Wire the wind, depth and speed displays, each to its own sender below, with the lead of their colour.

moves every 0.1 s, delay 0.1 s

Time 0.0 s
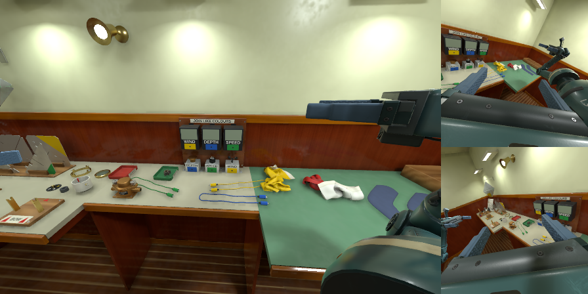C522 R540509317423506564564505577110e604574303 L423526294582507556557486419110e377583220 E472523

hold
B503499496
B509496486
B518493471
B527489456
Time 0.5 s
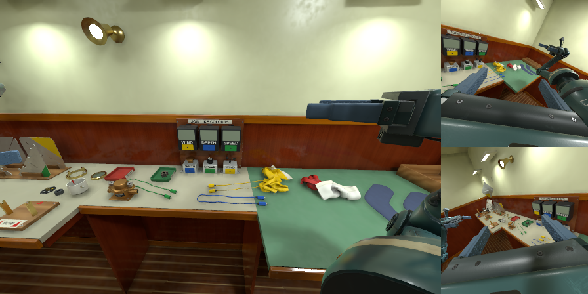C522 R540509317423506564564505577110e604574304 L423526294582507556557486419110e377583221 E472523

B535485444
B541482435
B545480428
B546479423
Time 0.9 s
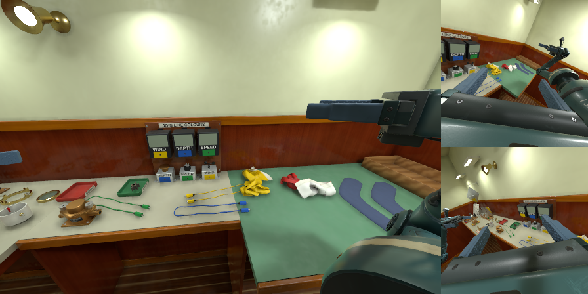C522 R540509317423506564564505577110e604574303 L423526294582507556557486419110e378583220 E472523

B547478422
B546479425
B542481431
B536483440
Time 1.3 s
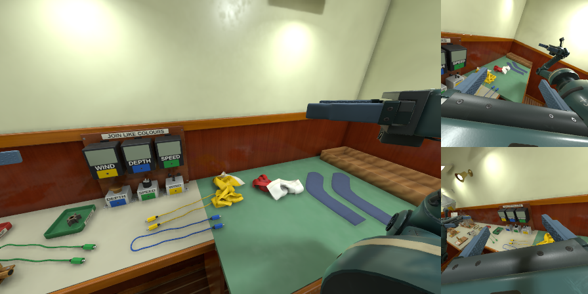C523 R540509317423506564564505577110e604574303 L423526294582507556557486419110e378583220 E472523

B530486450
B523491464
B514495477
hold
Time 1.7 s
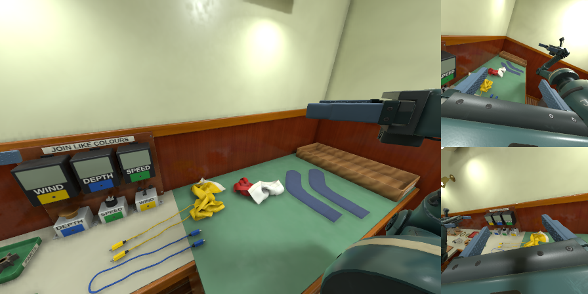C523 R540509317423506564564505577110e604574303 L423526294582507556557486419110e378583220 E472523

hold
hold
hold
hold
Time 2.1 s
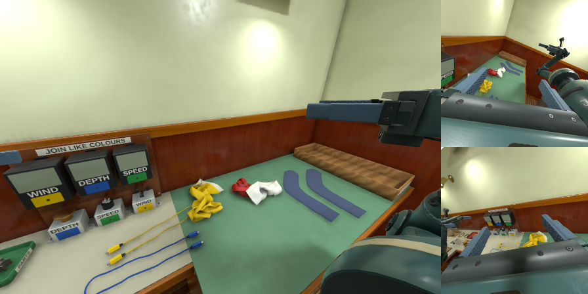C522 R540509317423506564564505577110e604574303 L423526294582507556557486419110e377583220 E472523

hold
hold
E504501
E523507
E554516
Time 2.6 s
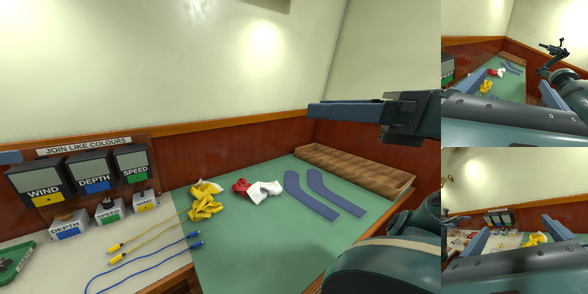C523 R542509316425506565566505575110e606574301 L425526296583507555555486418110e377583223 E473524

E588526
E614533
E625537
E618534
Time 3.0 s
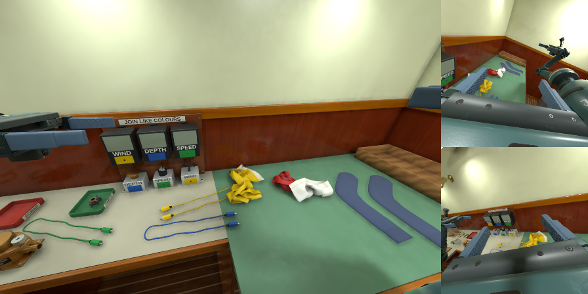C530 R573506292457506590590505543110e626571253 L458523320598507517518486403110e385580272 E497530

E593527
E558517
hold
hold
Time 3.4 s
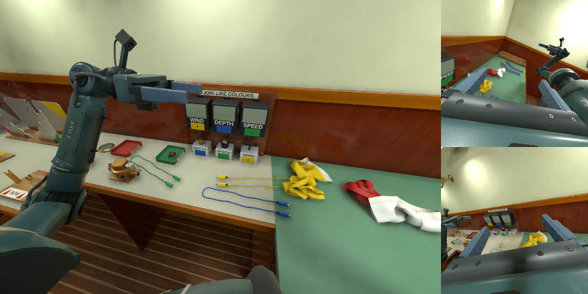C535 R589504266487506599599505512110e627569212 L488521329599507485486486402110e404578306 E515536

hold
hold
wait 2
R502506511499500500460
R504513525497500499460
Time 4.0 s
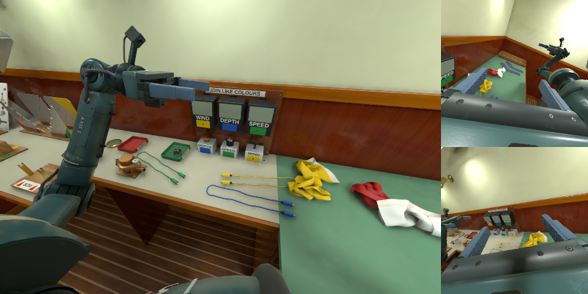C535 R589504265488506599599505511110e626570211 L489521329598507484485486402110e405578307 E516536

R506521540495499499460
R507526550494498498460
R505529555493495498460
R502531555492491497460
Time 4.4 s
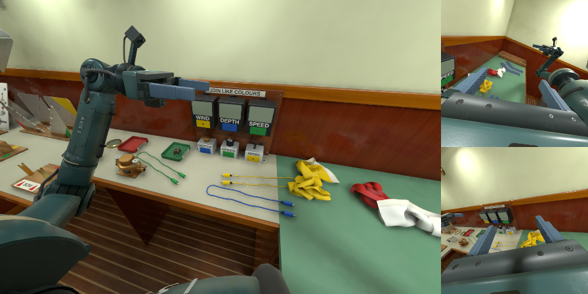C535 R592513283487514598599503513077e625574210 L489521329598507484485486402110e405578307 E516536

R497534553491487497462
R493536551491485497500
R489534544493486497500e508477497
R485531537494486496500e510467497
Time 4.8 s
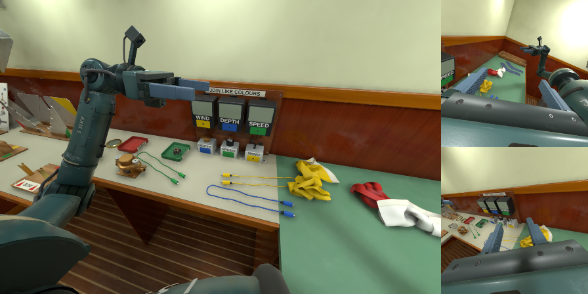C535 R590527304470527591595502531041e627568209 L489521329598507484485486402110e405578307 E516536

R483529532495486497500e511461497
R483527527496487497500e507479512
R482527524496488497500e501507530
R477527524497486497500e495526543
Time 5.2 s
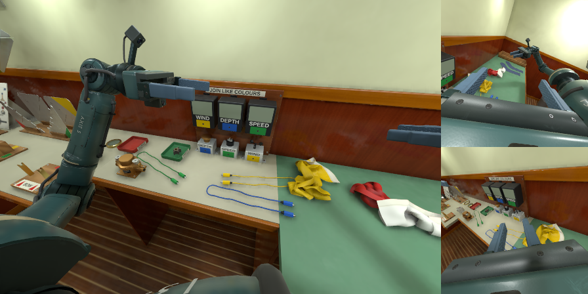C535 R584539317455535582588500548034e630560214 L489521329598507484485486402110e405578307 E516536

R468534526497483498500
R461538526498480498500
R457540524499479498500
R456540523499479499500
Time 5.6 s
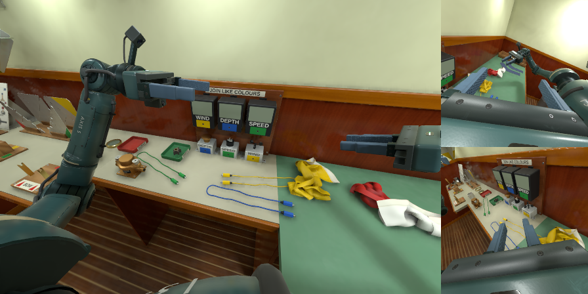C535 R570554328437540567572500569034e624573234 L489521329598507484485486402110e405578307 E516536

R456540522499479498500
R457541521498480497500
R458541521498481496500
R459541521498481495500
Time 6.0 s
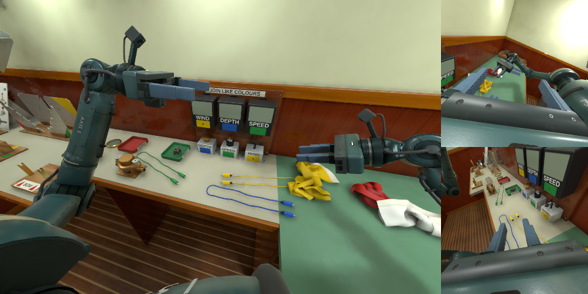C535 R552571337421544544549500587034e613582251 L489521329598507484485486402110e405578307 E516536

R459541522498482494500
R459541523498483493500
R460541523498485492500
R460541524499486493500
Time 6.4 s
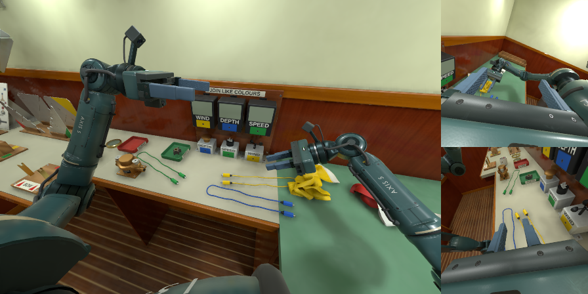C535 R534588347417552521524500597034e598582269 L489521329598507484485486402110e405578307 E516536

R460540525499489493500
R461538526499492494500
R466532524500496495500
R472526522500499496500
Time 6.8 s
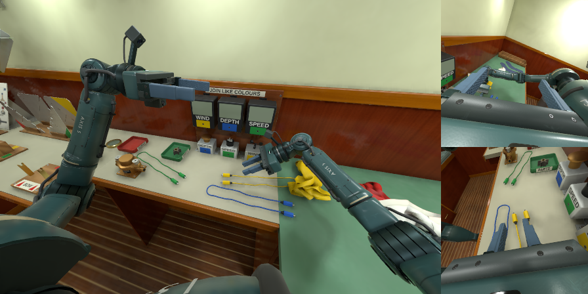C535 R517604357420559507508500600034e579579282 L489521329598507484485486402110e405578307 E516536

R481517518
R488510512
R495505506
R498502502
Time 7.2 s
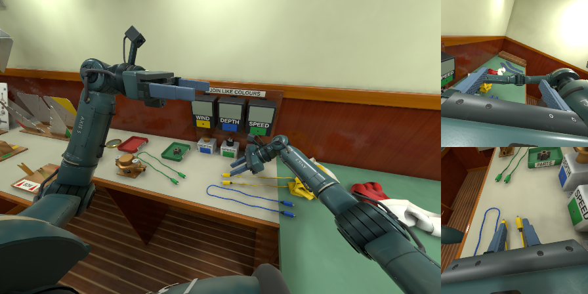C535 R510611363421561506508500600034e570576287 L489521329598507484485486402110e405578307 E516536

hold
hold
R498504502
R496509503501499501500
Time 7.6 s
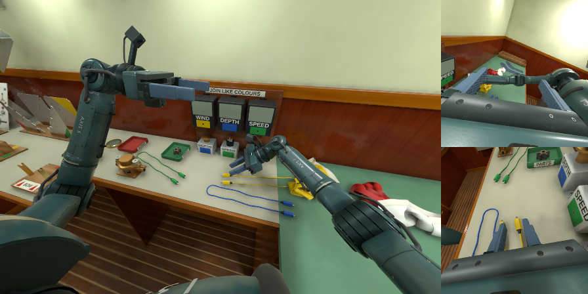C535 R509612364421561507509500600034e570576287 L489521329598507484485486402110e405578307 E516536

R494514503
R493516503500499500500
R493514502
R493511502
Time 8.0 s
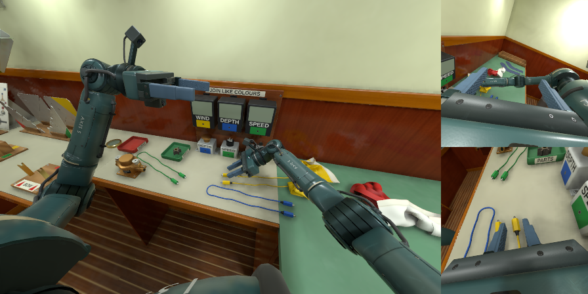C535 R507618365421561506507500600034e564575288 L489521329598507484485486402110e405578307 E516536

R495508501
R497506501
R499503501
hold
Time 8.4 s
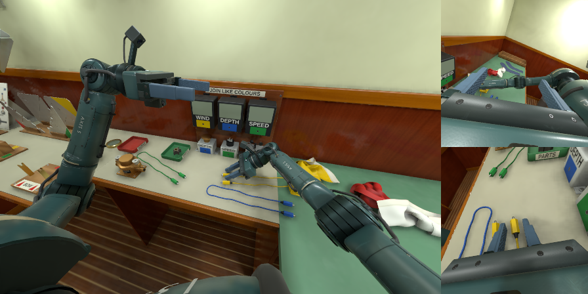C535 R505621365421561506507500600034e561574289 L489521329598507484485486402110e405578307 E516536

hold
R500500500500500500466
hold
hold
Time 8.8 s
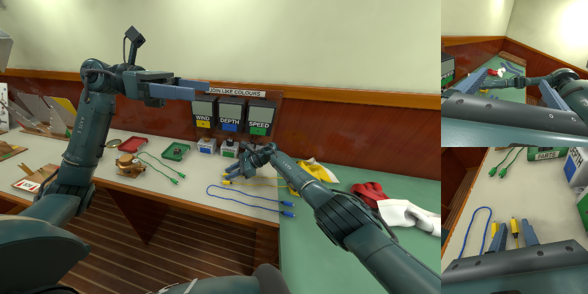C535 R505620365421561506507500600023e561574289 L489521329598507484485486402110e405578307 E516536

hold
hold
hold
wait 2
R503492500500503500500
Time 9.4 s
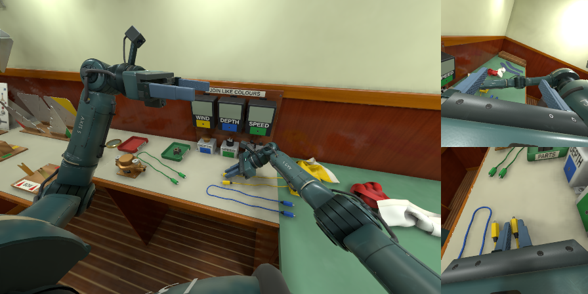C535 R505620365421561506507500600015e561574289 L489521329598507484485486402110e405578307 E516536

R506484501500507500500
R511483503500515500500
R512486504500523500500
R514490505500528501500e535523475
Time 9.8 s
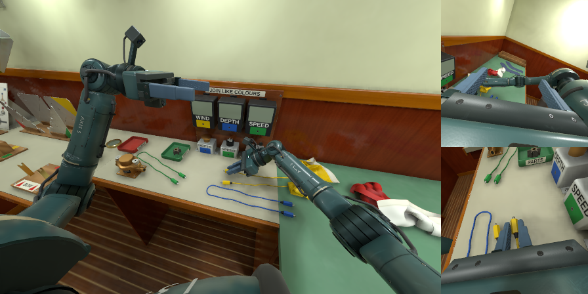C535 R509614367424561522527499596015e574581283 L489521329598507484485486402110e405578307 E516536

R516493505500530501500e529520476
R517496505500530501500
R516498505500530501500
R516499505500531501500
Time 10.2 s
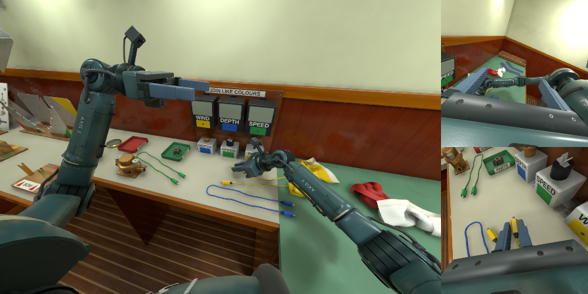C535 R516612369440561552565499576015e584587274 L489521329598507484485486402110e405578307 E516536

R517500504500531500500e501515486
R518501504500531500500
R518501505500531501500
R517501505501527500500
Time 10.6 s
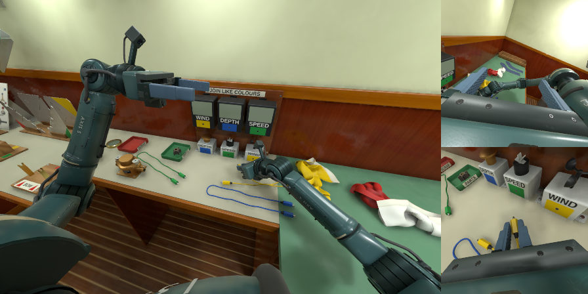C535 R523613370467560572591500542015e582594269 L489522329598507484485486402110e405578307 E516536

R514501504500522500500e488508498
R510502504500518500500e508484512
R509504504500518500500e526455528
R514505505499520500500e525440535
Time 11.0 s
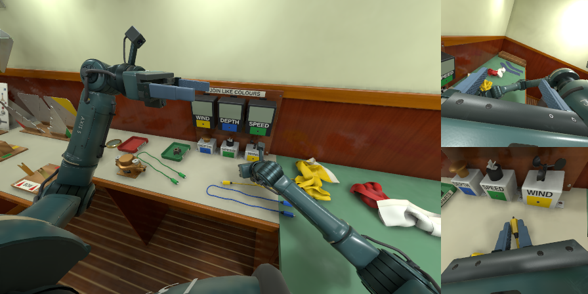C535 R527613372489559580599500514015e584588274 L489521329598507484485486402110e405578307 E516536

R517506507499522500500e508447531
R516505508499522500500e492464524
R513506510500522500500e481481518
R511506511500519501500e480489514
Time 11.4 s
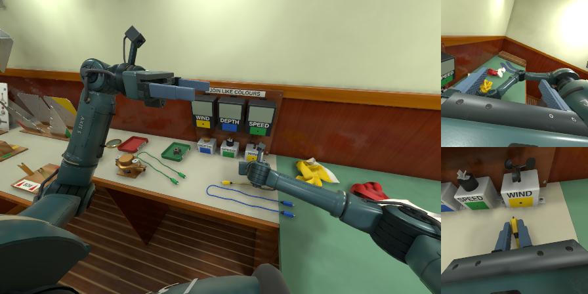C535 R534615375514560579599500483015e583572284 L489521329598507484485486402110e405578307 E516536

R509506512500511500500e484488512
R507504510499505500500e492490507
R503502506e496495503
hold
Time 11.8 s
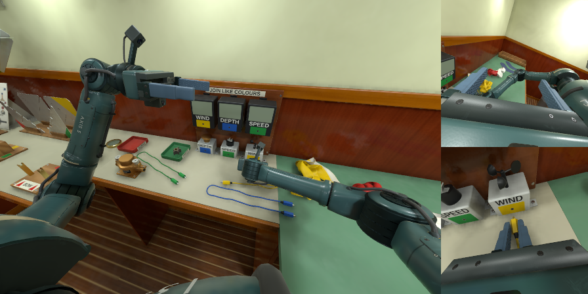C535 R537617379522560577596500472015e579568288 L489521329598507484485486402110e405578307 E516536

hold
hold
hold
R502499505
R504498510500501500500e496493504
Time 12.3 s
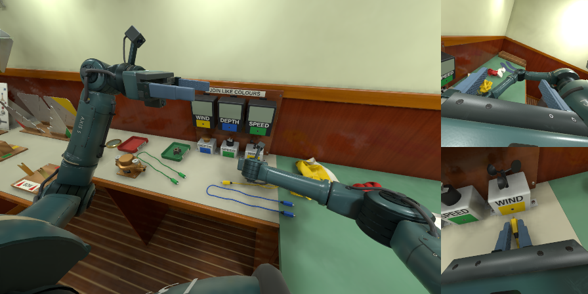C535 R537617380522560577596500473015e578568288 L489521329598507484485486402110e405578307 E516536

R503498510e495490505
R502499506e497491504
R501500503e498493503
R501500503e498493503
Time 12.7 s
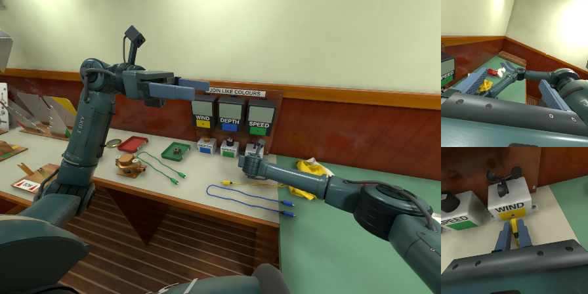C535 R538616383522560577596500472015e577565290 L489521329598507484485486402110e405578307 E516536

R502499506e497493503
R503500507e496493503
R505499509501500499500e496493503
R507499511502501499500e495494503
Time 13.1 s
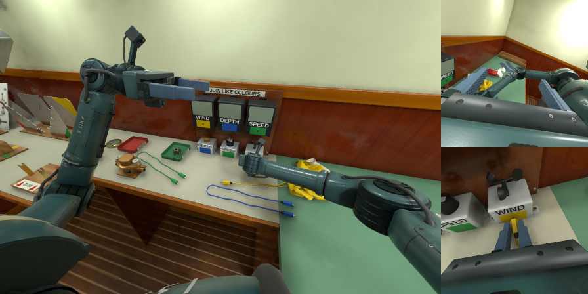C535 R538617385522561576596500472015e576562291 L489521329598507484485486402110e405578307 E516536

R509499513e495494503
R511498515503501498500e494495503
R511498515503501498500e495497502
hold
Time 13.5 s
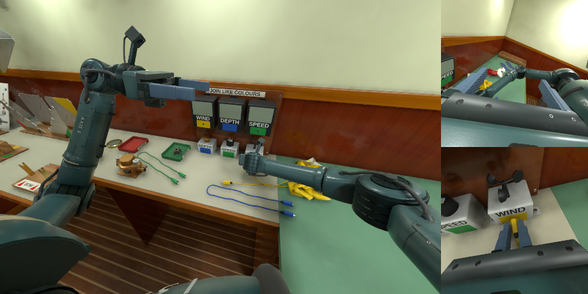C535 R539617387522560576596500472015e574560292 L489521329598507484485486402110e405578307 E516536

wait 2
R505499507502501500500
R502499502
R500500500501500501500
R498500499
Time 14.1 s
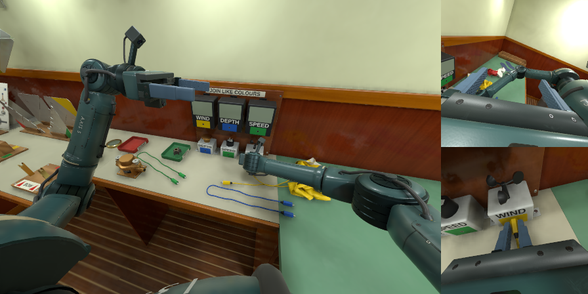C535 R538617386522560577596500472015e575560291 L489522329598507484485486402110e405578307 E516536

hold
hold
R498500498500500500519
hold
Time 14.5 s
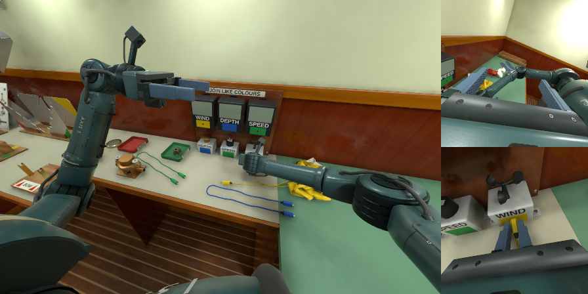C535 R538617386522560577596501472016e574560291 L489522329598507484485486402110e405578306 E516536

hold
R501500500
R502499499 L499501502500500501460
R503495489 L492502509501500503460
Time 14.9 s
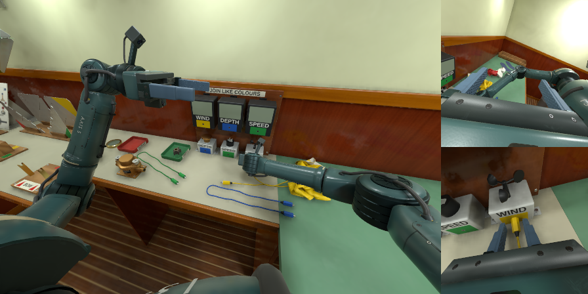C535 R538616386522560577596501472034e575560291 L489522329598508484485486402107e405578307 E516536

R506489477500499500500 L484506518503501506460
R512484464499498500500 L477521526506503513460
R519480455499496500500 L474537530508505520460
R527478452499493500500e555481474 L474548527510507524460
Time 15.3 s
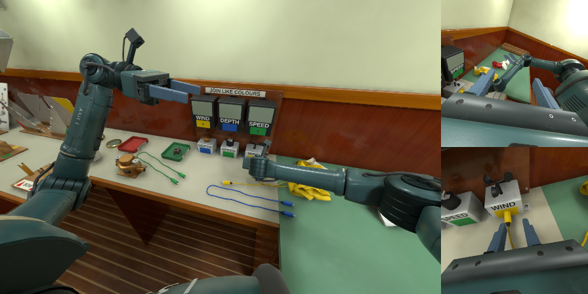C535 R542610372520561577597501475034e589556287 L481530339595526482484490402071e403573308 E516536

R533479453499491500500e558478466 L476555523511509525463
R536481455498490500500e555479460 L478557521512511524500e496487503
R537482457498489500500e551480453 L479557521511511521500e490483500
R538481457498488500500e548481446 L478556521508511515500e489486498
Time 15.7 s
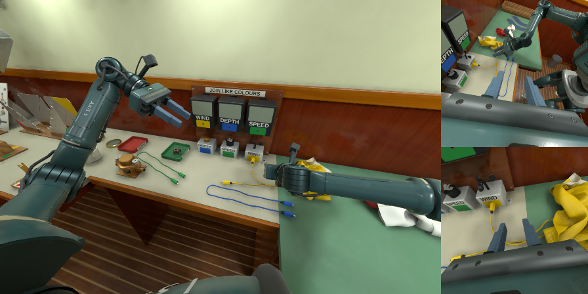C535 R556602353509562578599500489034e612547271 L471553348578558475471499404035e401567309 E516536

R538482457498488500500e544482439 L479555521505512508500e493492498
R537483457498488500500e538483434 L480553520503512503500e500498501
R537482457498488500500e531485429 L481552520501512501500e505499504
R538481456499489500500e524489425 L481552520501511501500e510501507
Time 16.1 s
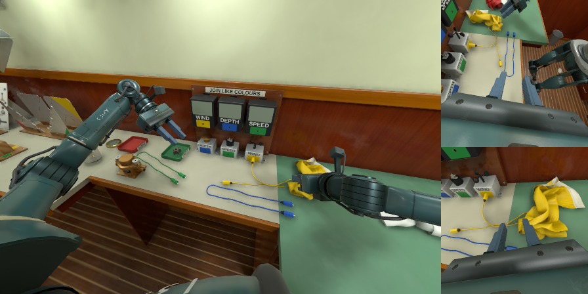C535 R572594335495563577600500506034e628540244 L463575356568564465454500411034e400565310 E516536

R538482458499491500500 L481552521501510500500e514499510
R534485462499494500500 L481553521501509500500e520500513
R529489468499496500500 L482552520501508500500
R522494476 L486548517501505501500
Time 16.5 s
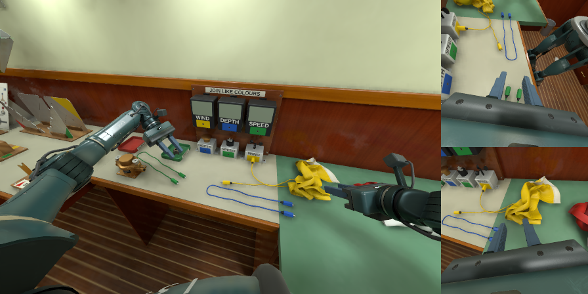C535 R586588319488564576599500516034e632540215 L455597365563564456443500418034e408565315 E516536

R515497484 L490540514501503501500
R507499492 L495530509
R503500498 L499521505
L501512502
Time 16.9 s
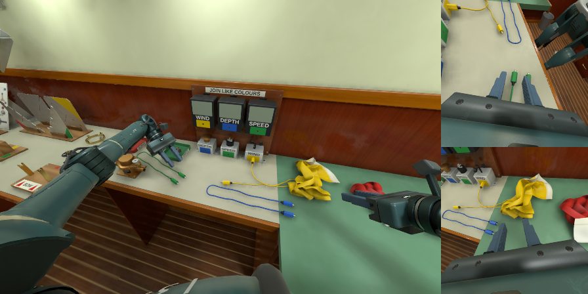C535 R590587315488564575599500516034e631542207 L452611369561565455440500420034e417566319 E516536

hold
hold
hold
L501505498
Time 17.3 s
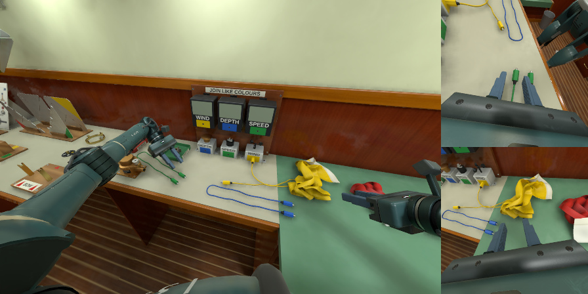C535 R590587315488565575599500516034e631542208 L452612369561565455441501420034e418566319 E516536

L503510494
L505515492499499500500
L507516492
L507515493
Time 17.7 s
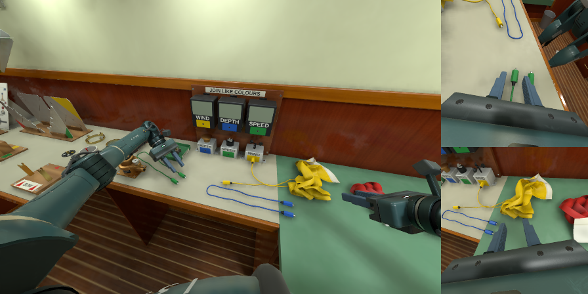C535 R590587315488565575599500516034e631542208 L454617366562565455441500419034e416570317 E516536

L506513494
L504510495
L503507497
hold
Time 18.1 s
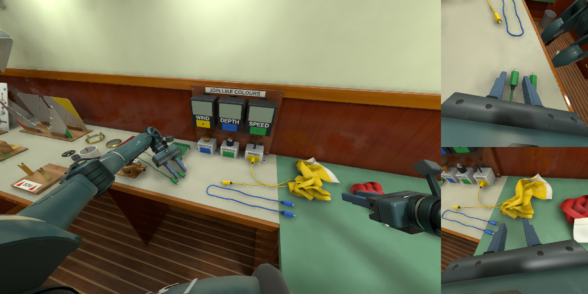C535 R590587315488565575599500516034e631541208 L456621364562565455441500419034e415573315 E516536

L501501500
L500500500500500500466
L500500500
hold
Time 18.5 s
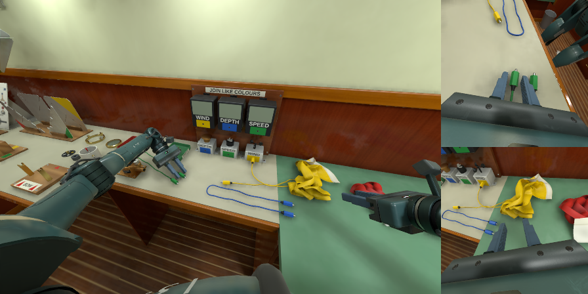C535 R590587315488565575599500516034e631541208 L456622364562565455441500419019e415573315 E516536

hold
hold
hold
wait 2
L508491500
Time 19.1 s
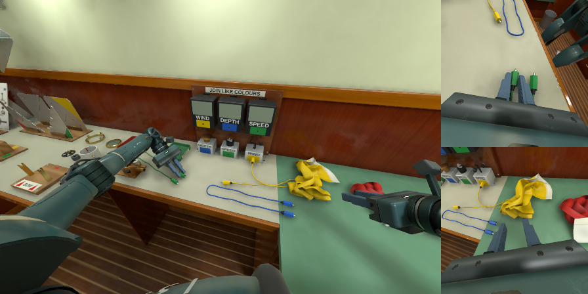C535 R590587315488565575599500516034e631541208 L456622364562565455441500419015e415573315 E516536

L516481499500498500500
L525478497500490500500
L529480494500480500500
L530484494500473500500
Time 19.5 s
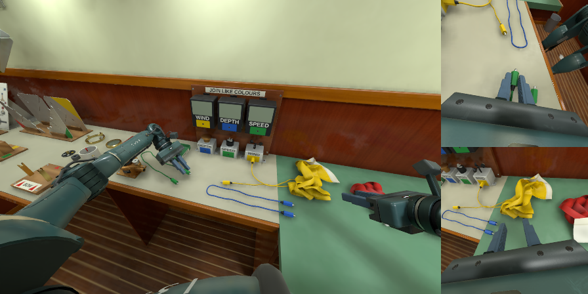C535 R590587315488565575599500516034e631541208 L465614363567566465453500412015e407574311 E516536

L529488494500470499500
L529493497500469499500
L528496501500468499500
L526498504500468499500
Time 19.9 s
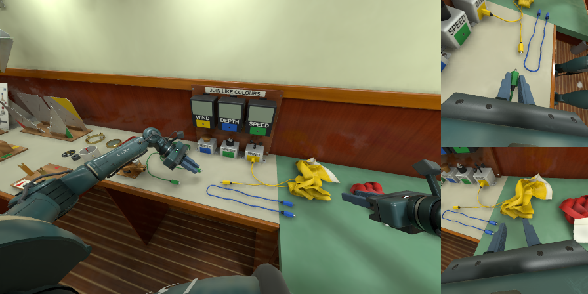C535 R590587315488565575599500516034e631541208 L477610361575566497495500400015e396576300 E516536

L524499506500469499500
L523500509500469500500
L523501510500469500500
L522501512500469499500e511511503
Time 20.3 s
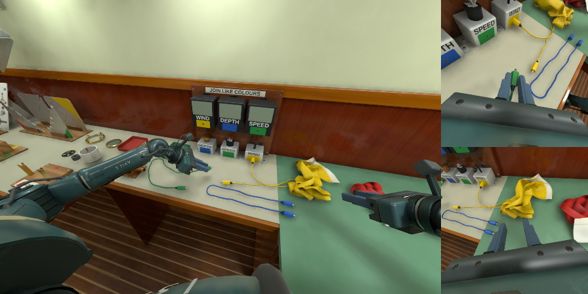C535 R590587315488565575599500516034e631541208 L487610364570565529538501408015e393576298 E516536

L521503513500468499500e520521504
L519506516500468500500e530528506
L517506519500468500500
L516508523500468500500
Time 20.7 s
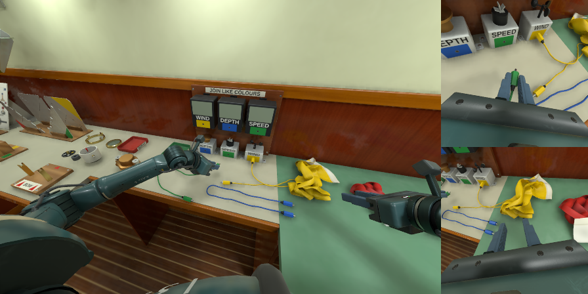C535 R590587315488565575599500516034e631542208 L496612370551565556574500433015e405586300 E516536

L515509525500468500500
L515510524500473500500e540502521
L513509523501479501500e524472534
L509507523501485501500e516461536
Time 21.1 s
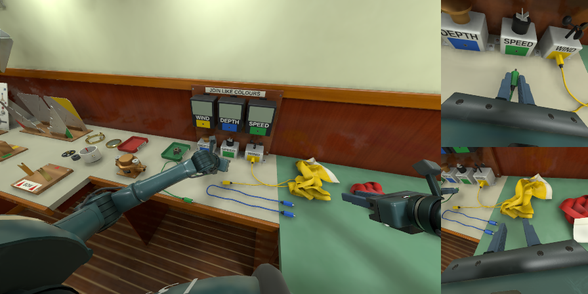C535 R590587315488565575599500516034e631541208 L503616380527564572594500465015e421587309 E516536

L507506520500491500500e515475523
L508506515e514492510
L506504508
L502501503
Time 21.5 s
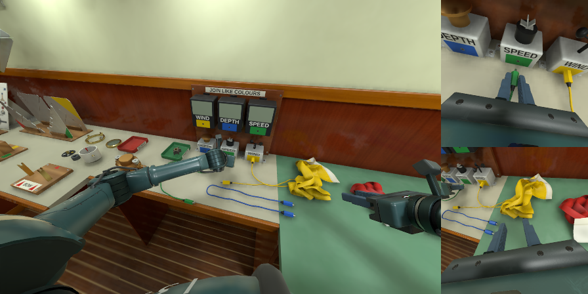C535 R590587315488565575599500516034e631541208 L506618386521564574596500472015e426581315 E516536

hold
hold
L502500505
L504500510500499500500
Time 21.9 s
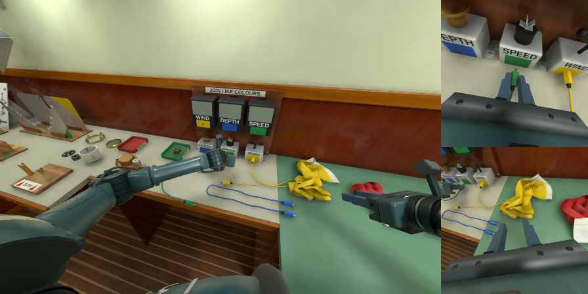C535 R590587315488565575599500516034e631541208 L506618387521564573596500472015e427581315 E516536

L504499510
L502499508
L501499507
L501499508
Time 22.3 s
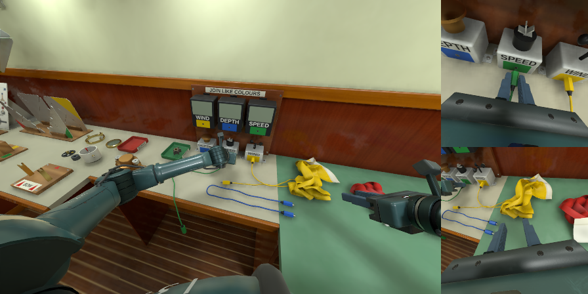C535 R590587315488565575599500516034e631541208 L507618391521564574596500473015e429580316 E516536

L501499510501500500500
R500500500 L500498512502499500500
L500497514
L500497515503499500500
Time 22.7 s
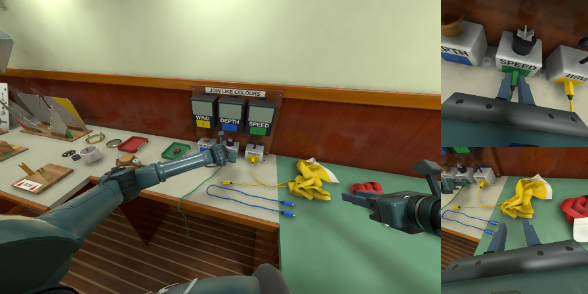C535 R590587315488564575599500516034e631542208 L508618393520565573596500473015e431580317 E516536

L499497513
hold
hold
L500498507502500499500
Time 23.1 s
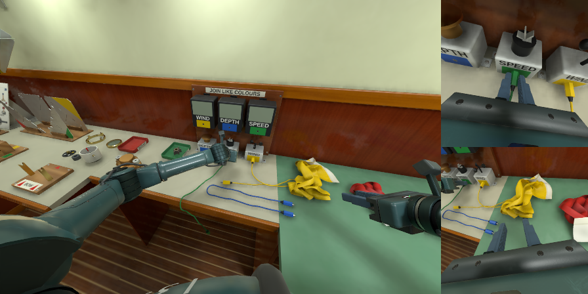C535 R590587315488564576599500516034e631542208 L508618394520565573596501473015e432580318 E516536

L501499502501500499500
L501499500
L502500498
L502500498500501500500
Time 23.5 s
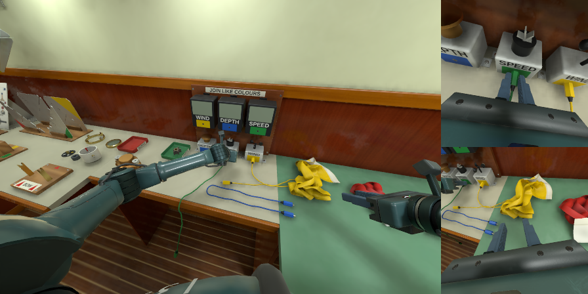C535 R590587315488565575599500516034e631542207 L508618393520564574596500474015e431580317 E516536

hold
hold
hold
hold
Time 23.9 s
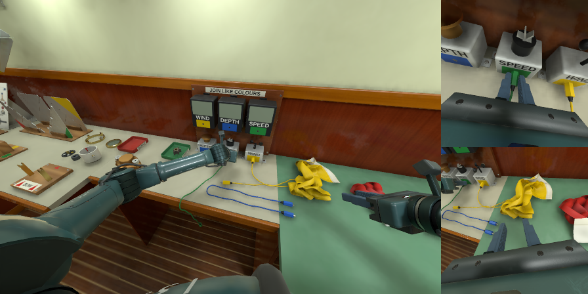C535 R590587315488565575599500516034e631541207 L508618393520565574596500473015e431580317 E516536

hold
hold
hold
hold
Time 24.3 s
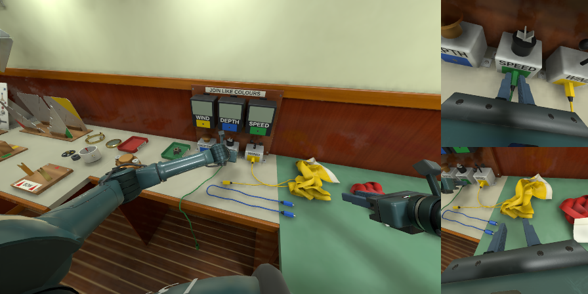C535 R590587315488565575599500516034e631542207 L508618393520565574596500473015e431580317 E516536

hold
hold
hold
hold
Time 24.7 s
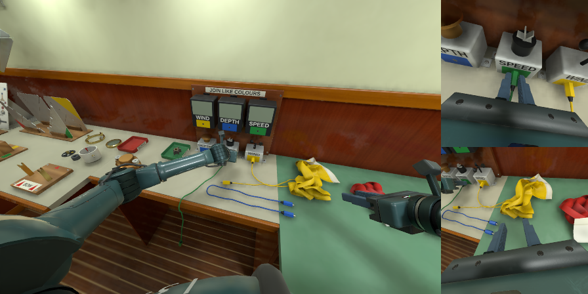C535 R590587315488565575599500516034e631542207 L508618393520565574596500473015e431580317 E516536

L502500498500501499519
hold
hold
hold
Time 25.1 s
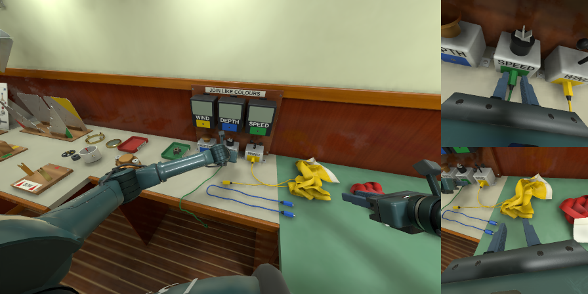C535 R590587315488565575599500516034e631542208 L508618393521564574596500473034e431580317 E516536

L500500498
L501494490
L504488480500501500500
L510482469500509500500
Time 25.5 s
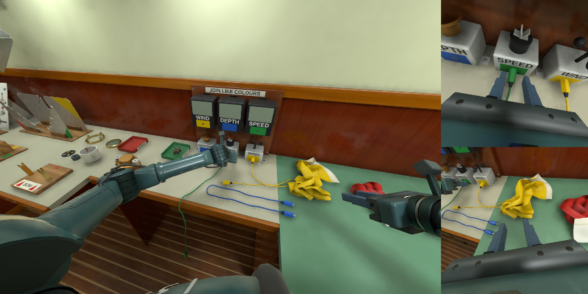C535 R590587315488565575599500516034e631541208 L509615388522564573596500472034e429580316 E516536

L517480460500519500500
L524483459500526500500
L528488463500529500500e485488502
L529494468500530500500e489487503
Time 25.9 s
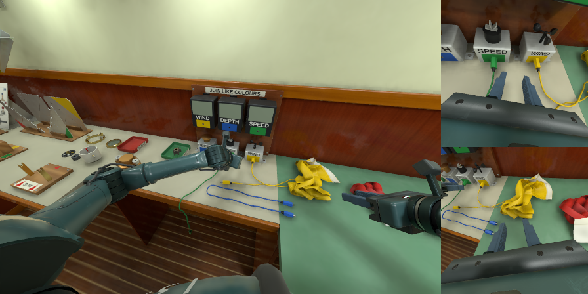C535 R590587315488565575599500516034e631542208 L518608373544564563582500442034e422577316 E516536

L527497470501530500500e491486504
L526498470501531500500e496486505
L524498471500531499500
L524499471500530499500
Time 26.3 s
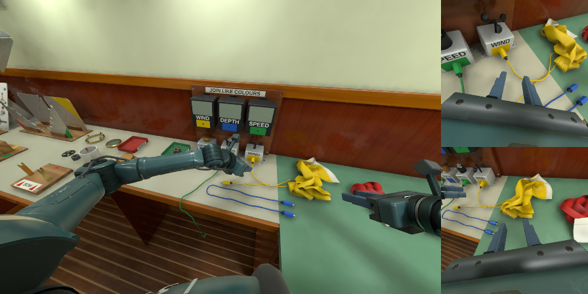C535 R590587315488565575599500516034e631542208 L529607360567563538550500413034e420571318 E516536

L523500471500530500500
L524500469500530500500
L525500467500530499500
L526502464500530499500
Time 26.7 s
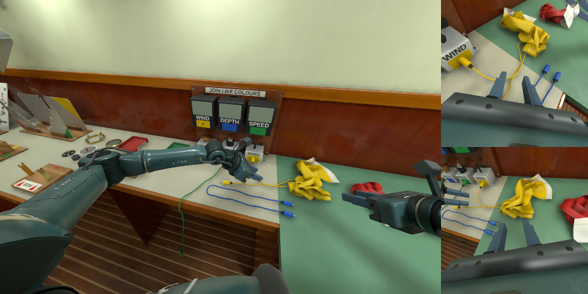C535 R590587315488565575599500516034e631542208 L539608347577563508510500400034e425568321 E516536

L527503463500530500500
L528508465500525500500
L527513470500519500500
L521515479500510500500
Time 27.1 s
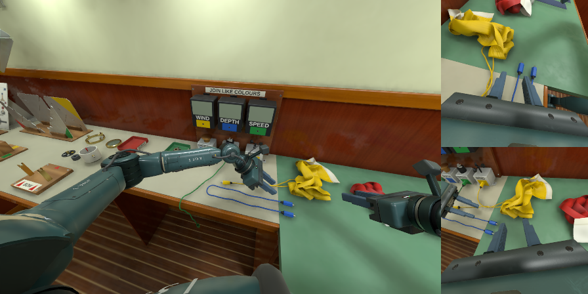C535 R590587315488565575599500516034e631541208 L550611333575563480474500403034e437572322 E516536

L515512488
L508507495
L503502498
hold
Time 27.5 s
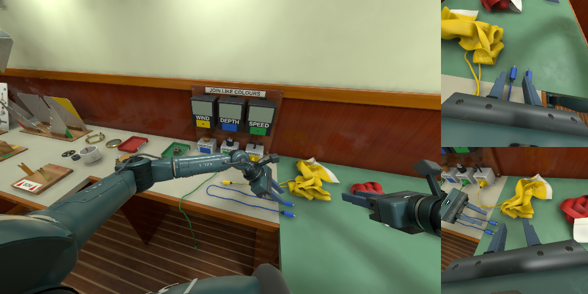C535 R590587315488565575599500516034e631542208 L554614330575562478471500404034e441574321 E516536

hold
hold
L503503500500501500500
L507507499
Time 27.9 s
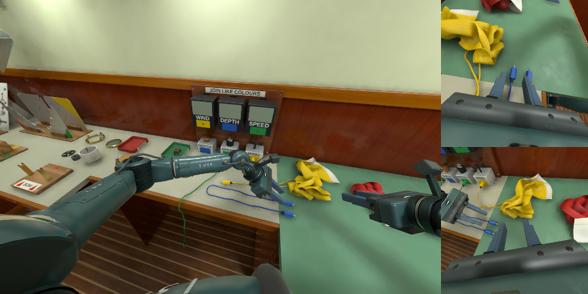C535 R590587315488565575599500516034e631542208 L554614330575562477471500404034e442574321 E516536

L511511498500501500500
L512513498
L510512498
L507510498
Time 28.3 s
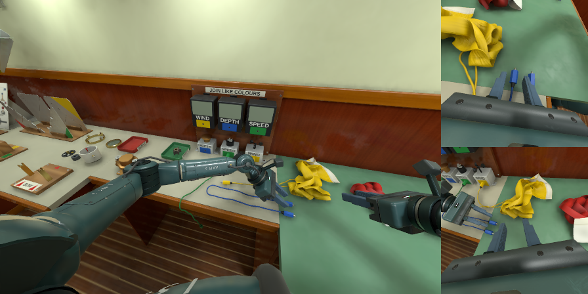C535 R590587315488565575599500516034e631542208 L559619329575562477470500405034e447576320 E516536

L505508498
L504506499
hold
hold
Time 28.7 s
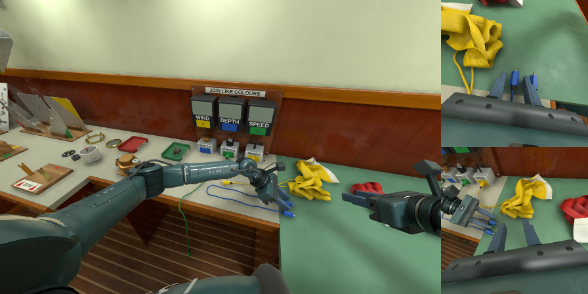C535 R590587315488565575599500516034e631542208 L560621328575562477470500405034e448578319 E516536

L500501500500500500466
hold
hold
hold
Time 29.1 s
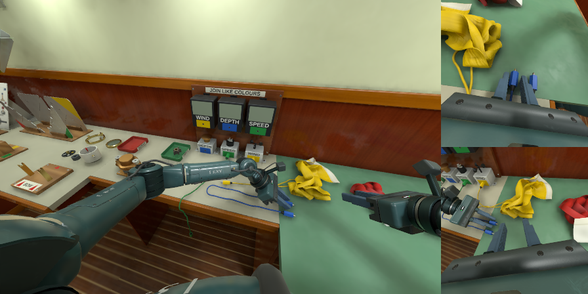C535 R590587315488565575599500516034e631542208 L560621328575562476470500405017e448578319 E516536

hold
hold
hold
hold
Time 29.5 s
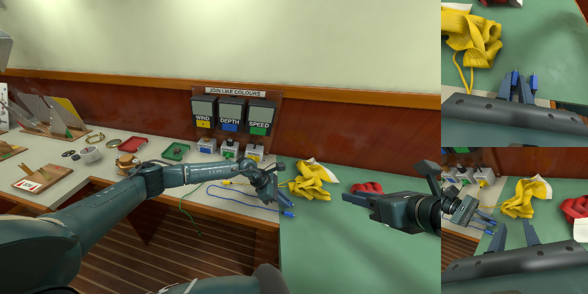C535 R590587315488565575599500516034e631542208 L560621328575562477470500405015e448578319 E516536

hold
hold
hold
hold
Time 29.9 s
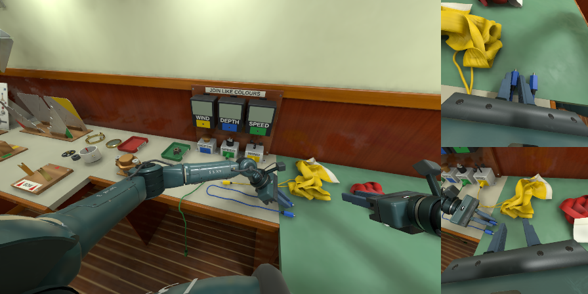C535 R590587315488565575599500516034e631542208 L560621328575562477470500405015e448578319 E516536

hold
hold
hold
L492493506
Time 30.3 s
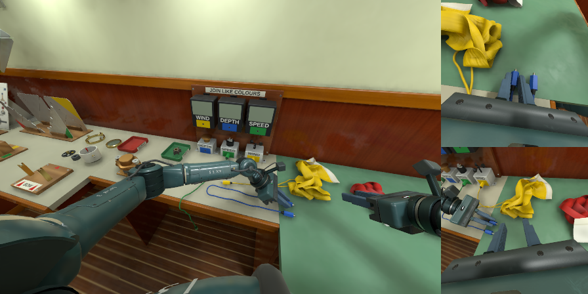C535 R590587315488565575599500516034e631542208 L560621328575562477470500405015e448578319 E516536

L482485512
L471475520500496500500
L462471526500490500500
L456471532500482500500
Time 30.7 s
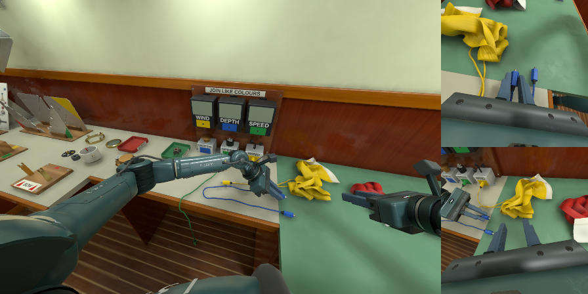C535 R590587315488565575599500516034e631542208 L549613336576563482477501403015e437573321 E516536

L455476533500476499500
L455482534500472499500
L455487534500470500500
L456492533500470500500
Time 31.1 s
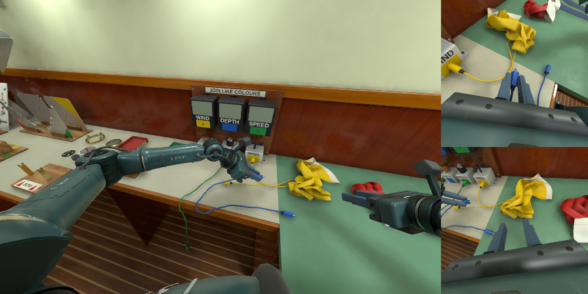C535 R590587315488565575599500516034e631542208 L530605350577562512514501401015e417565319 E516536

L458495531500470499500
L458498531500469499500
L457501531500469500500
L456504531500469500500
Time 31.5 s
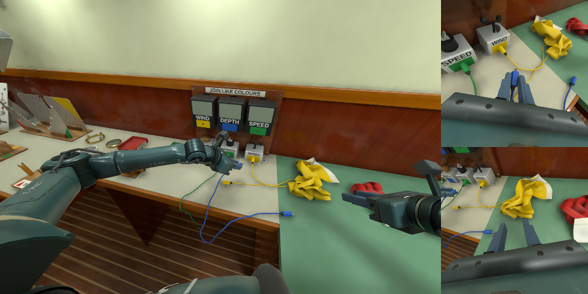C535 R590587315488565575599500516034e631542208 L513604363565562543555501416015e407566314 E516536

L455506531500469500500
L453511532500469499500e491509490
L451516533500470499500
L451521535500472500500
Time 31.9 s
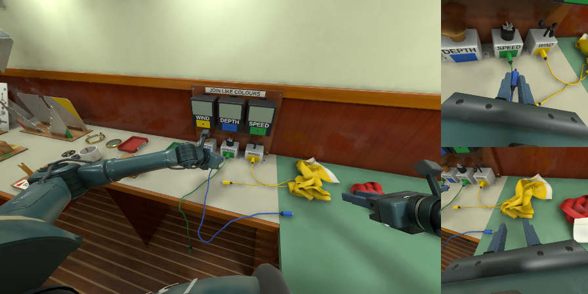C535 R590587315488565575599500516034e631542208 L493608376541562567585500447015e402570309 E516536

L455522536500475500500
L466520536500482500500
L476515535500490500500
L486510528
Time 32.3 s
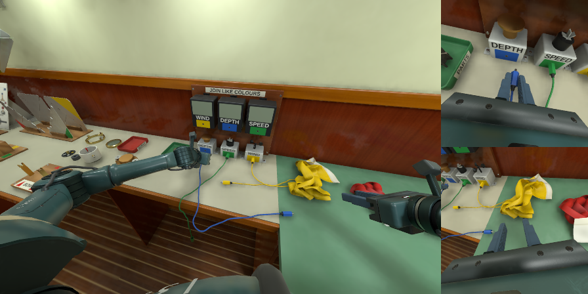C535 R590587315488565575599500516034e631542208 L479616391522562575596500472015e404574309 E516536

L492506520
L497502509
L500500503e501497502
Le500497502
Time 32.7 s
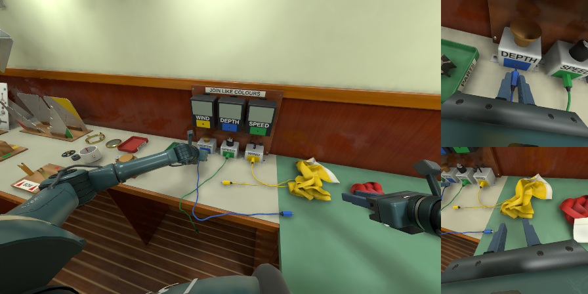C535 R590587315488565575599500516034e631542208 L477618397522562575596500472015e406574310 E516536

hold
hold
hold
hold
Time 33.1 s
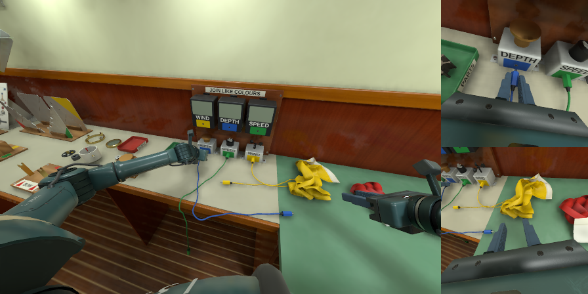C535 R590587315488565575599500516034e631541208 L477618397522562575596500472015e406573310 E516536

L500501502500499500500
L501502504
L502502505
L502500506
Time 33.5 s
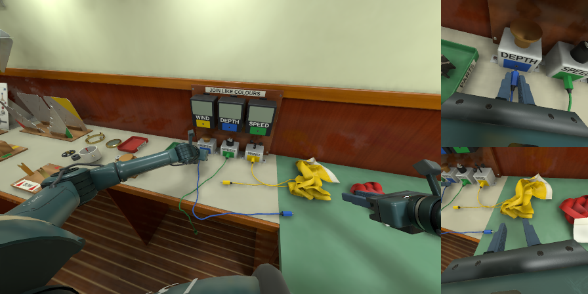C535 R590587315488565575599500516034e631541208 L477618398521562576596500473015e407574310 E516536

L501499507
L502499508501500500500
L502498509
L501497510502499500500
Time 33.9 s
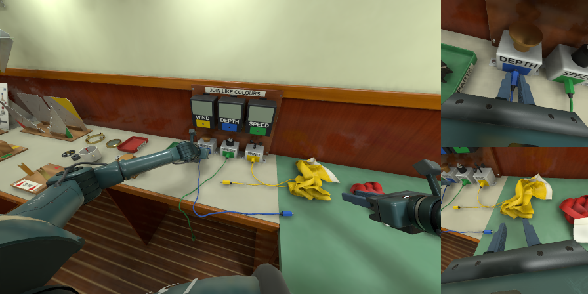C535 R590587315488564575599500516034e631542208 L478618401521562576596500473015e409574312 E516536

L501497512
L501496514503500500500
L501496513
hold
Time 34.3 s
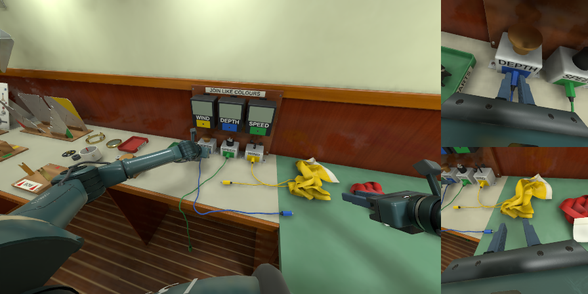C535 R590587315488564576599500516034e631542208 L478618402521562575596501473015e411574313 E516536

hold
L500497506502500499500
L501499502
L501500499501500499500
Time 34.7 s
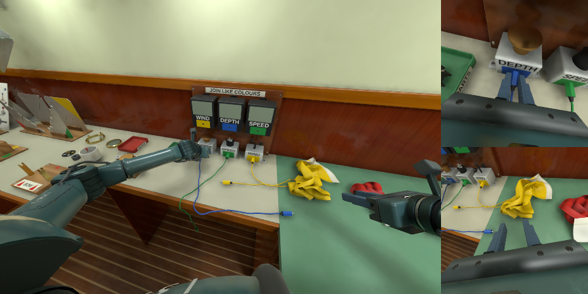C535 R590587315488565575599500516034e631541208 L478618402521562575596500473015e410574312 E516536

L501500498
hold
hold
hold
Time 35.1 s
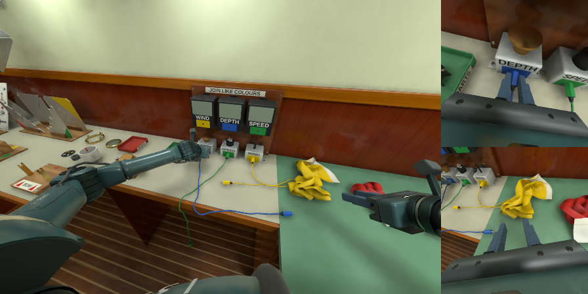C535 R590587315488565575599500516034e631541207 L478618401521562576596500473015e410574312 E516536

hold
hold
hold
hold
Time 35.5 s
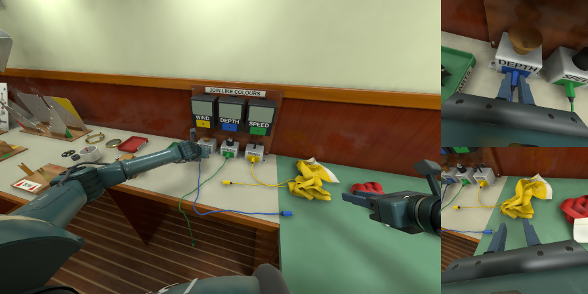C535 R590587315488565575599500516034e631541207 L478618402521562576596500473015e410574312 E516536

hold
hold
hold
hold
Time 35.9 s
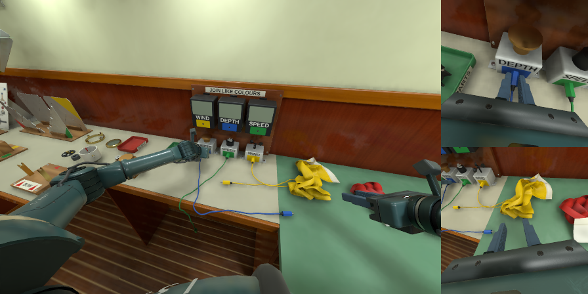C535 R590587315488565575599500516034e631541207 L478618402521562576596500473015e410574312 E516536

L501500498
hold
hold
hold
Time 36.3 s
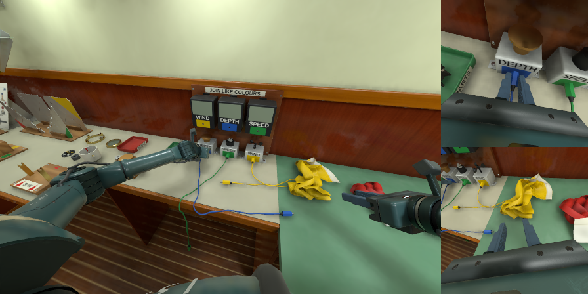C535 R590587315488565575599500516034e631541207 L478618402521562576596500473015e410574312 E516536

hold
hold
hold
hold
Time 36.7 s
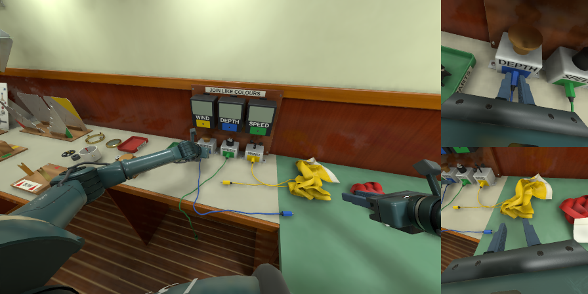C535 R590587315488565575599500516034e631541207 L478618402521562576596500473015e410574312 E516536

hold
hold
hold
hold
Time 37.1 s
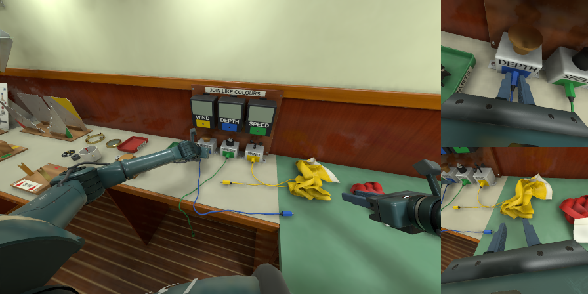C535 R590587315488565575599500516034e631541207 L478618402521562576596500473015e410574312 E516536

hold
hold
hold
hold
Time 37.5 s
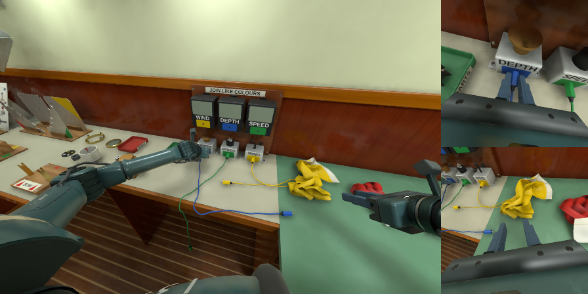C535 R590587315488565575599500516034e631541207 L478618402521562576596500473015e410574312 E516536

hold
hold
hold
hold
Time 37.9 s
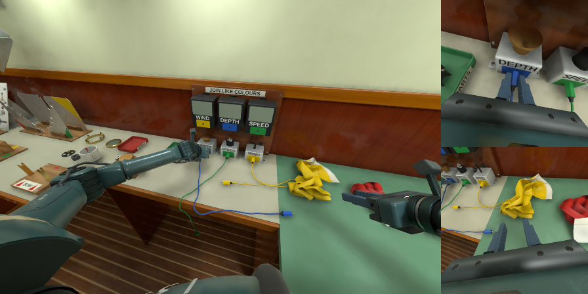C535 R590587315488565575599500516034e631541207 L478618402521562576596500473015e410574312 E516536

hold
hold
hold
hold
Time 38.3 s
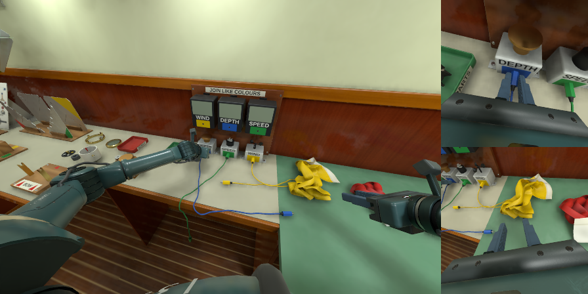C535 R590587315488565575599500516034e631541207 L478618402521562576596500473015e410574312 E516536

hold
hold
hold
hold
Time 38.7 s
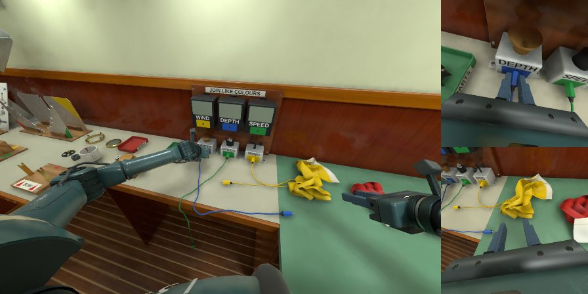C535 R590587315488565575599500516034e631541207 L478618402521562576596500473015e410574312 E516536

hold
hold
hold
hold
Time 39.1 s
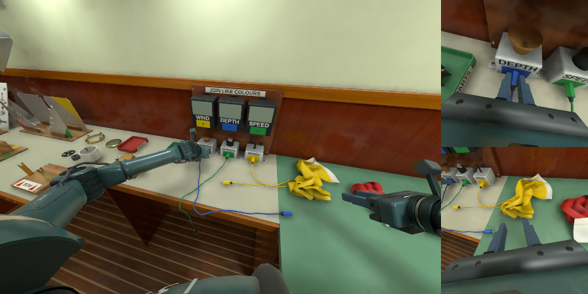C535 R590587315488565575599500516034e631541207 L478618402521562576596500473015e410574312 E516536

hold
hold
hold
hold
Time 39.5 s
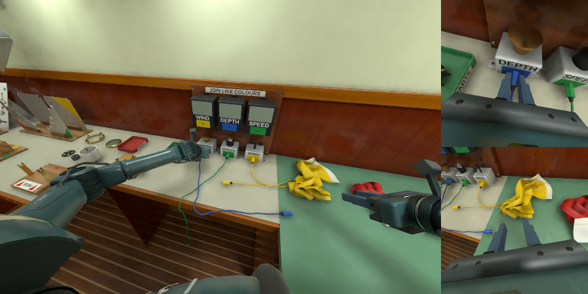C535 R590587315488565575599500516034e631541207 L478618402521562576596500473015e410574312 E516536

hold
hold
hold
hold
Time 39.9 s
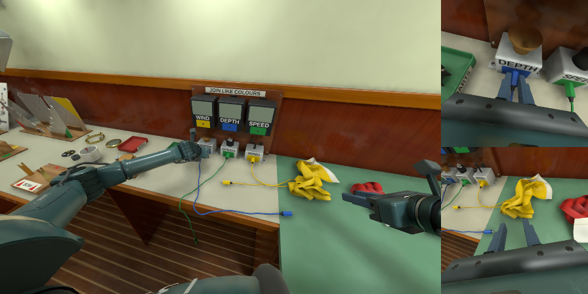C535 R590587315488565575599500516034e631541207 L478618402521562576596500473015e410574312 E516536

L501500498499500500519
hold
hold
hold
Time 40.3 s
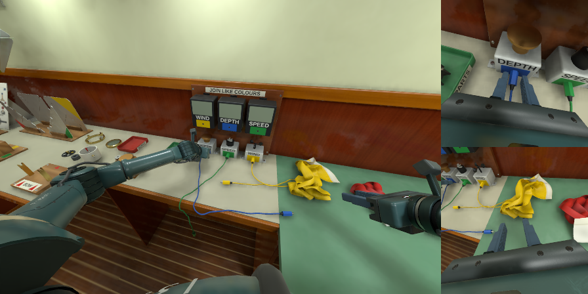C535 R590587315488565575599500516034e631542208 L478618401521562575596500473034e410574312 E516536

hold
hold
L501498496
L503492487
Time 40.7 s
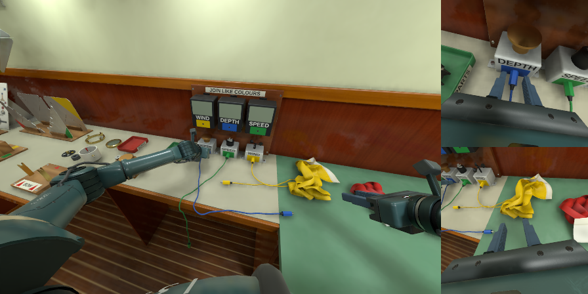C535 R590587315488565575599500516034e631541208 L478618401521562575596500473034e410574312 E516536

L507486476500496500500
L511481466500485501500e505502501
L515481462499475500500e520498512
L519485466499470500500e535490522
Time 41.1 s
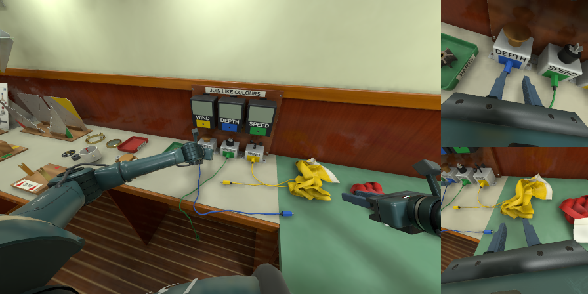C535 R590587315488565575599500516034e631542208 L482611388507563578600500492034e412574313 E516536

L519491472500468500500e547491524
L520495474500468501500e555489523
L520498474499468501500e558487519
L519497475500468500500e559484515
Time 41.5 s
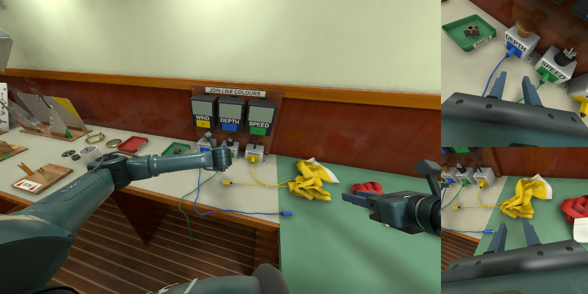C535 R590587315488565575599500516034e631541208 L490609377472564572593500536034e432569322 E516536

L519498474500468500500e559483510
L520499473500468500500e558484504
L522499472499469499500e558475501
L525499469499469499500e560464497
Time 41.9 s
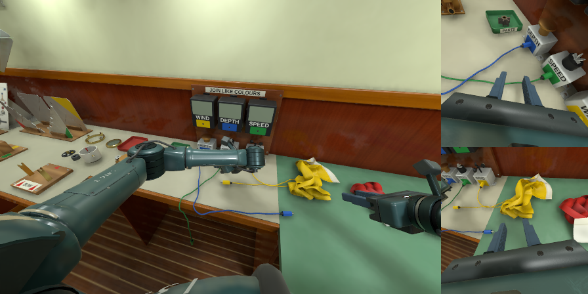C535 R590587315488565575599500516034e631541208 L499609365444564552568500573034e457562324 E516536

L526498469500471499500e559464492
L526503468501476499500e551478486
L522509472500482499500e538491484
L512515482499491499500e522500490
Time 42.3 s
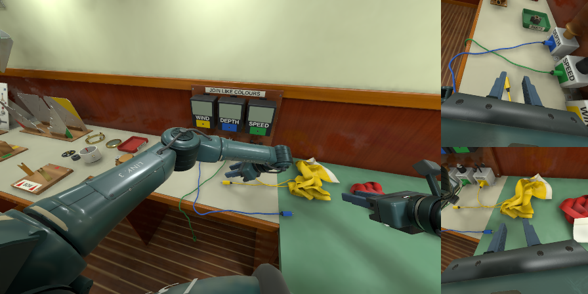C535 R590587315488565575599500516034e631542208 L509610353429564530539500592034e478552319 E516536

L504515491e509499495
Le501499499
hold
L500501500
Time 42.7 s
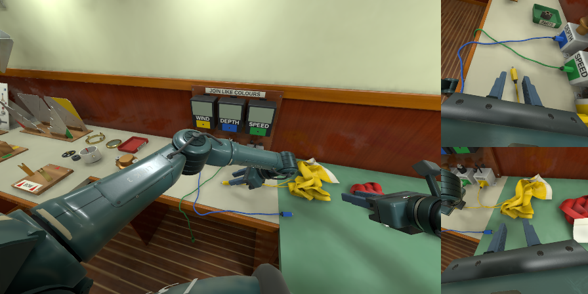C535 R590587315488565575599500516034e631542208 L510614350429564528537500593034e481552318 E516536

hold
L500501501
L497504502
L494508503501499500500e498500501
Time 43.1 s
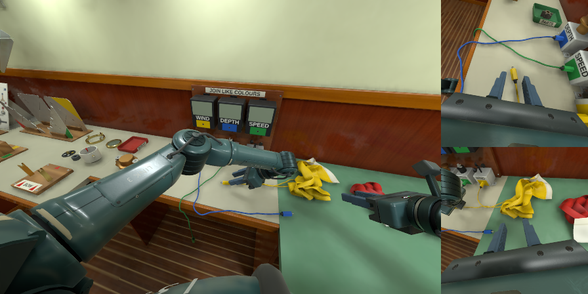C535 R590587315488565575599500516034e631542208 L509615351429565528537500593034e480552318 E516536

L491512504e497498501
L490513505
L491513505
L492512504
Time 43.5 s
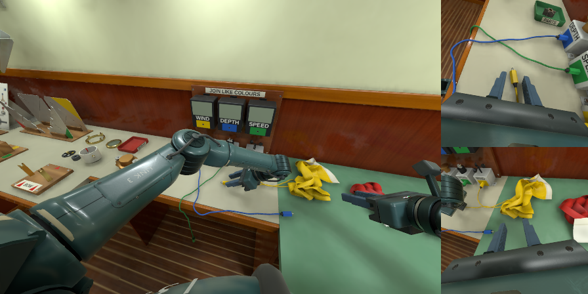C535 R590588315488565575599500516034e631542208 L506620353429564528536500593034e479553319 E516536

L495509502
L497506501
hold
hold
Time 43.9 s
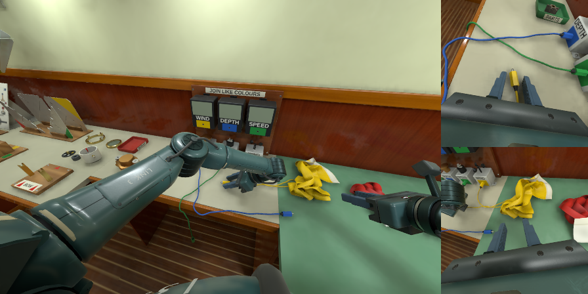C535 R590588315488565575599500516034e631542208 L504623353429564528536500593034e478555319 E516536

L500500500500500499466
hold
hold
hold
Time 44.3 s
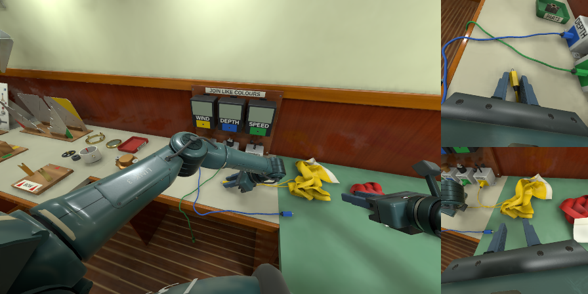C535 R590588315488565575599500516034e631542208 L504623353429565528536499593017e478554319 E516536

hold
hold
hold
hold
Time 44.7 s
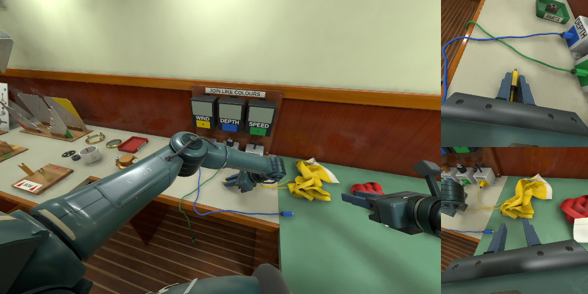C535 R590588315488565575599500516034e631542208 L504623353429565528536499593015e478554319 E516536

hold
hold
L494490504
L487478510500502500500
L477467518500511501500
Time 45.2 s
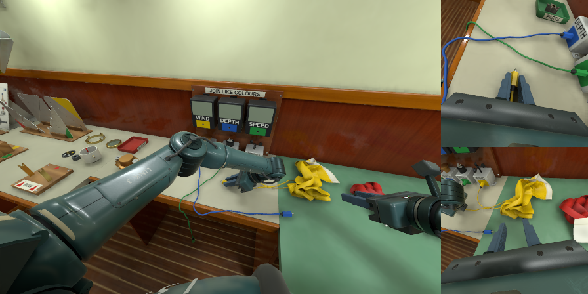C535 R590588315488565575599500516034e631542208 L502620354429565528537499593015e474551321 E516536

L472464521499522501500
L471466522500528501500
L475470521500530501500
L479474521499531501500
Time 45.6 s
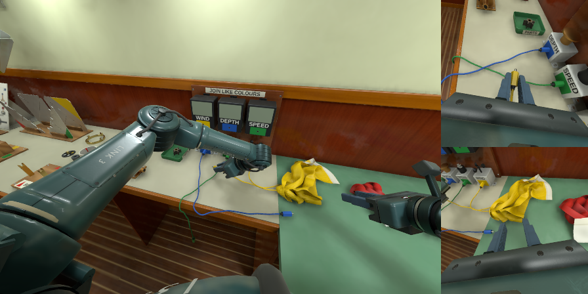C535 R590588315488564575599500516034e631542208 L492606363442564549564499577015e455535327 E516536

L482476521499531501500
L484477520500532500500
L485477519500532500500e446475489
L486476520500532500500
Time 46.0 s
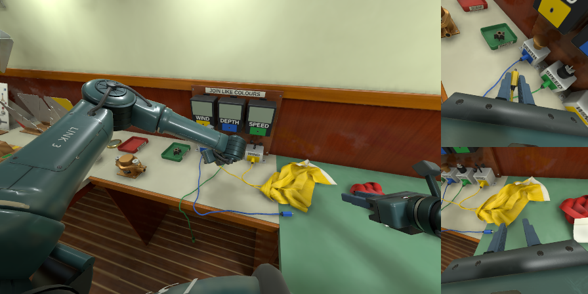C535 R590588315488565575599500516034e631542208 L485596372469565570592500540015e432524325 E516536

L486476521499531501500
L486475524499532501500
L486474527500531500500e445504476
L488478532500526500500
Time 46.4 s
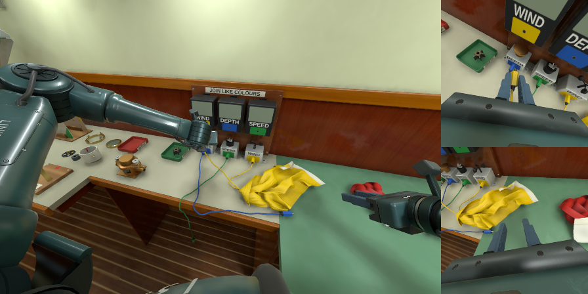C535 R590587315488565575599500516034e631542208 L479585381503565576600500496015e409521316 E516536

L492484535500519500500e480509491
L497490531500511500500e494509499
L499496522
L500499511
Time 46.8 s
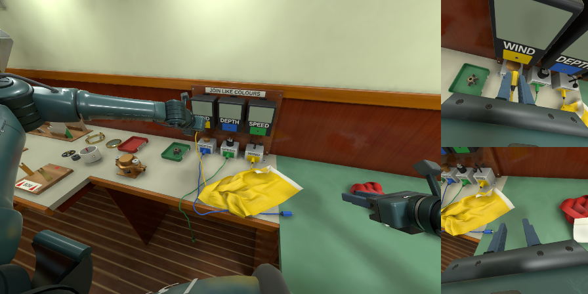C535 R590587315488565575599500516034e631542207 L476579394521565573596500473015e404524314 E516536

hold
hold
hold
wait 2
L500501500
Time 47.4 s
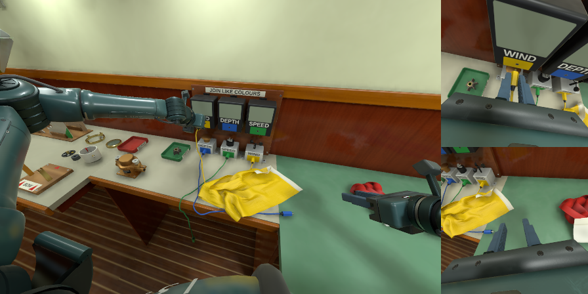C535 R590587315488565575599500516034e631542208 L476579396520565573596500473015e405524315 E516536

hold
hold
hold
L502501503501501500500
L504502507
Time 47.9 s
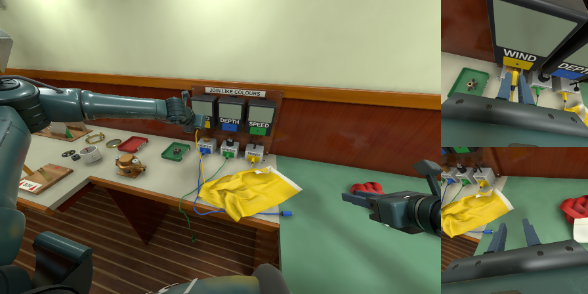C535 R590587315488565575599500516034e631542208 L477580396521565573596500473015e405524315 E516536

L504502508
L502501507
L502500507
L502499508501500500500
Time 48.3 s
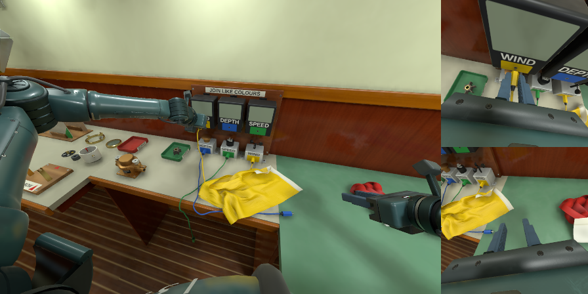C535 R590587315488565575599500516034e631542208 L478580399521564573596500472015e408525316 E516536

L502499510
L503498513
L503498515502500500500
L503498518
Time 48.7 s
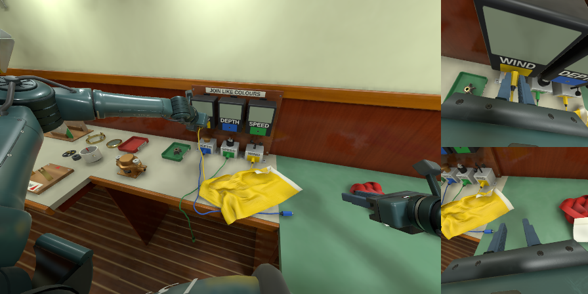C535 R590587315488564576599500516034e631542208 L479580402521565573596501472015e410525318 E516536

L503498516504501499500
L503497514504500499500
hold
hold
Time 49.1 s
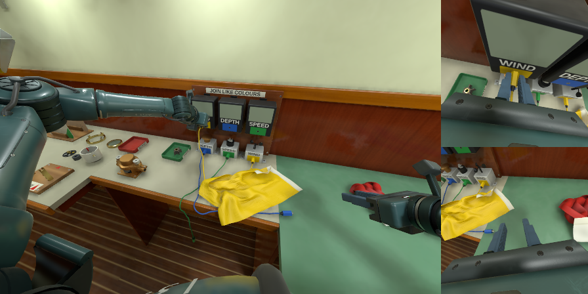C535 R590587315488564576599500516034e632542208 L479580402521565573596501472015e410525319 E516536

L502497513
L501499508503500499500
L500500503502500499500
L499500500501500499500
L499500499e499498499
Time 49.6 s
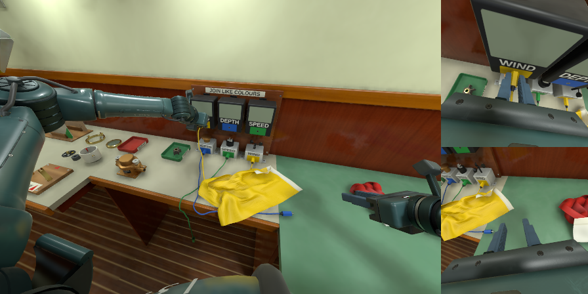C535 R590587315488565575599500516034e631542208 L478580401521565573596501472015e409525317 E516536

L499501499
hold
hold
R490505506500498500526
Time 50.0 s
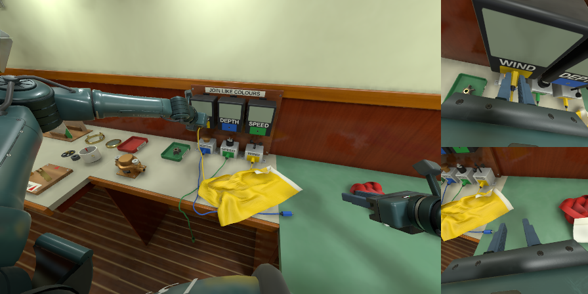C535 R590587315488565575599500516034e631542208 L478580401521564574596500472015e409524317 E516536

R479511513500496500500
R466517521500493500500
R457521527501490500500
R451524530501487500500e495500561
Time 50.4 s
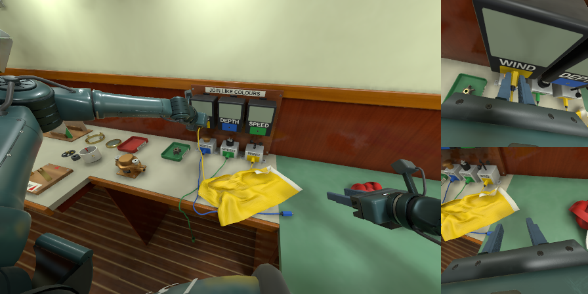C535 R580592321482564574597500523058e632540224 L478580401521564574596500472015e409524317 E516536

R451524530500485500500e489500562
R452524529500485500500e485504558
R453523528500486500500e482508554
R457522525500489500500e479511547
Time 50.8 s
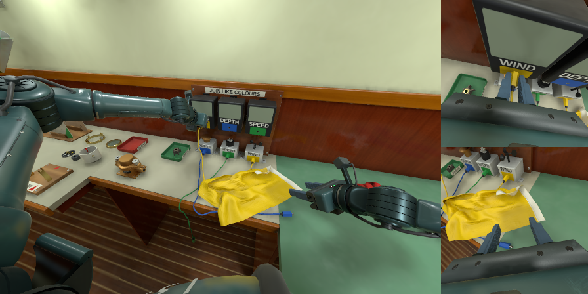C535 R559603334467564569590500543060e626542249 L478580401521564574596500472015e409525317 E516536

R464517522501492500500e480508539
R474512516501494500500e484508527
R483508511e489507517
R492504506500499500500e495503508
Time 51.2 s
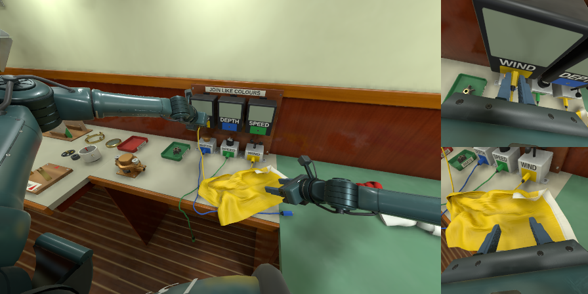C535 R546609343460564566585499553060e619545261 L478580401522564574596500472015e409524317 E516536

Re498501503
hold
hold
R498505502
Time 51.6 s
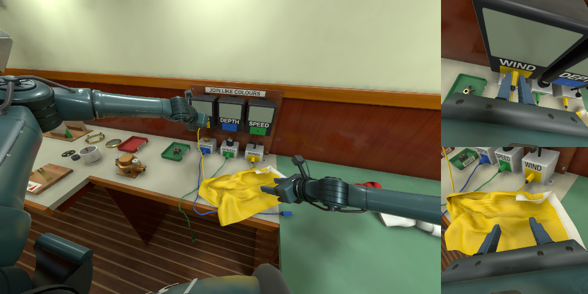C535 R544610344459564565585500553060e619545262 L478580401522564574596500472015e409525317 E516536

R495511505
R493516508
R494517509
R494516508
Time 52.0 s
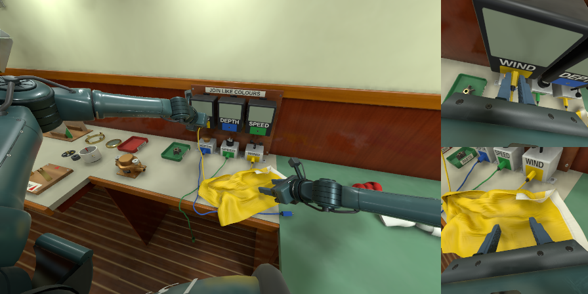C535 R543615346460564565585500553060e616550265 L478580401522564574596500472015e409525317 E516536

R495514506
R496510504
R498506503
R499503502
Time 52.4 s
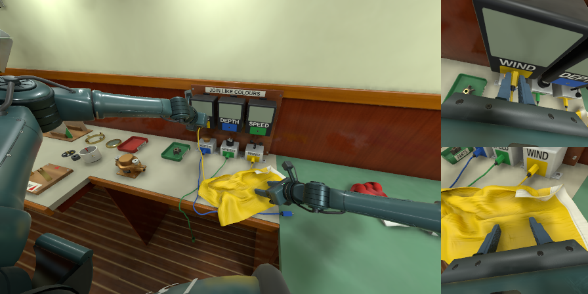C535 R541620349460564565585500553060e614554267 L478580401522564574596500472015e409525317 E516536

hold
hold
R500503499499500500490
R500503499499500500490
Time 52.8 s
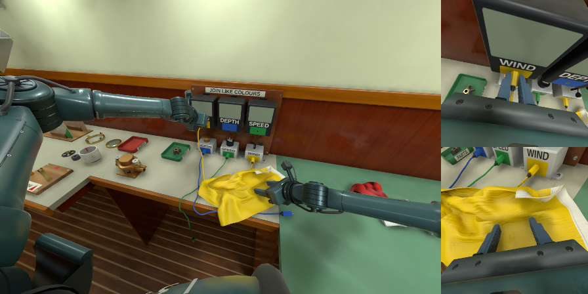C535 R541620349459564565585500553056e614554267 L478580401522564574596500472015e409525317 E516536

R500503500500500500490
R500503499500500500490
R500503499499500500490
R500503499499500499490
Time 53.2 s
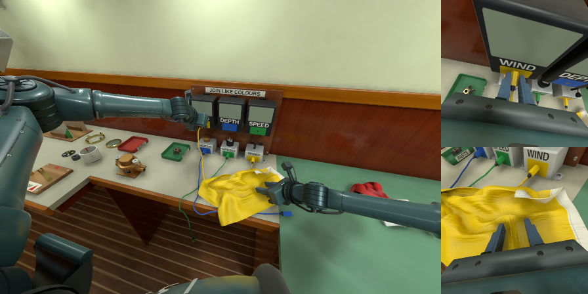C535 R541620349459563566585500553036e614555267 L478580401522564574596500472015e409525317 E516536

R500503499499500499490
R500503499499500500490
R501503499499500500490
R501503499499500499490
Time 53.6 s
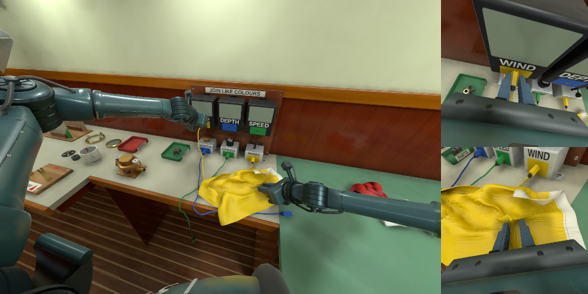C535 R540620349459563565585500553017e614554267 L478580401522564574596500472015e409525317 E516536

R501503499499500499492
R500503499499500500494
hold
hold
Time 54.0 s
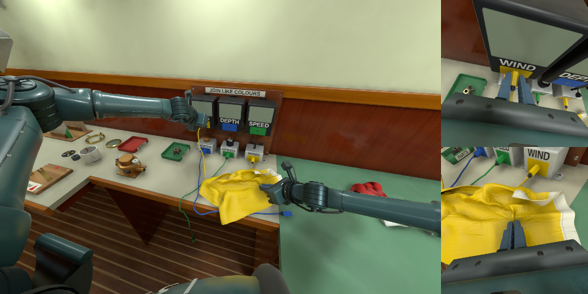C535 R540620349459564565584500553003e614554267 L478580401522564574596500472015e409525317 E516536

hold
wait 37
R502492499
R504480498e504480499
R506463498e506466497
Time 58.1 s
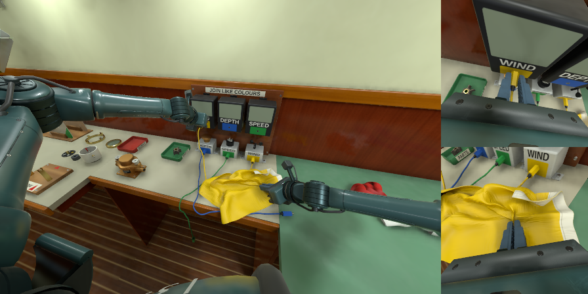C535 R541616349459564565585500553003e615551267 L478580401522564574596500472015e409525317 E516536

R508454496500499499500e507455494 Le501497500
R512449497500498499500
R517451497499498500500
R523451499499498500500e506455480
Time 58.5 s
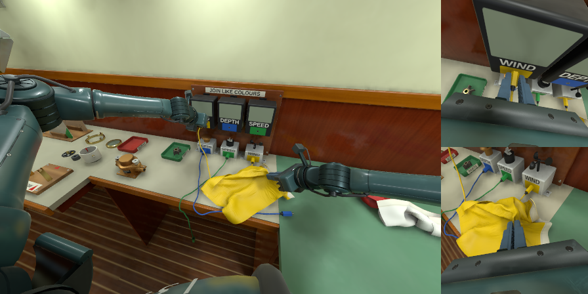C535 R546597347458564564583500555003e617531263 L478580401522564574596500472015e409524317 E516536

R526454499500498500500e510473475
R528456499500498500500e513486472
R527457499499497500500e513495474
R524460499e510499479
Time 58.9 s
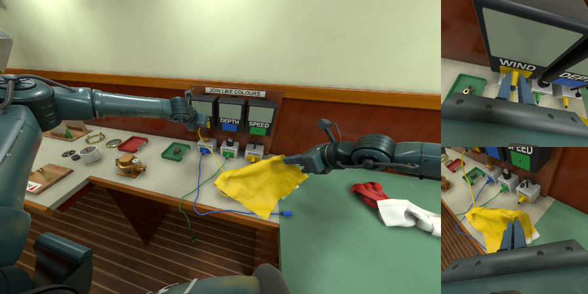C535 R557578347456565563582500557003e622523252 L478580401522564574596500472015e409524317 E516536

R520467499e507499484
R515477499
R510484500
R505492500
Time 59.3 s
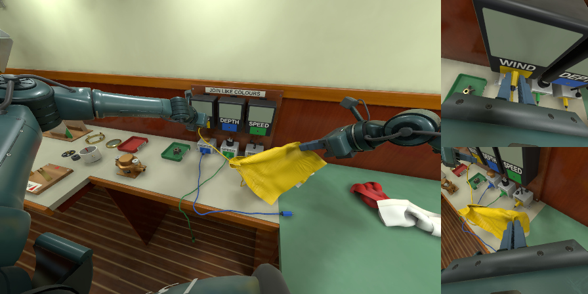C535 R564567346456565562581500558003e624523247 L478580401522564574596500472015e409524317 E516536

hold
hold
hold
hold
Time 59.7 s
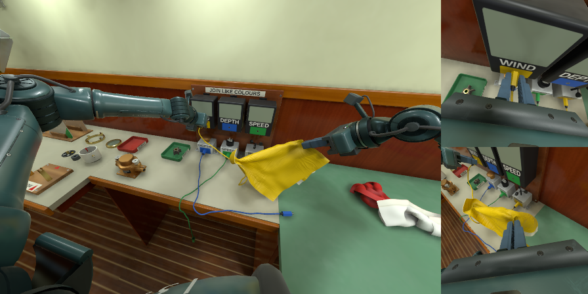C535 R565566346456565562581500558003e624523246 L478580401522564574596500472015e409524317 E516536

hold
hold
hold
hold
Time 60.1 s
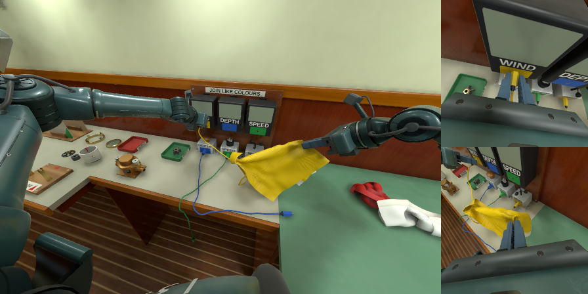C535 R565566346456565562581500558003e624523246 L478580401522564574596500472015e409524317 E516536

R502500499
R504501499
R506501499
R506501499
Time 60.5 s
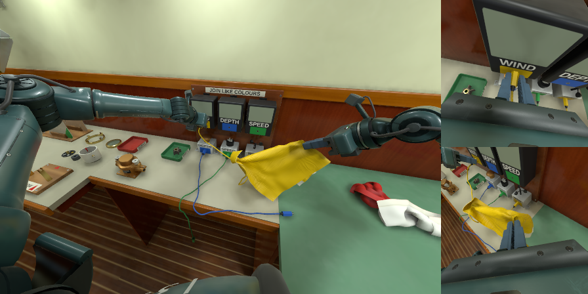C535 R566567346456565562581500558003e625524246 L478580401522564574596500472015e409524317 E516536

R506501499
R505501499
R505500499
R506500499
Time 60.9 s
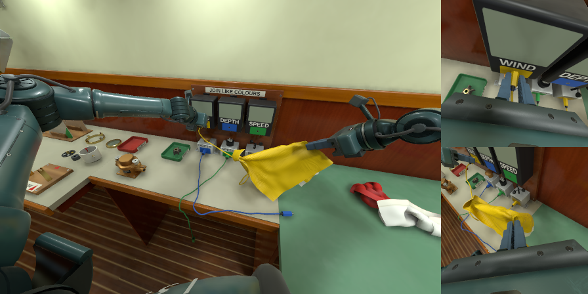C535 R568567346456565562581500558003e625525244 L478580401522564574596500472015e409524317 E516536

R506501499
R505501499
R505501499
R506501499
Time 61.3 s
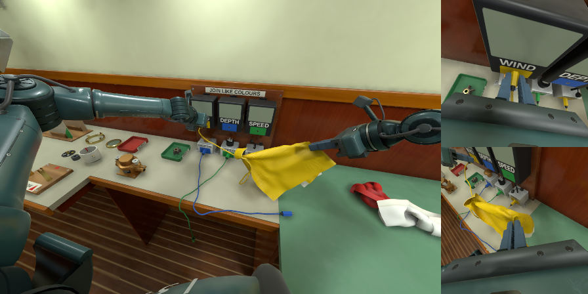C535 R571568345456565562581500558003e626526243 L478580401522564574596500472015e409524317 E516536

R506501499
R506500500
R505500500
R506501499
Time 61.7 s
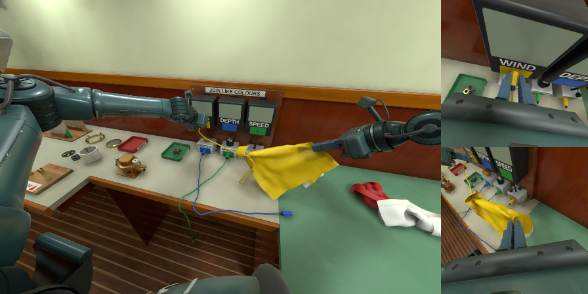C535 R573568345456565562581500558003e627527242 L478580401522564574596500472015e409524317 E516536

R506501499
R506501499
R505501499
R505501499
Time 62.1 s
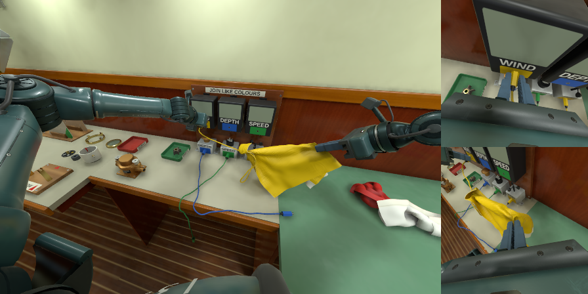C535 R576568345456565562581500558003e627528241 L478580401522564574596500472015e409524317 E516536

R506500499
R506500499
R506500499
R505501499
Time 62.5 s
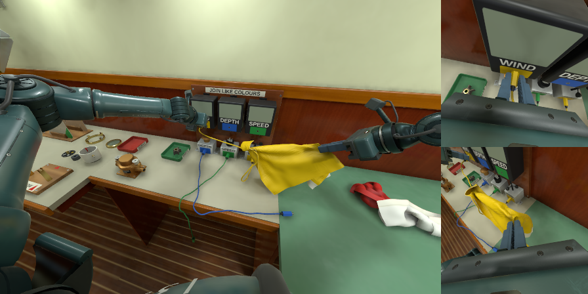C535 R578569344456565562581500558003e628529240 L478580401522564574596500472015e409524317 E516536

R506501499
R506501499
R506501499
R505501499
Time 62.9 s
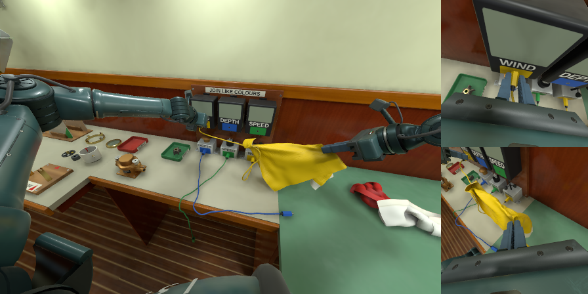C535 R581569344456565562581500558003e628530239 L478580401522564574596500472015e409524317 E516536

R505501499
R506501499
R506500499
R506500499
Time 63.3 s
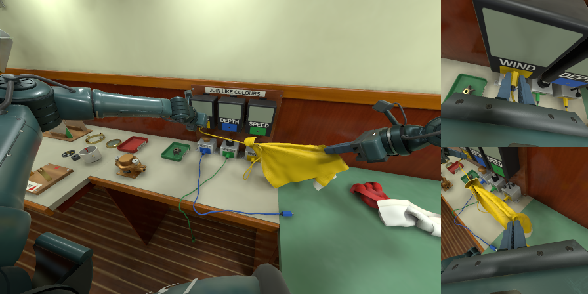C535 R583570344456565562581500558003e629530238 L478580401522564574596500472015e409524317 E516536

R506500500
R506501500
R506501499
R506501498
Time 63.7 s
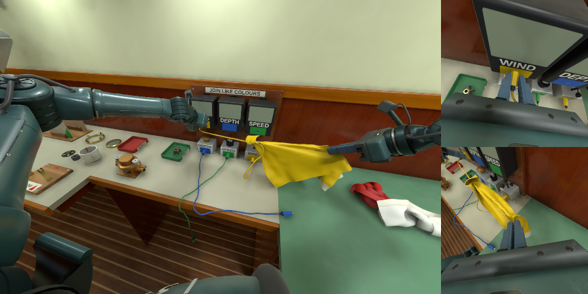C535 R586570344456565562581500558003e629531237 L478580401522564574596500472015e409524317 E516536

R506500499
R506501499
R506501499
R506501499
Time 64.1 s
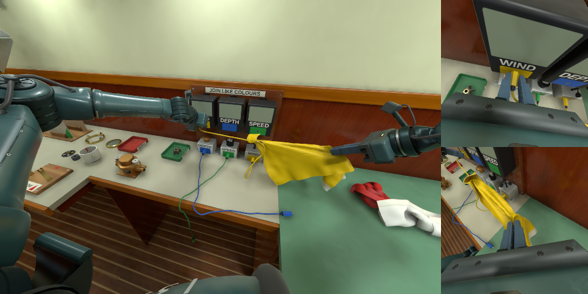C535 R588571343456565562581500558003e629532236 L478580401522564574596500472015e409524317 E516536

R506500499
R505500499
hold
hold
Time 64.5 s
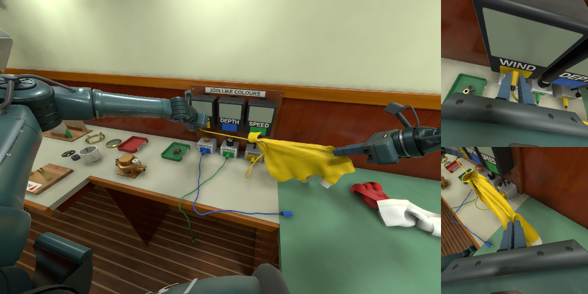C535 R590571343456565562581500558003e629532236 L478580401521564574596500472015e409524317 E516536

hold
R502500499
R504500499
R506500499
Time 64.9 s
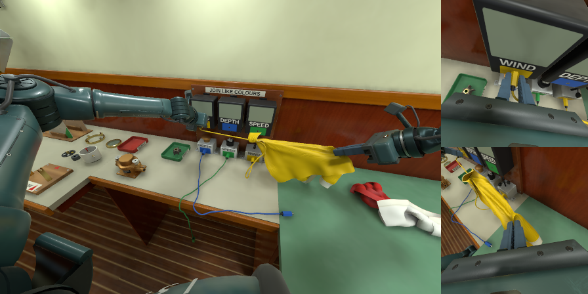C535 R590571343456565562581500558003e630532236 L478580401521564574596500472015e409524317 E516536

R507499499
R507499499
R507500498
R507501498
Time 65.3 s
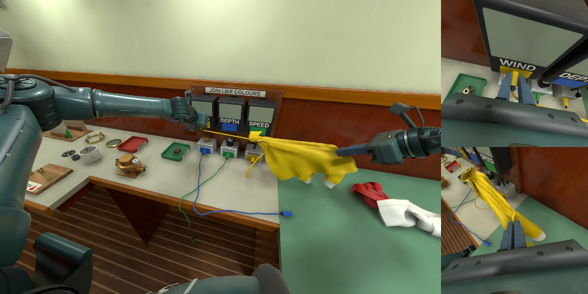C535 R592571343455565562581500558003e630533235 L478580401521564574596500472015e409524317 E516536

R508500498 L498500498
R508500499
R508500498
R508500498
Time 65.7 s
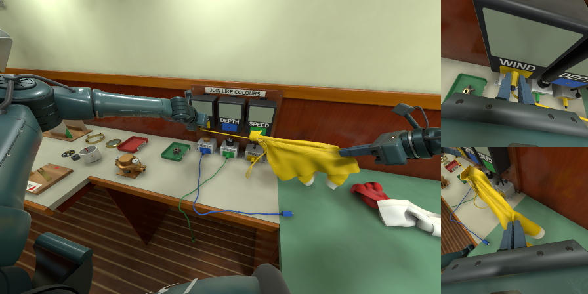C535 R595571342455565562581500559003e630534234 L478580401521564574596500472015e409524317 E516536

R500499500500500500500 L500499499500500500500
R498499500
hold
hold
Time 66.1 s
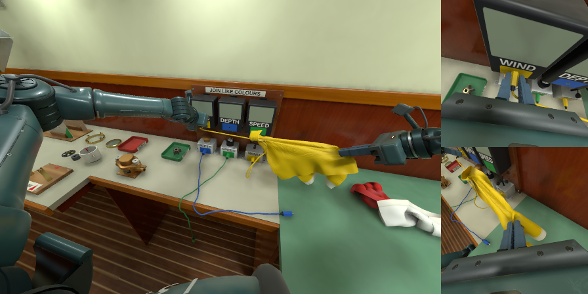C535 R594571343455565561581501559003e630534235 L478580401521564574596500473015e409524317 E516536

hold
hold
hold
R504499498
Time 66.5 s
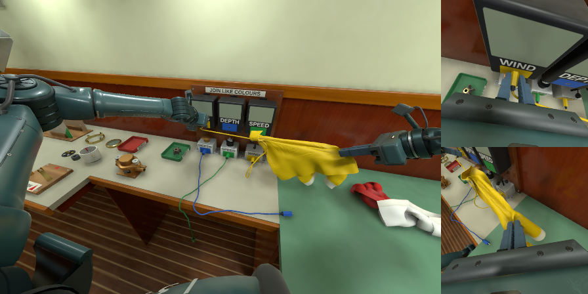C535 R594571343455565561581501559003e630534235 L478580401521564574596500473015e409524317 E516536

R506499498
R508499498501500499500
R509499498
R509499498
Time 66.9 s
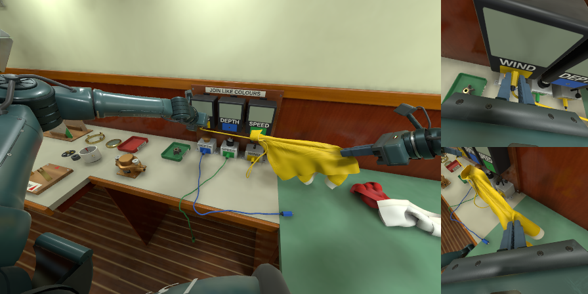C535 R596571342455564562580500559003e630534234 L478580401521564574596500473015e409524317 E516536

R509500498
R510500497
R511500497
R511499497
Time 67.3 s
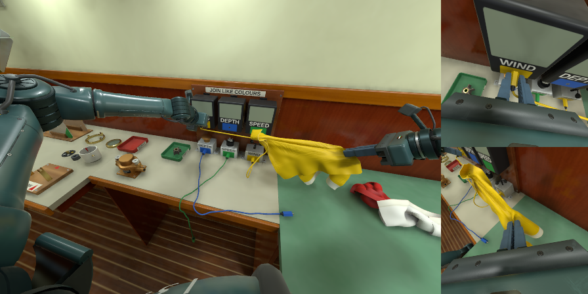C535 R598571342454564562580500560003e630535233 L479580401521564574596500473015e410524317 E516536

R511499497
R500500500500500500500 L501499499500500500500
R498501500500501500500
R501500499
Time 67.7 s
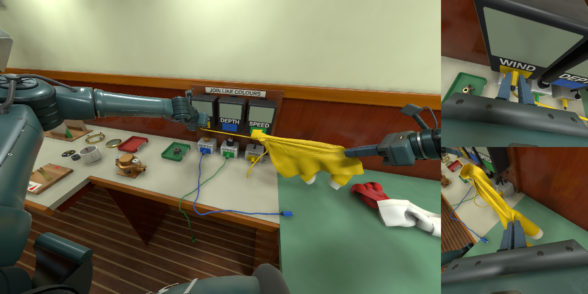C535 R597571342453564561580500560003e630535234 L479580401520564574597499474015e410524317 E516536

hold
hold
hold
hold
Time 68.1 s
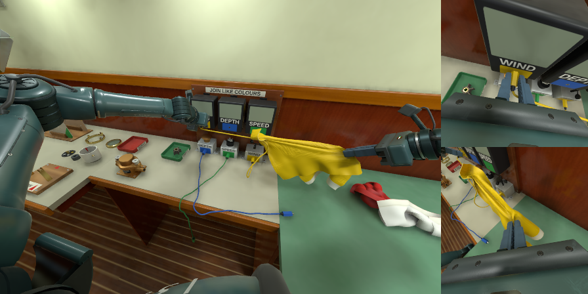C535 R597571342454564562580500560003e630535233 L479580401520564574597499474015e410524317 E516536

R506499498500502498500
R508499498
R510499497
R511499497
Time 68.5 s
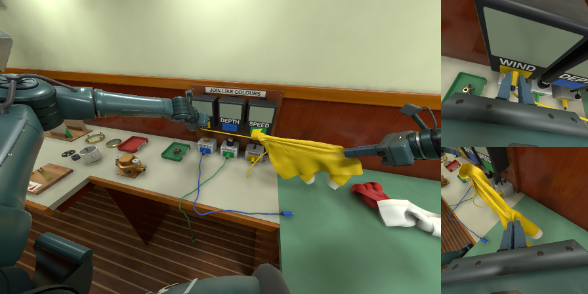C535 R598571342455564562581499559003e631535233 L479580401520564574597499474015e410524317 E516536

R512499496
R512499496
R513499496
R513499496
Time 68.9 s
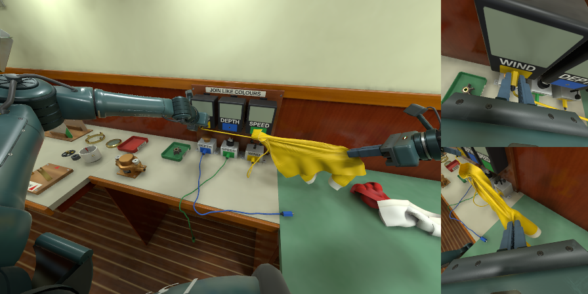C535 R600571341454564562580500560003e631535232 L479580401520564574597499474015e410524317 E516536

R514499496
R515499496
R515499496
R516499495
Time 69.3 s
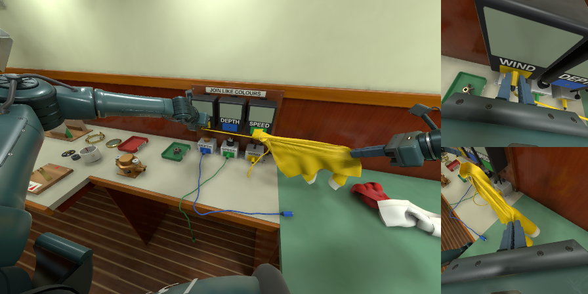C535 R602570340454564562580500560003e631535231 L479580401520564574597499475015e410524317 E516536

R516499495
R517499495499502499500
R517499495
R517499495
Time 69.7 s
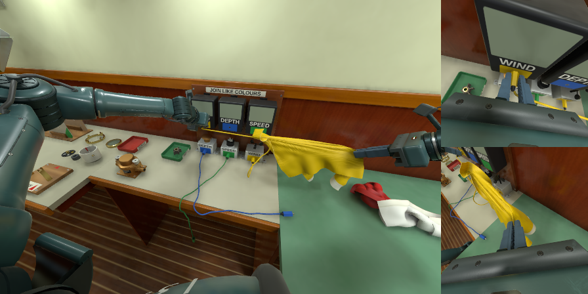C535 R604570340453564561580501560003e631536231 L479580401520564574597499475015e410524317 E516536

R518500495
R519500495
R501500499500500500500 L501499499500500500500
R499500500500502499500
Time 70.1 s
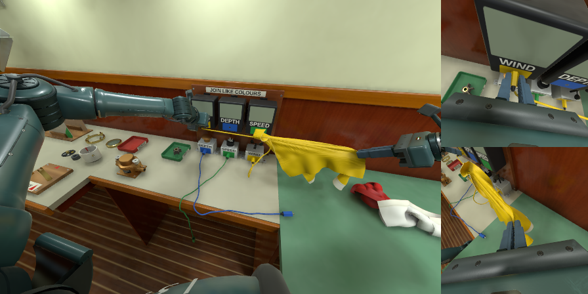C535 R604570340452564560579501561003e631536231 L479580401519564574597499476015e411524317 E516536

hold
hold
hold
hold
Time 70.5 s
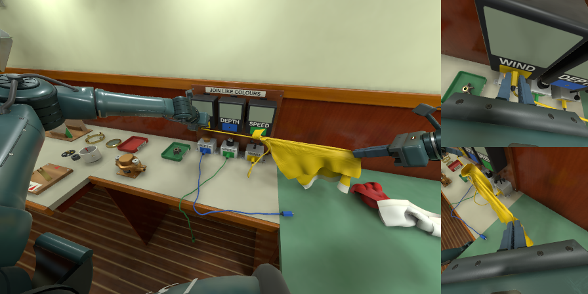C535 R603570340453564561580501560003e631536231 L479580401519565574597499476015e410524317 E516536

hold
hold
hold
hold
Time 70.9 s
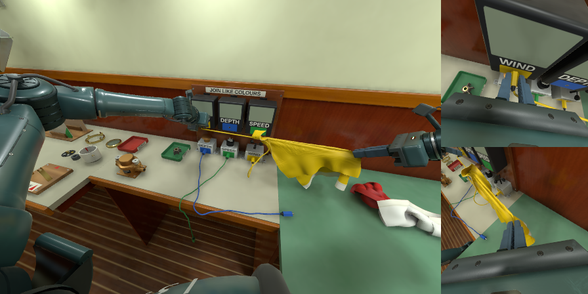C535 R603570340453564561580501560003e631536231 L479580401519565574597499476015e410524317 E516536

hold
hold
R508500498
hold
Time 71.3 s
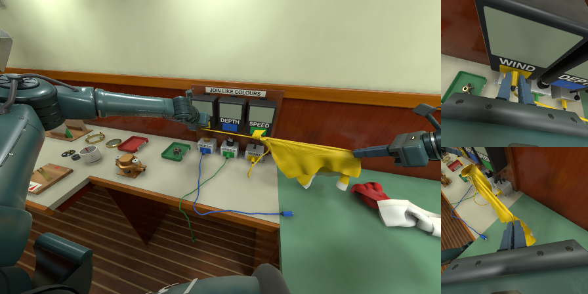C535 R603570340453564561580501560003e631536231 L479580401519565574597499476015e410524317 E516536

hold
hold
hold
hold
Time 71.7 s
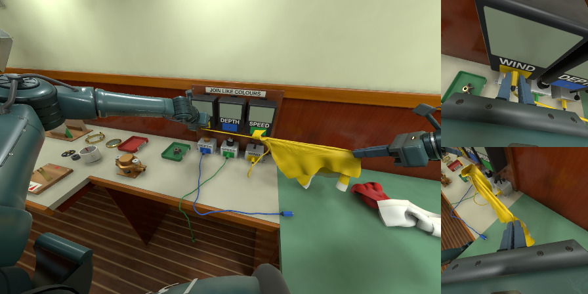C535 R603570340453564561580501560003e631536231 L479580401519565574597499476015e410524317 E516536

hold
hold
hold
hold
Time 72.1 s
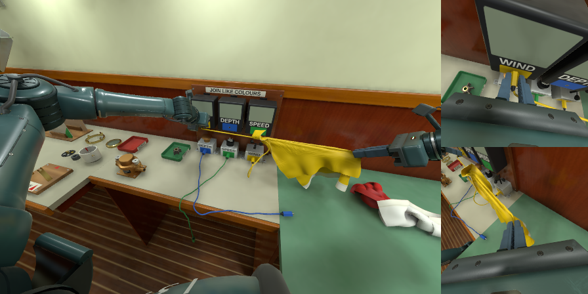C535 R603570340453564561580501560003e631536231 L479580401519565574597499476015e410524317 E516536

hold
hold
hold
hold
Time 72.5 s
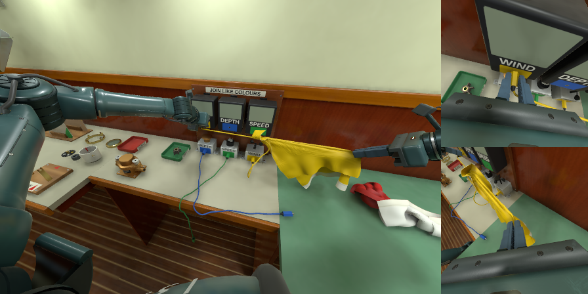C535 R603570340453564561580501560003e631536231 L479580401519565574597499476015e410524317 E516536

hold
hold
hold
hold
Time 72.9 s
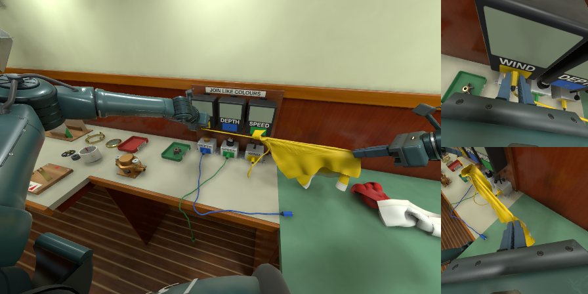C535 R603570340453564561580501560003e631536231 L479580401519565574597499476015e410524317 E516536

hold
hold
hold
hold
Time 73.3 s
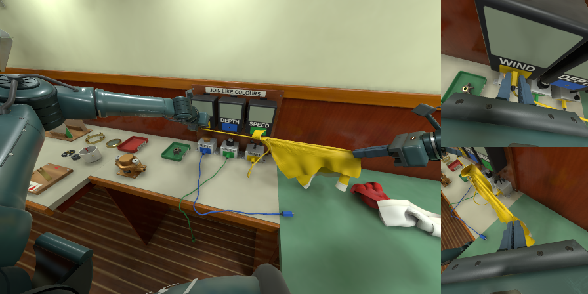C535 R603570340453564561580501560003e631536231 L479580401519565574597499476015e410524317 E516536

hold
hold
hold
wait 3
R501500499500502498500
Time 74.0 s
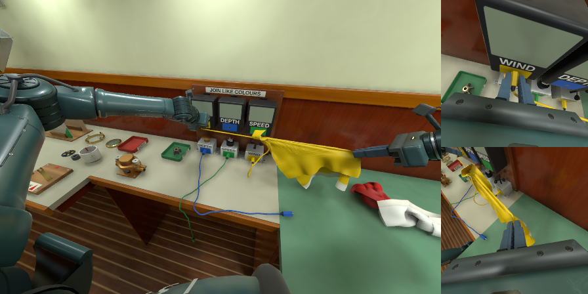C535 R603570340453564561580501560003e631536231 L479580401519565574597499476015e410524317 E516536

R491499500
R479498502
R470498504
R464498505
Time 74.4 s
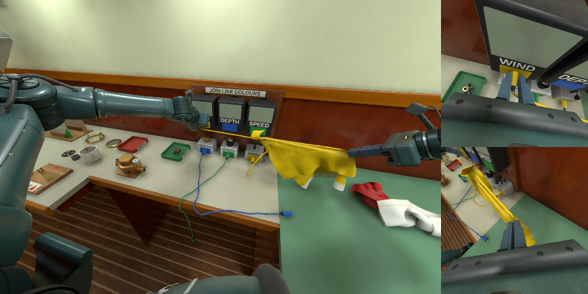C535 R596570341455564562580500559002e630535233 L479580401519565574597499476015e410524317 E516536

R462498505500501500500 L502499499
R465498504e496490512
R470498504e495488513
R479498503e496492510
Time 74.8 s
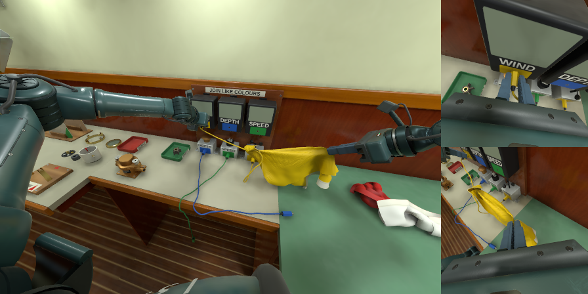C535 R581569343455565562581500559002e629531239 L479580401520565574597499475015e410524317 E516536

R486499502
R493500500
hold
hold
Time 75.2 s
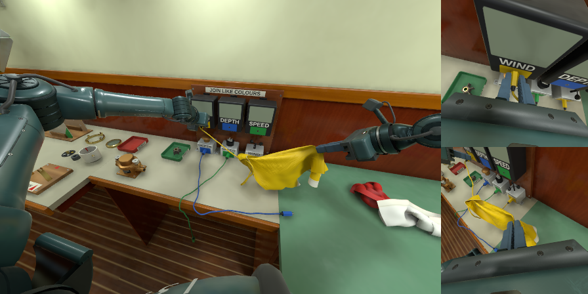C535 R576569344455565562581500559002e628530240 L479580401520564574597499475015e410524317 E516536

hold
R500500500
hold
L502499499500500500519
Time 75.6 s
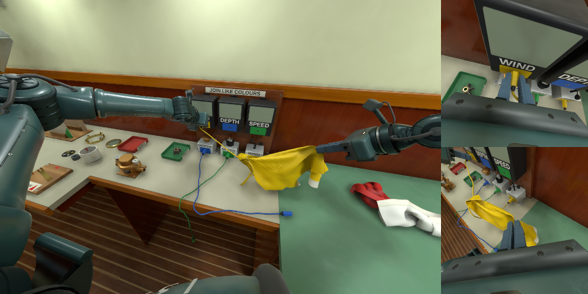C535 R576569344455565562581500559002e628530240 L479580401520564574597499475015e410524317 E516536

hold
hold
hold
L498499499
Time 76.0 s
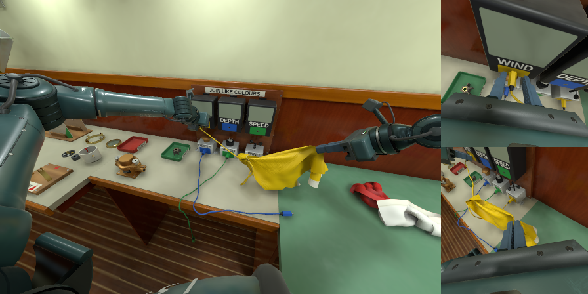C535 R576569344455565562581500559002e628530240 L479580401520564574597499475034e410524317 E516536

L497493491500501500500
L496485481501503500500
L496481465501506500500
L497483451501508500500e468495477
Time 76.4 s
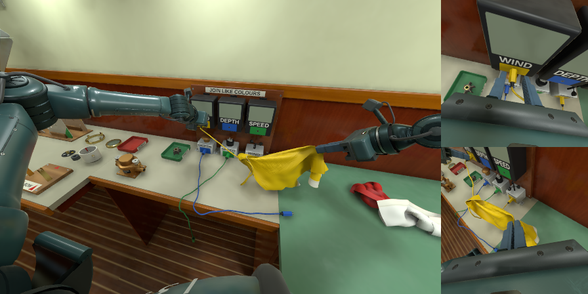C535 R576569344455565562581500559002e628530240 L478576396522564574596499472034e403522313 E516536

L500492443502509500500e468500476
L503502441502510499500e470506477
L505509441502512499500e474512479
L507512441502512500500e478514482
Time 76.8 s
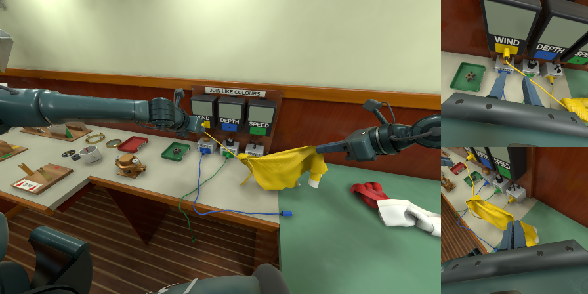C535 R576569344455565562581500559002e628530241 L478573372532561572591499459034e391524304 E516536

L514516443502512500500e485512489
L524519449501512499500
L537524461501512499500
L546526474501511499500
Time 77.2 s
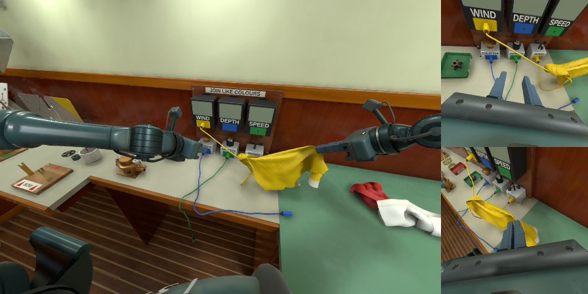C535 R576569344455565562581500559002e628530241 L485579350545559567583500444034e390529304 E516536

L546525483501509499500e540505534
L540521489501506500500
L529515492501504500500
L519510495
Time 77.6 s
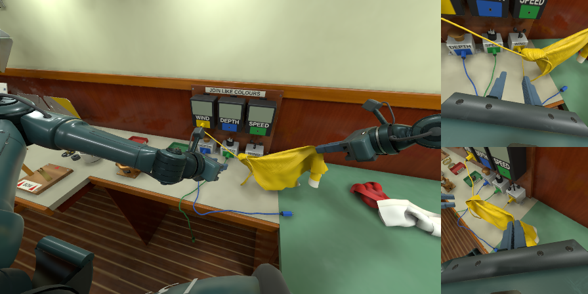C535 R576569344455565562581500559002e628530240 L503589343553557563576500435034e405531316 E516536

L510505498500501499500
hold
hold
hold
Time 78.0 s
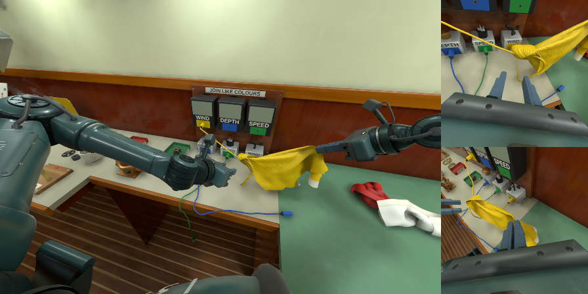C535 R576569344455565562581500559002e628530240 L506591342554557562575500434034e407533318 E516536

hold
hold
L499499501
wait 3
R497490499
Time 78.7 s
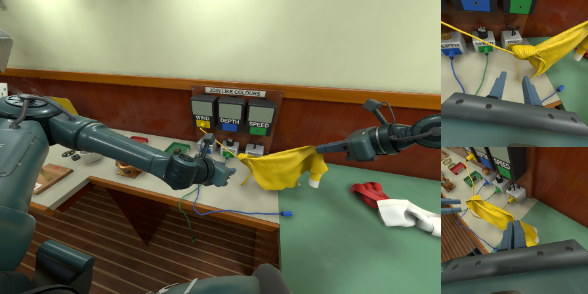C535 R576569344455565562581500559002e628530240 L506590342554557562575500434034e407532317 E516536

R493480498
R487466496501500500500
R484459495502500501500
R482453495504500503500
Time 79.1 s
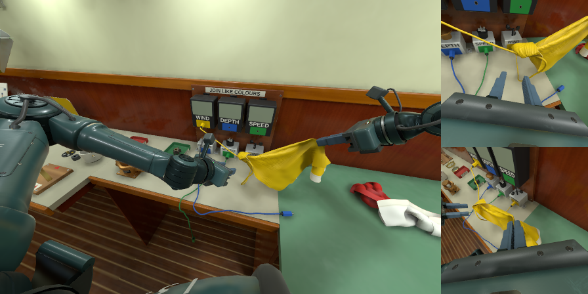C535 R571557343455563563581499559002e627526240 L506590342554557562576500434034e407532317 E516536

R482453495506501505500
R480453496507501506500
R478454497508501506500e497486497
R476455498509500506500e496485499
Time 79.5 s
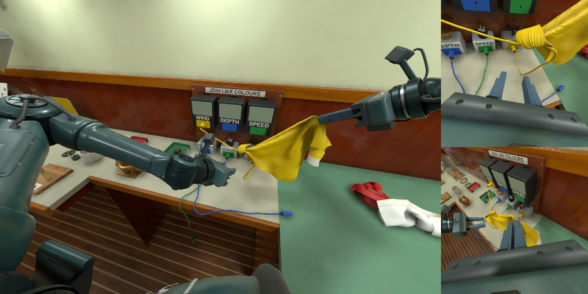C535 R563537341451554569582500557002e626521239 L506590342554557562575500434034e407533317 E516536

R474456499509500506500
R473456500509501507500
R471457501509501507500
R471458501509501506500
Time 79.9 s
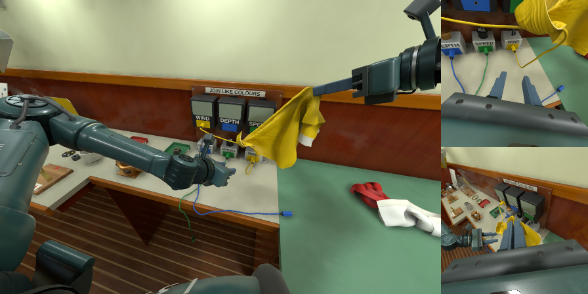C535 R552519341448539576582500557002e624515241 L506590342554557562576500434034e407533317 E516536

R471458501508501505500
R471458501507501505500e486476507
R472459501506500504500e484476507
R475463501504500502500
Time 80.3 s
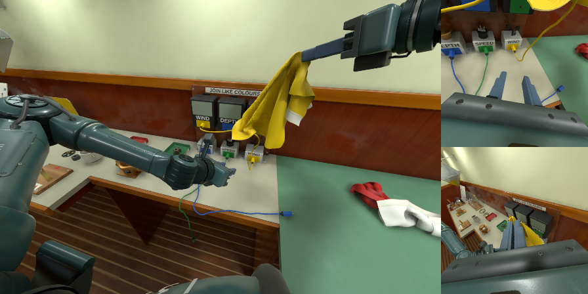C535 R539501341446528579583500556002e618505244 L506590342554557562576500434034e407533317 E516536

R480470501502500501500
R485478501
R490485500
R495492500
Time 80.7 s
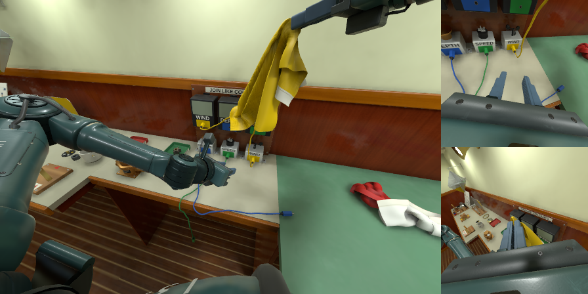C535 R532491341446526580583500556002e613500247 L506590342554557562575500434034e407532317 E516536

hold
hold
hold
hold
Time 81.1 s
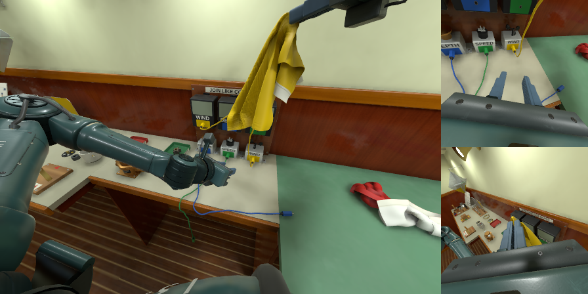C535 R532491341446526580583500556002e613499247 L506590342554557562575500434034e407532317 E516536

hold
R501500500
hold
hold
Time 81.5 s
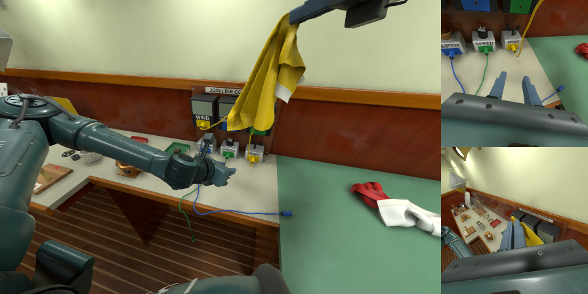C535 R532491341446526580583500556002e613499247 L506590342554557562575500434034e407532317 E516536

hold
R500499500
R500497500
R500495500
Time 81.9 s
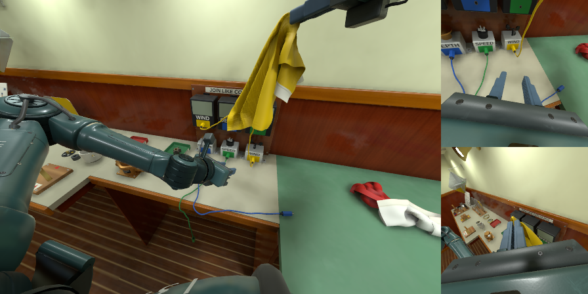C535 R532490341446526580583500556002e613499247 L506590342554557562575500434034e407532317 E516536

R499494500
R499494499
R499494499
R499493499
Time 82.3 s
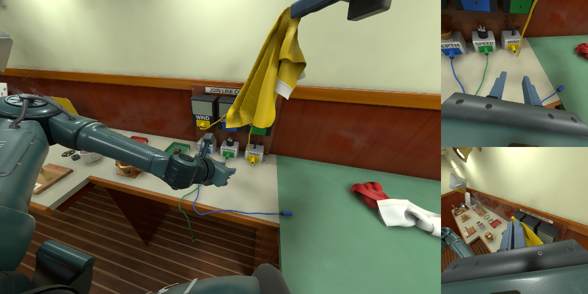C535 R532488341446526580583500556002e612499247 L506590342554557562576500434034e407532317 E516536

R499493500
R499494500
R499494500
R499493499
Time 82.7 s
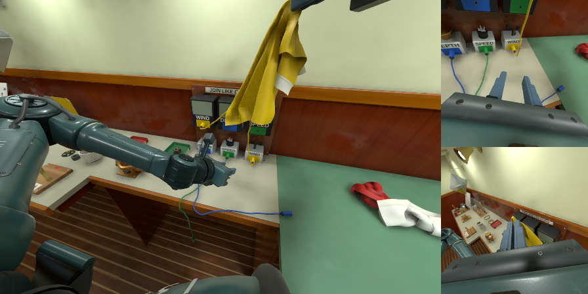C535 R532486341446527580583500556002e611498248 L506590342554557562575500434034e407532317 E516536

R499493499
R500493499
R500494499
R499494499
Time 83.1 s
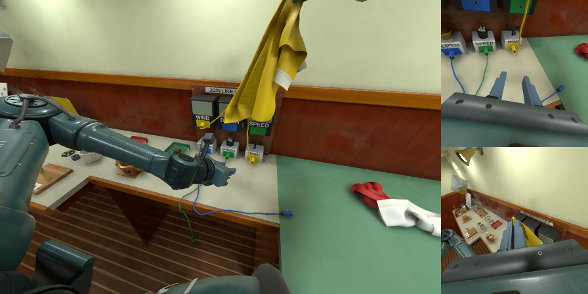C535 R531483341446526580583500556002e610497248 L506590342554557562575500434034e407532317 E516536

R499493500
R499493500
R499494499
R500493499
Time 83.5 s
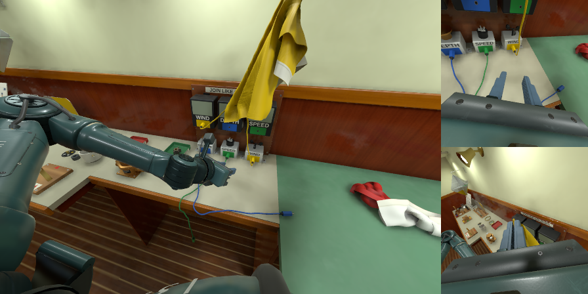C535 R531481341446527580583500556002e609496249 L506590342554557562575500434034e407532317 E516536

R500493499
R499494500
R499494500
R500493499
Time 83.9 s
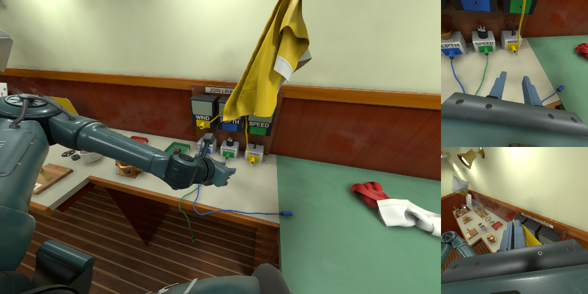C535 R530478341446527580583500556002e608495249 L506590342554557562575500434034e407532317 E516536

R500493499
R499493499
R499493499
R499493499
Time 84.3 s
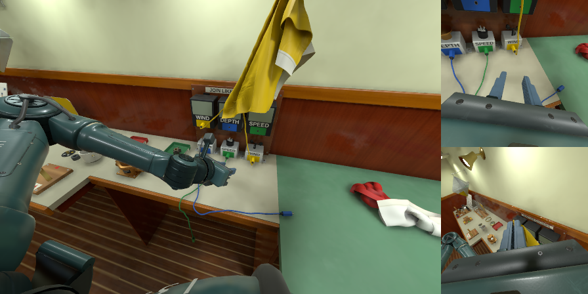C535 R530476341446527580583500556002e608495250 L506590342554557562575500434034e407532317 E516536

R500493499
R500493499
R500493499
R499493499
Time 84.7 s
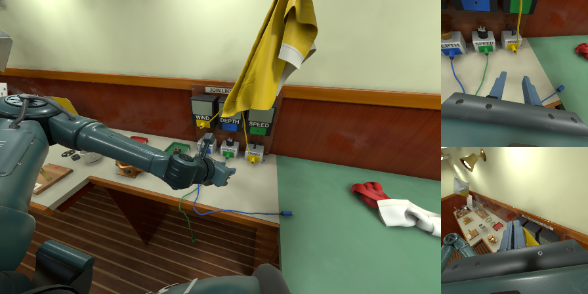C535 R530473341446527580583500556002e607494250 L506590342554557562575500434034e407532317 E516536

R499493498
R499493498
R500492498
R500492499
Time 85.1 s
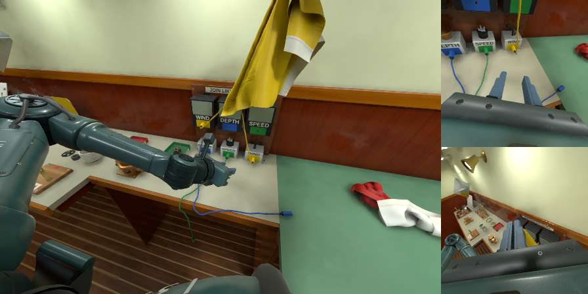C535 R529471340446527580583500556002e605493250 L506590342554557562575500434034e407532317 E516536

R500492499
R500492498
R500492498e498495497
R500492498
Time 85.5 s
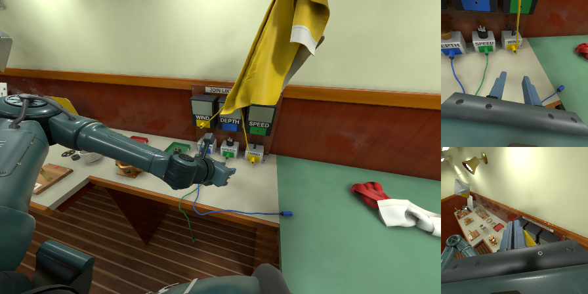C535 R529468340446527580583500556002e604492250 L506590342554557562575500434034e407532317 E516536

R499493498
R500493499
R501499499
hold
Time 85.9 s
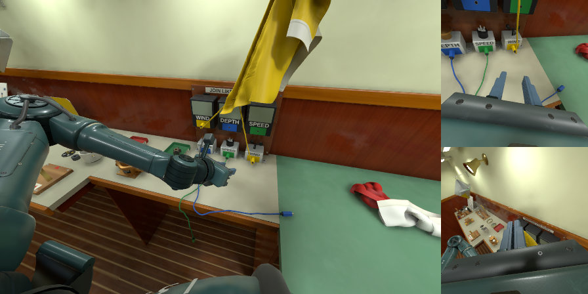C535 R529467340446527580583500556002e603491250 L506591342554557562576500434034e407533317 E516536

hold
hold
hold
hold
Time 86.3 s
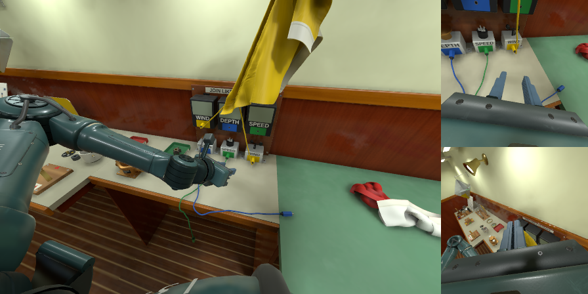C535 R529468340446527580583500556002e604491250 L506590342554557562575500434034e407533317 E516536

R502500499 L500499499
R507509499 L497499495500503500500
R514520499 L493498491500507501500e483503490
R522534499500500500500 L490497488499511501500e474507483
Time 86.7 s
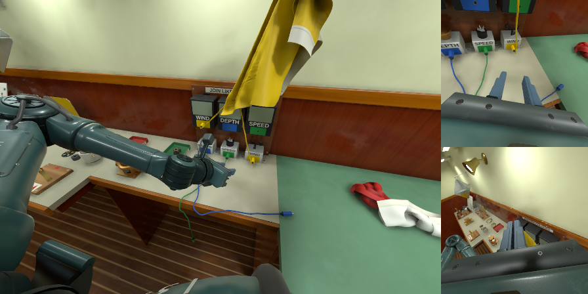C535 R532472340446526580583500556002e607494249 L505590340556557559572500431034e403533315 E516536

R528544499498500499500 L490497486499514502500e470507480
R531550501496500497500 L490497486499516502500e473503479
R531551501495500497500 L491496487499516501500e475500479
R531552501494500496500 L490497487499516501500e478500479
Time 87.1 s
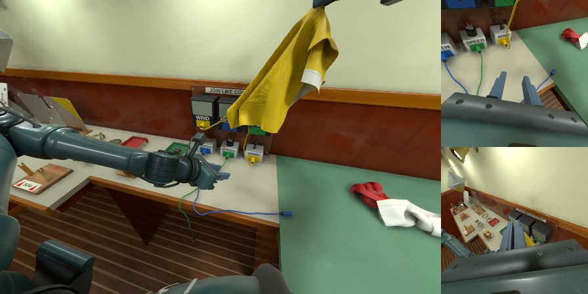C535 R544491341447531579583500556002e617504245 L501589335566559546556501417034e392535307 E516536

R531553501494500496500 L490497486499516502500e480497480
R530552502493500495500 L491496487499514502500e484496483
R529552502493500495500 L491496488499512501500e488496485
R528552503493500495500 L492497490499509501500e488500487
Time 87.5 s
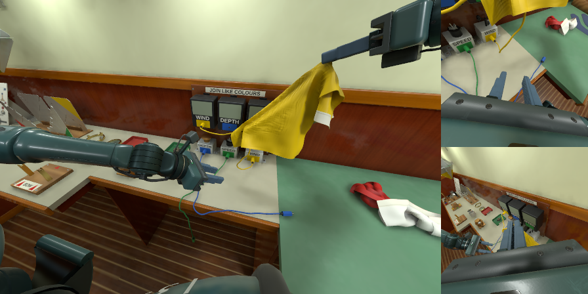C535 R556512342449541576583499556002e623514241 L496587330573561531539500408034e385534300 E516536

R527553503493500495500 L493498492500507501500e492501490
R527553504493500495500
R527553504493500496500 L499500498
R527553504493500496500
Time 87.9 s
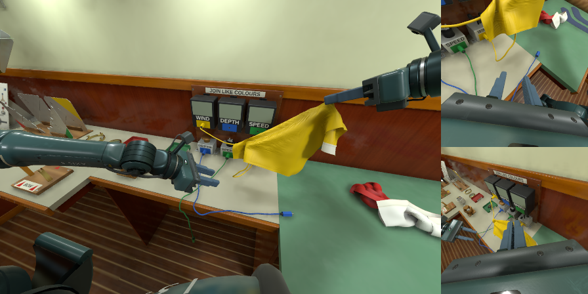C535 R568535343452552571583499556002e627522239 L495587327574562526533501406034e383534297 E516536

R526553504493500496500
R525553505494500496500
R523554505495500496500e502513501
R520554506496500497500e501512503
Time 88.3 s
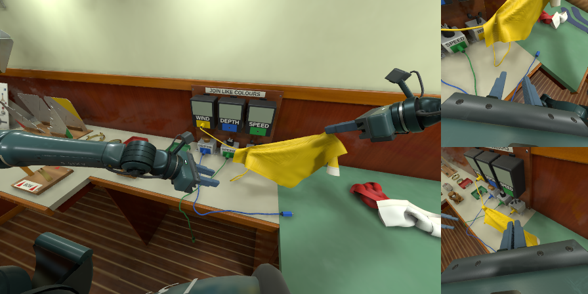C535 R578557345455560566583500556002e628529238 L495587327574562526533501406034e383534297 E516536

R517555507497500497500
R514555509
R511556510
R507556510
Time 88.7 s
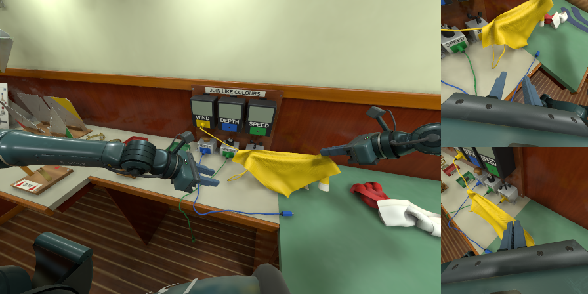C535 R584580349457563564583499556002e628536242 L495586327574562526533501406034e383534297 E516536

R504556510
R502556510
R500555509
R498549507e492522516
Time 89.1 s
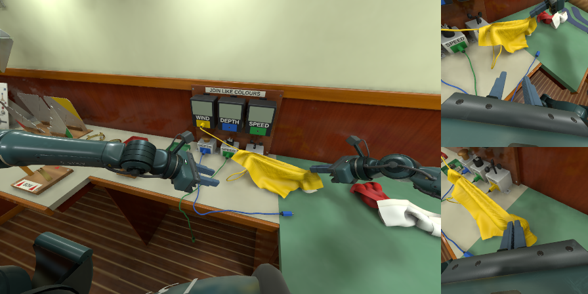C535 R585604353457563564583499556002e626547248 L495586327574562526533501406034e383534297 E516536

R497542506
R498531504
R499522502499501500540
R500511501499501500540
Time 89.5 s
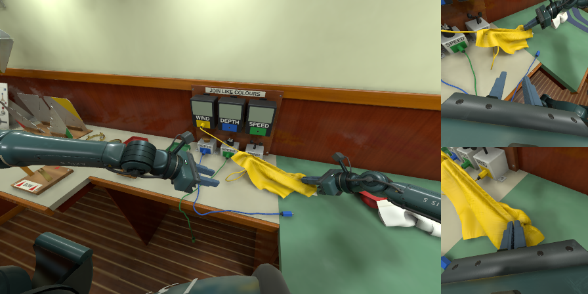C535 R584618355457564564583499556006e624554252 L495587327574562526533501406034e383534297 E516536

R500503500500500500540
R500500500500500500540
R500500500500500500536
hold
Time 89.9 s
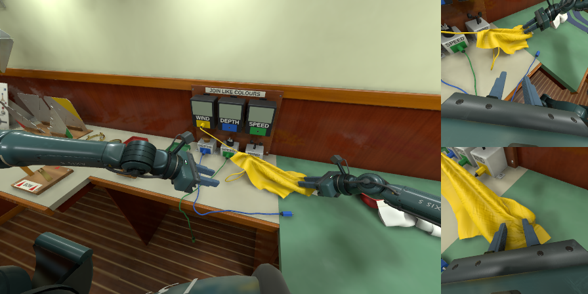C535 R584619355457564564583500556042e623555252 L495587327574562526533501406034e383534297 E516536

hold
hold
R501499499
R504495494
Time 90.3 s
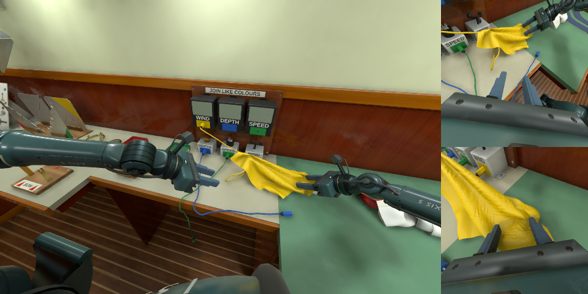C535 R584619355457563564583499556060e623555252 L495587327574562526533501406034e383534297 E516536

R509490488
R513483482
R514477479
R515473477
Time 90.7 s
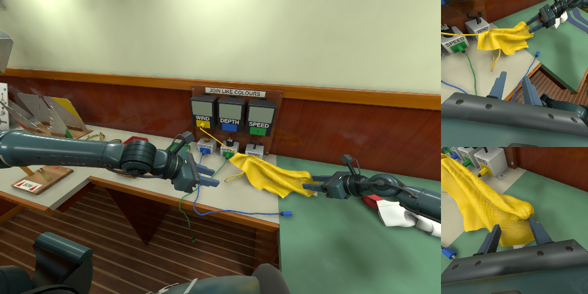C535 R589612348457563564583499556060e627551244 L495587327574562526533501406034e383534297 E516536

R514473478
R511479483
R507485490
R503493496
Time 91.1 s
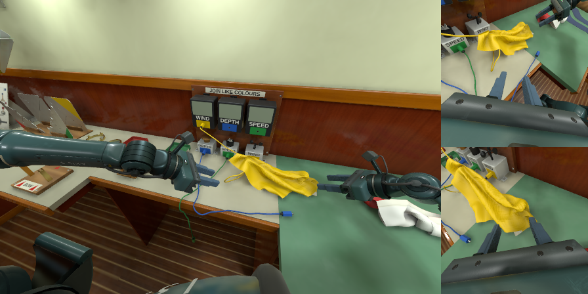C535 R594603341457564564583499556060e630547235 L495587327574562526533501406034e383534297 E516536

hold
hold
R499493493497500498500
R498485484494501496500
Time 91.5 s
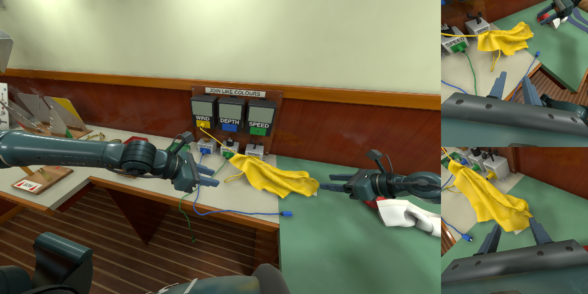C535 R594602339458565563583500556060e630546234 L495587327574562526533501406034e383534297 E516536

R496479473491506495500
R495479465490512494500
R495481465495519497500
R496484469502523501500
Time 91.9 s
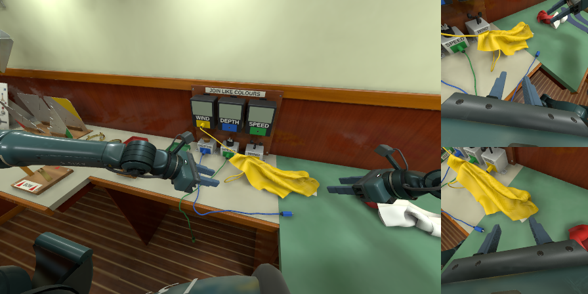C535 R592593327472574562591499542060e632539223 L495587327574562526533501406034e383534297 E516536

R497487474507522503500
R497488479509518503500
R496491483507511503500
R497494486505506502500
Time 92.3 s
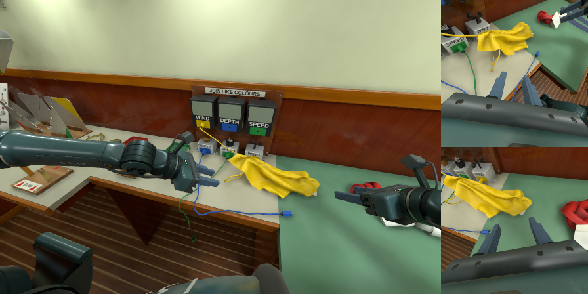C535 R590588317487566574598500518060e632542210 L495587327574562526533501406034e383534297 E516536

R498497492
R499499497
hold
hold
B500501501
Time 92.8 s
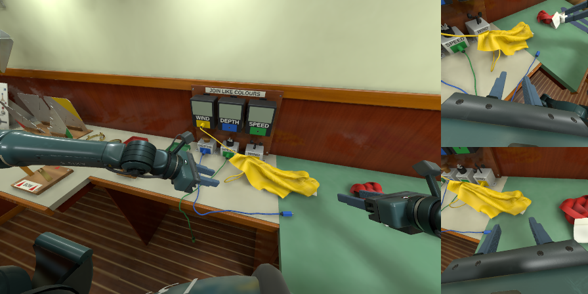C535 R590587315488564576599500516060e631542208 L495587327574562526533501406034e383534297 E516536

B504505508
B510513520
B517522533
B521528542
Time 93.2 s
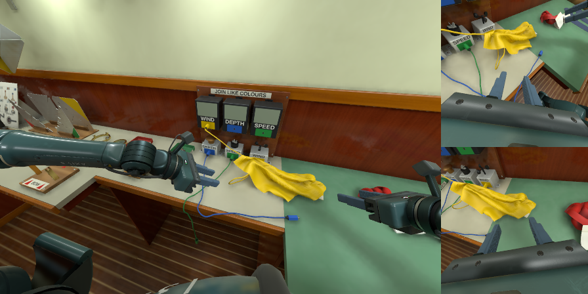C535 R590588315488564576599500516060e631542208 L494587327574562526533501406034e382534297 E516536

B522530545
B519527541
B514520530
B508511517
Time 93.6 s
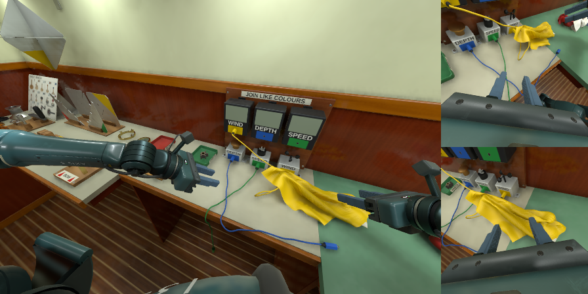C535 R590587315488564576599500516060e632542207 L495587327574562526533500406034e383534296 E516536

L501499499500500500500
hold
hold
hold
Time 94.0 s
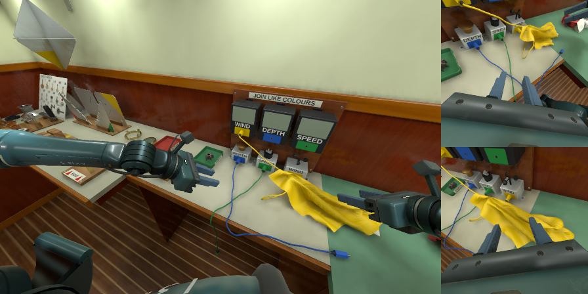C535 R590587315488564576599500516060e631542208 L495587327574562526533500406034e383534297 E516536

hold
hold
R498500501500500500474 L499499501
R490500508 L492494506500499500500
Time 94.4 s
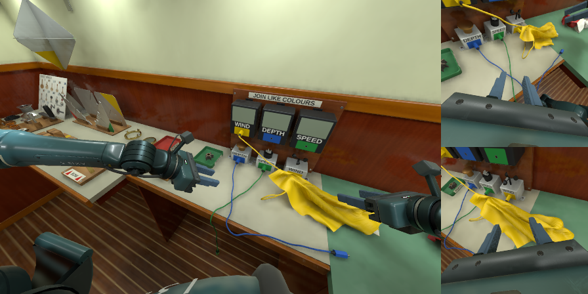C535 R590587315488564576599500516055e631542208 L494587328574562526533500406034e383534297 E516536

R479500517 L484490513500496500500e488506485
R465498529500503500500 L472492522499488500500
R455496537500506499500 L463498529499480501500
R451492540500509499500 L459504532499475501500
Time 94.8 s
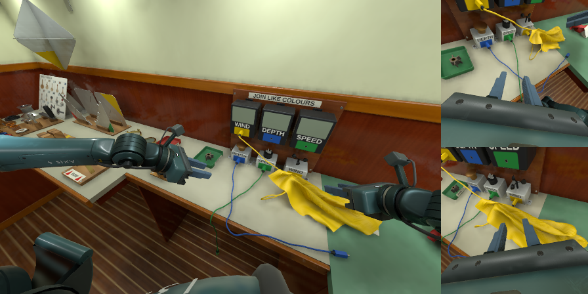C535 R577587326491564576599500512034e631540229 L484584336569562537547500412034e377538289 E516536

R452488539500512500500e476491583 L461508531499474501500
R452484539500515500500e463488584 L464509528499477501500
R451483539501516500500e454487579 L468508525500482501500
R451483538501517500500 L475505518500489501500
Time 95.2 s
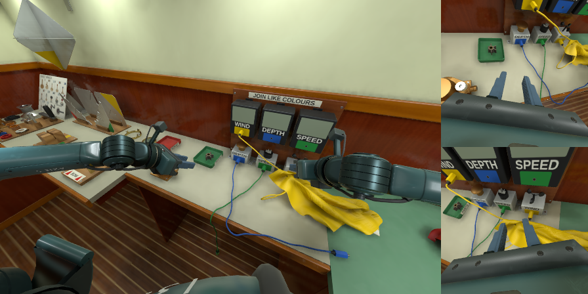C535 R557581343506564576600500492034e618536263 L469587348553564556573500431034e374540283 E516536

R452483538501517500500 L483503512
R452484537500516499500 L492501506
R451484537500515499500e432491544
R451484538501513500500e428491536
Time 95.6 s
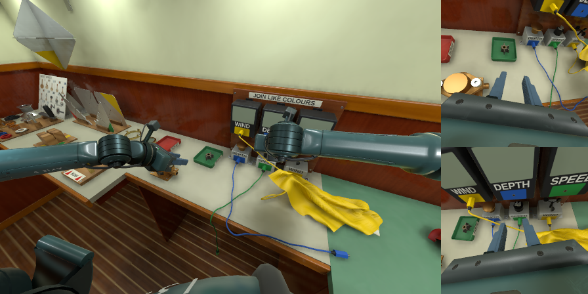C535 R537574358524564573595500469034e591533286 L465588351550564558576500435034e373541282 E516536

R452485539501512500500
R460493538500508500500
R470502536500504500500
R483507530501501500500
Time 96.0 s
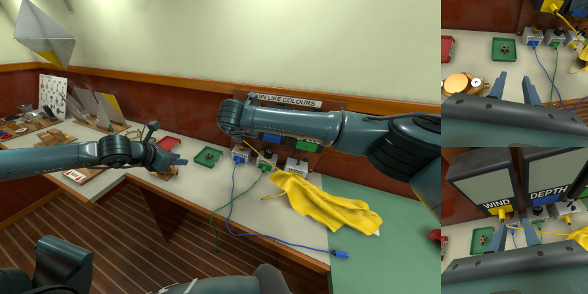C535 R520571374533565568590500456034e565533295 L465588351550564558576500435034e373541282 E516536

R491508521
R497505511
hold
R501500501
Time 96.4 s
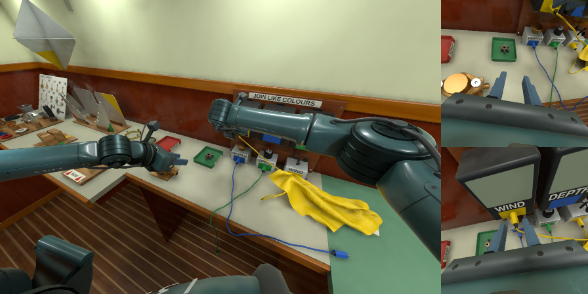C535 R518573379534564569590500456034e559535296 L465588351550564558576500434034e373541282 E516536

hold
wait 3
L501500500
hold
hold
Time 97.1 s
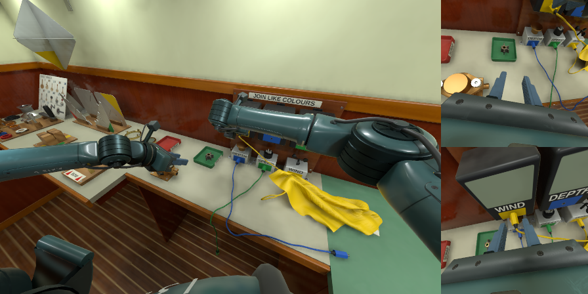C535 R518573380533564569590500457034e559535296 L465588351550564558576500434034e373541282 E516536

hold
R502504505
R504509510500501500500
R504511513
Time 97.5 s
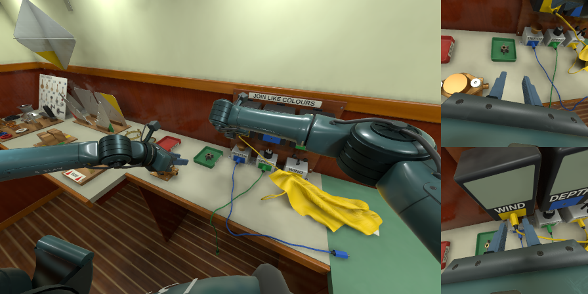C535 R519575382534564569590500456034e558536296 L465588351550564558576501434034e373541282 E516536

R504510512
R503507509
R502505506
R501503503
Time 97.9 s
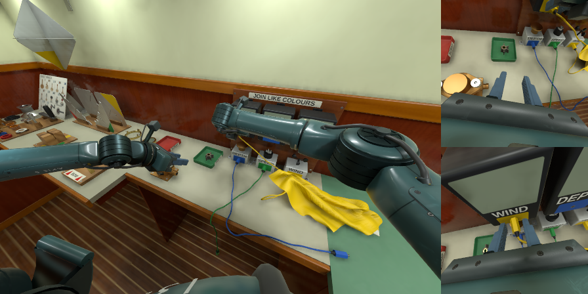C535 R520578386534564569590500456034e556538296 L465588351550564558576501434034e373541282 E516536

hold
hold
R500499500500500500466
hold
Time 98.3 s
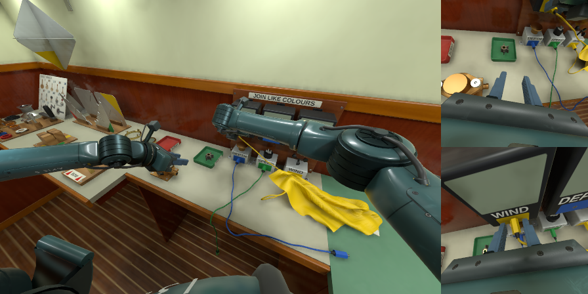C535 R520579386534564569590500456030e556539296 L465588351550564558576500434034e373541282 E516536

hold
hold
hold
hold
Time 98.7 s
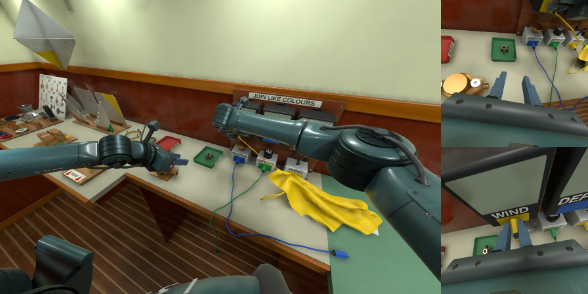C535 R520579386534564569590500456015e556539296 L465588351550564558576500434034e373541282 E516536

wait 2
R497500498
R495500496499500501500
R493500493499499501500
R491500490 L499500499
R489500488498498501500
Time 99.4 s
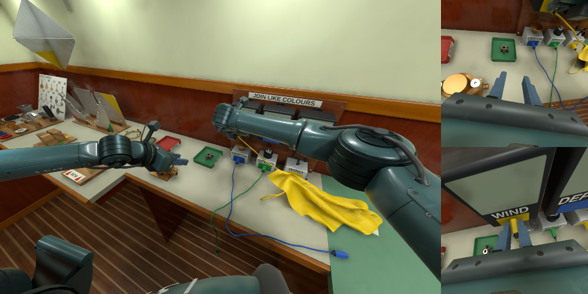C535 R520579385534564569590500456015e556538296 L465588351550564558576500434034e373541281 E516536

R488499487
R489500488498499502500
R497500495
R502501498500501499500
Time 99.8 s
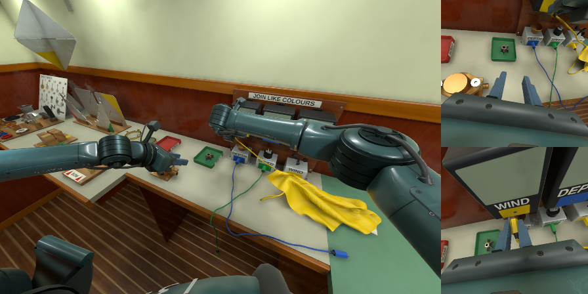C535 R517578382532566568590501457015e557538296 L465588351550564558576500434034e374541282 E516536

R503501497501501499500
R500500495501501499500
R500501495
R499500496
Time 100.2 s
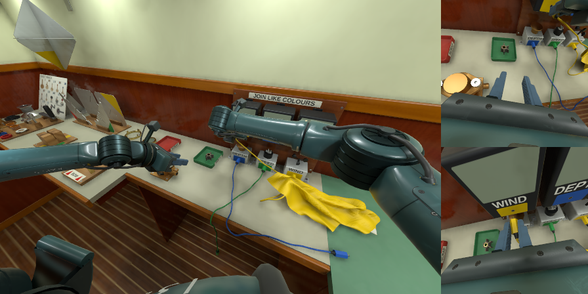C535 R517579380534565569590500456015e558538296 L465588351550564558576500434034e373541282 E516536

hold
hold
hold
R507497491
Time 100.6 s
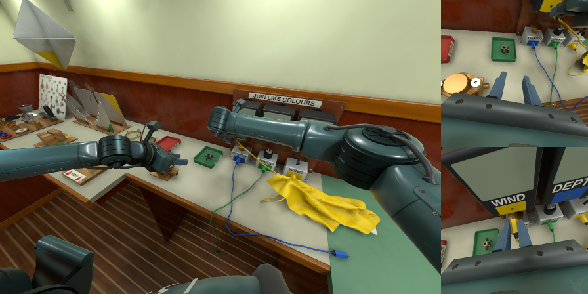C535 R517579379534565568590500455015e558538296 L465588351550564558576500434034e373541282 E516536

R515493481501499499500
R526488470501498499500
R534485463500498500500
R539483460500498500500
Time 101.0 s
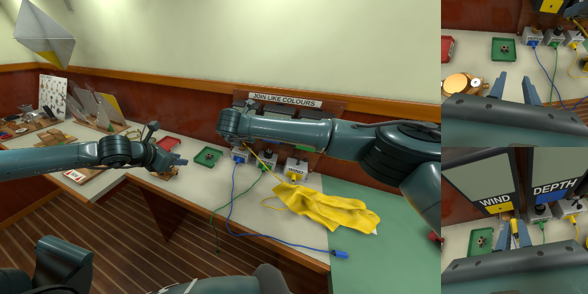C535 R526574368533563570591500458015e574534293 L465588351550564558575500434034e373541282 E516536

R542482461500497500500
R544481464500497499500
R545480467500497499500e551486469
R545480469500497500500e550488464
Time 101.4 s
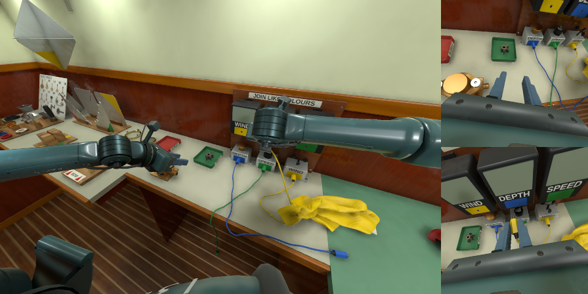C535 R544566353530562572593500462015e596529283 L465588351550564558575500434034e373541282 E516536

R546480470500496500500e548490459
R547480471500496499500
R548480472500496499500
R547481472501496500500
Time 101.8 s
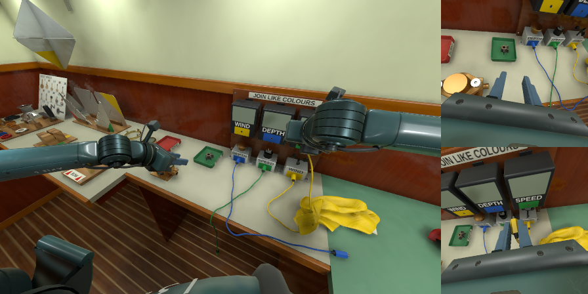C535 R563558341526562574595500468015e615526264 L465588351550564558575500434034e373541282 E516536

R548482472501496500500
R549484473501496500500
R549486474501495500500
R550488474501495500500e518510434
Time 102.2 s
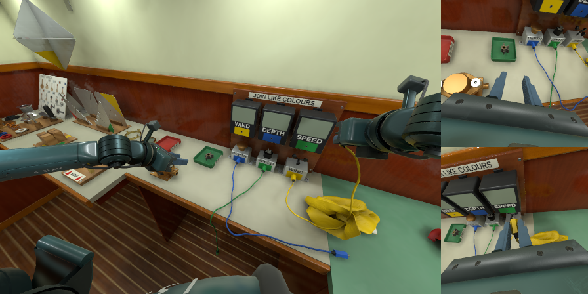C535 R583551329521560577597500474015e628530239 L465588351550564558575500434034e373541282 E516536

R551490474501496499500
R551493475501496499500
R551495476500496500500
R553496476500497500500
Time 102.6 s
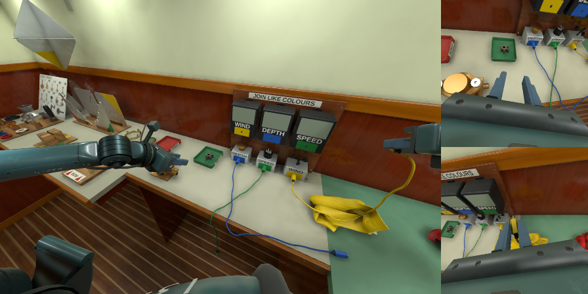C535 R604548318516560579598500480015e632537213 L465588351550564558575500434034e373541282 E516536

R553497477501497500500
R553498477501497500500
R552497477501497500500
R546497479500498499500
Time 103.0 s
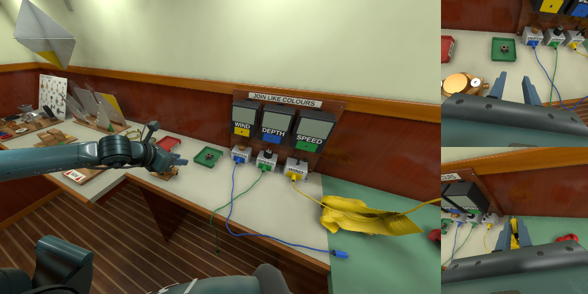C535 R626547308512559580599500484015e628542195 L465588351550564558575500434034e373541282 E516536

R539498483500498499500
R529499488e495508491
R520499491
R510499496
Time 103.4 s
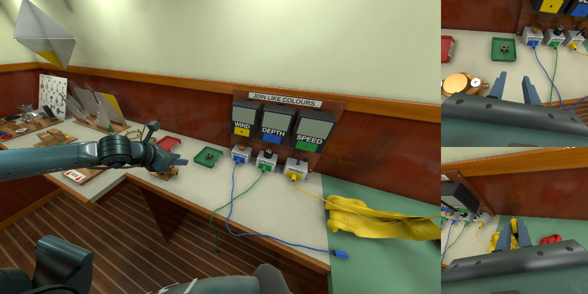C535 R639546302511558580599500486015e626545190 L465588351550564558575500434034e373541282 E516536

L500500500
hold
hold
hold
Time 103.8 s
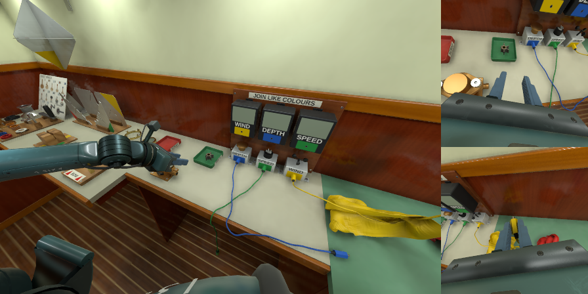C535 R640546302512558580599500486015e626545190 L465588351550564558576501434034e373541282 E516536

hold
hold
hold
hold
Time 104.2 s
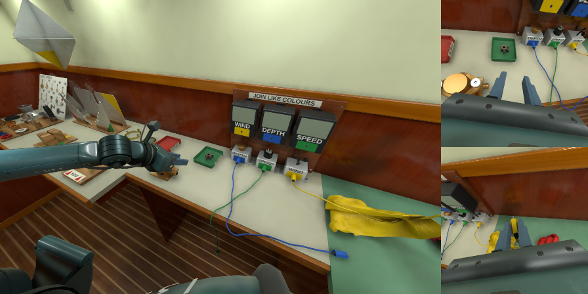C535 R640546302512558580599500486015e627545190 L465588351550564558576500434034e373541282 E516536

hold
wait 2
L513500500
L528500499
L546501499500499500500e527485546
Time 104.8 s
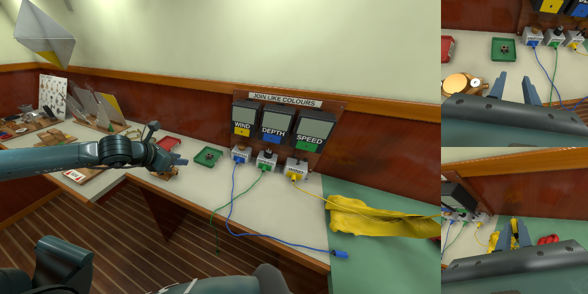C535 R640546302512558580599499486015e627545190 L469588351550564558575500434034e376539287 E516536

L558504498500498500500e542486558
L564507498500497500500e554490562
L563511498500495500500e560499557
L563513497500495499500e566503550
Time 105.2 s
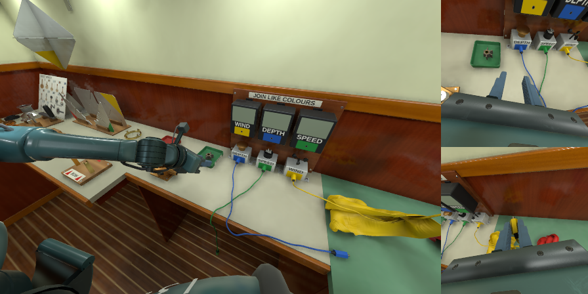C535 R640546302512558580599499486015e626545190 L492590350548564560578500437034e396535311 E516536

R500500499500499500500 L563515496500494499500e571510542
Re500500499 L562515496500494500500e573512534
L561517496500494500500e572514525
L562515496501494500500e574514517
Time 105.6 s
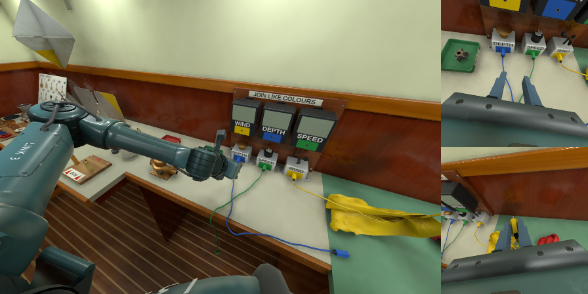C535 R640546302511558580599500487015e626545190 L517596349543564563583500444034e426539326 E516536

Re499502500 L562518496500494500500e573518509
L562516496500494500500e570516501
R500500500 L561517496500495499500e568517494
L561517497500496500500
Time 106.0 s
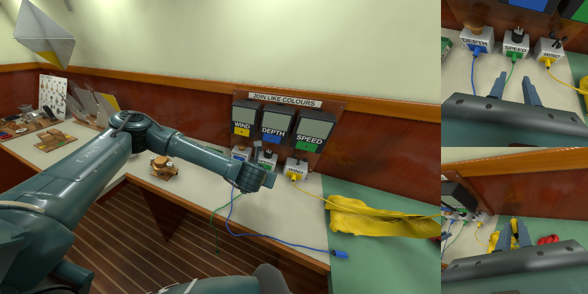C535 R640546302511558580599499487015e627546190 L543604347537564567588500452034e456547327 E516536

L560517500500496500500
L553517505
L543516509500499499500
L530513510
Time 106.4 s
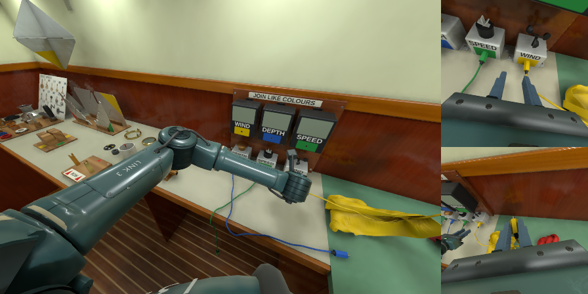C535 R640546302511558580599500487015e626546190 L566611348533565569590500456034e478554319 E516536

L520509509
L510505506
hold
hold
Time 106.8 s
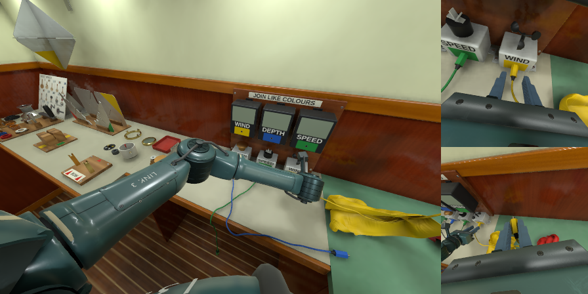C535 R640546302511558580599499487015e627546190 L574614350534564569590499457034e484557315 E516536

hold
hold
L501504505501500501500
L503507510
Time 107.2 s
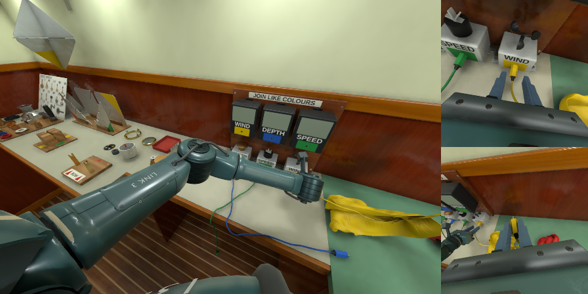C535 R640546302511558580599500487015e627546190 L574614351534564569590499456034e484557315 E516536

L505510513
L505509513
L504507509
L502505506
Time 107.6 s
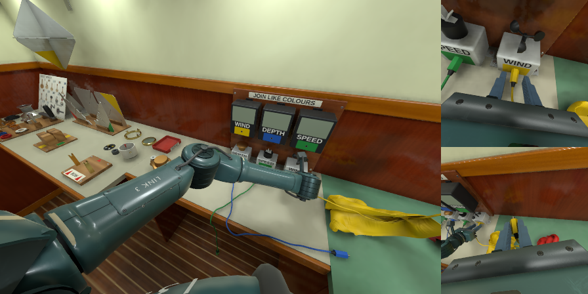C535 R640546302511558580599500487015e627546190 L576618356533564569590500457034e486559313 E516536

L501503503
hold
hold
L500500500500500500466
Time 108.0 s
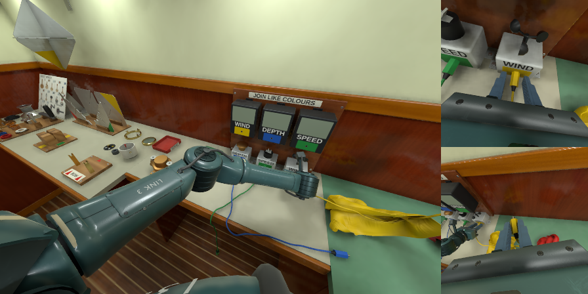C535 R640546302511558580599500487015e627546190 L576619357533564569590500456034e487560313 E516536

hold
hold
hold
hold
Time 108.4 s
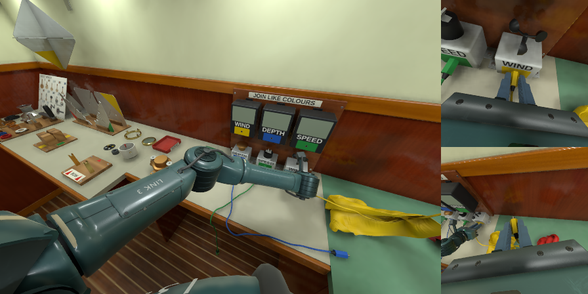C535 R640546302511558580599500487015e626546190 L576619357533564569590500456016e487560313 E516536

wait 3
L500500498
L500500496
L499500493499500500500
L499500490
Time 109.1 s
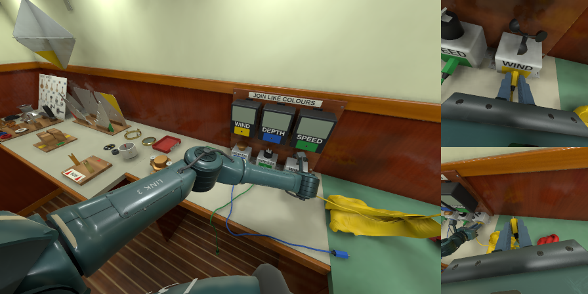C535 R640546302511559580599500487015e626546190 L576619356533564569590500456015e487560312 E516536

L499500488498501500500
L499501486
L497501484
L496500483498500501500
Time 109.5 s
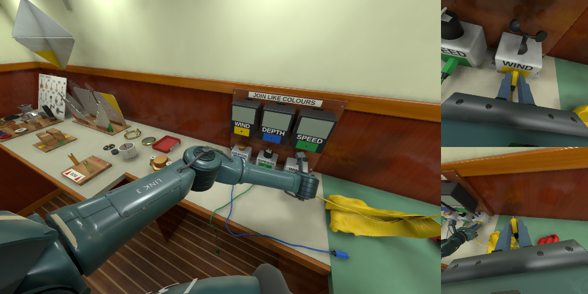C535 R640546302511559580599500487015e626546190 L576619356534563570590500456015e486560313 E516536

L495500484498500501500
L494500485499500501500
L494500492
L496501495e496495503
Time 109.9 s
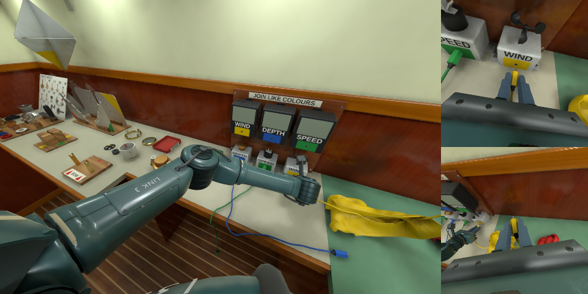C535 R640546302511558580599500487015e627546190 L574619351533564569590500456015e484559314 E516536

L497500497
hold
L500500500
hold
hold
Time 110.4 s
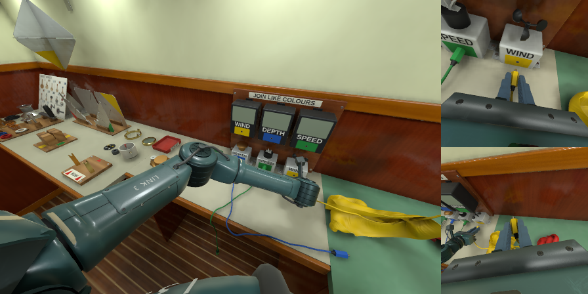C535 R640546302511558580599500487015e627546190 L573619351533564569590500456015e484558315 E516536

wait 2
R490505507 L494495492
R479512514 L487490484
R466521522500501500500 L476485477500502500500
R458529526500503500500 L466484474500504500500
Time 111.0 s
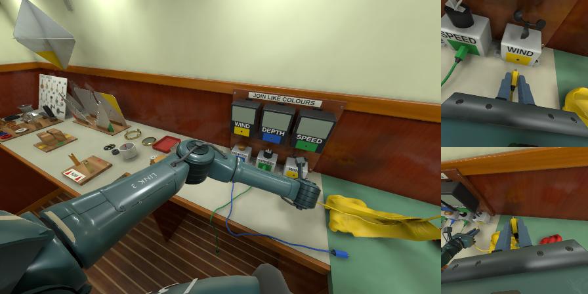C535 R635549306511558580599499487015e628544193 L570616346534564569590500456015e479556318 E516536

R456536527499504500500 L457486478500506500500
R457540525499505500500 L452491485500507500500
R460543523499506501500 L449496492500508501500e447489515
R461544523499507501500 L448498494500509501500e446487511
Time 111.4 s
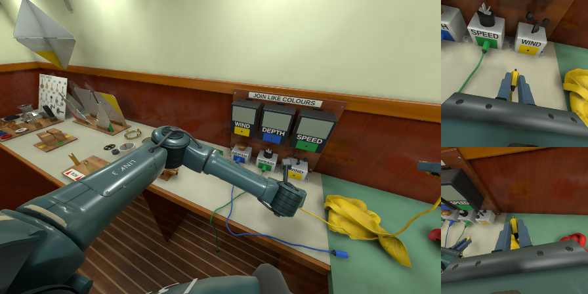C535 R617564317516559579598499481015e631541205 L552611338540564566585500448015e459551326 E516536

R462544522499508501500 L448498496500509500500e442487507
R462545522499508500500 L448499496499508500500e442490502
R462545522499508500500 L453499496499506501500e448493498
R462544523498508501500 L461499497500505501500e457494495
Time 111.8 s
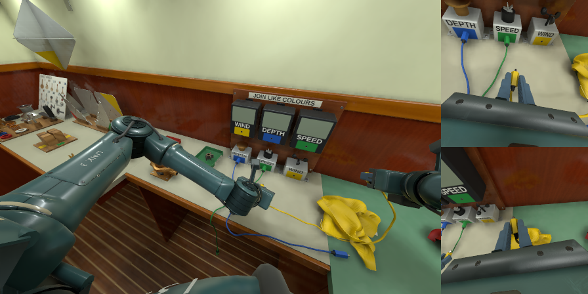C535 R601583327524561576596499470015e631541228 L530610336548564560579500438015e436547327 E516536

R462544523498508501500 L471499498e468495495
R462544523499507501500 L481500499500502500500e478496496
R462544524499506500500 L490501499
R464541526499505500500 L497499500
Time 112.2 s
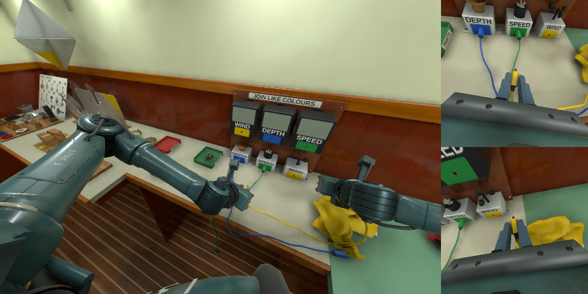C535 R585602337531563571592500460015e623550255 L520610335550564559576500435015e426545326 E516536

R472535529500503500500
R481527532500502501500
R490516528
R495508521
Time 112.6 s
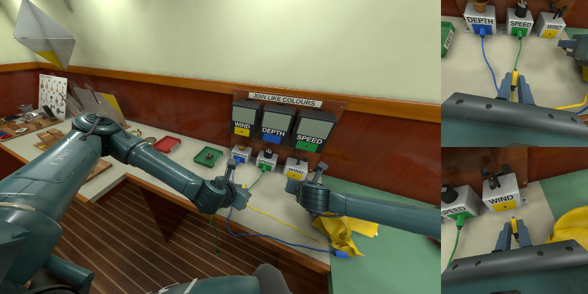C535 R575616349534564569590500456015e612558269 L519609335550564559576501435015e426545326 E516536

R499503511
hold
hold
hold
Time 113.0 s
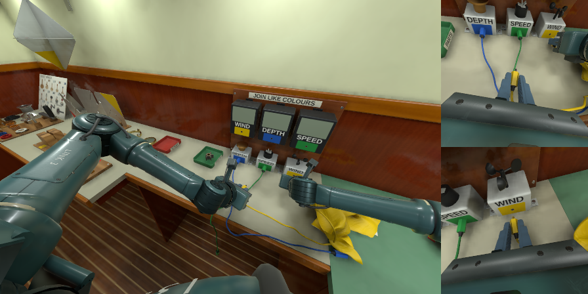C535 R574617353534564569590500456015e610558270 L519609335550564559576501435015e426545326 E516536

hold
hold
hold
hold
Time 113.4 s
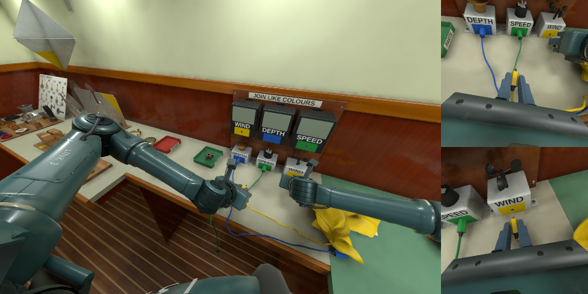C535 R574617353534564569590500456015e610558270 L519609335550564559576501435015e426545326 E516536

hold
R503499504
R506499509
R505499509
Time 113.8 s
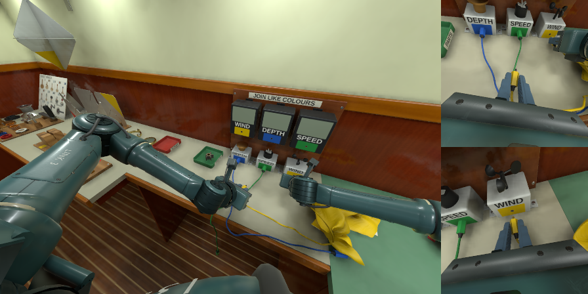C535 R575617355534564569590500456015e610558270 L519609335550564559576501435015e426545326 E516536

R503500507500500499500
R503499507501500499500
R504499508e498497503
R506498509501501499500e498497503
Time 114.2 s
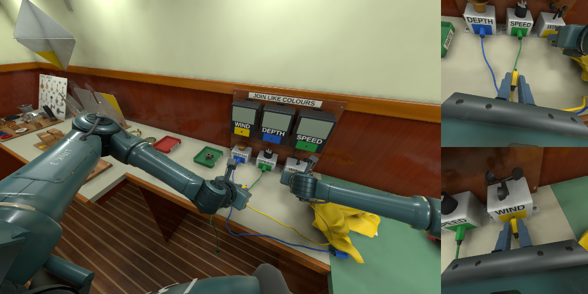C535 R576617358534563569590500456015e610558271 L519609335550564559576501435015e426545326 E516536

R508497511502501499500e498498503
R510496514503501499500
R511496516504501498500
R511495517
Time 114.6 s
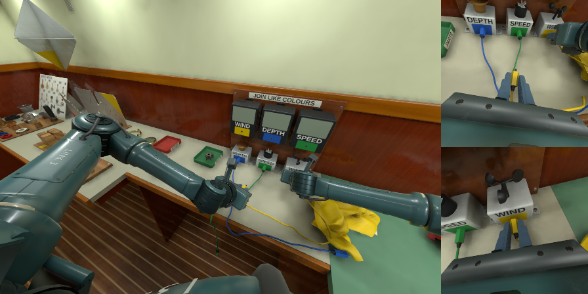C535 R577617359534564569590500456015e609557273 L519609335550564559576501435015e426545326 E516536

R511495515
R510495513
hold
R509495512
R506498508502501499500
R503500503501500500500
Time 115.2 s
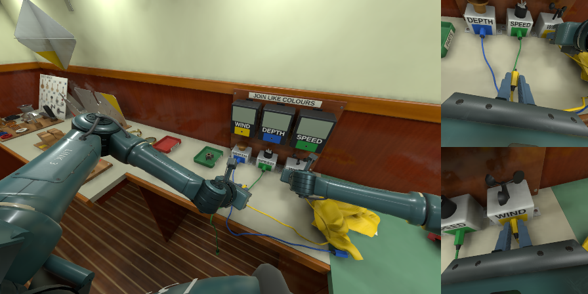C535 R577617359535564569590499455015e609557272 L519609335550564559576501435015e426545326 E516536

R501502500
R500502498500500501500
hold
hold
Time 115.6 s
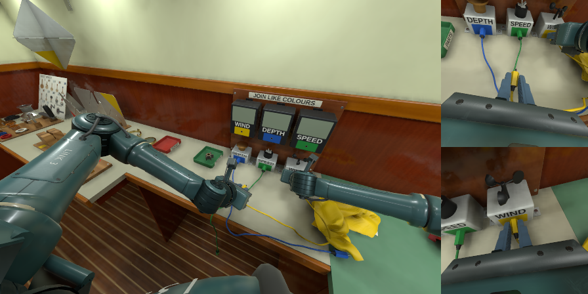C535 R577617359534563569590500456015e609558271 L519609335550564559576500435015e426545326 E516536

R500503498499500500519
hold
hold
hold
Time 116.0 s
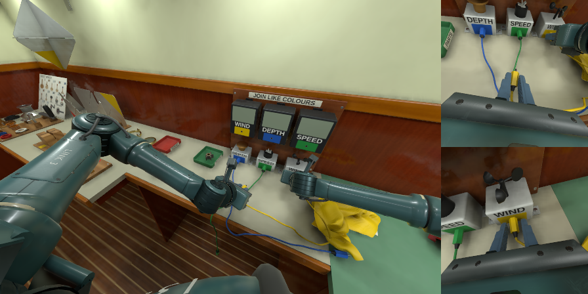C535 R577617358534564569590500456034e609558271 L519609335550564559576501435015e426545326 E516536

R499498499
R497490492
R495481483
R499470471e516483486
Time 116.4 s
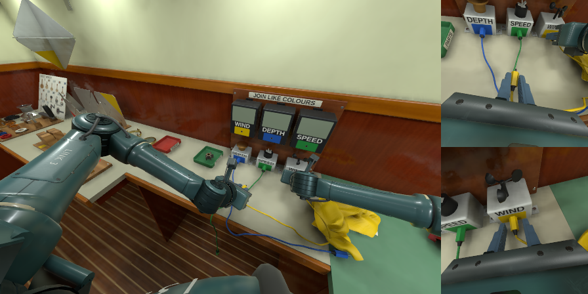C535 R576614355534564569590500456034e611556270 L519609335550564559576500435015e426545326 E516536

R507462462500499500500e524479475 L500499502
R518461458500496500500e532475461 L499495510
R527465458499491500500 L498489521500499500500
R532469460499486500500 L496477533500496500500
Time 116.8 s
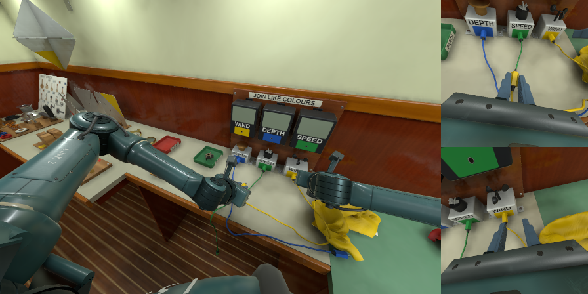C535 R582598339530564571592500461034e623547255 L519607339550564559576501435015e425543325 E516536

R534470461499482501500 L494467540500493499500e492473497
R537475462500480501500 L493461542500491499500e495470497
R540483464500479501500 L493460541500489500500e497472497
R542492470499481500500 L493462538500489500500e501478497
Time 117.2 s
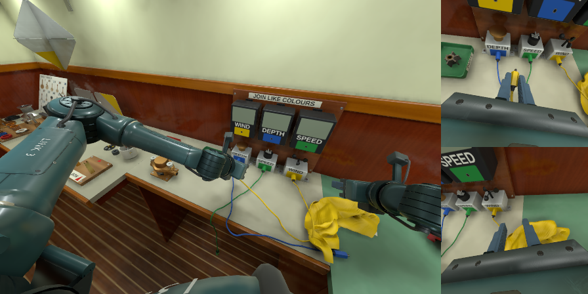C535 R597589323509565576599500488034e632542219 L516593357543564564583500445015e422533324 E516536

R542498475500483500500 L495466534500491500500e501480497
R541501479500485500500 L498472535500492500500
R539503480500487500500 L503481536500494500500
R533502484500490500500 L506490532500496500500
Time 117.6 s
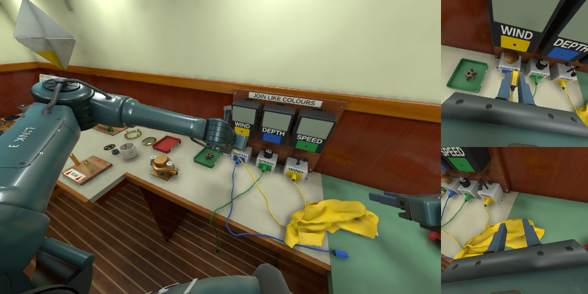C535 R614588313493565576600500509034e629543198 L516581372535564569589500455015e425526324 E516536

R524502488500493500500 L506495524
R515501493500496500500 L504498515
L502500507
hold
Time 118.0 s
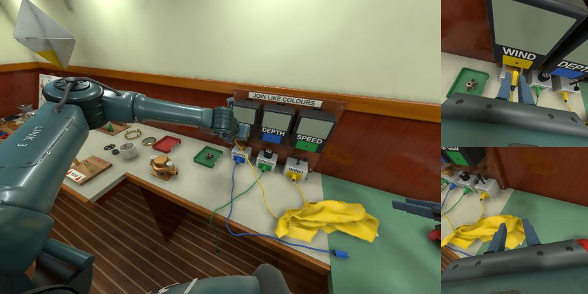C535 R622589309488565575599500516034e628544193 L518580379534564569590500456015e428527324 E516536

hold
hold
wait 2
L502500504
L503500507e505499501
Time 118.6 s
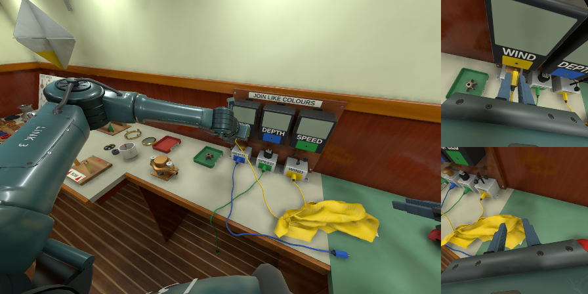C535 R621589309488565575599500516034e628544194 L518580379534564569590500456015e428527325 E516536

L504500508e505499501
L503499506501500499500e505500501
R500500499 L503499507e505500501
L503499508501500500500
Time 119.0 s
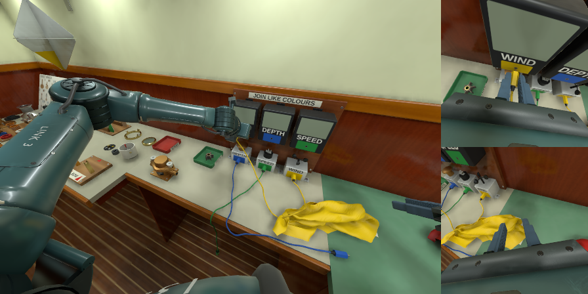C535 R621589309488565575599500516034e628544194 L519580382534563570590500456015e430527325 E516536

L503498510501500500500
L504498513
L504497516503500499500
L505497519
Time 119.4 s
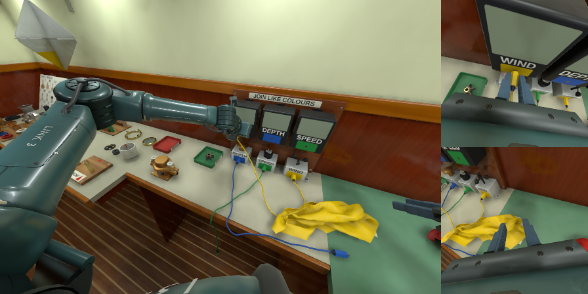C535 R621589309488565575599500516034e628544194 L520581384534564569590500456015e432527326 E516536

hold
L503497515
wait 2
L502498509503499499500
L501500503502499499500
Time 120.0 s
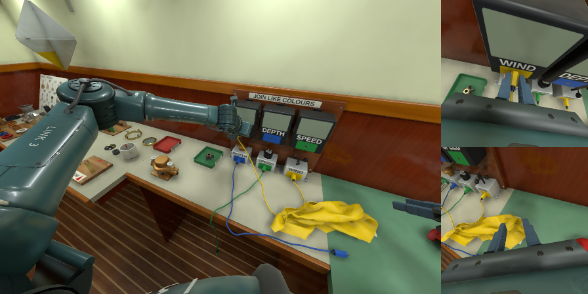C535 R621589309488565575599500516034e628544194 L521581385534564569590500456015e433527326 E516536

L501500500501500499500
L501501498
L501501498500500499500
hold
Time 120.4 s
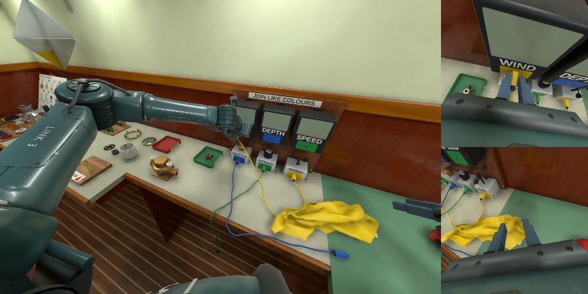C535 R621589309488565575599500516034e628544193 L520581384534563570590500456015e432527325 E516536

hold
R500508500500498500526
R499516501500496500500
R499523501501493500500
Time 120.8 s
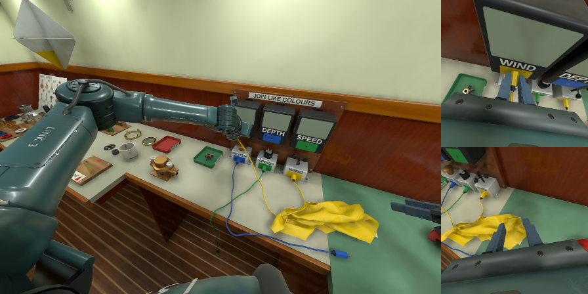C535 R621592309486565575598500518047e628544194 L520581384534563570590500456015e432528325 E516536

R498526501501491500500
R497527501500490500500
R497527501500489500500
R498527501501490499500
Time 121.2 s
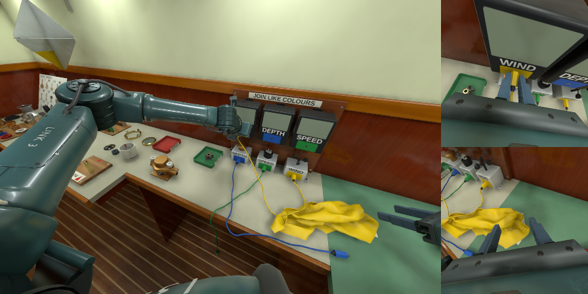C535 R620603310475565572595500532060e630544199 L520581384534563570590500456015e432528325 E516536

R499527501501491499500
R498527501500494500500
R499527502500497500500
R498523503
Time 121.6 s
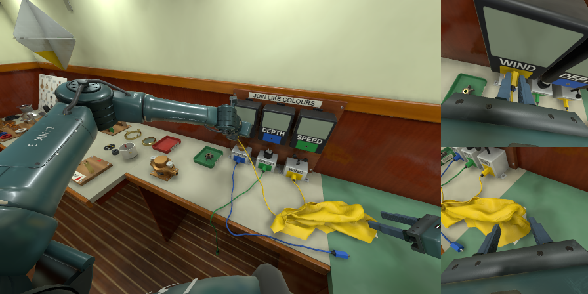C535 R619615311469564570591500541060e631545206 L520581384534563570590500457015e432528325 E516536

R498519504
R498514504
R499510503
hold
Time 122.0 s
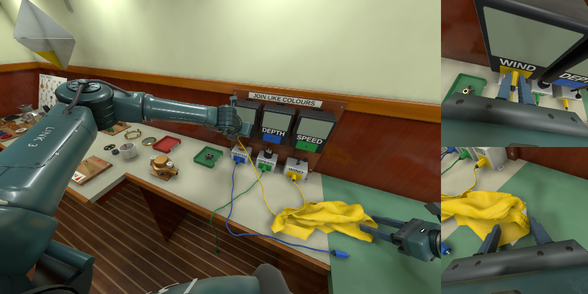C535 R619620313469564570591500541060e632546210 L520581384534563570590500457015e432528325 E516536

R500504500
R500504500499499499490
R500504500499499499490
R500504500500500499490
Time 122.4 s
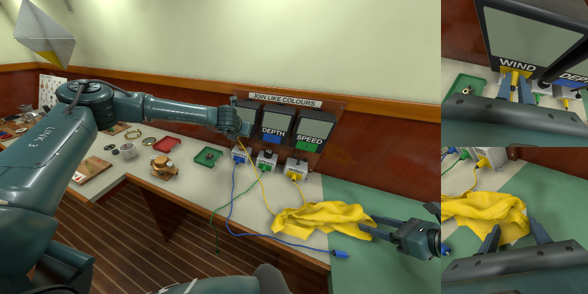C535 R619620313468564570591500541060e632546211 L521581384534563570590500457015e432528325 E516536

hold
hold
hold
R501504499499500499490
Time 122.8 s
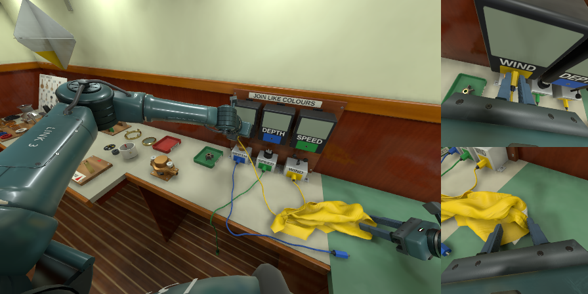C535 R619620313468564570591500541050e632546210 L521581384534563570590500456015e432528325 E516536

R501504499499500499490
R502504499499500499490
R502504499500500499490
R502504499500500499490
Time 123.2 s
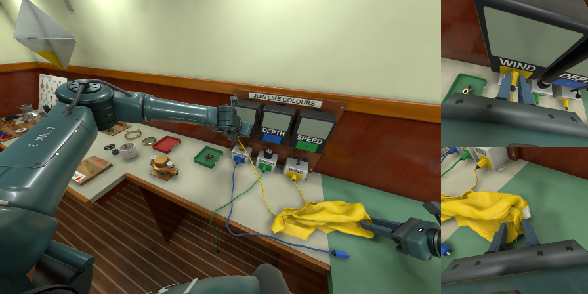C535 R619620313468564570591500542031e632546211 L521581384534563570590500456015e432528325 E516536

R501504499499501499490
R501504499499501499490
R501504499499500499490
R502504499499500499494
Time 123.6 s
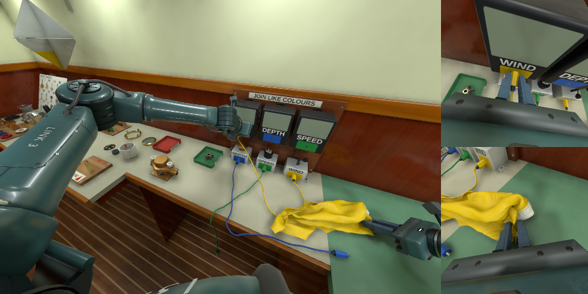C535 R619620313469564570591500541012e632546210 L521581384534563570590500456015e432528325 E516536

R501504499499500500494
hold
hold
hold
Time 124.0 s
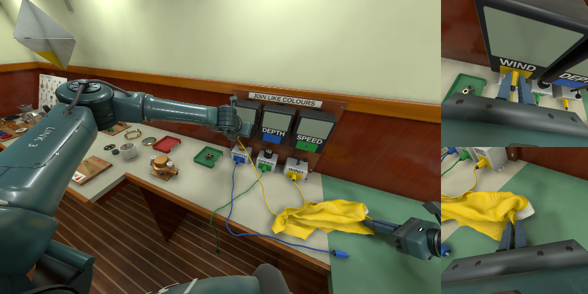C535 R619620313469564570591500541005e632546210 L521581384534563570590500457015e432528325 E516536

R500504499499500499490
hold
hold
hold
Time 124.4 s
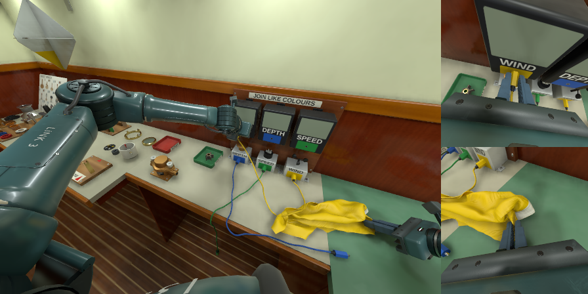C535 R619620313469564570591499541005e632546210 L521581384534563570590500457015e432528325 E516536

hold
R504497498
R508488498
R514477499498500499500
R519471500496501498500
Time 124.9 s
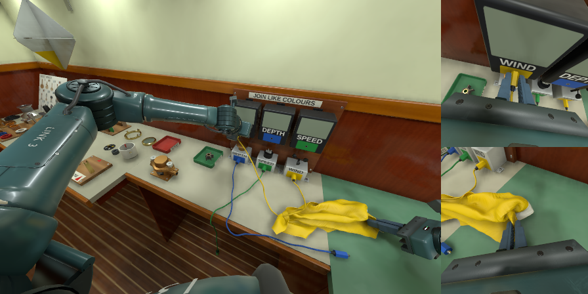C535 R622616312469565569591499541004e631545208 L520581384534563570590500457015e432528325 E516536

R527473501493503497500
R532478502491503497500
R536485505490503496500
R538491507490503496500e502493521 Le501500500
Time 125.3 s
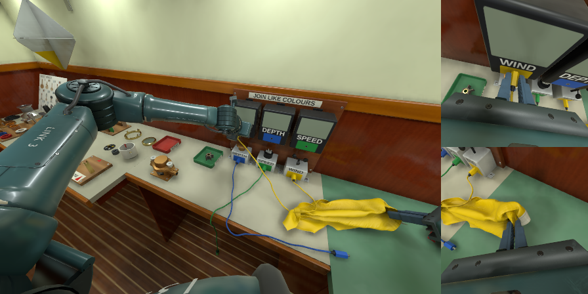C535 R634606313475574562593500538004e631544209 L520581384534563570590500457015e432528325 E516536

R539496508490503496500
R539497508491503496500
R535500506494503498500
R529499506497502499500
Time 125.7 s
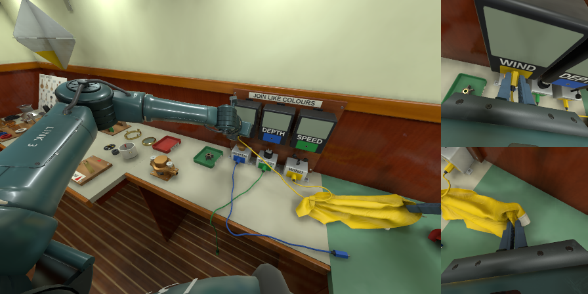C535 R650605316480582554594501534004e632541220 L520580384534563570590500457015e432527325 E516536

R522500504
R514499503
R508499501500500499500
hold
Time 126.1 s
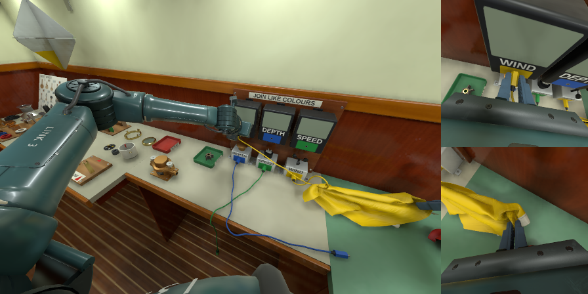C535 R656604318481583553594500533004e632541224 L520580384534563570590500457015e432527325 E516536

hold
hold
hold
hold
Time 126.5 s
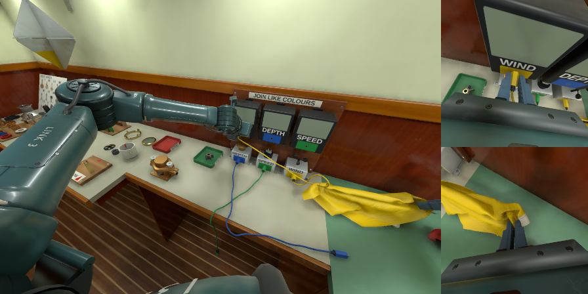C535 R656604318481583553594500533004e632541224 L520580384534563570590500457015e432527325 E516536

R501501499
R504501499
R506500498
R506500499
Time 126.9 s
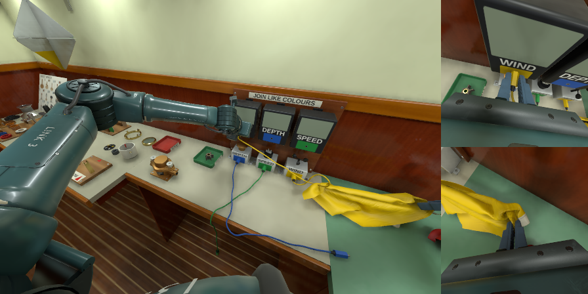C535 R658605317481583553594500534004e632542225 L520580384534563570590500457015e432527325 E516536

R506500499
R506500499
R506500498
R506500498
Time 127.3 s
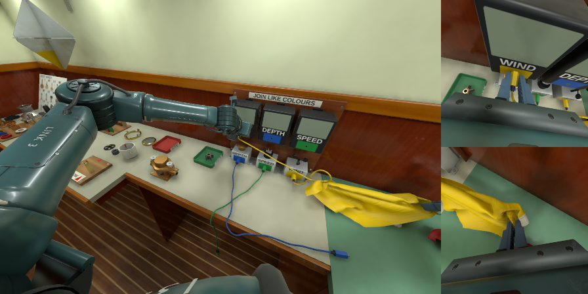C535 R660605317481583553594500534004e632542226 L520580384534563570590500457015e432527325 E516536

R507500498
R506500499
R506500499
R506500498
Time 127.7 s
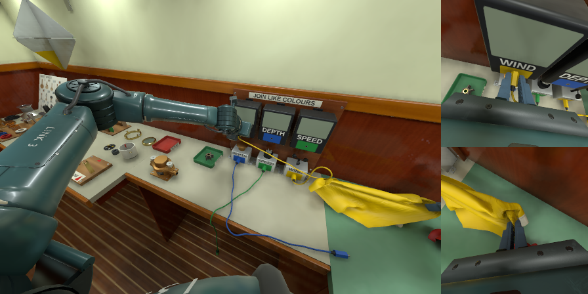C535 R662605316481583553594500533004e632542227 L520580384534563570590500457015e432527325 E516536

R507500498
R507500498
R506500498
R506500498
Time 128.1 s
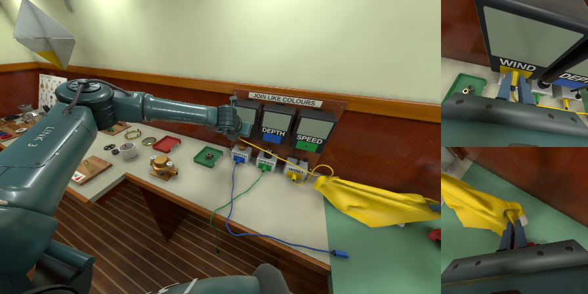C535 R665605316481583553594500534004e632543228 L521580384534563570590500457015e432527325 E516536

R507500498
R507500498
R506501498
R506501498
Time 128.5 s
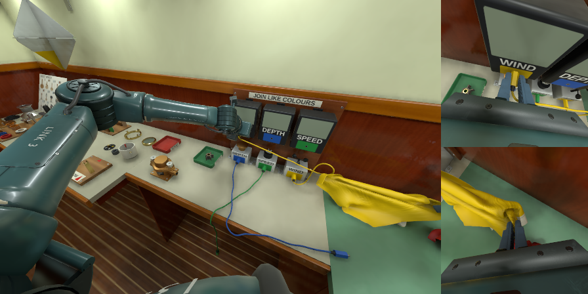C535 R667605315481583553594500534004e631543229 L521580384534563570590500457015e432527325 E516536

R507500498
R508500499
R508500498
R508500498
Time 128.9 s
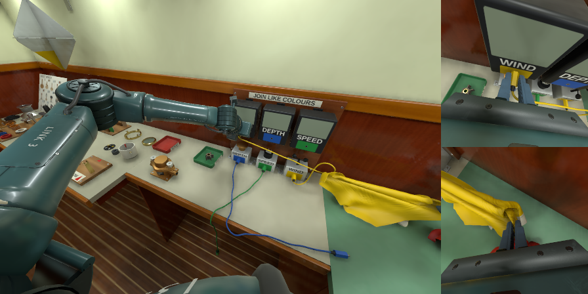C535 R669605315481583553594500534004e631544231 L521580384534563570590499457015e432527325 E516536

R508500497
R508501498
R500500500 L500500500500500500500
R497500500
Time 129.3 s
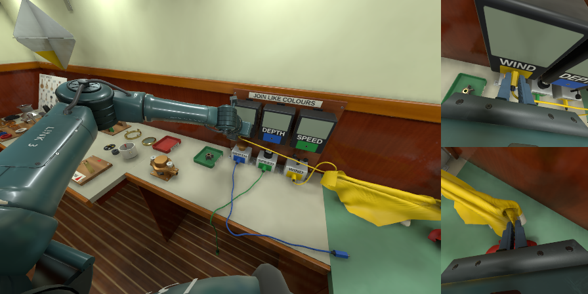C535 R671605315480583553594501534005e631544232 L521580384533563570590499457015e432527325 E516536

hold
hold
hold
hold
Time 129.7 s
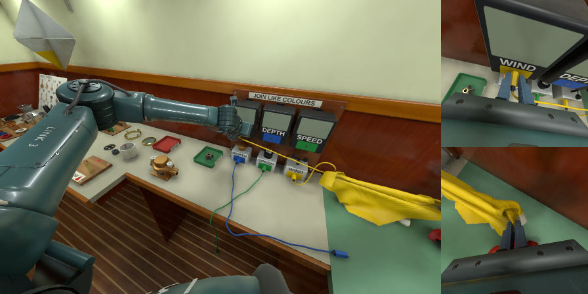C535 R670605314481583553594500534005e631544231 L521581384533563570590499457015e432528325 E516536

hold
L500500500500501500500
hold
hold
R500504498
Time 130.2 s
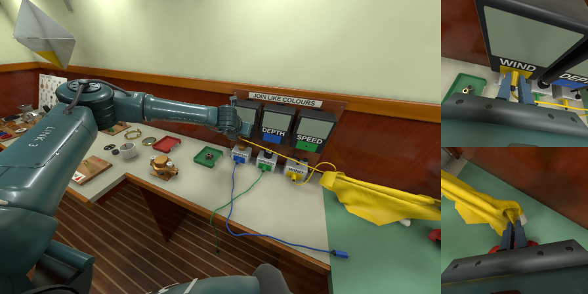C535 R670605314481583553594500534005e631544231 L521581384534563570590499457015e432528325 E516536

R498508497
R496512496499501499500
R494514496
R493515496499501499500
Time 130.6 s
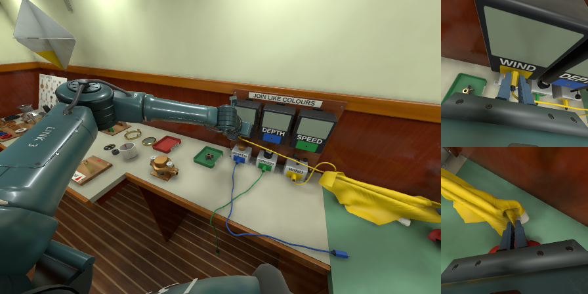C535 R668608314481583552594500533004e631545229 L521581384534563570590499457015e432528325 E516536

R493516496499501499500
R494514497499501499500
R495512497
R496509497
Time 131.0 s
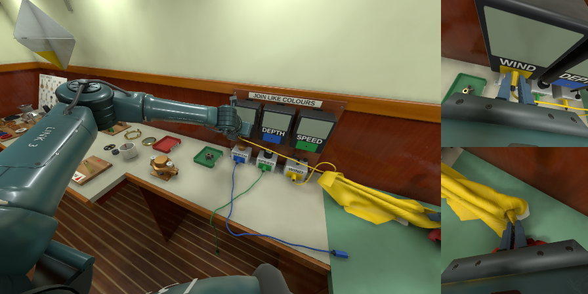C535 R665614313482584552595500533004e632546227 L520581384534563570590499457015e432528325 E516536

R498507498499500500540
R499504499499500500540
R500501500500500500538
hold
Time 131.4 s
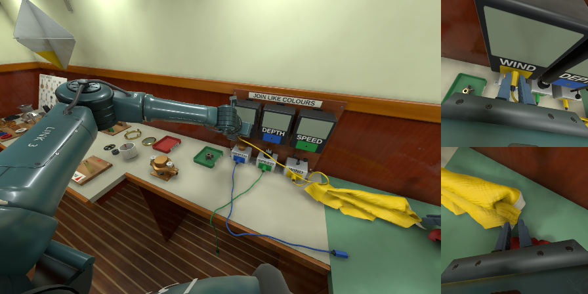C535 R664616312482584551595500533025e631546227 L520581384534563570590499457015e432528325 E516536

hold
hold
hold
hold
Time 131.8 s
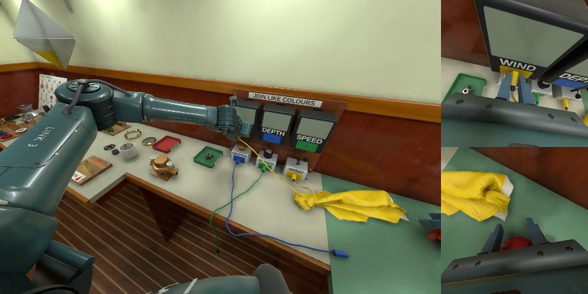C535 R664616312482584552595500533050e632546227 L520581384534563570590499457015e432528325 E516536

R500499499
R501495495
R503489490
R505479486
R506472484
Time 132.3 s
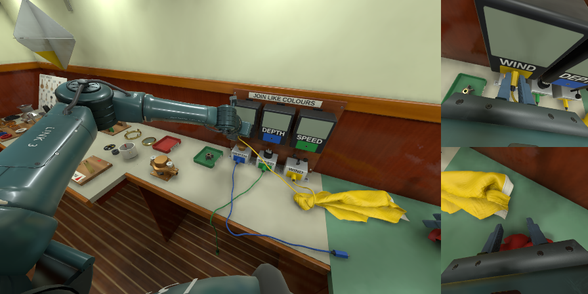C535 R665613309482584552595500532050e632544222 L520581384534563570590499457015e432528325 E516536

R504473487
R503480491
R501490497
R501497499
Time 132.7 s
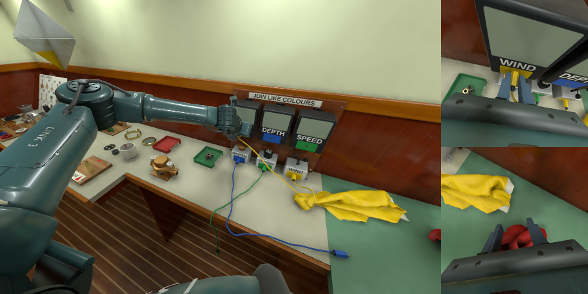C535 R667603304483584552595500532050e632542217 L520581384534563570590499457015e432528325 E516536

hold
R500500500
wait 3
R499500501
hold
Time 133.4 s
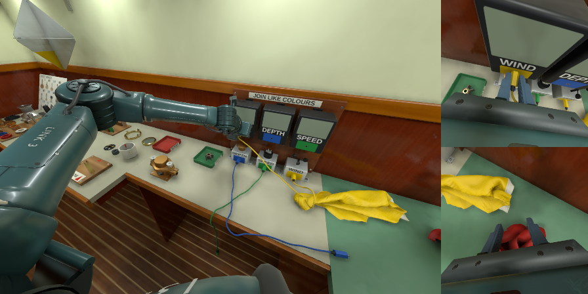C535 R667603304482584552595500532050e632542217 L520581384534563570590499457015e432528325 E516536

hold
hold
R493502507500497500540
R486504514501493500500
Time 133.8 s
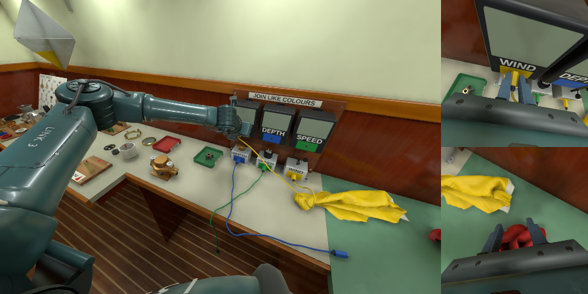C535 R666603306482584551594500534050e632542218 L520581384534563570590499457015e432528325 E516536

R479505520501489500500
R477505522501486501500
R475506523502483502500
R475506523502482501500
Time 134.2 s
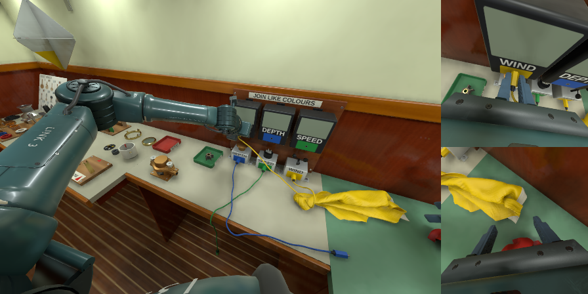C535 R657605314471583548586500551086e632544227 L520581384534563570590499457015e432528325 E516536

R475508523502483501500e495504530
R476510522501485501500e494505532
R480517519501490501500e493507525
R485523515501494500500
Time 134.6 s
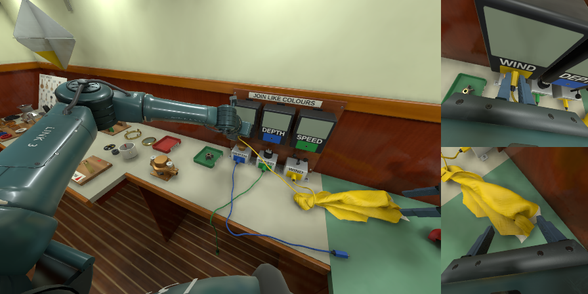C535 R647610324460581543573500568090e629546239 L520580384534563570590499457015e432528325 E516536

R491526509
R495524505
R497519503
R498513502
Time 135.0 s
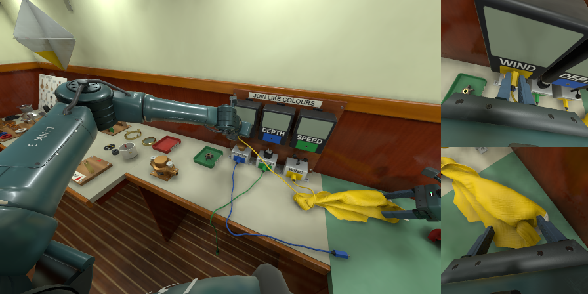C535 R644620327460581542572499570090e627551244 L520581384534563570590499457015e432528325 E516536

R499507501
hold
hold
R500504500500500500490
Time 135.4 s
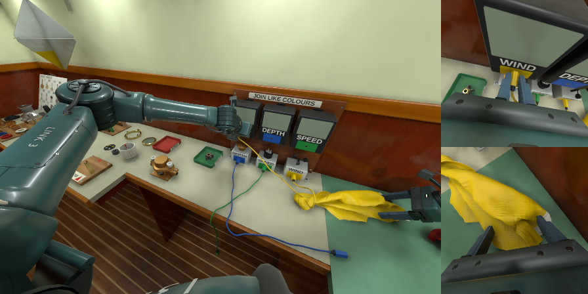C535 R644621327459581542572500570090e627552245 L521581384534563570590499457015e432528325 E516536

R500504500500500500490
R500503500500500499490
R500503500500500499490
R501503499500500499490
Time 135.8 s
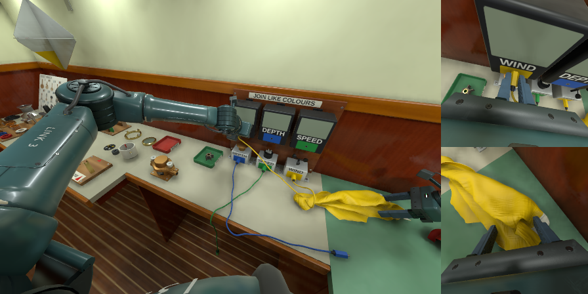C535 R644621327459581543572500570070e627552245 L521581384534563570590499457015e432528326 E516536

R501504499500500499490
R501504499500500499490
R501503500499500499490
R501503500499500499490
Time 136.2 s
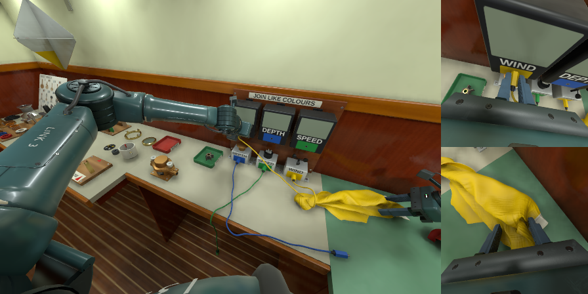C535 R644621327459581542572500570051e627552245 L521581384534563570590499457015e432528326 E516536

R501504500500500499490
R501503499500500499490
R501503499500500499490
R501504499500500499490
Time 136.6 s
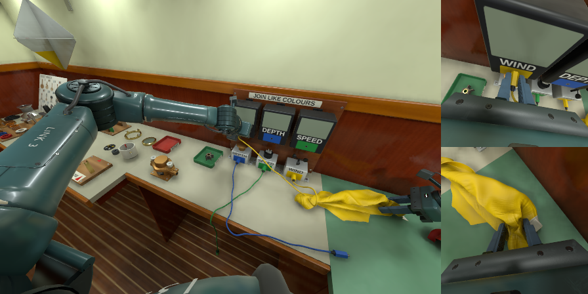C535 R644621327459581542572500570031e627552245 L521581384534563570590499457015e432528325 E516536

R501504499500500499490
R501503499499500500490
R501503500499500500490
R501503500500500499491
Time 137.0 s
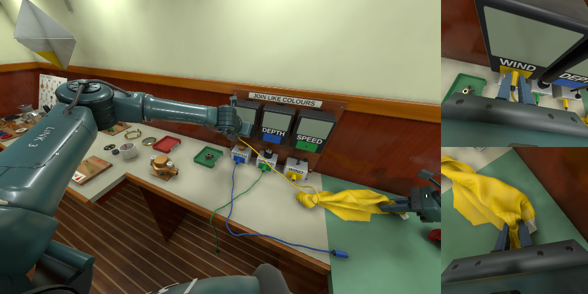C535 R644621327459581543572500570015e627552245 L521581384534563570590499457015e432528325 E516536

R500504499500500499493
R500505498499500500495
hold
R500504497
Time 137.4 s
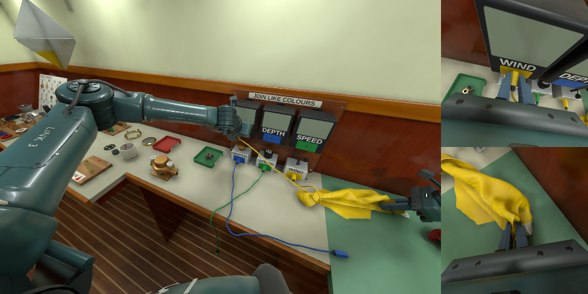C535 R644620327459580543572499569007e627552245 L521581384534563570590499456015e432528325 E516536

R502503493
R505502489
R507501485
R508500484
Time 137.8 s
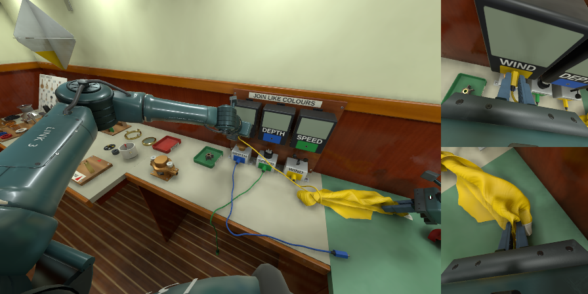C535 R645620324459581543572500569007e628551242 L521581384534563570590499457015e432528325 E516536

R508500485
R507499486
R505500488
R505501490
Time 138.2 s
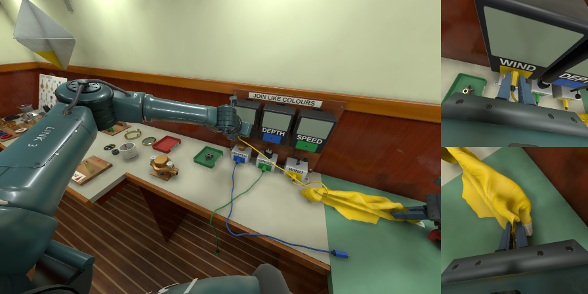C535 R648620318459581542572500570007e629550237 L520581384534563570590499457015e432528325 E516536

R503501494
hold
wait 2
R499501501
R498501501500500499540
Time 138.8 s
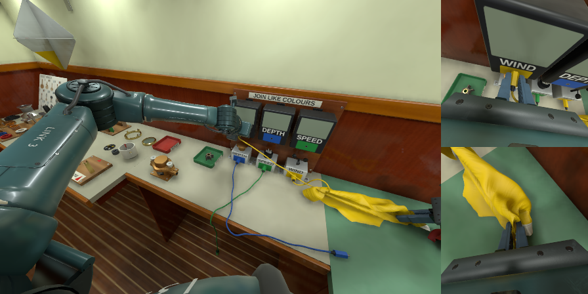C535 R648620317459581542572500570007e630550236 L520581384534563570590499457015e432528325 E516536

R498500501500500500540
R499500500500500500540
R500500501
hold
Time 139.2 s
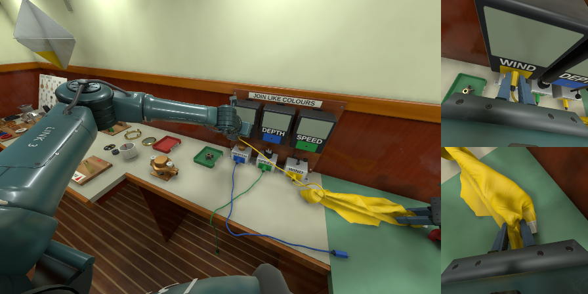C535 R648620317459581542572499570033e630550236 L520581384534563570590499457015e432528325 E516536

hold
hold
hold
R500499499
R503494497
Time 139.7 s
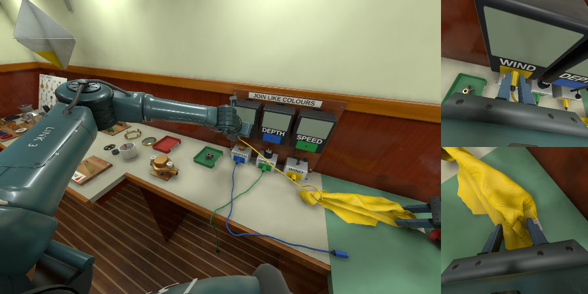C535 R648620317460581542572499570050e630550236 L520581384534563570590499457015e432528325 E516536

R507488494
R510480490
R512474488
R511472488
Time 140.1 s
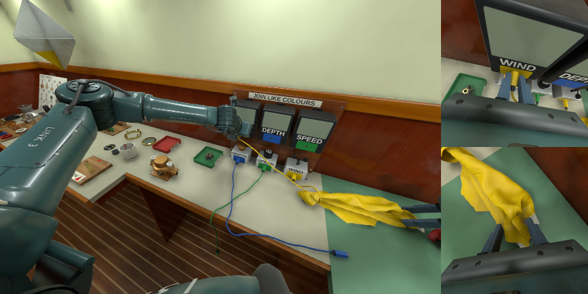C535 R651614314460581542572499569050e631547232 L520581384534563570590499457015e432528325 E516536

R509475490
R505485494
R503495498
hold
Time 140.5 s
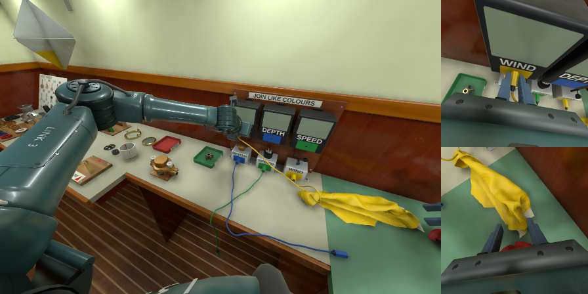C535 R654606310460581542572499570050e631545229 L520581384534563570590499457015e432528325 E516536

hold
L500500500500500500519
R500500500
hold
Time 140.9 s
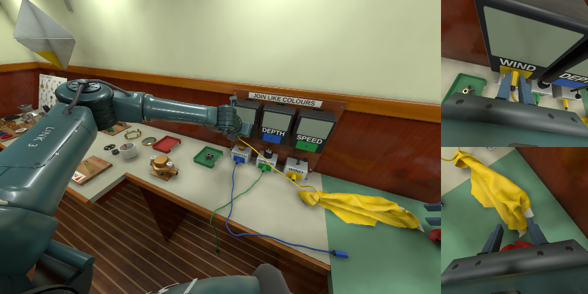C535 R654606311460581542572499570050e631545229 L520581384534563570590499457025e432528325 E516536

hold
R499499499 L500499498
R496492492500501500500 L496494489
R492485483501504501500 L494488477
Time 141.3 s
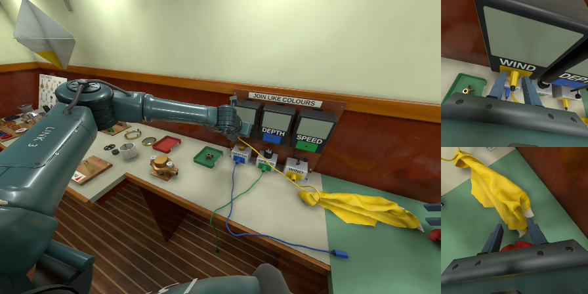C535 R654605310460581542572500570050e631545227 L520580383534563570590499457034e431527325 E516536

R488479472503513503500 L499488459500504500500
R485477467506523504500 L510495446500509500500e492491496
R485480466507528505500 L523508442500515500500
R486484469508529505500 L534519445500521501500
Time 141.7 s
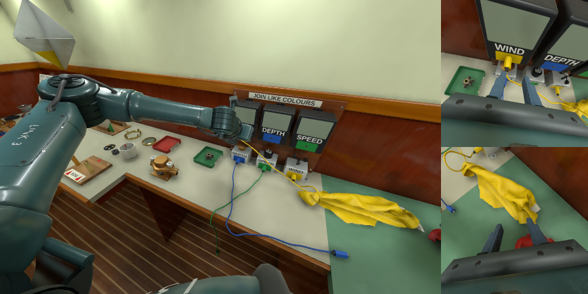C535 R649597299468577556586499551050e630543200 L522577366540563567586499449034e427524324 E516536

R487487470509529504500e475506435 L539526448500525501500e513514506
R486487469509528503500 L541526448500528500500e517511505
R486487468508524503500 L540526447500530500500e517512505
R487488468506519502500 L540526446500532500500e519513505
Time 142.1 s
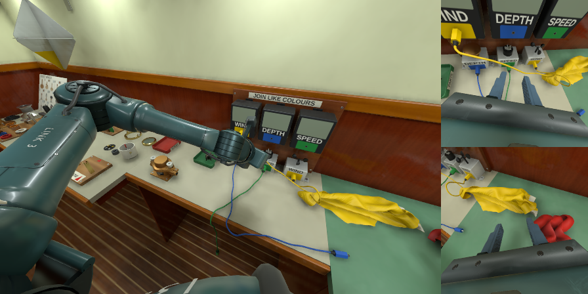C535 R644591286492568573599499512050e618544174 L538586343561563548562500421034e434529326 E516536

R489491475504511501500 L539525447500532500500e524511504
R491496482 L538526446500532500500e529509503
R495499491 L538526445500530500500e537507501
R498500497 L538525446500528500500e542504499
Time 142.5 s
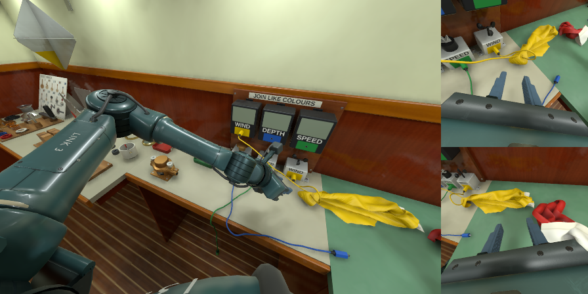C535 R640588276502564577600500498050e610544165 L553597320576563516521500402034e446534327 E516536

L537526447500525500500e547506496
L536526451500521500500e548509493
L533525458500515500500e544515491
L529521467500508500500e536520491
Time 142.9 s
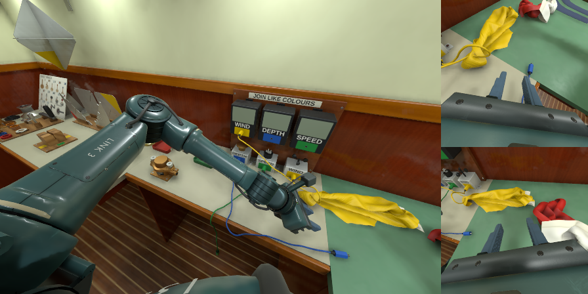C535 R639588275501564577600500499050e610544165 L569608299577562490487500401034e466538325 E516536

L522517478500503500500e525518493
L516511486e517514494
L508507494e507508497
Le503502499
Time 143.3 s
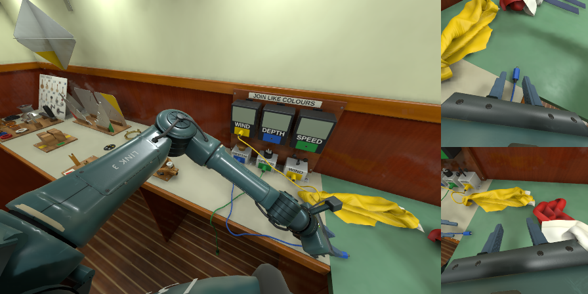C535 R639587276501564577600500499050e610543165 L577614290577562486482500402034e474543322 E516536

L500499500
hold
hold
hold
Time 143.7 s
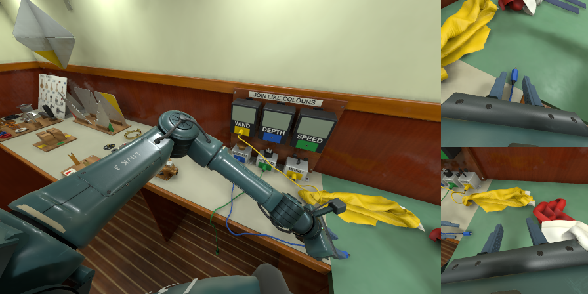C535 R639587276501564577600500499050e610544165 L577613290577562487483500402034e474543322 E516536

L499500501
hold
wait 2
L505506499
L509511497
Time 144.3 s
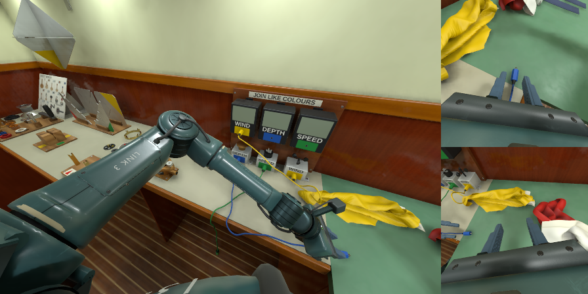C535 R639587276501564577600500499050e610544165 L577614290577562487483500401034e474543322 E516536

L511515495500501500500
L510514497e508518495
L508512498
L506508499
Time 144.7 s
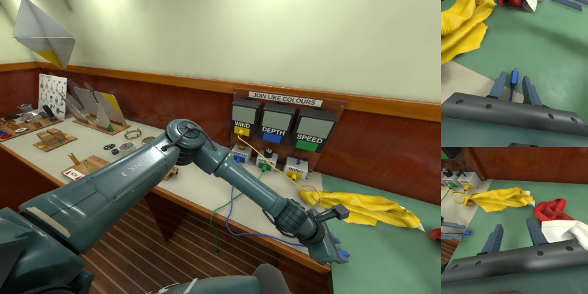C535 R639588276501564577600500499050e610544165 L582620288577562486482500402034e478550320 E516536

L503504499
hold
hold
L500500500500500500466
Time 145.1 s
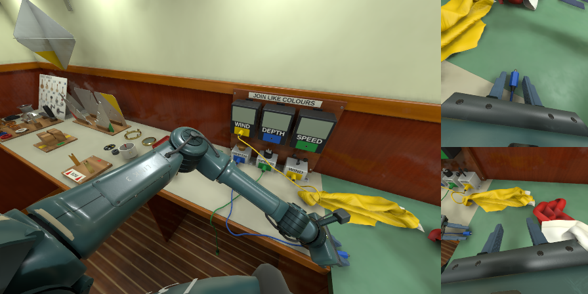C535 R639588276501564577600500499050e610544165 L583621288577562486482500402034e478551319 E516536

hold
hold
hold
hold
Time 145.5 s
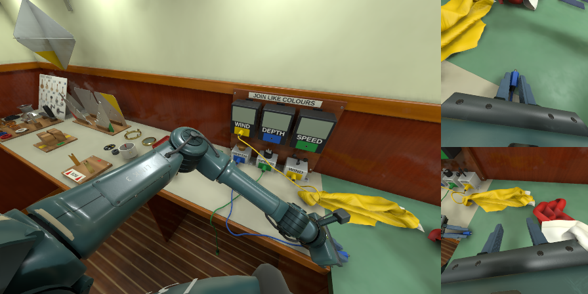C535 R639588276501564577600500499050e610544165 L583621288577562486482500402016e478551319 E516536

hold
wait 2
L493491507
L485481514500499499500
L476469525500493499500
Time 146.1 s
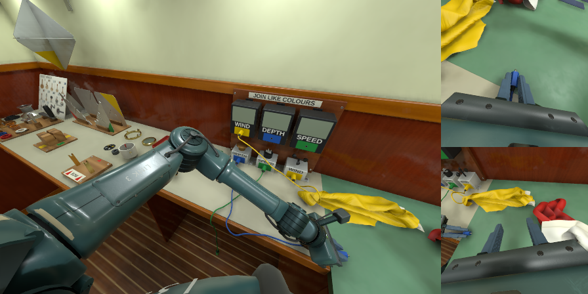C535 R639588276501564577600500499050e610544165 L581619290577562486482500402015e475548321 E516536

L470462531500486500500e460481515
L467458537500478500500e456486513
L468460539500473500500e461493509
L470464543500469500500e468496506
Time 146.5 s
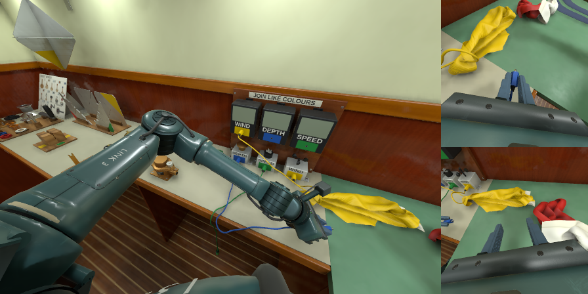C535 R639588276501564577600500499050e610544165 L569603303578562505505501400015e458543327 E516536

L473470544500468499500e479496503
L475473547500467499500e488495501
L476477550500467499500e495493500
L477480553500467500500
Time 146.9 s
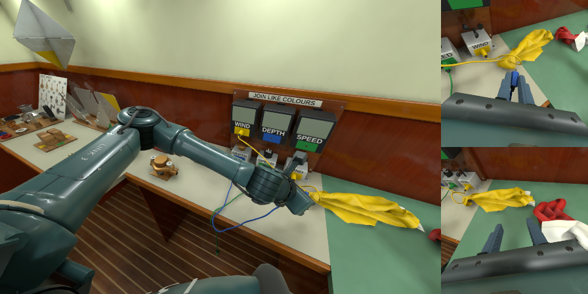C535 R639588276501564577600500499050e610544165 L558591322569562538548500413015e451541328 E516536

L478481555500467500500
L479482557500469500500
L480483558500473500500e505492499
L485486555500480500500e503490499
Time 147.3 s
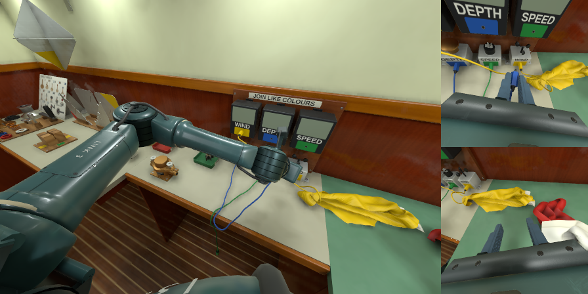C535 R639588276501564577600500499050e610544165 L549584346545562564582500443015e452538327 E516536

L492490547500488499500
L498495534500495499500
L500498523500498500500
L500499512
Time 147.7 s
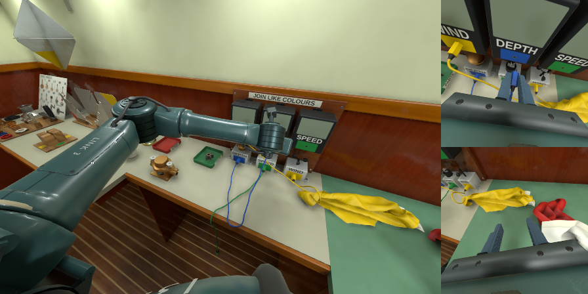C535 R639588276501564577600500499050e610544165 L546580363535562570590499456015e453537327 E516536

hold
hold
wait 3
L501500499
hold
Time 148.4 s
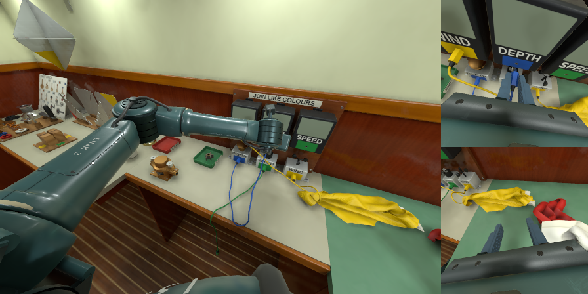C535 R639588276501564577600500499050e610544165 L546580365534562571590500457015e453537327 E516536

hold
hold
L501500504
L502500508
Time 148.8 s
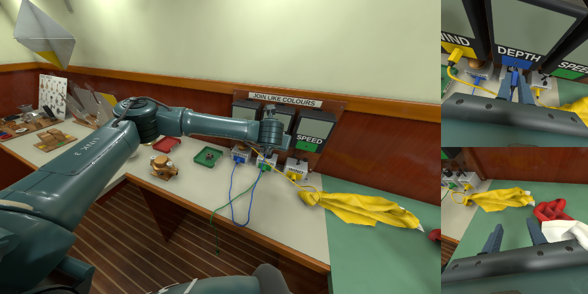C535 R639588276501564577600500499050e610544165 L546580366534562571590500457015e453537327 E516536

L503500509
L503500507
L503500507
L503500508501500500500
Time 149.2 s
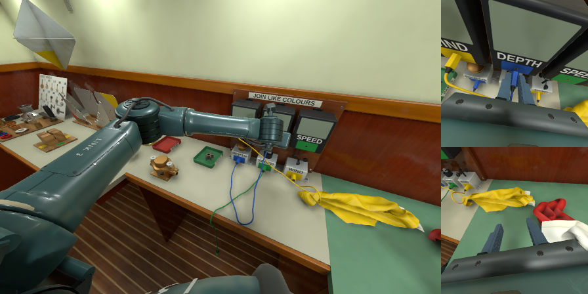C535 R639588276501564577600500499050e610544165 L547580369534562570590500456015e454537327 E516536

L503500510
L503499513502500500500
L503499517
L503499519503499499500
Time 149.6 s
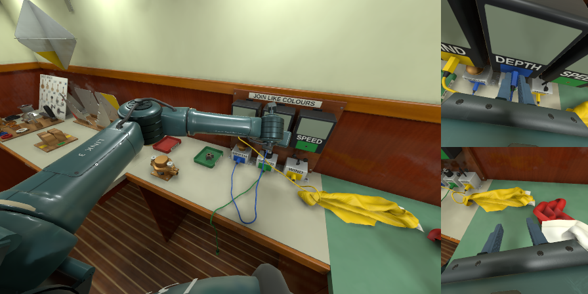C535 R639588276501564577600500499050e610544165 L549580371534562570590500456015e456538327 E516536

L502499517
hold
hold
L502499510503499499500
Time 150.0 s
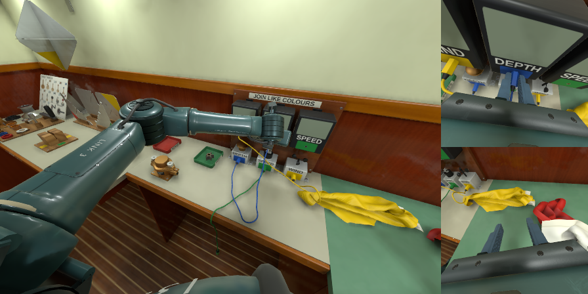C535 R639588276501564577600500499050e610544165 L549580372534563570590500456015e456538328 E516536

L501500503502500499500
L501500500501500499500
L501500498
L501500498500501499500
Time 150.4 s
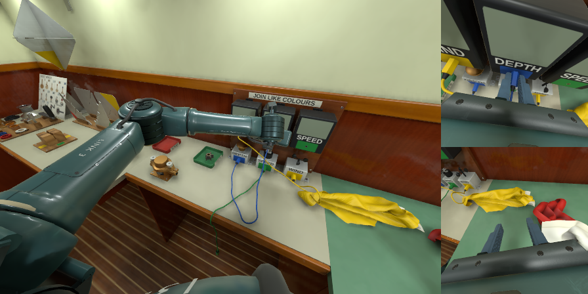C535 R639588276501564577600500499050e610544165 L548580371534562571590500457015e455538327 E516536

hold
hold
L501500498500500500519
hold
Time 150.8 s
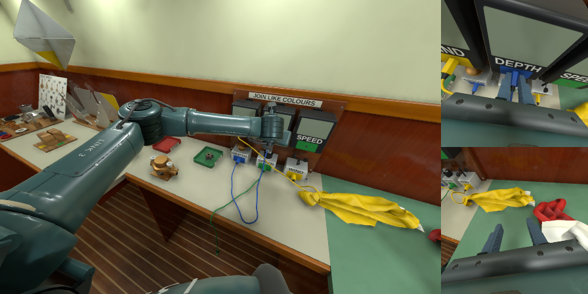C535 R639588276501564577600500499050e610544164 L549580370534562570590500456020e455538327 E516536

hold
hold
L499499499
L494493490e493491500
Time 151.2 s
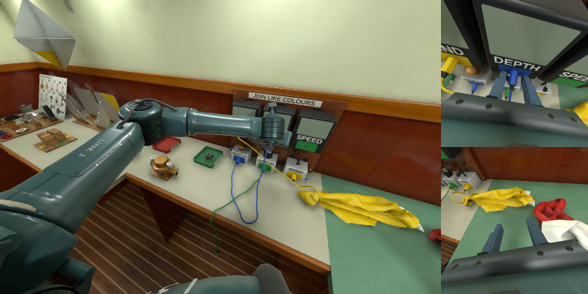C535 R639588276501564577600500499050e610544165 L549580370534562570590500456034e455538327 E516536

L486489480499500499500
L472495469497497496500
L460505462494494491500
L457515462490490485500
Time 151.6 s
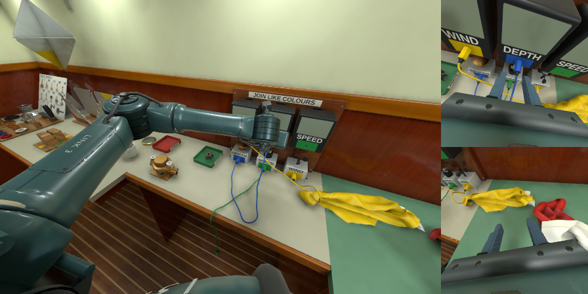C535 R639587276501564577600500499050e610544165 L538578358536563569591493460034e444536328 E516536

L461519466485486480500
L466521471482483477500e460526495
L469520475482482477500e464526492
L472519477482481478500e465525491
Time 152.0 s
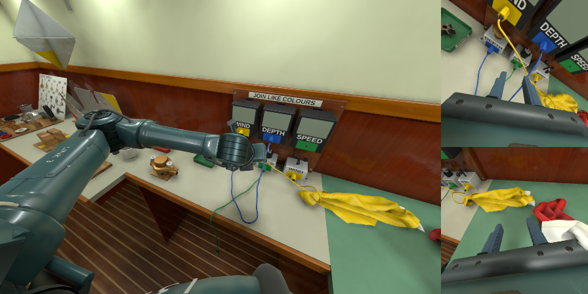C535 R639588276501564577600500499050e610544165 L523586346541566563590458486034e427547326 E516536

L473519478481481478500e467525488
L475518479481482479500
L476515480481482480500
L476516480480481480500
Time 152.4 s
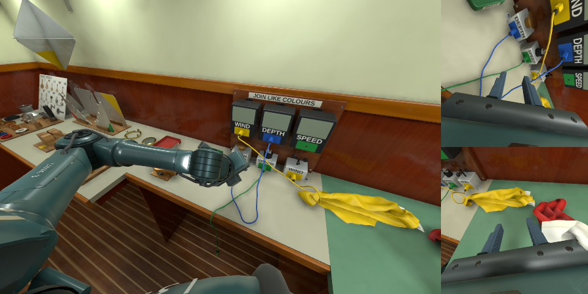C535 R639588276501564577600500499050e610544165 L512593337545570556572435523034e414557320 E516536

L477516480479481481500
L477516481479481482500e469511479
L477515481479481483500
L476515480479480483500e469512473
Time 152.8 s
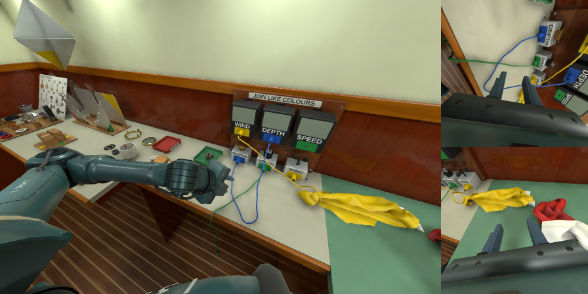C535 R639588276501564577600500499050e610544165 L502599329550573547542432560034e401562311 E516536

L477516480479480484500e471518469
L480515483481483487500e474518469
L483514486484486489500e479516470
L485513488486487490500e482521467
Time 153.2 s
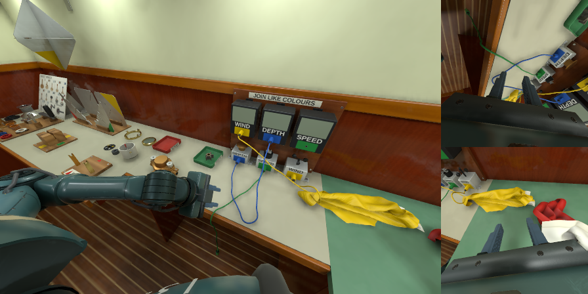C535 R639588276501564577600500499050e610544165 L494605322553574540512447584034e390569298 E516536

L486515489486487491500e487528463
L485517489485487492500e489531459
L485519488485487492500e491528457
L484521486484487491500e492526451
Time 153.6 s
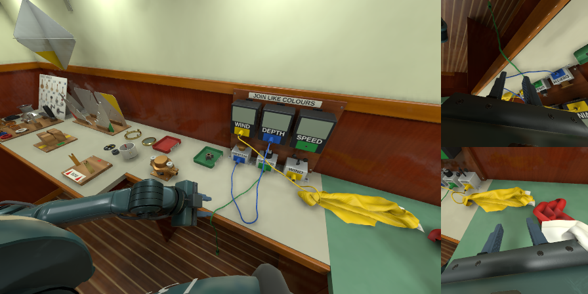C535 R639588276501564577600500499050e610544165 L488611317556575535489465593034e385580282 E516536

L483524485484485491500e494523447
L481528486484485492500e496519447
L480539486484486493500e501520441
L478551485484487493500e510523433
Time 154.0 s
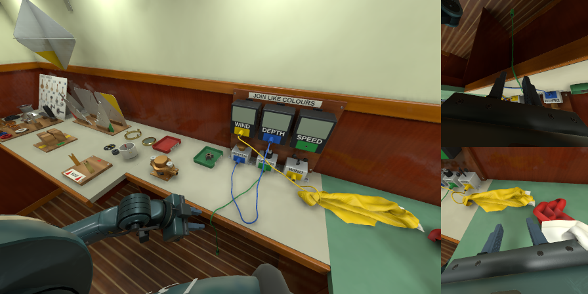C535 R639588276501564577600500499050e610544165 L480623312558576529467490594034e383589260 E516536

L479560487490491496500e520525432
L482565489496496498500e524521444
L486566492
L488566494
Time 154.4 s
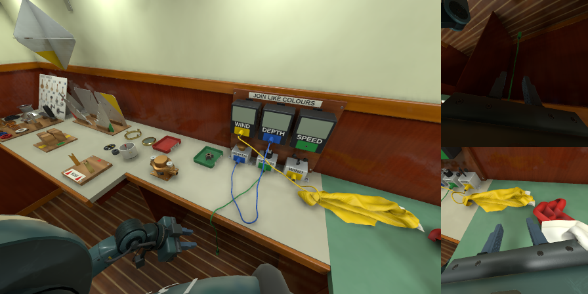C535 R639588276501564577600500499050e610544165 L472649307560576526459500591034e391597238 E516536

L493566497500500501500e512510499
L499566499e516515507
L509564504e525522513
L519560509e533527517
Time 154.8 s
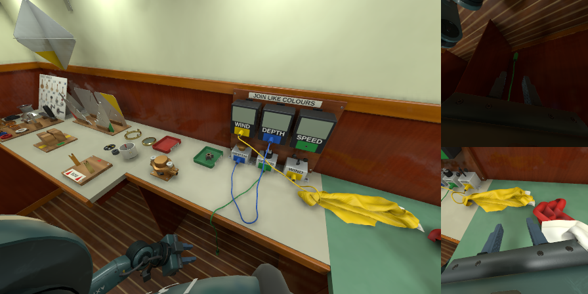C535 R639588276501564577600500499050e610544165 L472676307559576526459500591034e398603239 E516536

L528549512e537527520
L530535513
L527522512
L520513509
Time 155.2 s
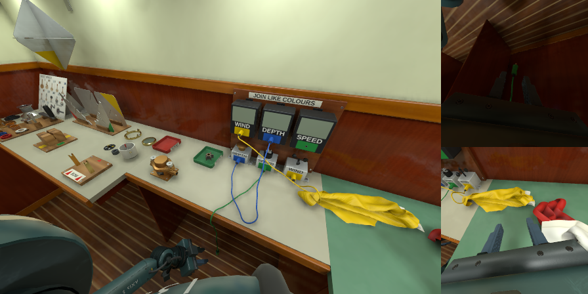C535 R639588276501564577600500499050e610544165 L484693312559576526459500591034e412613247 E516536

L510506505
hold
hold
hold
hold
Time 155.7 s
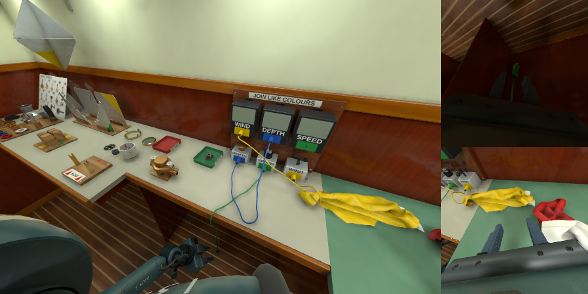C535 R639588276501564577600500499050e610544165 L486694313559576526459500591034e415614248 E516536

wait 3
L504504503500500503500
L510508506499500506500
L515512509498500508500
L515515509498500508500
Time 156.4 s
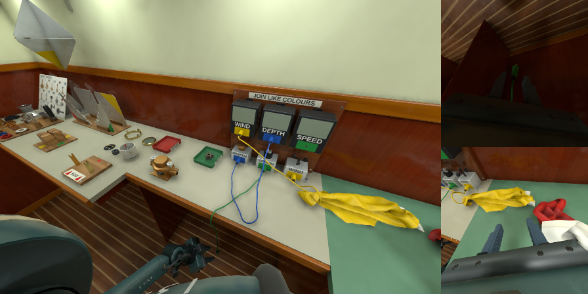C535 R639588276501564577600500499050e610544165 L489696315555580526459499591034e421616250 E516536

L513515508499500506500
L511514505
L507511503
L504508502
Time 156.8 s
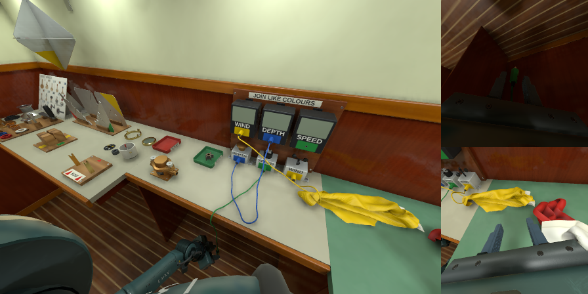C535 R639588276501564577600500499050e610544165 L494703318549584524459497591034e429618253 E516536

L502504502
hold
hold
hold
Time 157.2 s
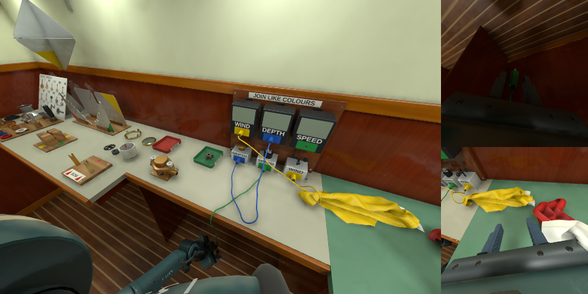C535 R639588276501564577600500499050e610544165 L495704318549583525459497591034e430618254 E516536

L500500499501500498500
L500500499501500496466
L500501499
hold
hold
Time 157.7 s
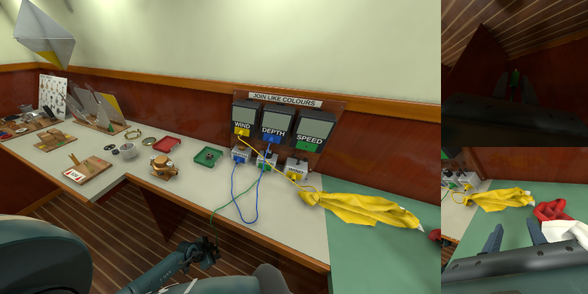C535 R639588276501564577600500499050e610544165 L495704318552582525459498591018e429618254 E516536

hold
hold
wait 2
L494489497
L485477492501500499500
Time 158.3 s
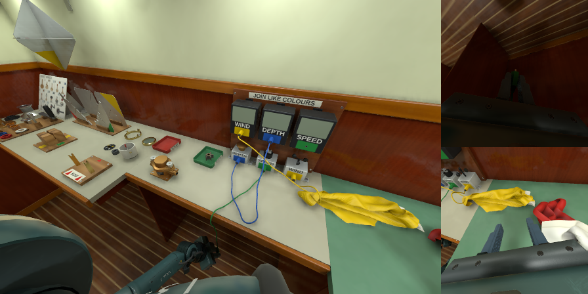C535 R639588276501564577600500499050e610544165 L495704318552581525459498591015e428618253 E516536

L472468483502500497500e458488476
L463464476503500494500
L462460471503500491500
L468455471504501490500
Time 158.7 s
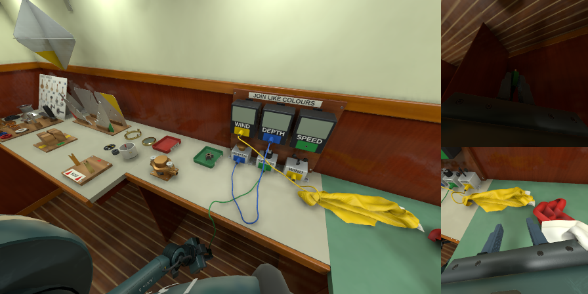C535 R639588276501564577600500499050e610544165 L482690311556578528459497591015e408611242 E516536

L487446478508506491500
L506439486511512492500e463472497
L521436492514517493500e471478511
L528437495515521494500e477483521
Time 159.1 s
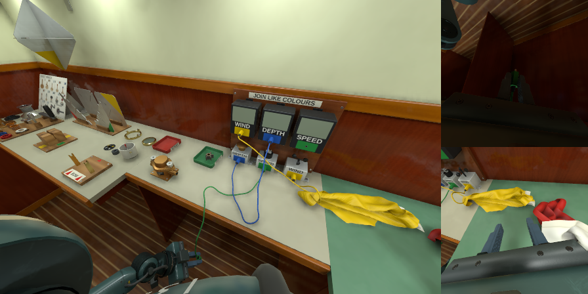C535 R639588276501564577600500499050e610544165 L479667303568567529469491595015e393599239 E516536

L531437497516524495500e482486529
L531439497516526496500e486489536
L530440496516528499500e492492541
L528442495516529501500e499496544
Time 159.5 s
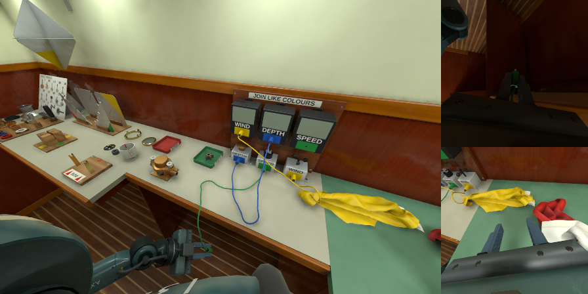C535 R639588276501564577600500499050e610544165 L492642301580557517501469595015e387595252 E516536

L527443496516529503500e507500547
L527446496516529505500e516505551
L527449498517527507500e528507556
L528451501518527509500
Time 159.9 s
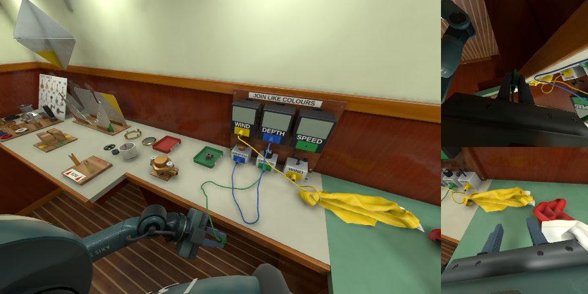C535 R639588276501564577600500499050e610544165 L503618299580560497540450577015e394596273 E516536

L529455506519524510500
L531458511521522511500
L533463515524519512500
L533467519527516513500
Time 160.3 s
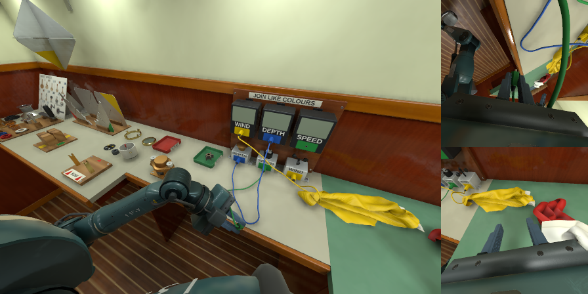C535 R639588276501564577600500499050e610544165 L515601302568573491569441542015e417595300 E516536

L534471522529513512500
L534474525529510512500
L534476527529509512500
L535477529530508513500
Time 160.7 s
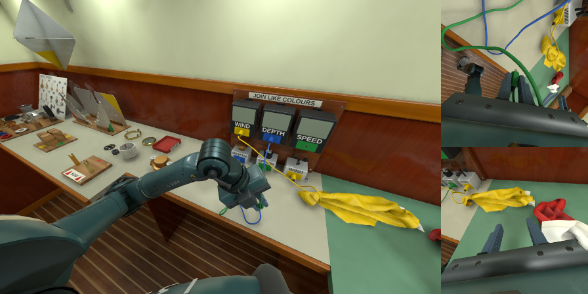C535 R639588276501564577600500499050e610544165 L530589311553584513584446504015e441581317 E516536

L537479530530507512500
L539480531530506512500e544452515
L542483533530506512500e540447511
L545486536530507513500
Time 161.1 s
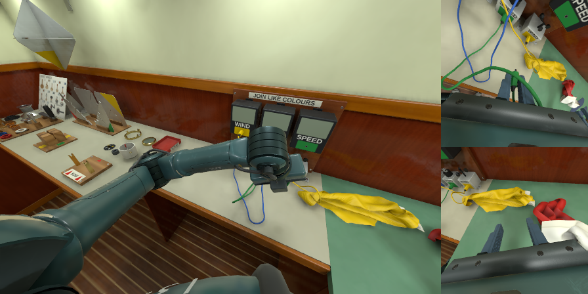C535 R639588276501564577600500499050e610544165 L545581324541580544591467476015e460562324 E516536

L548494540528507512500
L549500542525507511500
L542503541517506507500
L533503537510505504500e521488492
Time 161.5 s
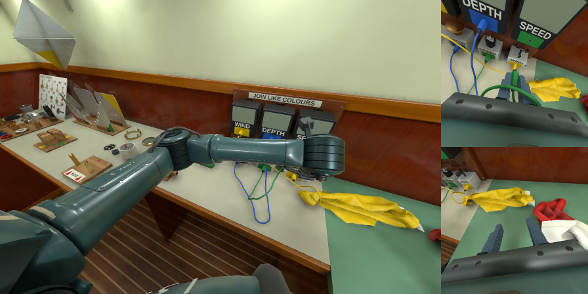C535 R639588276501564577600500499050e610544165 L565579340533565568592496460015e476551320 E516536

L521503529e511485496
L513502521501502500500
L506502511
hold
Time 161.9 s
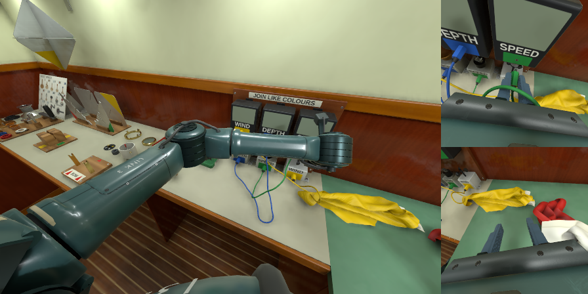C535 R639588276501564577600500499050e610544165 L574580351534562571590501456015e480547319 E516536

hold
hold
hold
hold
L502500506
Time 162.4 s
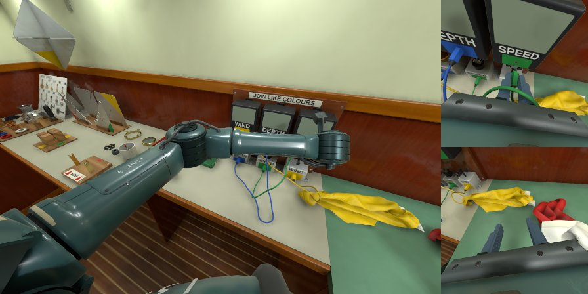C535 R639588276501564577600500499050e610544165 L574580351534562571590500456015e480547319 E516536

L503501511
L503501509499499500500
L502500505
L502499503500500499500
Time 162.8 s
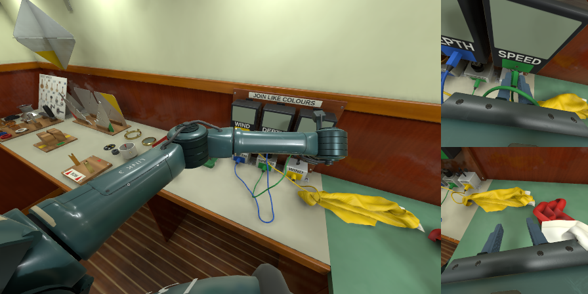C535 R639588276501564577600500499050e610544165 L575580354534563570590500457015e482547318 E516536

L502500503
L502500506
L502500508
L502499511501499500500
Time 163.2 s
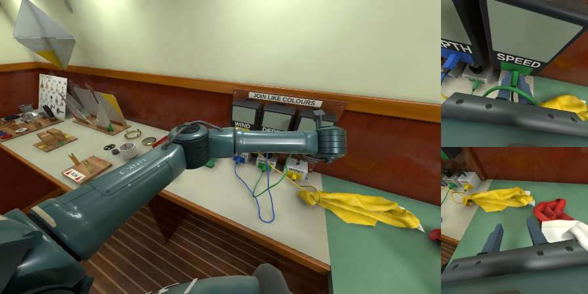C535 R639588276501564577600500499050e610544165 L576580356534563570590499457015e482548318 E516536

L502499515502499500500
L502499518503499500500
L502499521504498499500
L502499521
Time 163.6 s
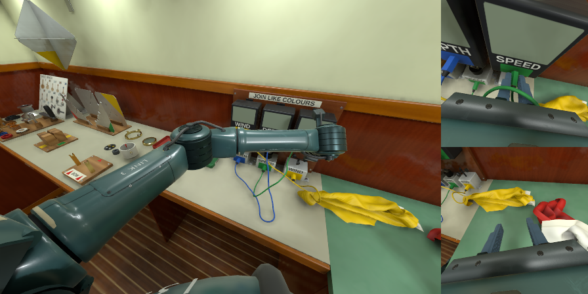C535 R640587276501564577600500499050e610544165 L577581358533563570590500457015e484547318 E516536

L501499521
hold
hold
L500500510502499499500
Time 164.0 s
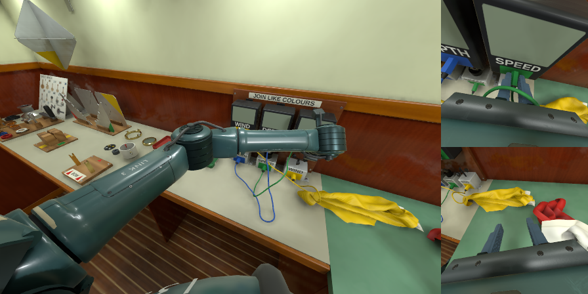C535 R639587276501564577600500499050e610544165 L577581359534563570590500457015e484548318 E516536

L501500504501500499500
L501501500500500500500
L501501498
hold
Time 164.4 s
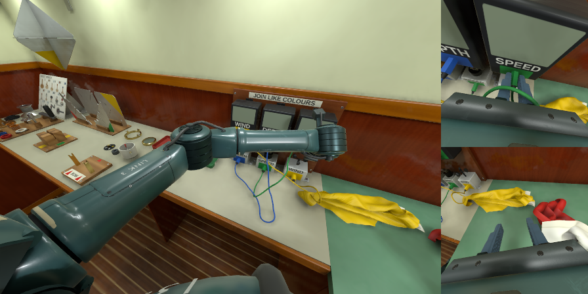C535 R639588276501564577600500499050e610544165 L577581357534562570590500457015e483547317 E516536

hold
L501501498499501500515
hold
hold
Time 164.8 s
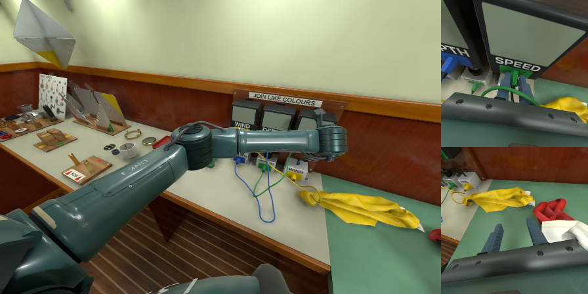C535 R639588276501564577600500499050e610544164 L577581357534563570590500456026e483548317 E516536

hold
L500499499
L498496495
L496492491
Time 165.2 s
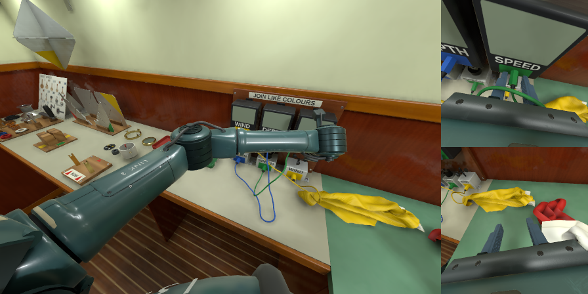C535 R639588276501564577600500499050e610544164 L576581357534563570590500456030e483547317 E516536

L495488487
L494485483
L495483479498500500500
L495481475495501501500
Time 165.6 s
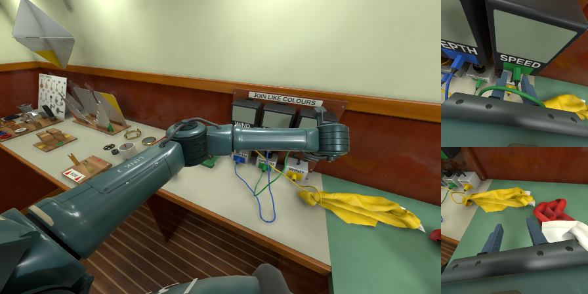C535 R639588275501564577600500499050e610544164 L573577353532563570591500458029e480546318 E516536

L495480471493502502500
L495478470492502503500
L496476466490503503500
L494472460489504503500
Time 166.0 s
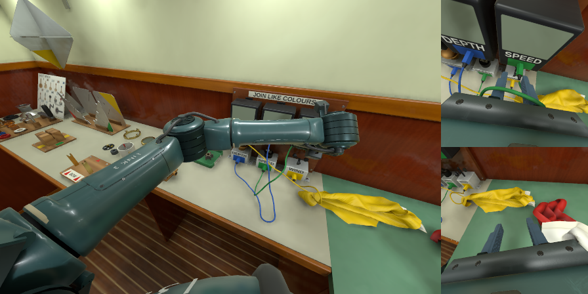C536 R639588275501565576600500499050e609544162 L569574349527571565591502460030e479543317 E516536

L492469455488504503500
L497494493501500499500
hold
hold
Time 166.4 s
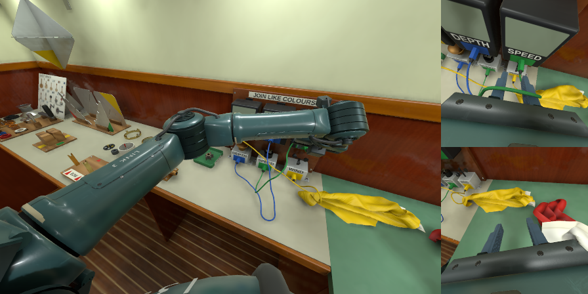C535 R640587276501564577600500499050e610544165 L569573349526571565592503461030e481543320 E516536

hold
hold
hold
hold
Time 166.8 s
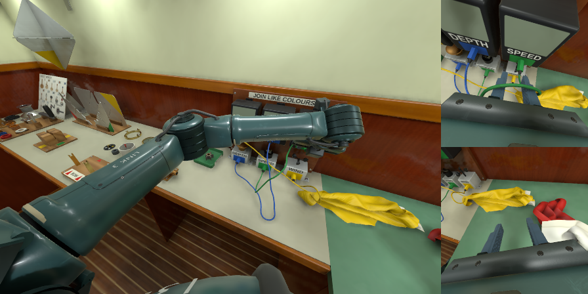C535 R639588276501564577600500499050e610544165 L569573348527572564592502460030e481542319 E516536

L500501501500500500504
L501502500497500501500
L502504499492501502500
L503506498489501503500
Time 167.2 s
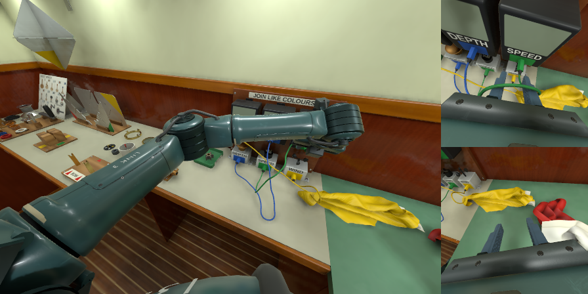C535 R639588276501564577600500499050e610544165 L569574348526576560591501459034e481542319 E516536

L503507497488501503500
L504506497488501503500
L503506497487502503500
L503506496487502503500
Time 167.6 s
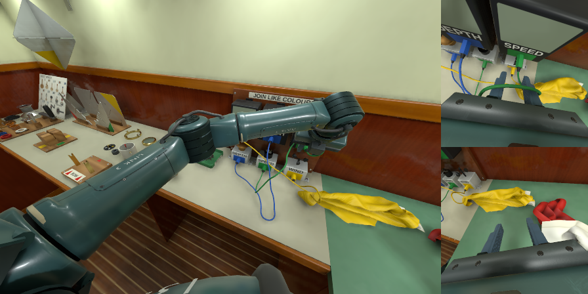C535 R639588276501564577600500499050e610544164 L571577348523586545591498458034e485542316 E516536

L503505496487501504500
L503504494487502504500
L502503493486502503500
L499498501505499499500
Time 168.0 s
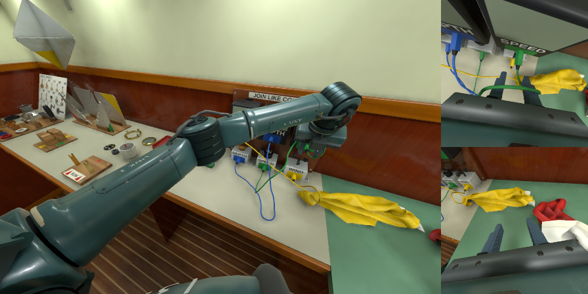C535 R639588275501564577600500499050e610544164 L571579347519594528590495457034e490541313 E516536

hold
hold
hold
L501501499
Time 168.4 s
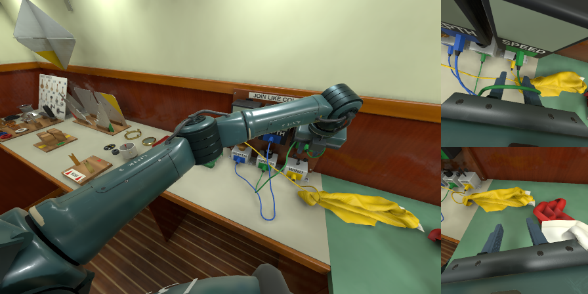C535 R639588276501564577600500499050e610544164 L571578347520591537591497458034e488541315 E516536

hold
L499499500500501500496
L498497501
L497496502
L496496503
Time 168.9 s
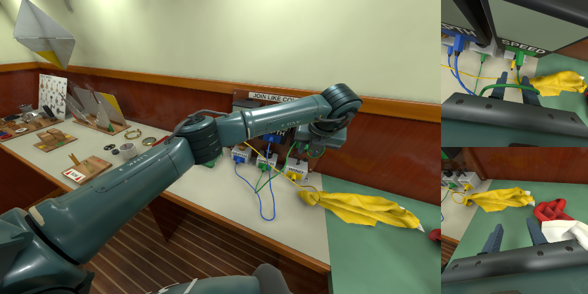C535 R639588276501564577600500499050e610544165 L571577348520591537590497457030e487541315 E516536

L495496503500499500496
L495496503
L495497503
L496497503
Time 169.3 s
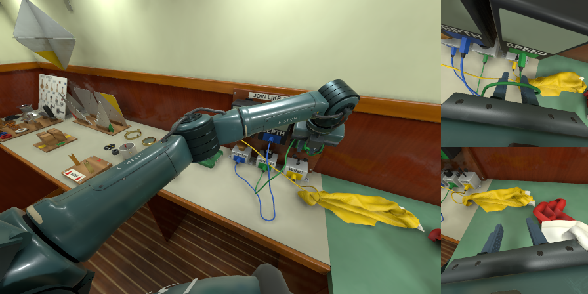C535 R639588276501564577600500499050e610544165 L569576349520591537591497458026e485541316 E516536

L496497503
L496497502500500500495
L495497502
L495497503
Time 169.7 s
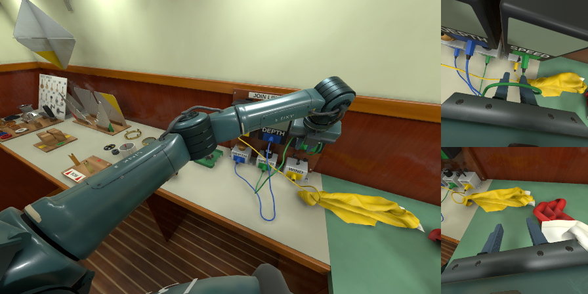C535 R639588276501564577600500499050e610544165 L567574350520591537591497458021e484540317 E516536

L495497503
L496497502499500500496
L496497502
L495497502500500500500
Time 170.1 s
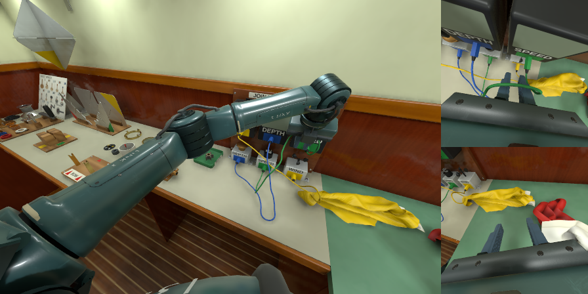C535 R639588276501564577600500499050e610544165 L565573351520591536591497458017e482540318 E516536

L495497502
L495497502
L496497502500500500496
L496496502
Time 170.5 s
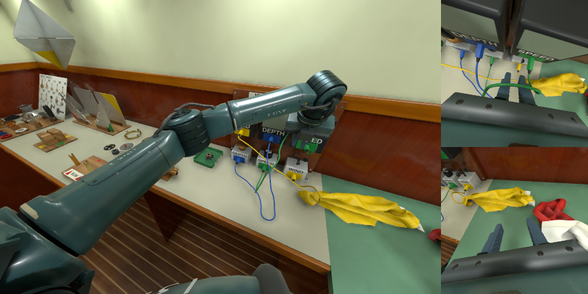C535 R639588276501564577600500499050e610544165 L563572352520591537591497458013e480539319 E516536

L495496502
L495496502
L496496502
L498497501
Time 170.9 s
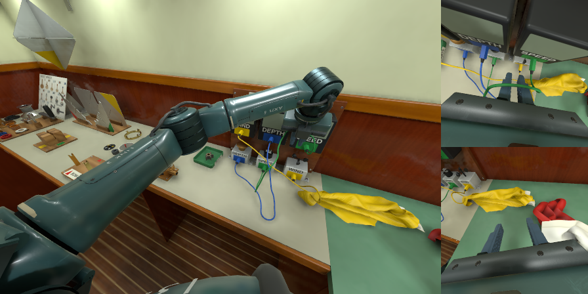C535 R639588276501564577600500499050e610544165 L561570353520591537591497458013e479539320 E516536

hold
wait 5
L500499499
L500497499
L499495498
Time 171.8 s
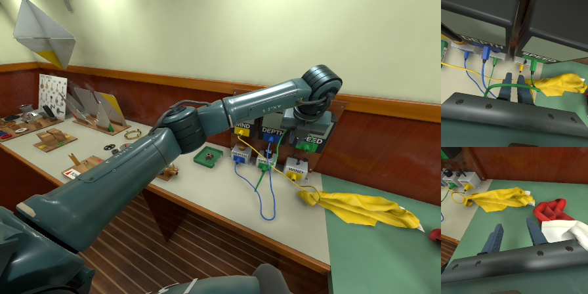C535 R639588276501564577600500499050e610544165 L561570352520591537591497458013e478538320 E516536

L498494498
L498494498
L498494498
L498495498
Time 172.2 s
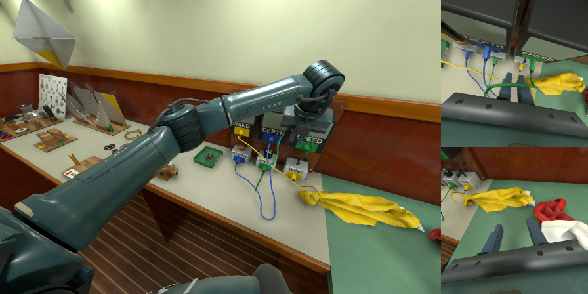C535 R639588276501564577600500499050e610544165 L560567352520591537591497458013e478537320 E516536

L497495498
L498494498
L498494498
L498494498
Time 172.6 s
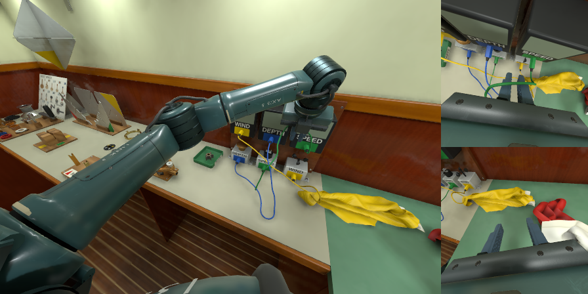C535 R639588276501564577600500499050e610544165 L560565351520591537591497458013e477536320 E516536

L498495499
L498495499
L498495498
L498494498
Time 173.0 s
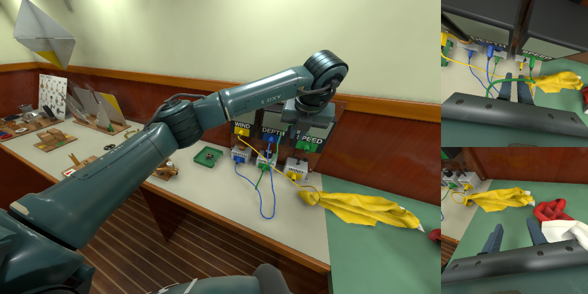C535 R639588276501564577600500499050e610544165 L559563350520591537591497458013e477535320 E516536

L498494498
L499494498
L499494497
L498495497
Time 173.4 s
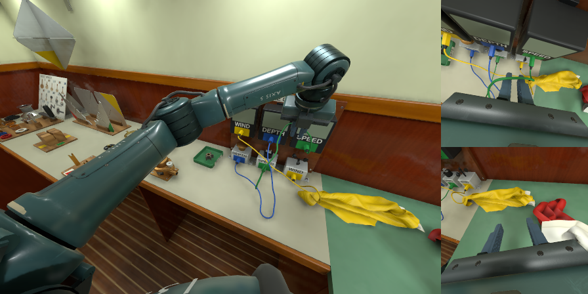C535 R639588276501564577600500499050e610544165 L558561350520591537591497458013e476534320 E516536

L498495498
L498494499
L498494499
L498494498
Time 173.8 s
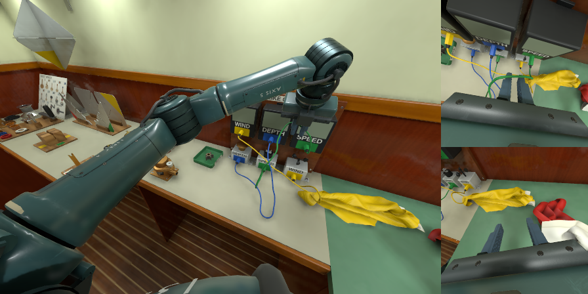C535 R639588276501564577600500499050e610544165 L557558349520591537591497458013e476533320 E516536

L498495498
L498495498
L498495498
L498494498
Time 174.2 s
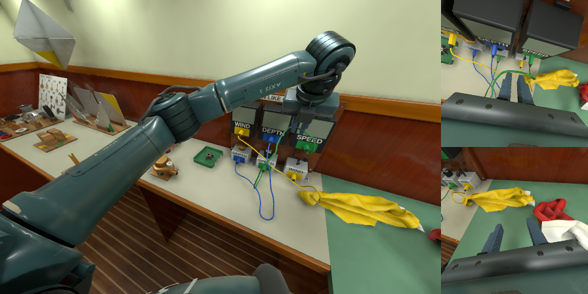C535 R639588276501564577600500499050e610544165 L556556348520591537591497458013e475532321 E516536

L498494498
L498494498
L498495498
L498495498
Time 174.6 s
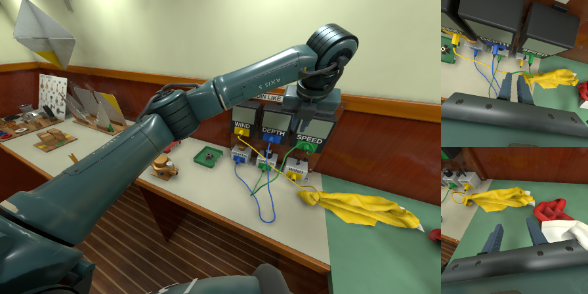C535 R639588276501564577600500499050e610544165 L556554347520591537591497458013e475531321 E516536

L498495498
L498495498
L498495498
L499495498
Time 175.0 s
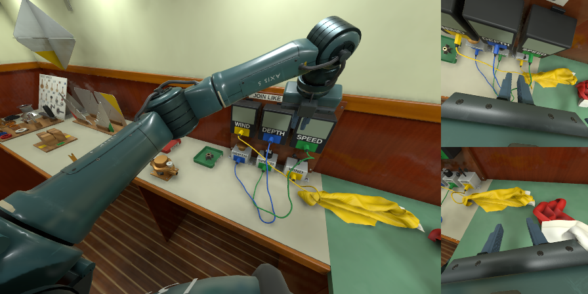C535 R639588276501564577600500499050e610544165 L555552346520591537591497458013e474530321 E516536

L499495498
L499495498
L499496499
hold
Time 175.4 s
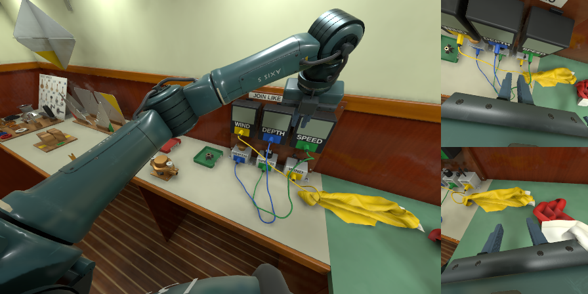C535 R639588276501564577600500499050e610544165 L554550345520591537591497458013e474528320 E516536

hold
hold
R500500500500500500540 L491501497501502499540
R500500500500500500540 L481503494504504498540e476512511
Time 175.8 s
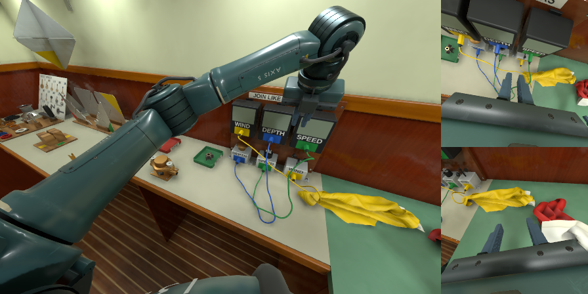C535 R639588276501564577600500499053e610544165 L553549345521590537590497457019e473529321 E516536

R499500500500500500540 L469504492507507496540
R500500500500500500540 L463505490510510494540
R500500500500500500539 L462505490512512492540
L464506490513512492540
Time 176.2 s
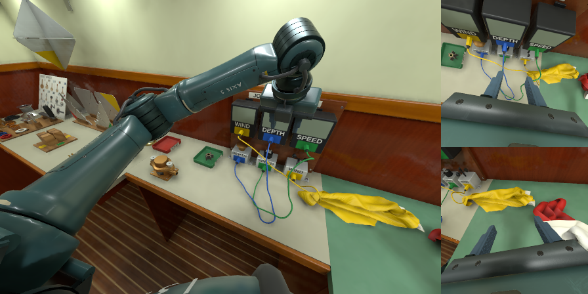C535 R639588276501564577600500499089e610544165 L539551341534582546584496445055e453537327 E516536

L464506490513512493540
L464507489512512493540
L466507489510510494537
L470507490508508495500
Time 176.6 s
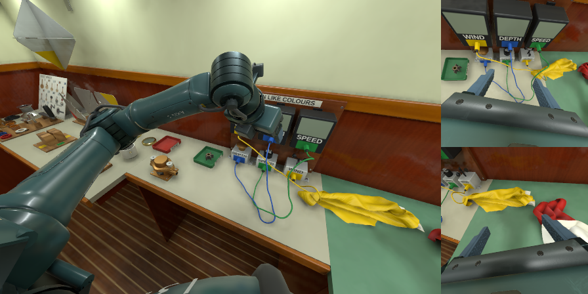C535 R639588276501564577600500499110e610544165 L524554337550569552573498432091e431545326 E516536

L478506492505506497500
L485505494503503498500
L492502497
hold
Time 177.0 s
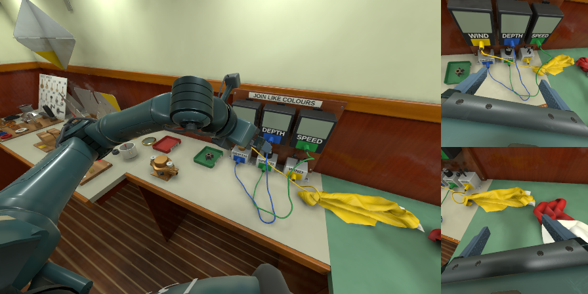C535 R639588276501564577600500499110e610544165 L517555334555564553570500428110e420548324 E516536

hold
hold
hold
hold
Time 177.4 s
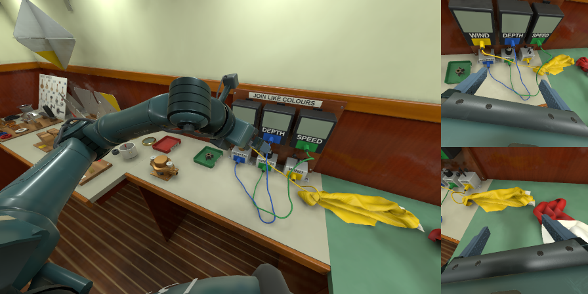C535 R639588276501564577600500499110e610544165 L517555334555564553570500428110e420548324 E516536

hold
hold
hold
hold
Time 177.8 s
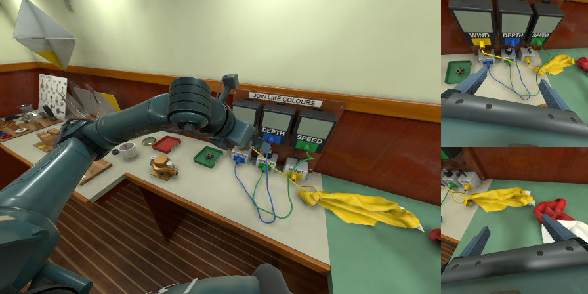C535 R639588276501564577600500499110e610544165 L517555334555564553570500428110e420548324 E516536

done
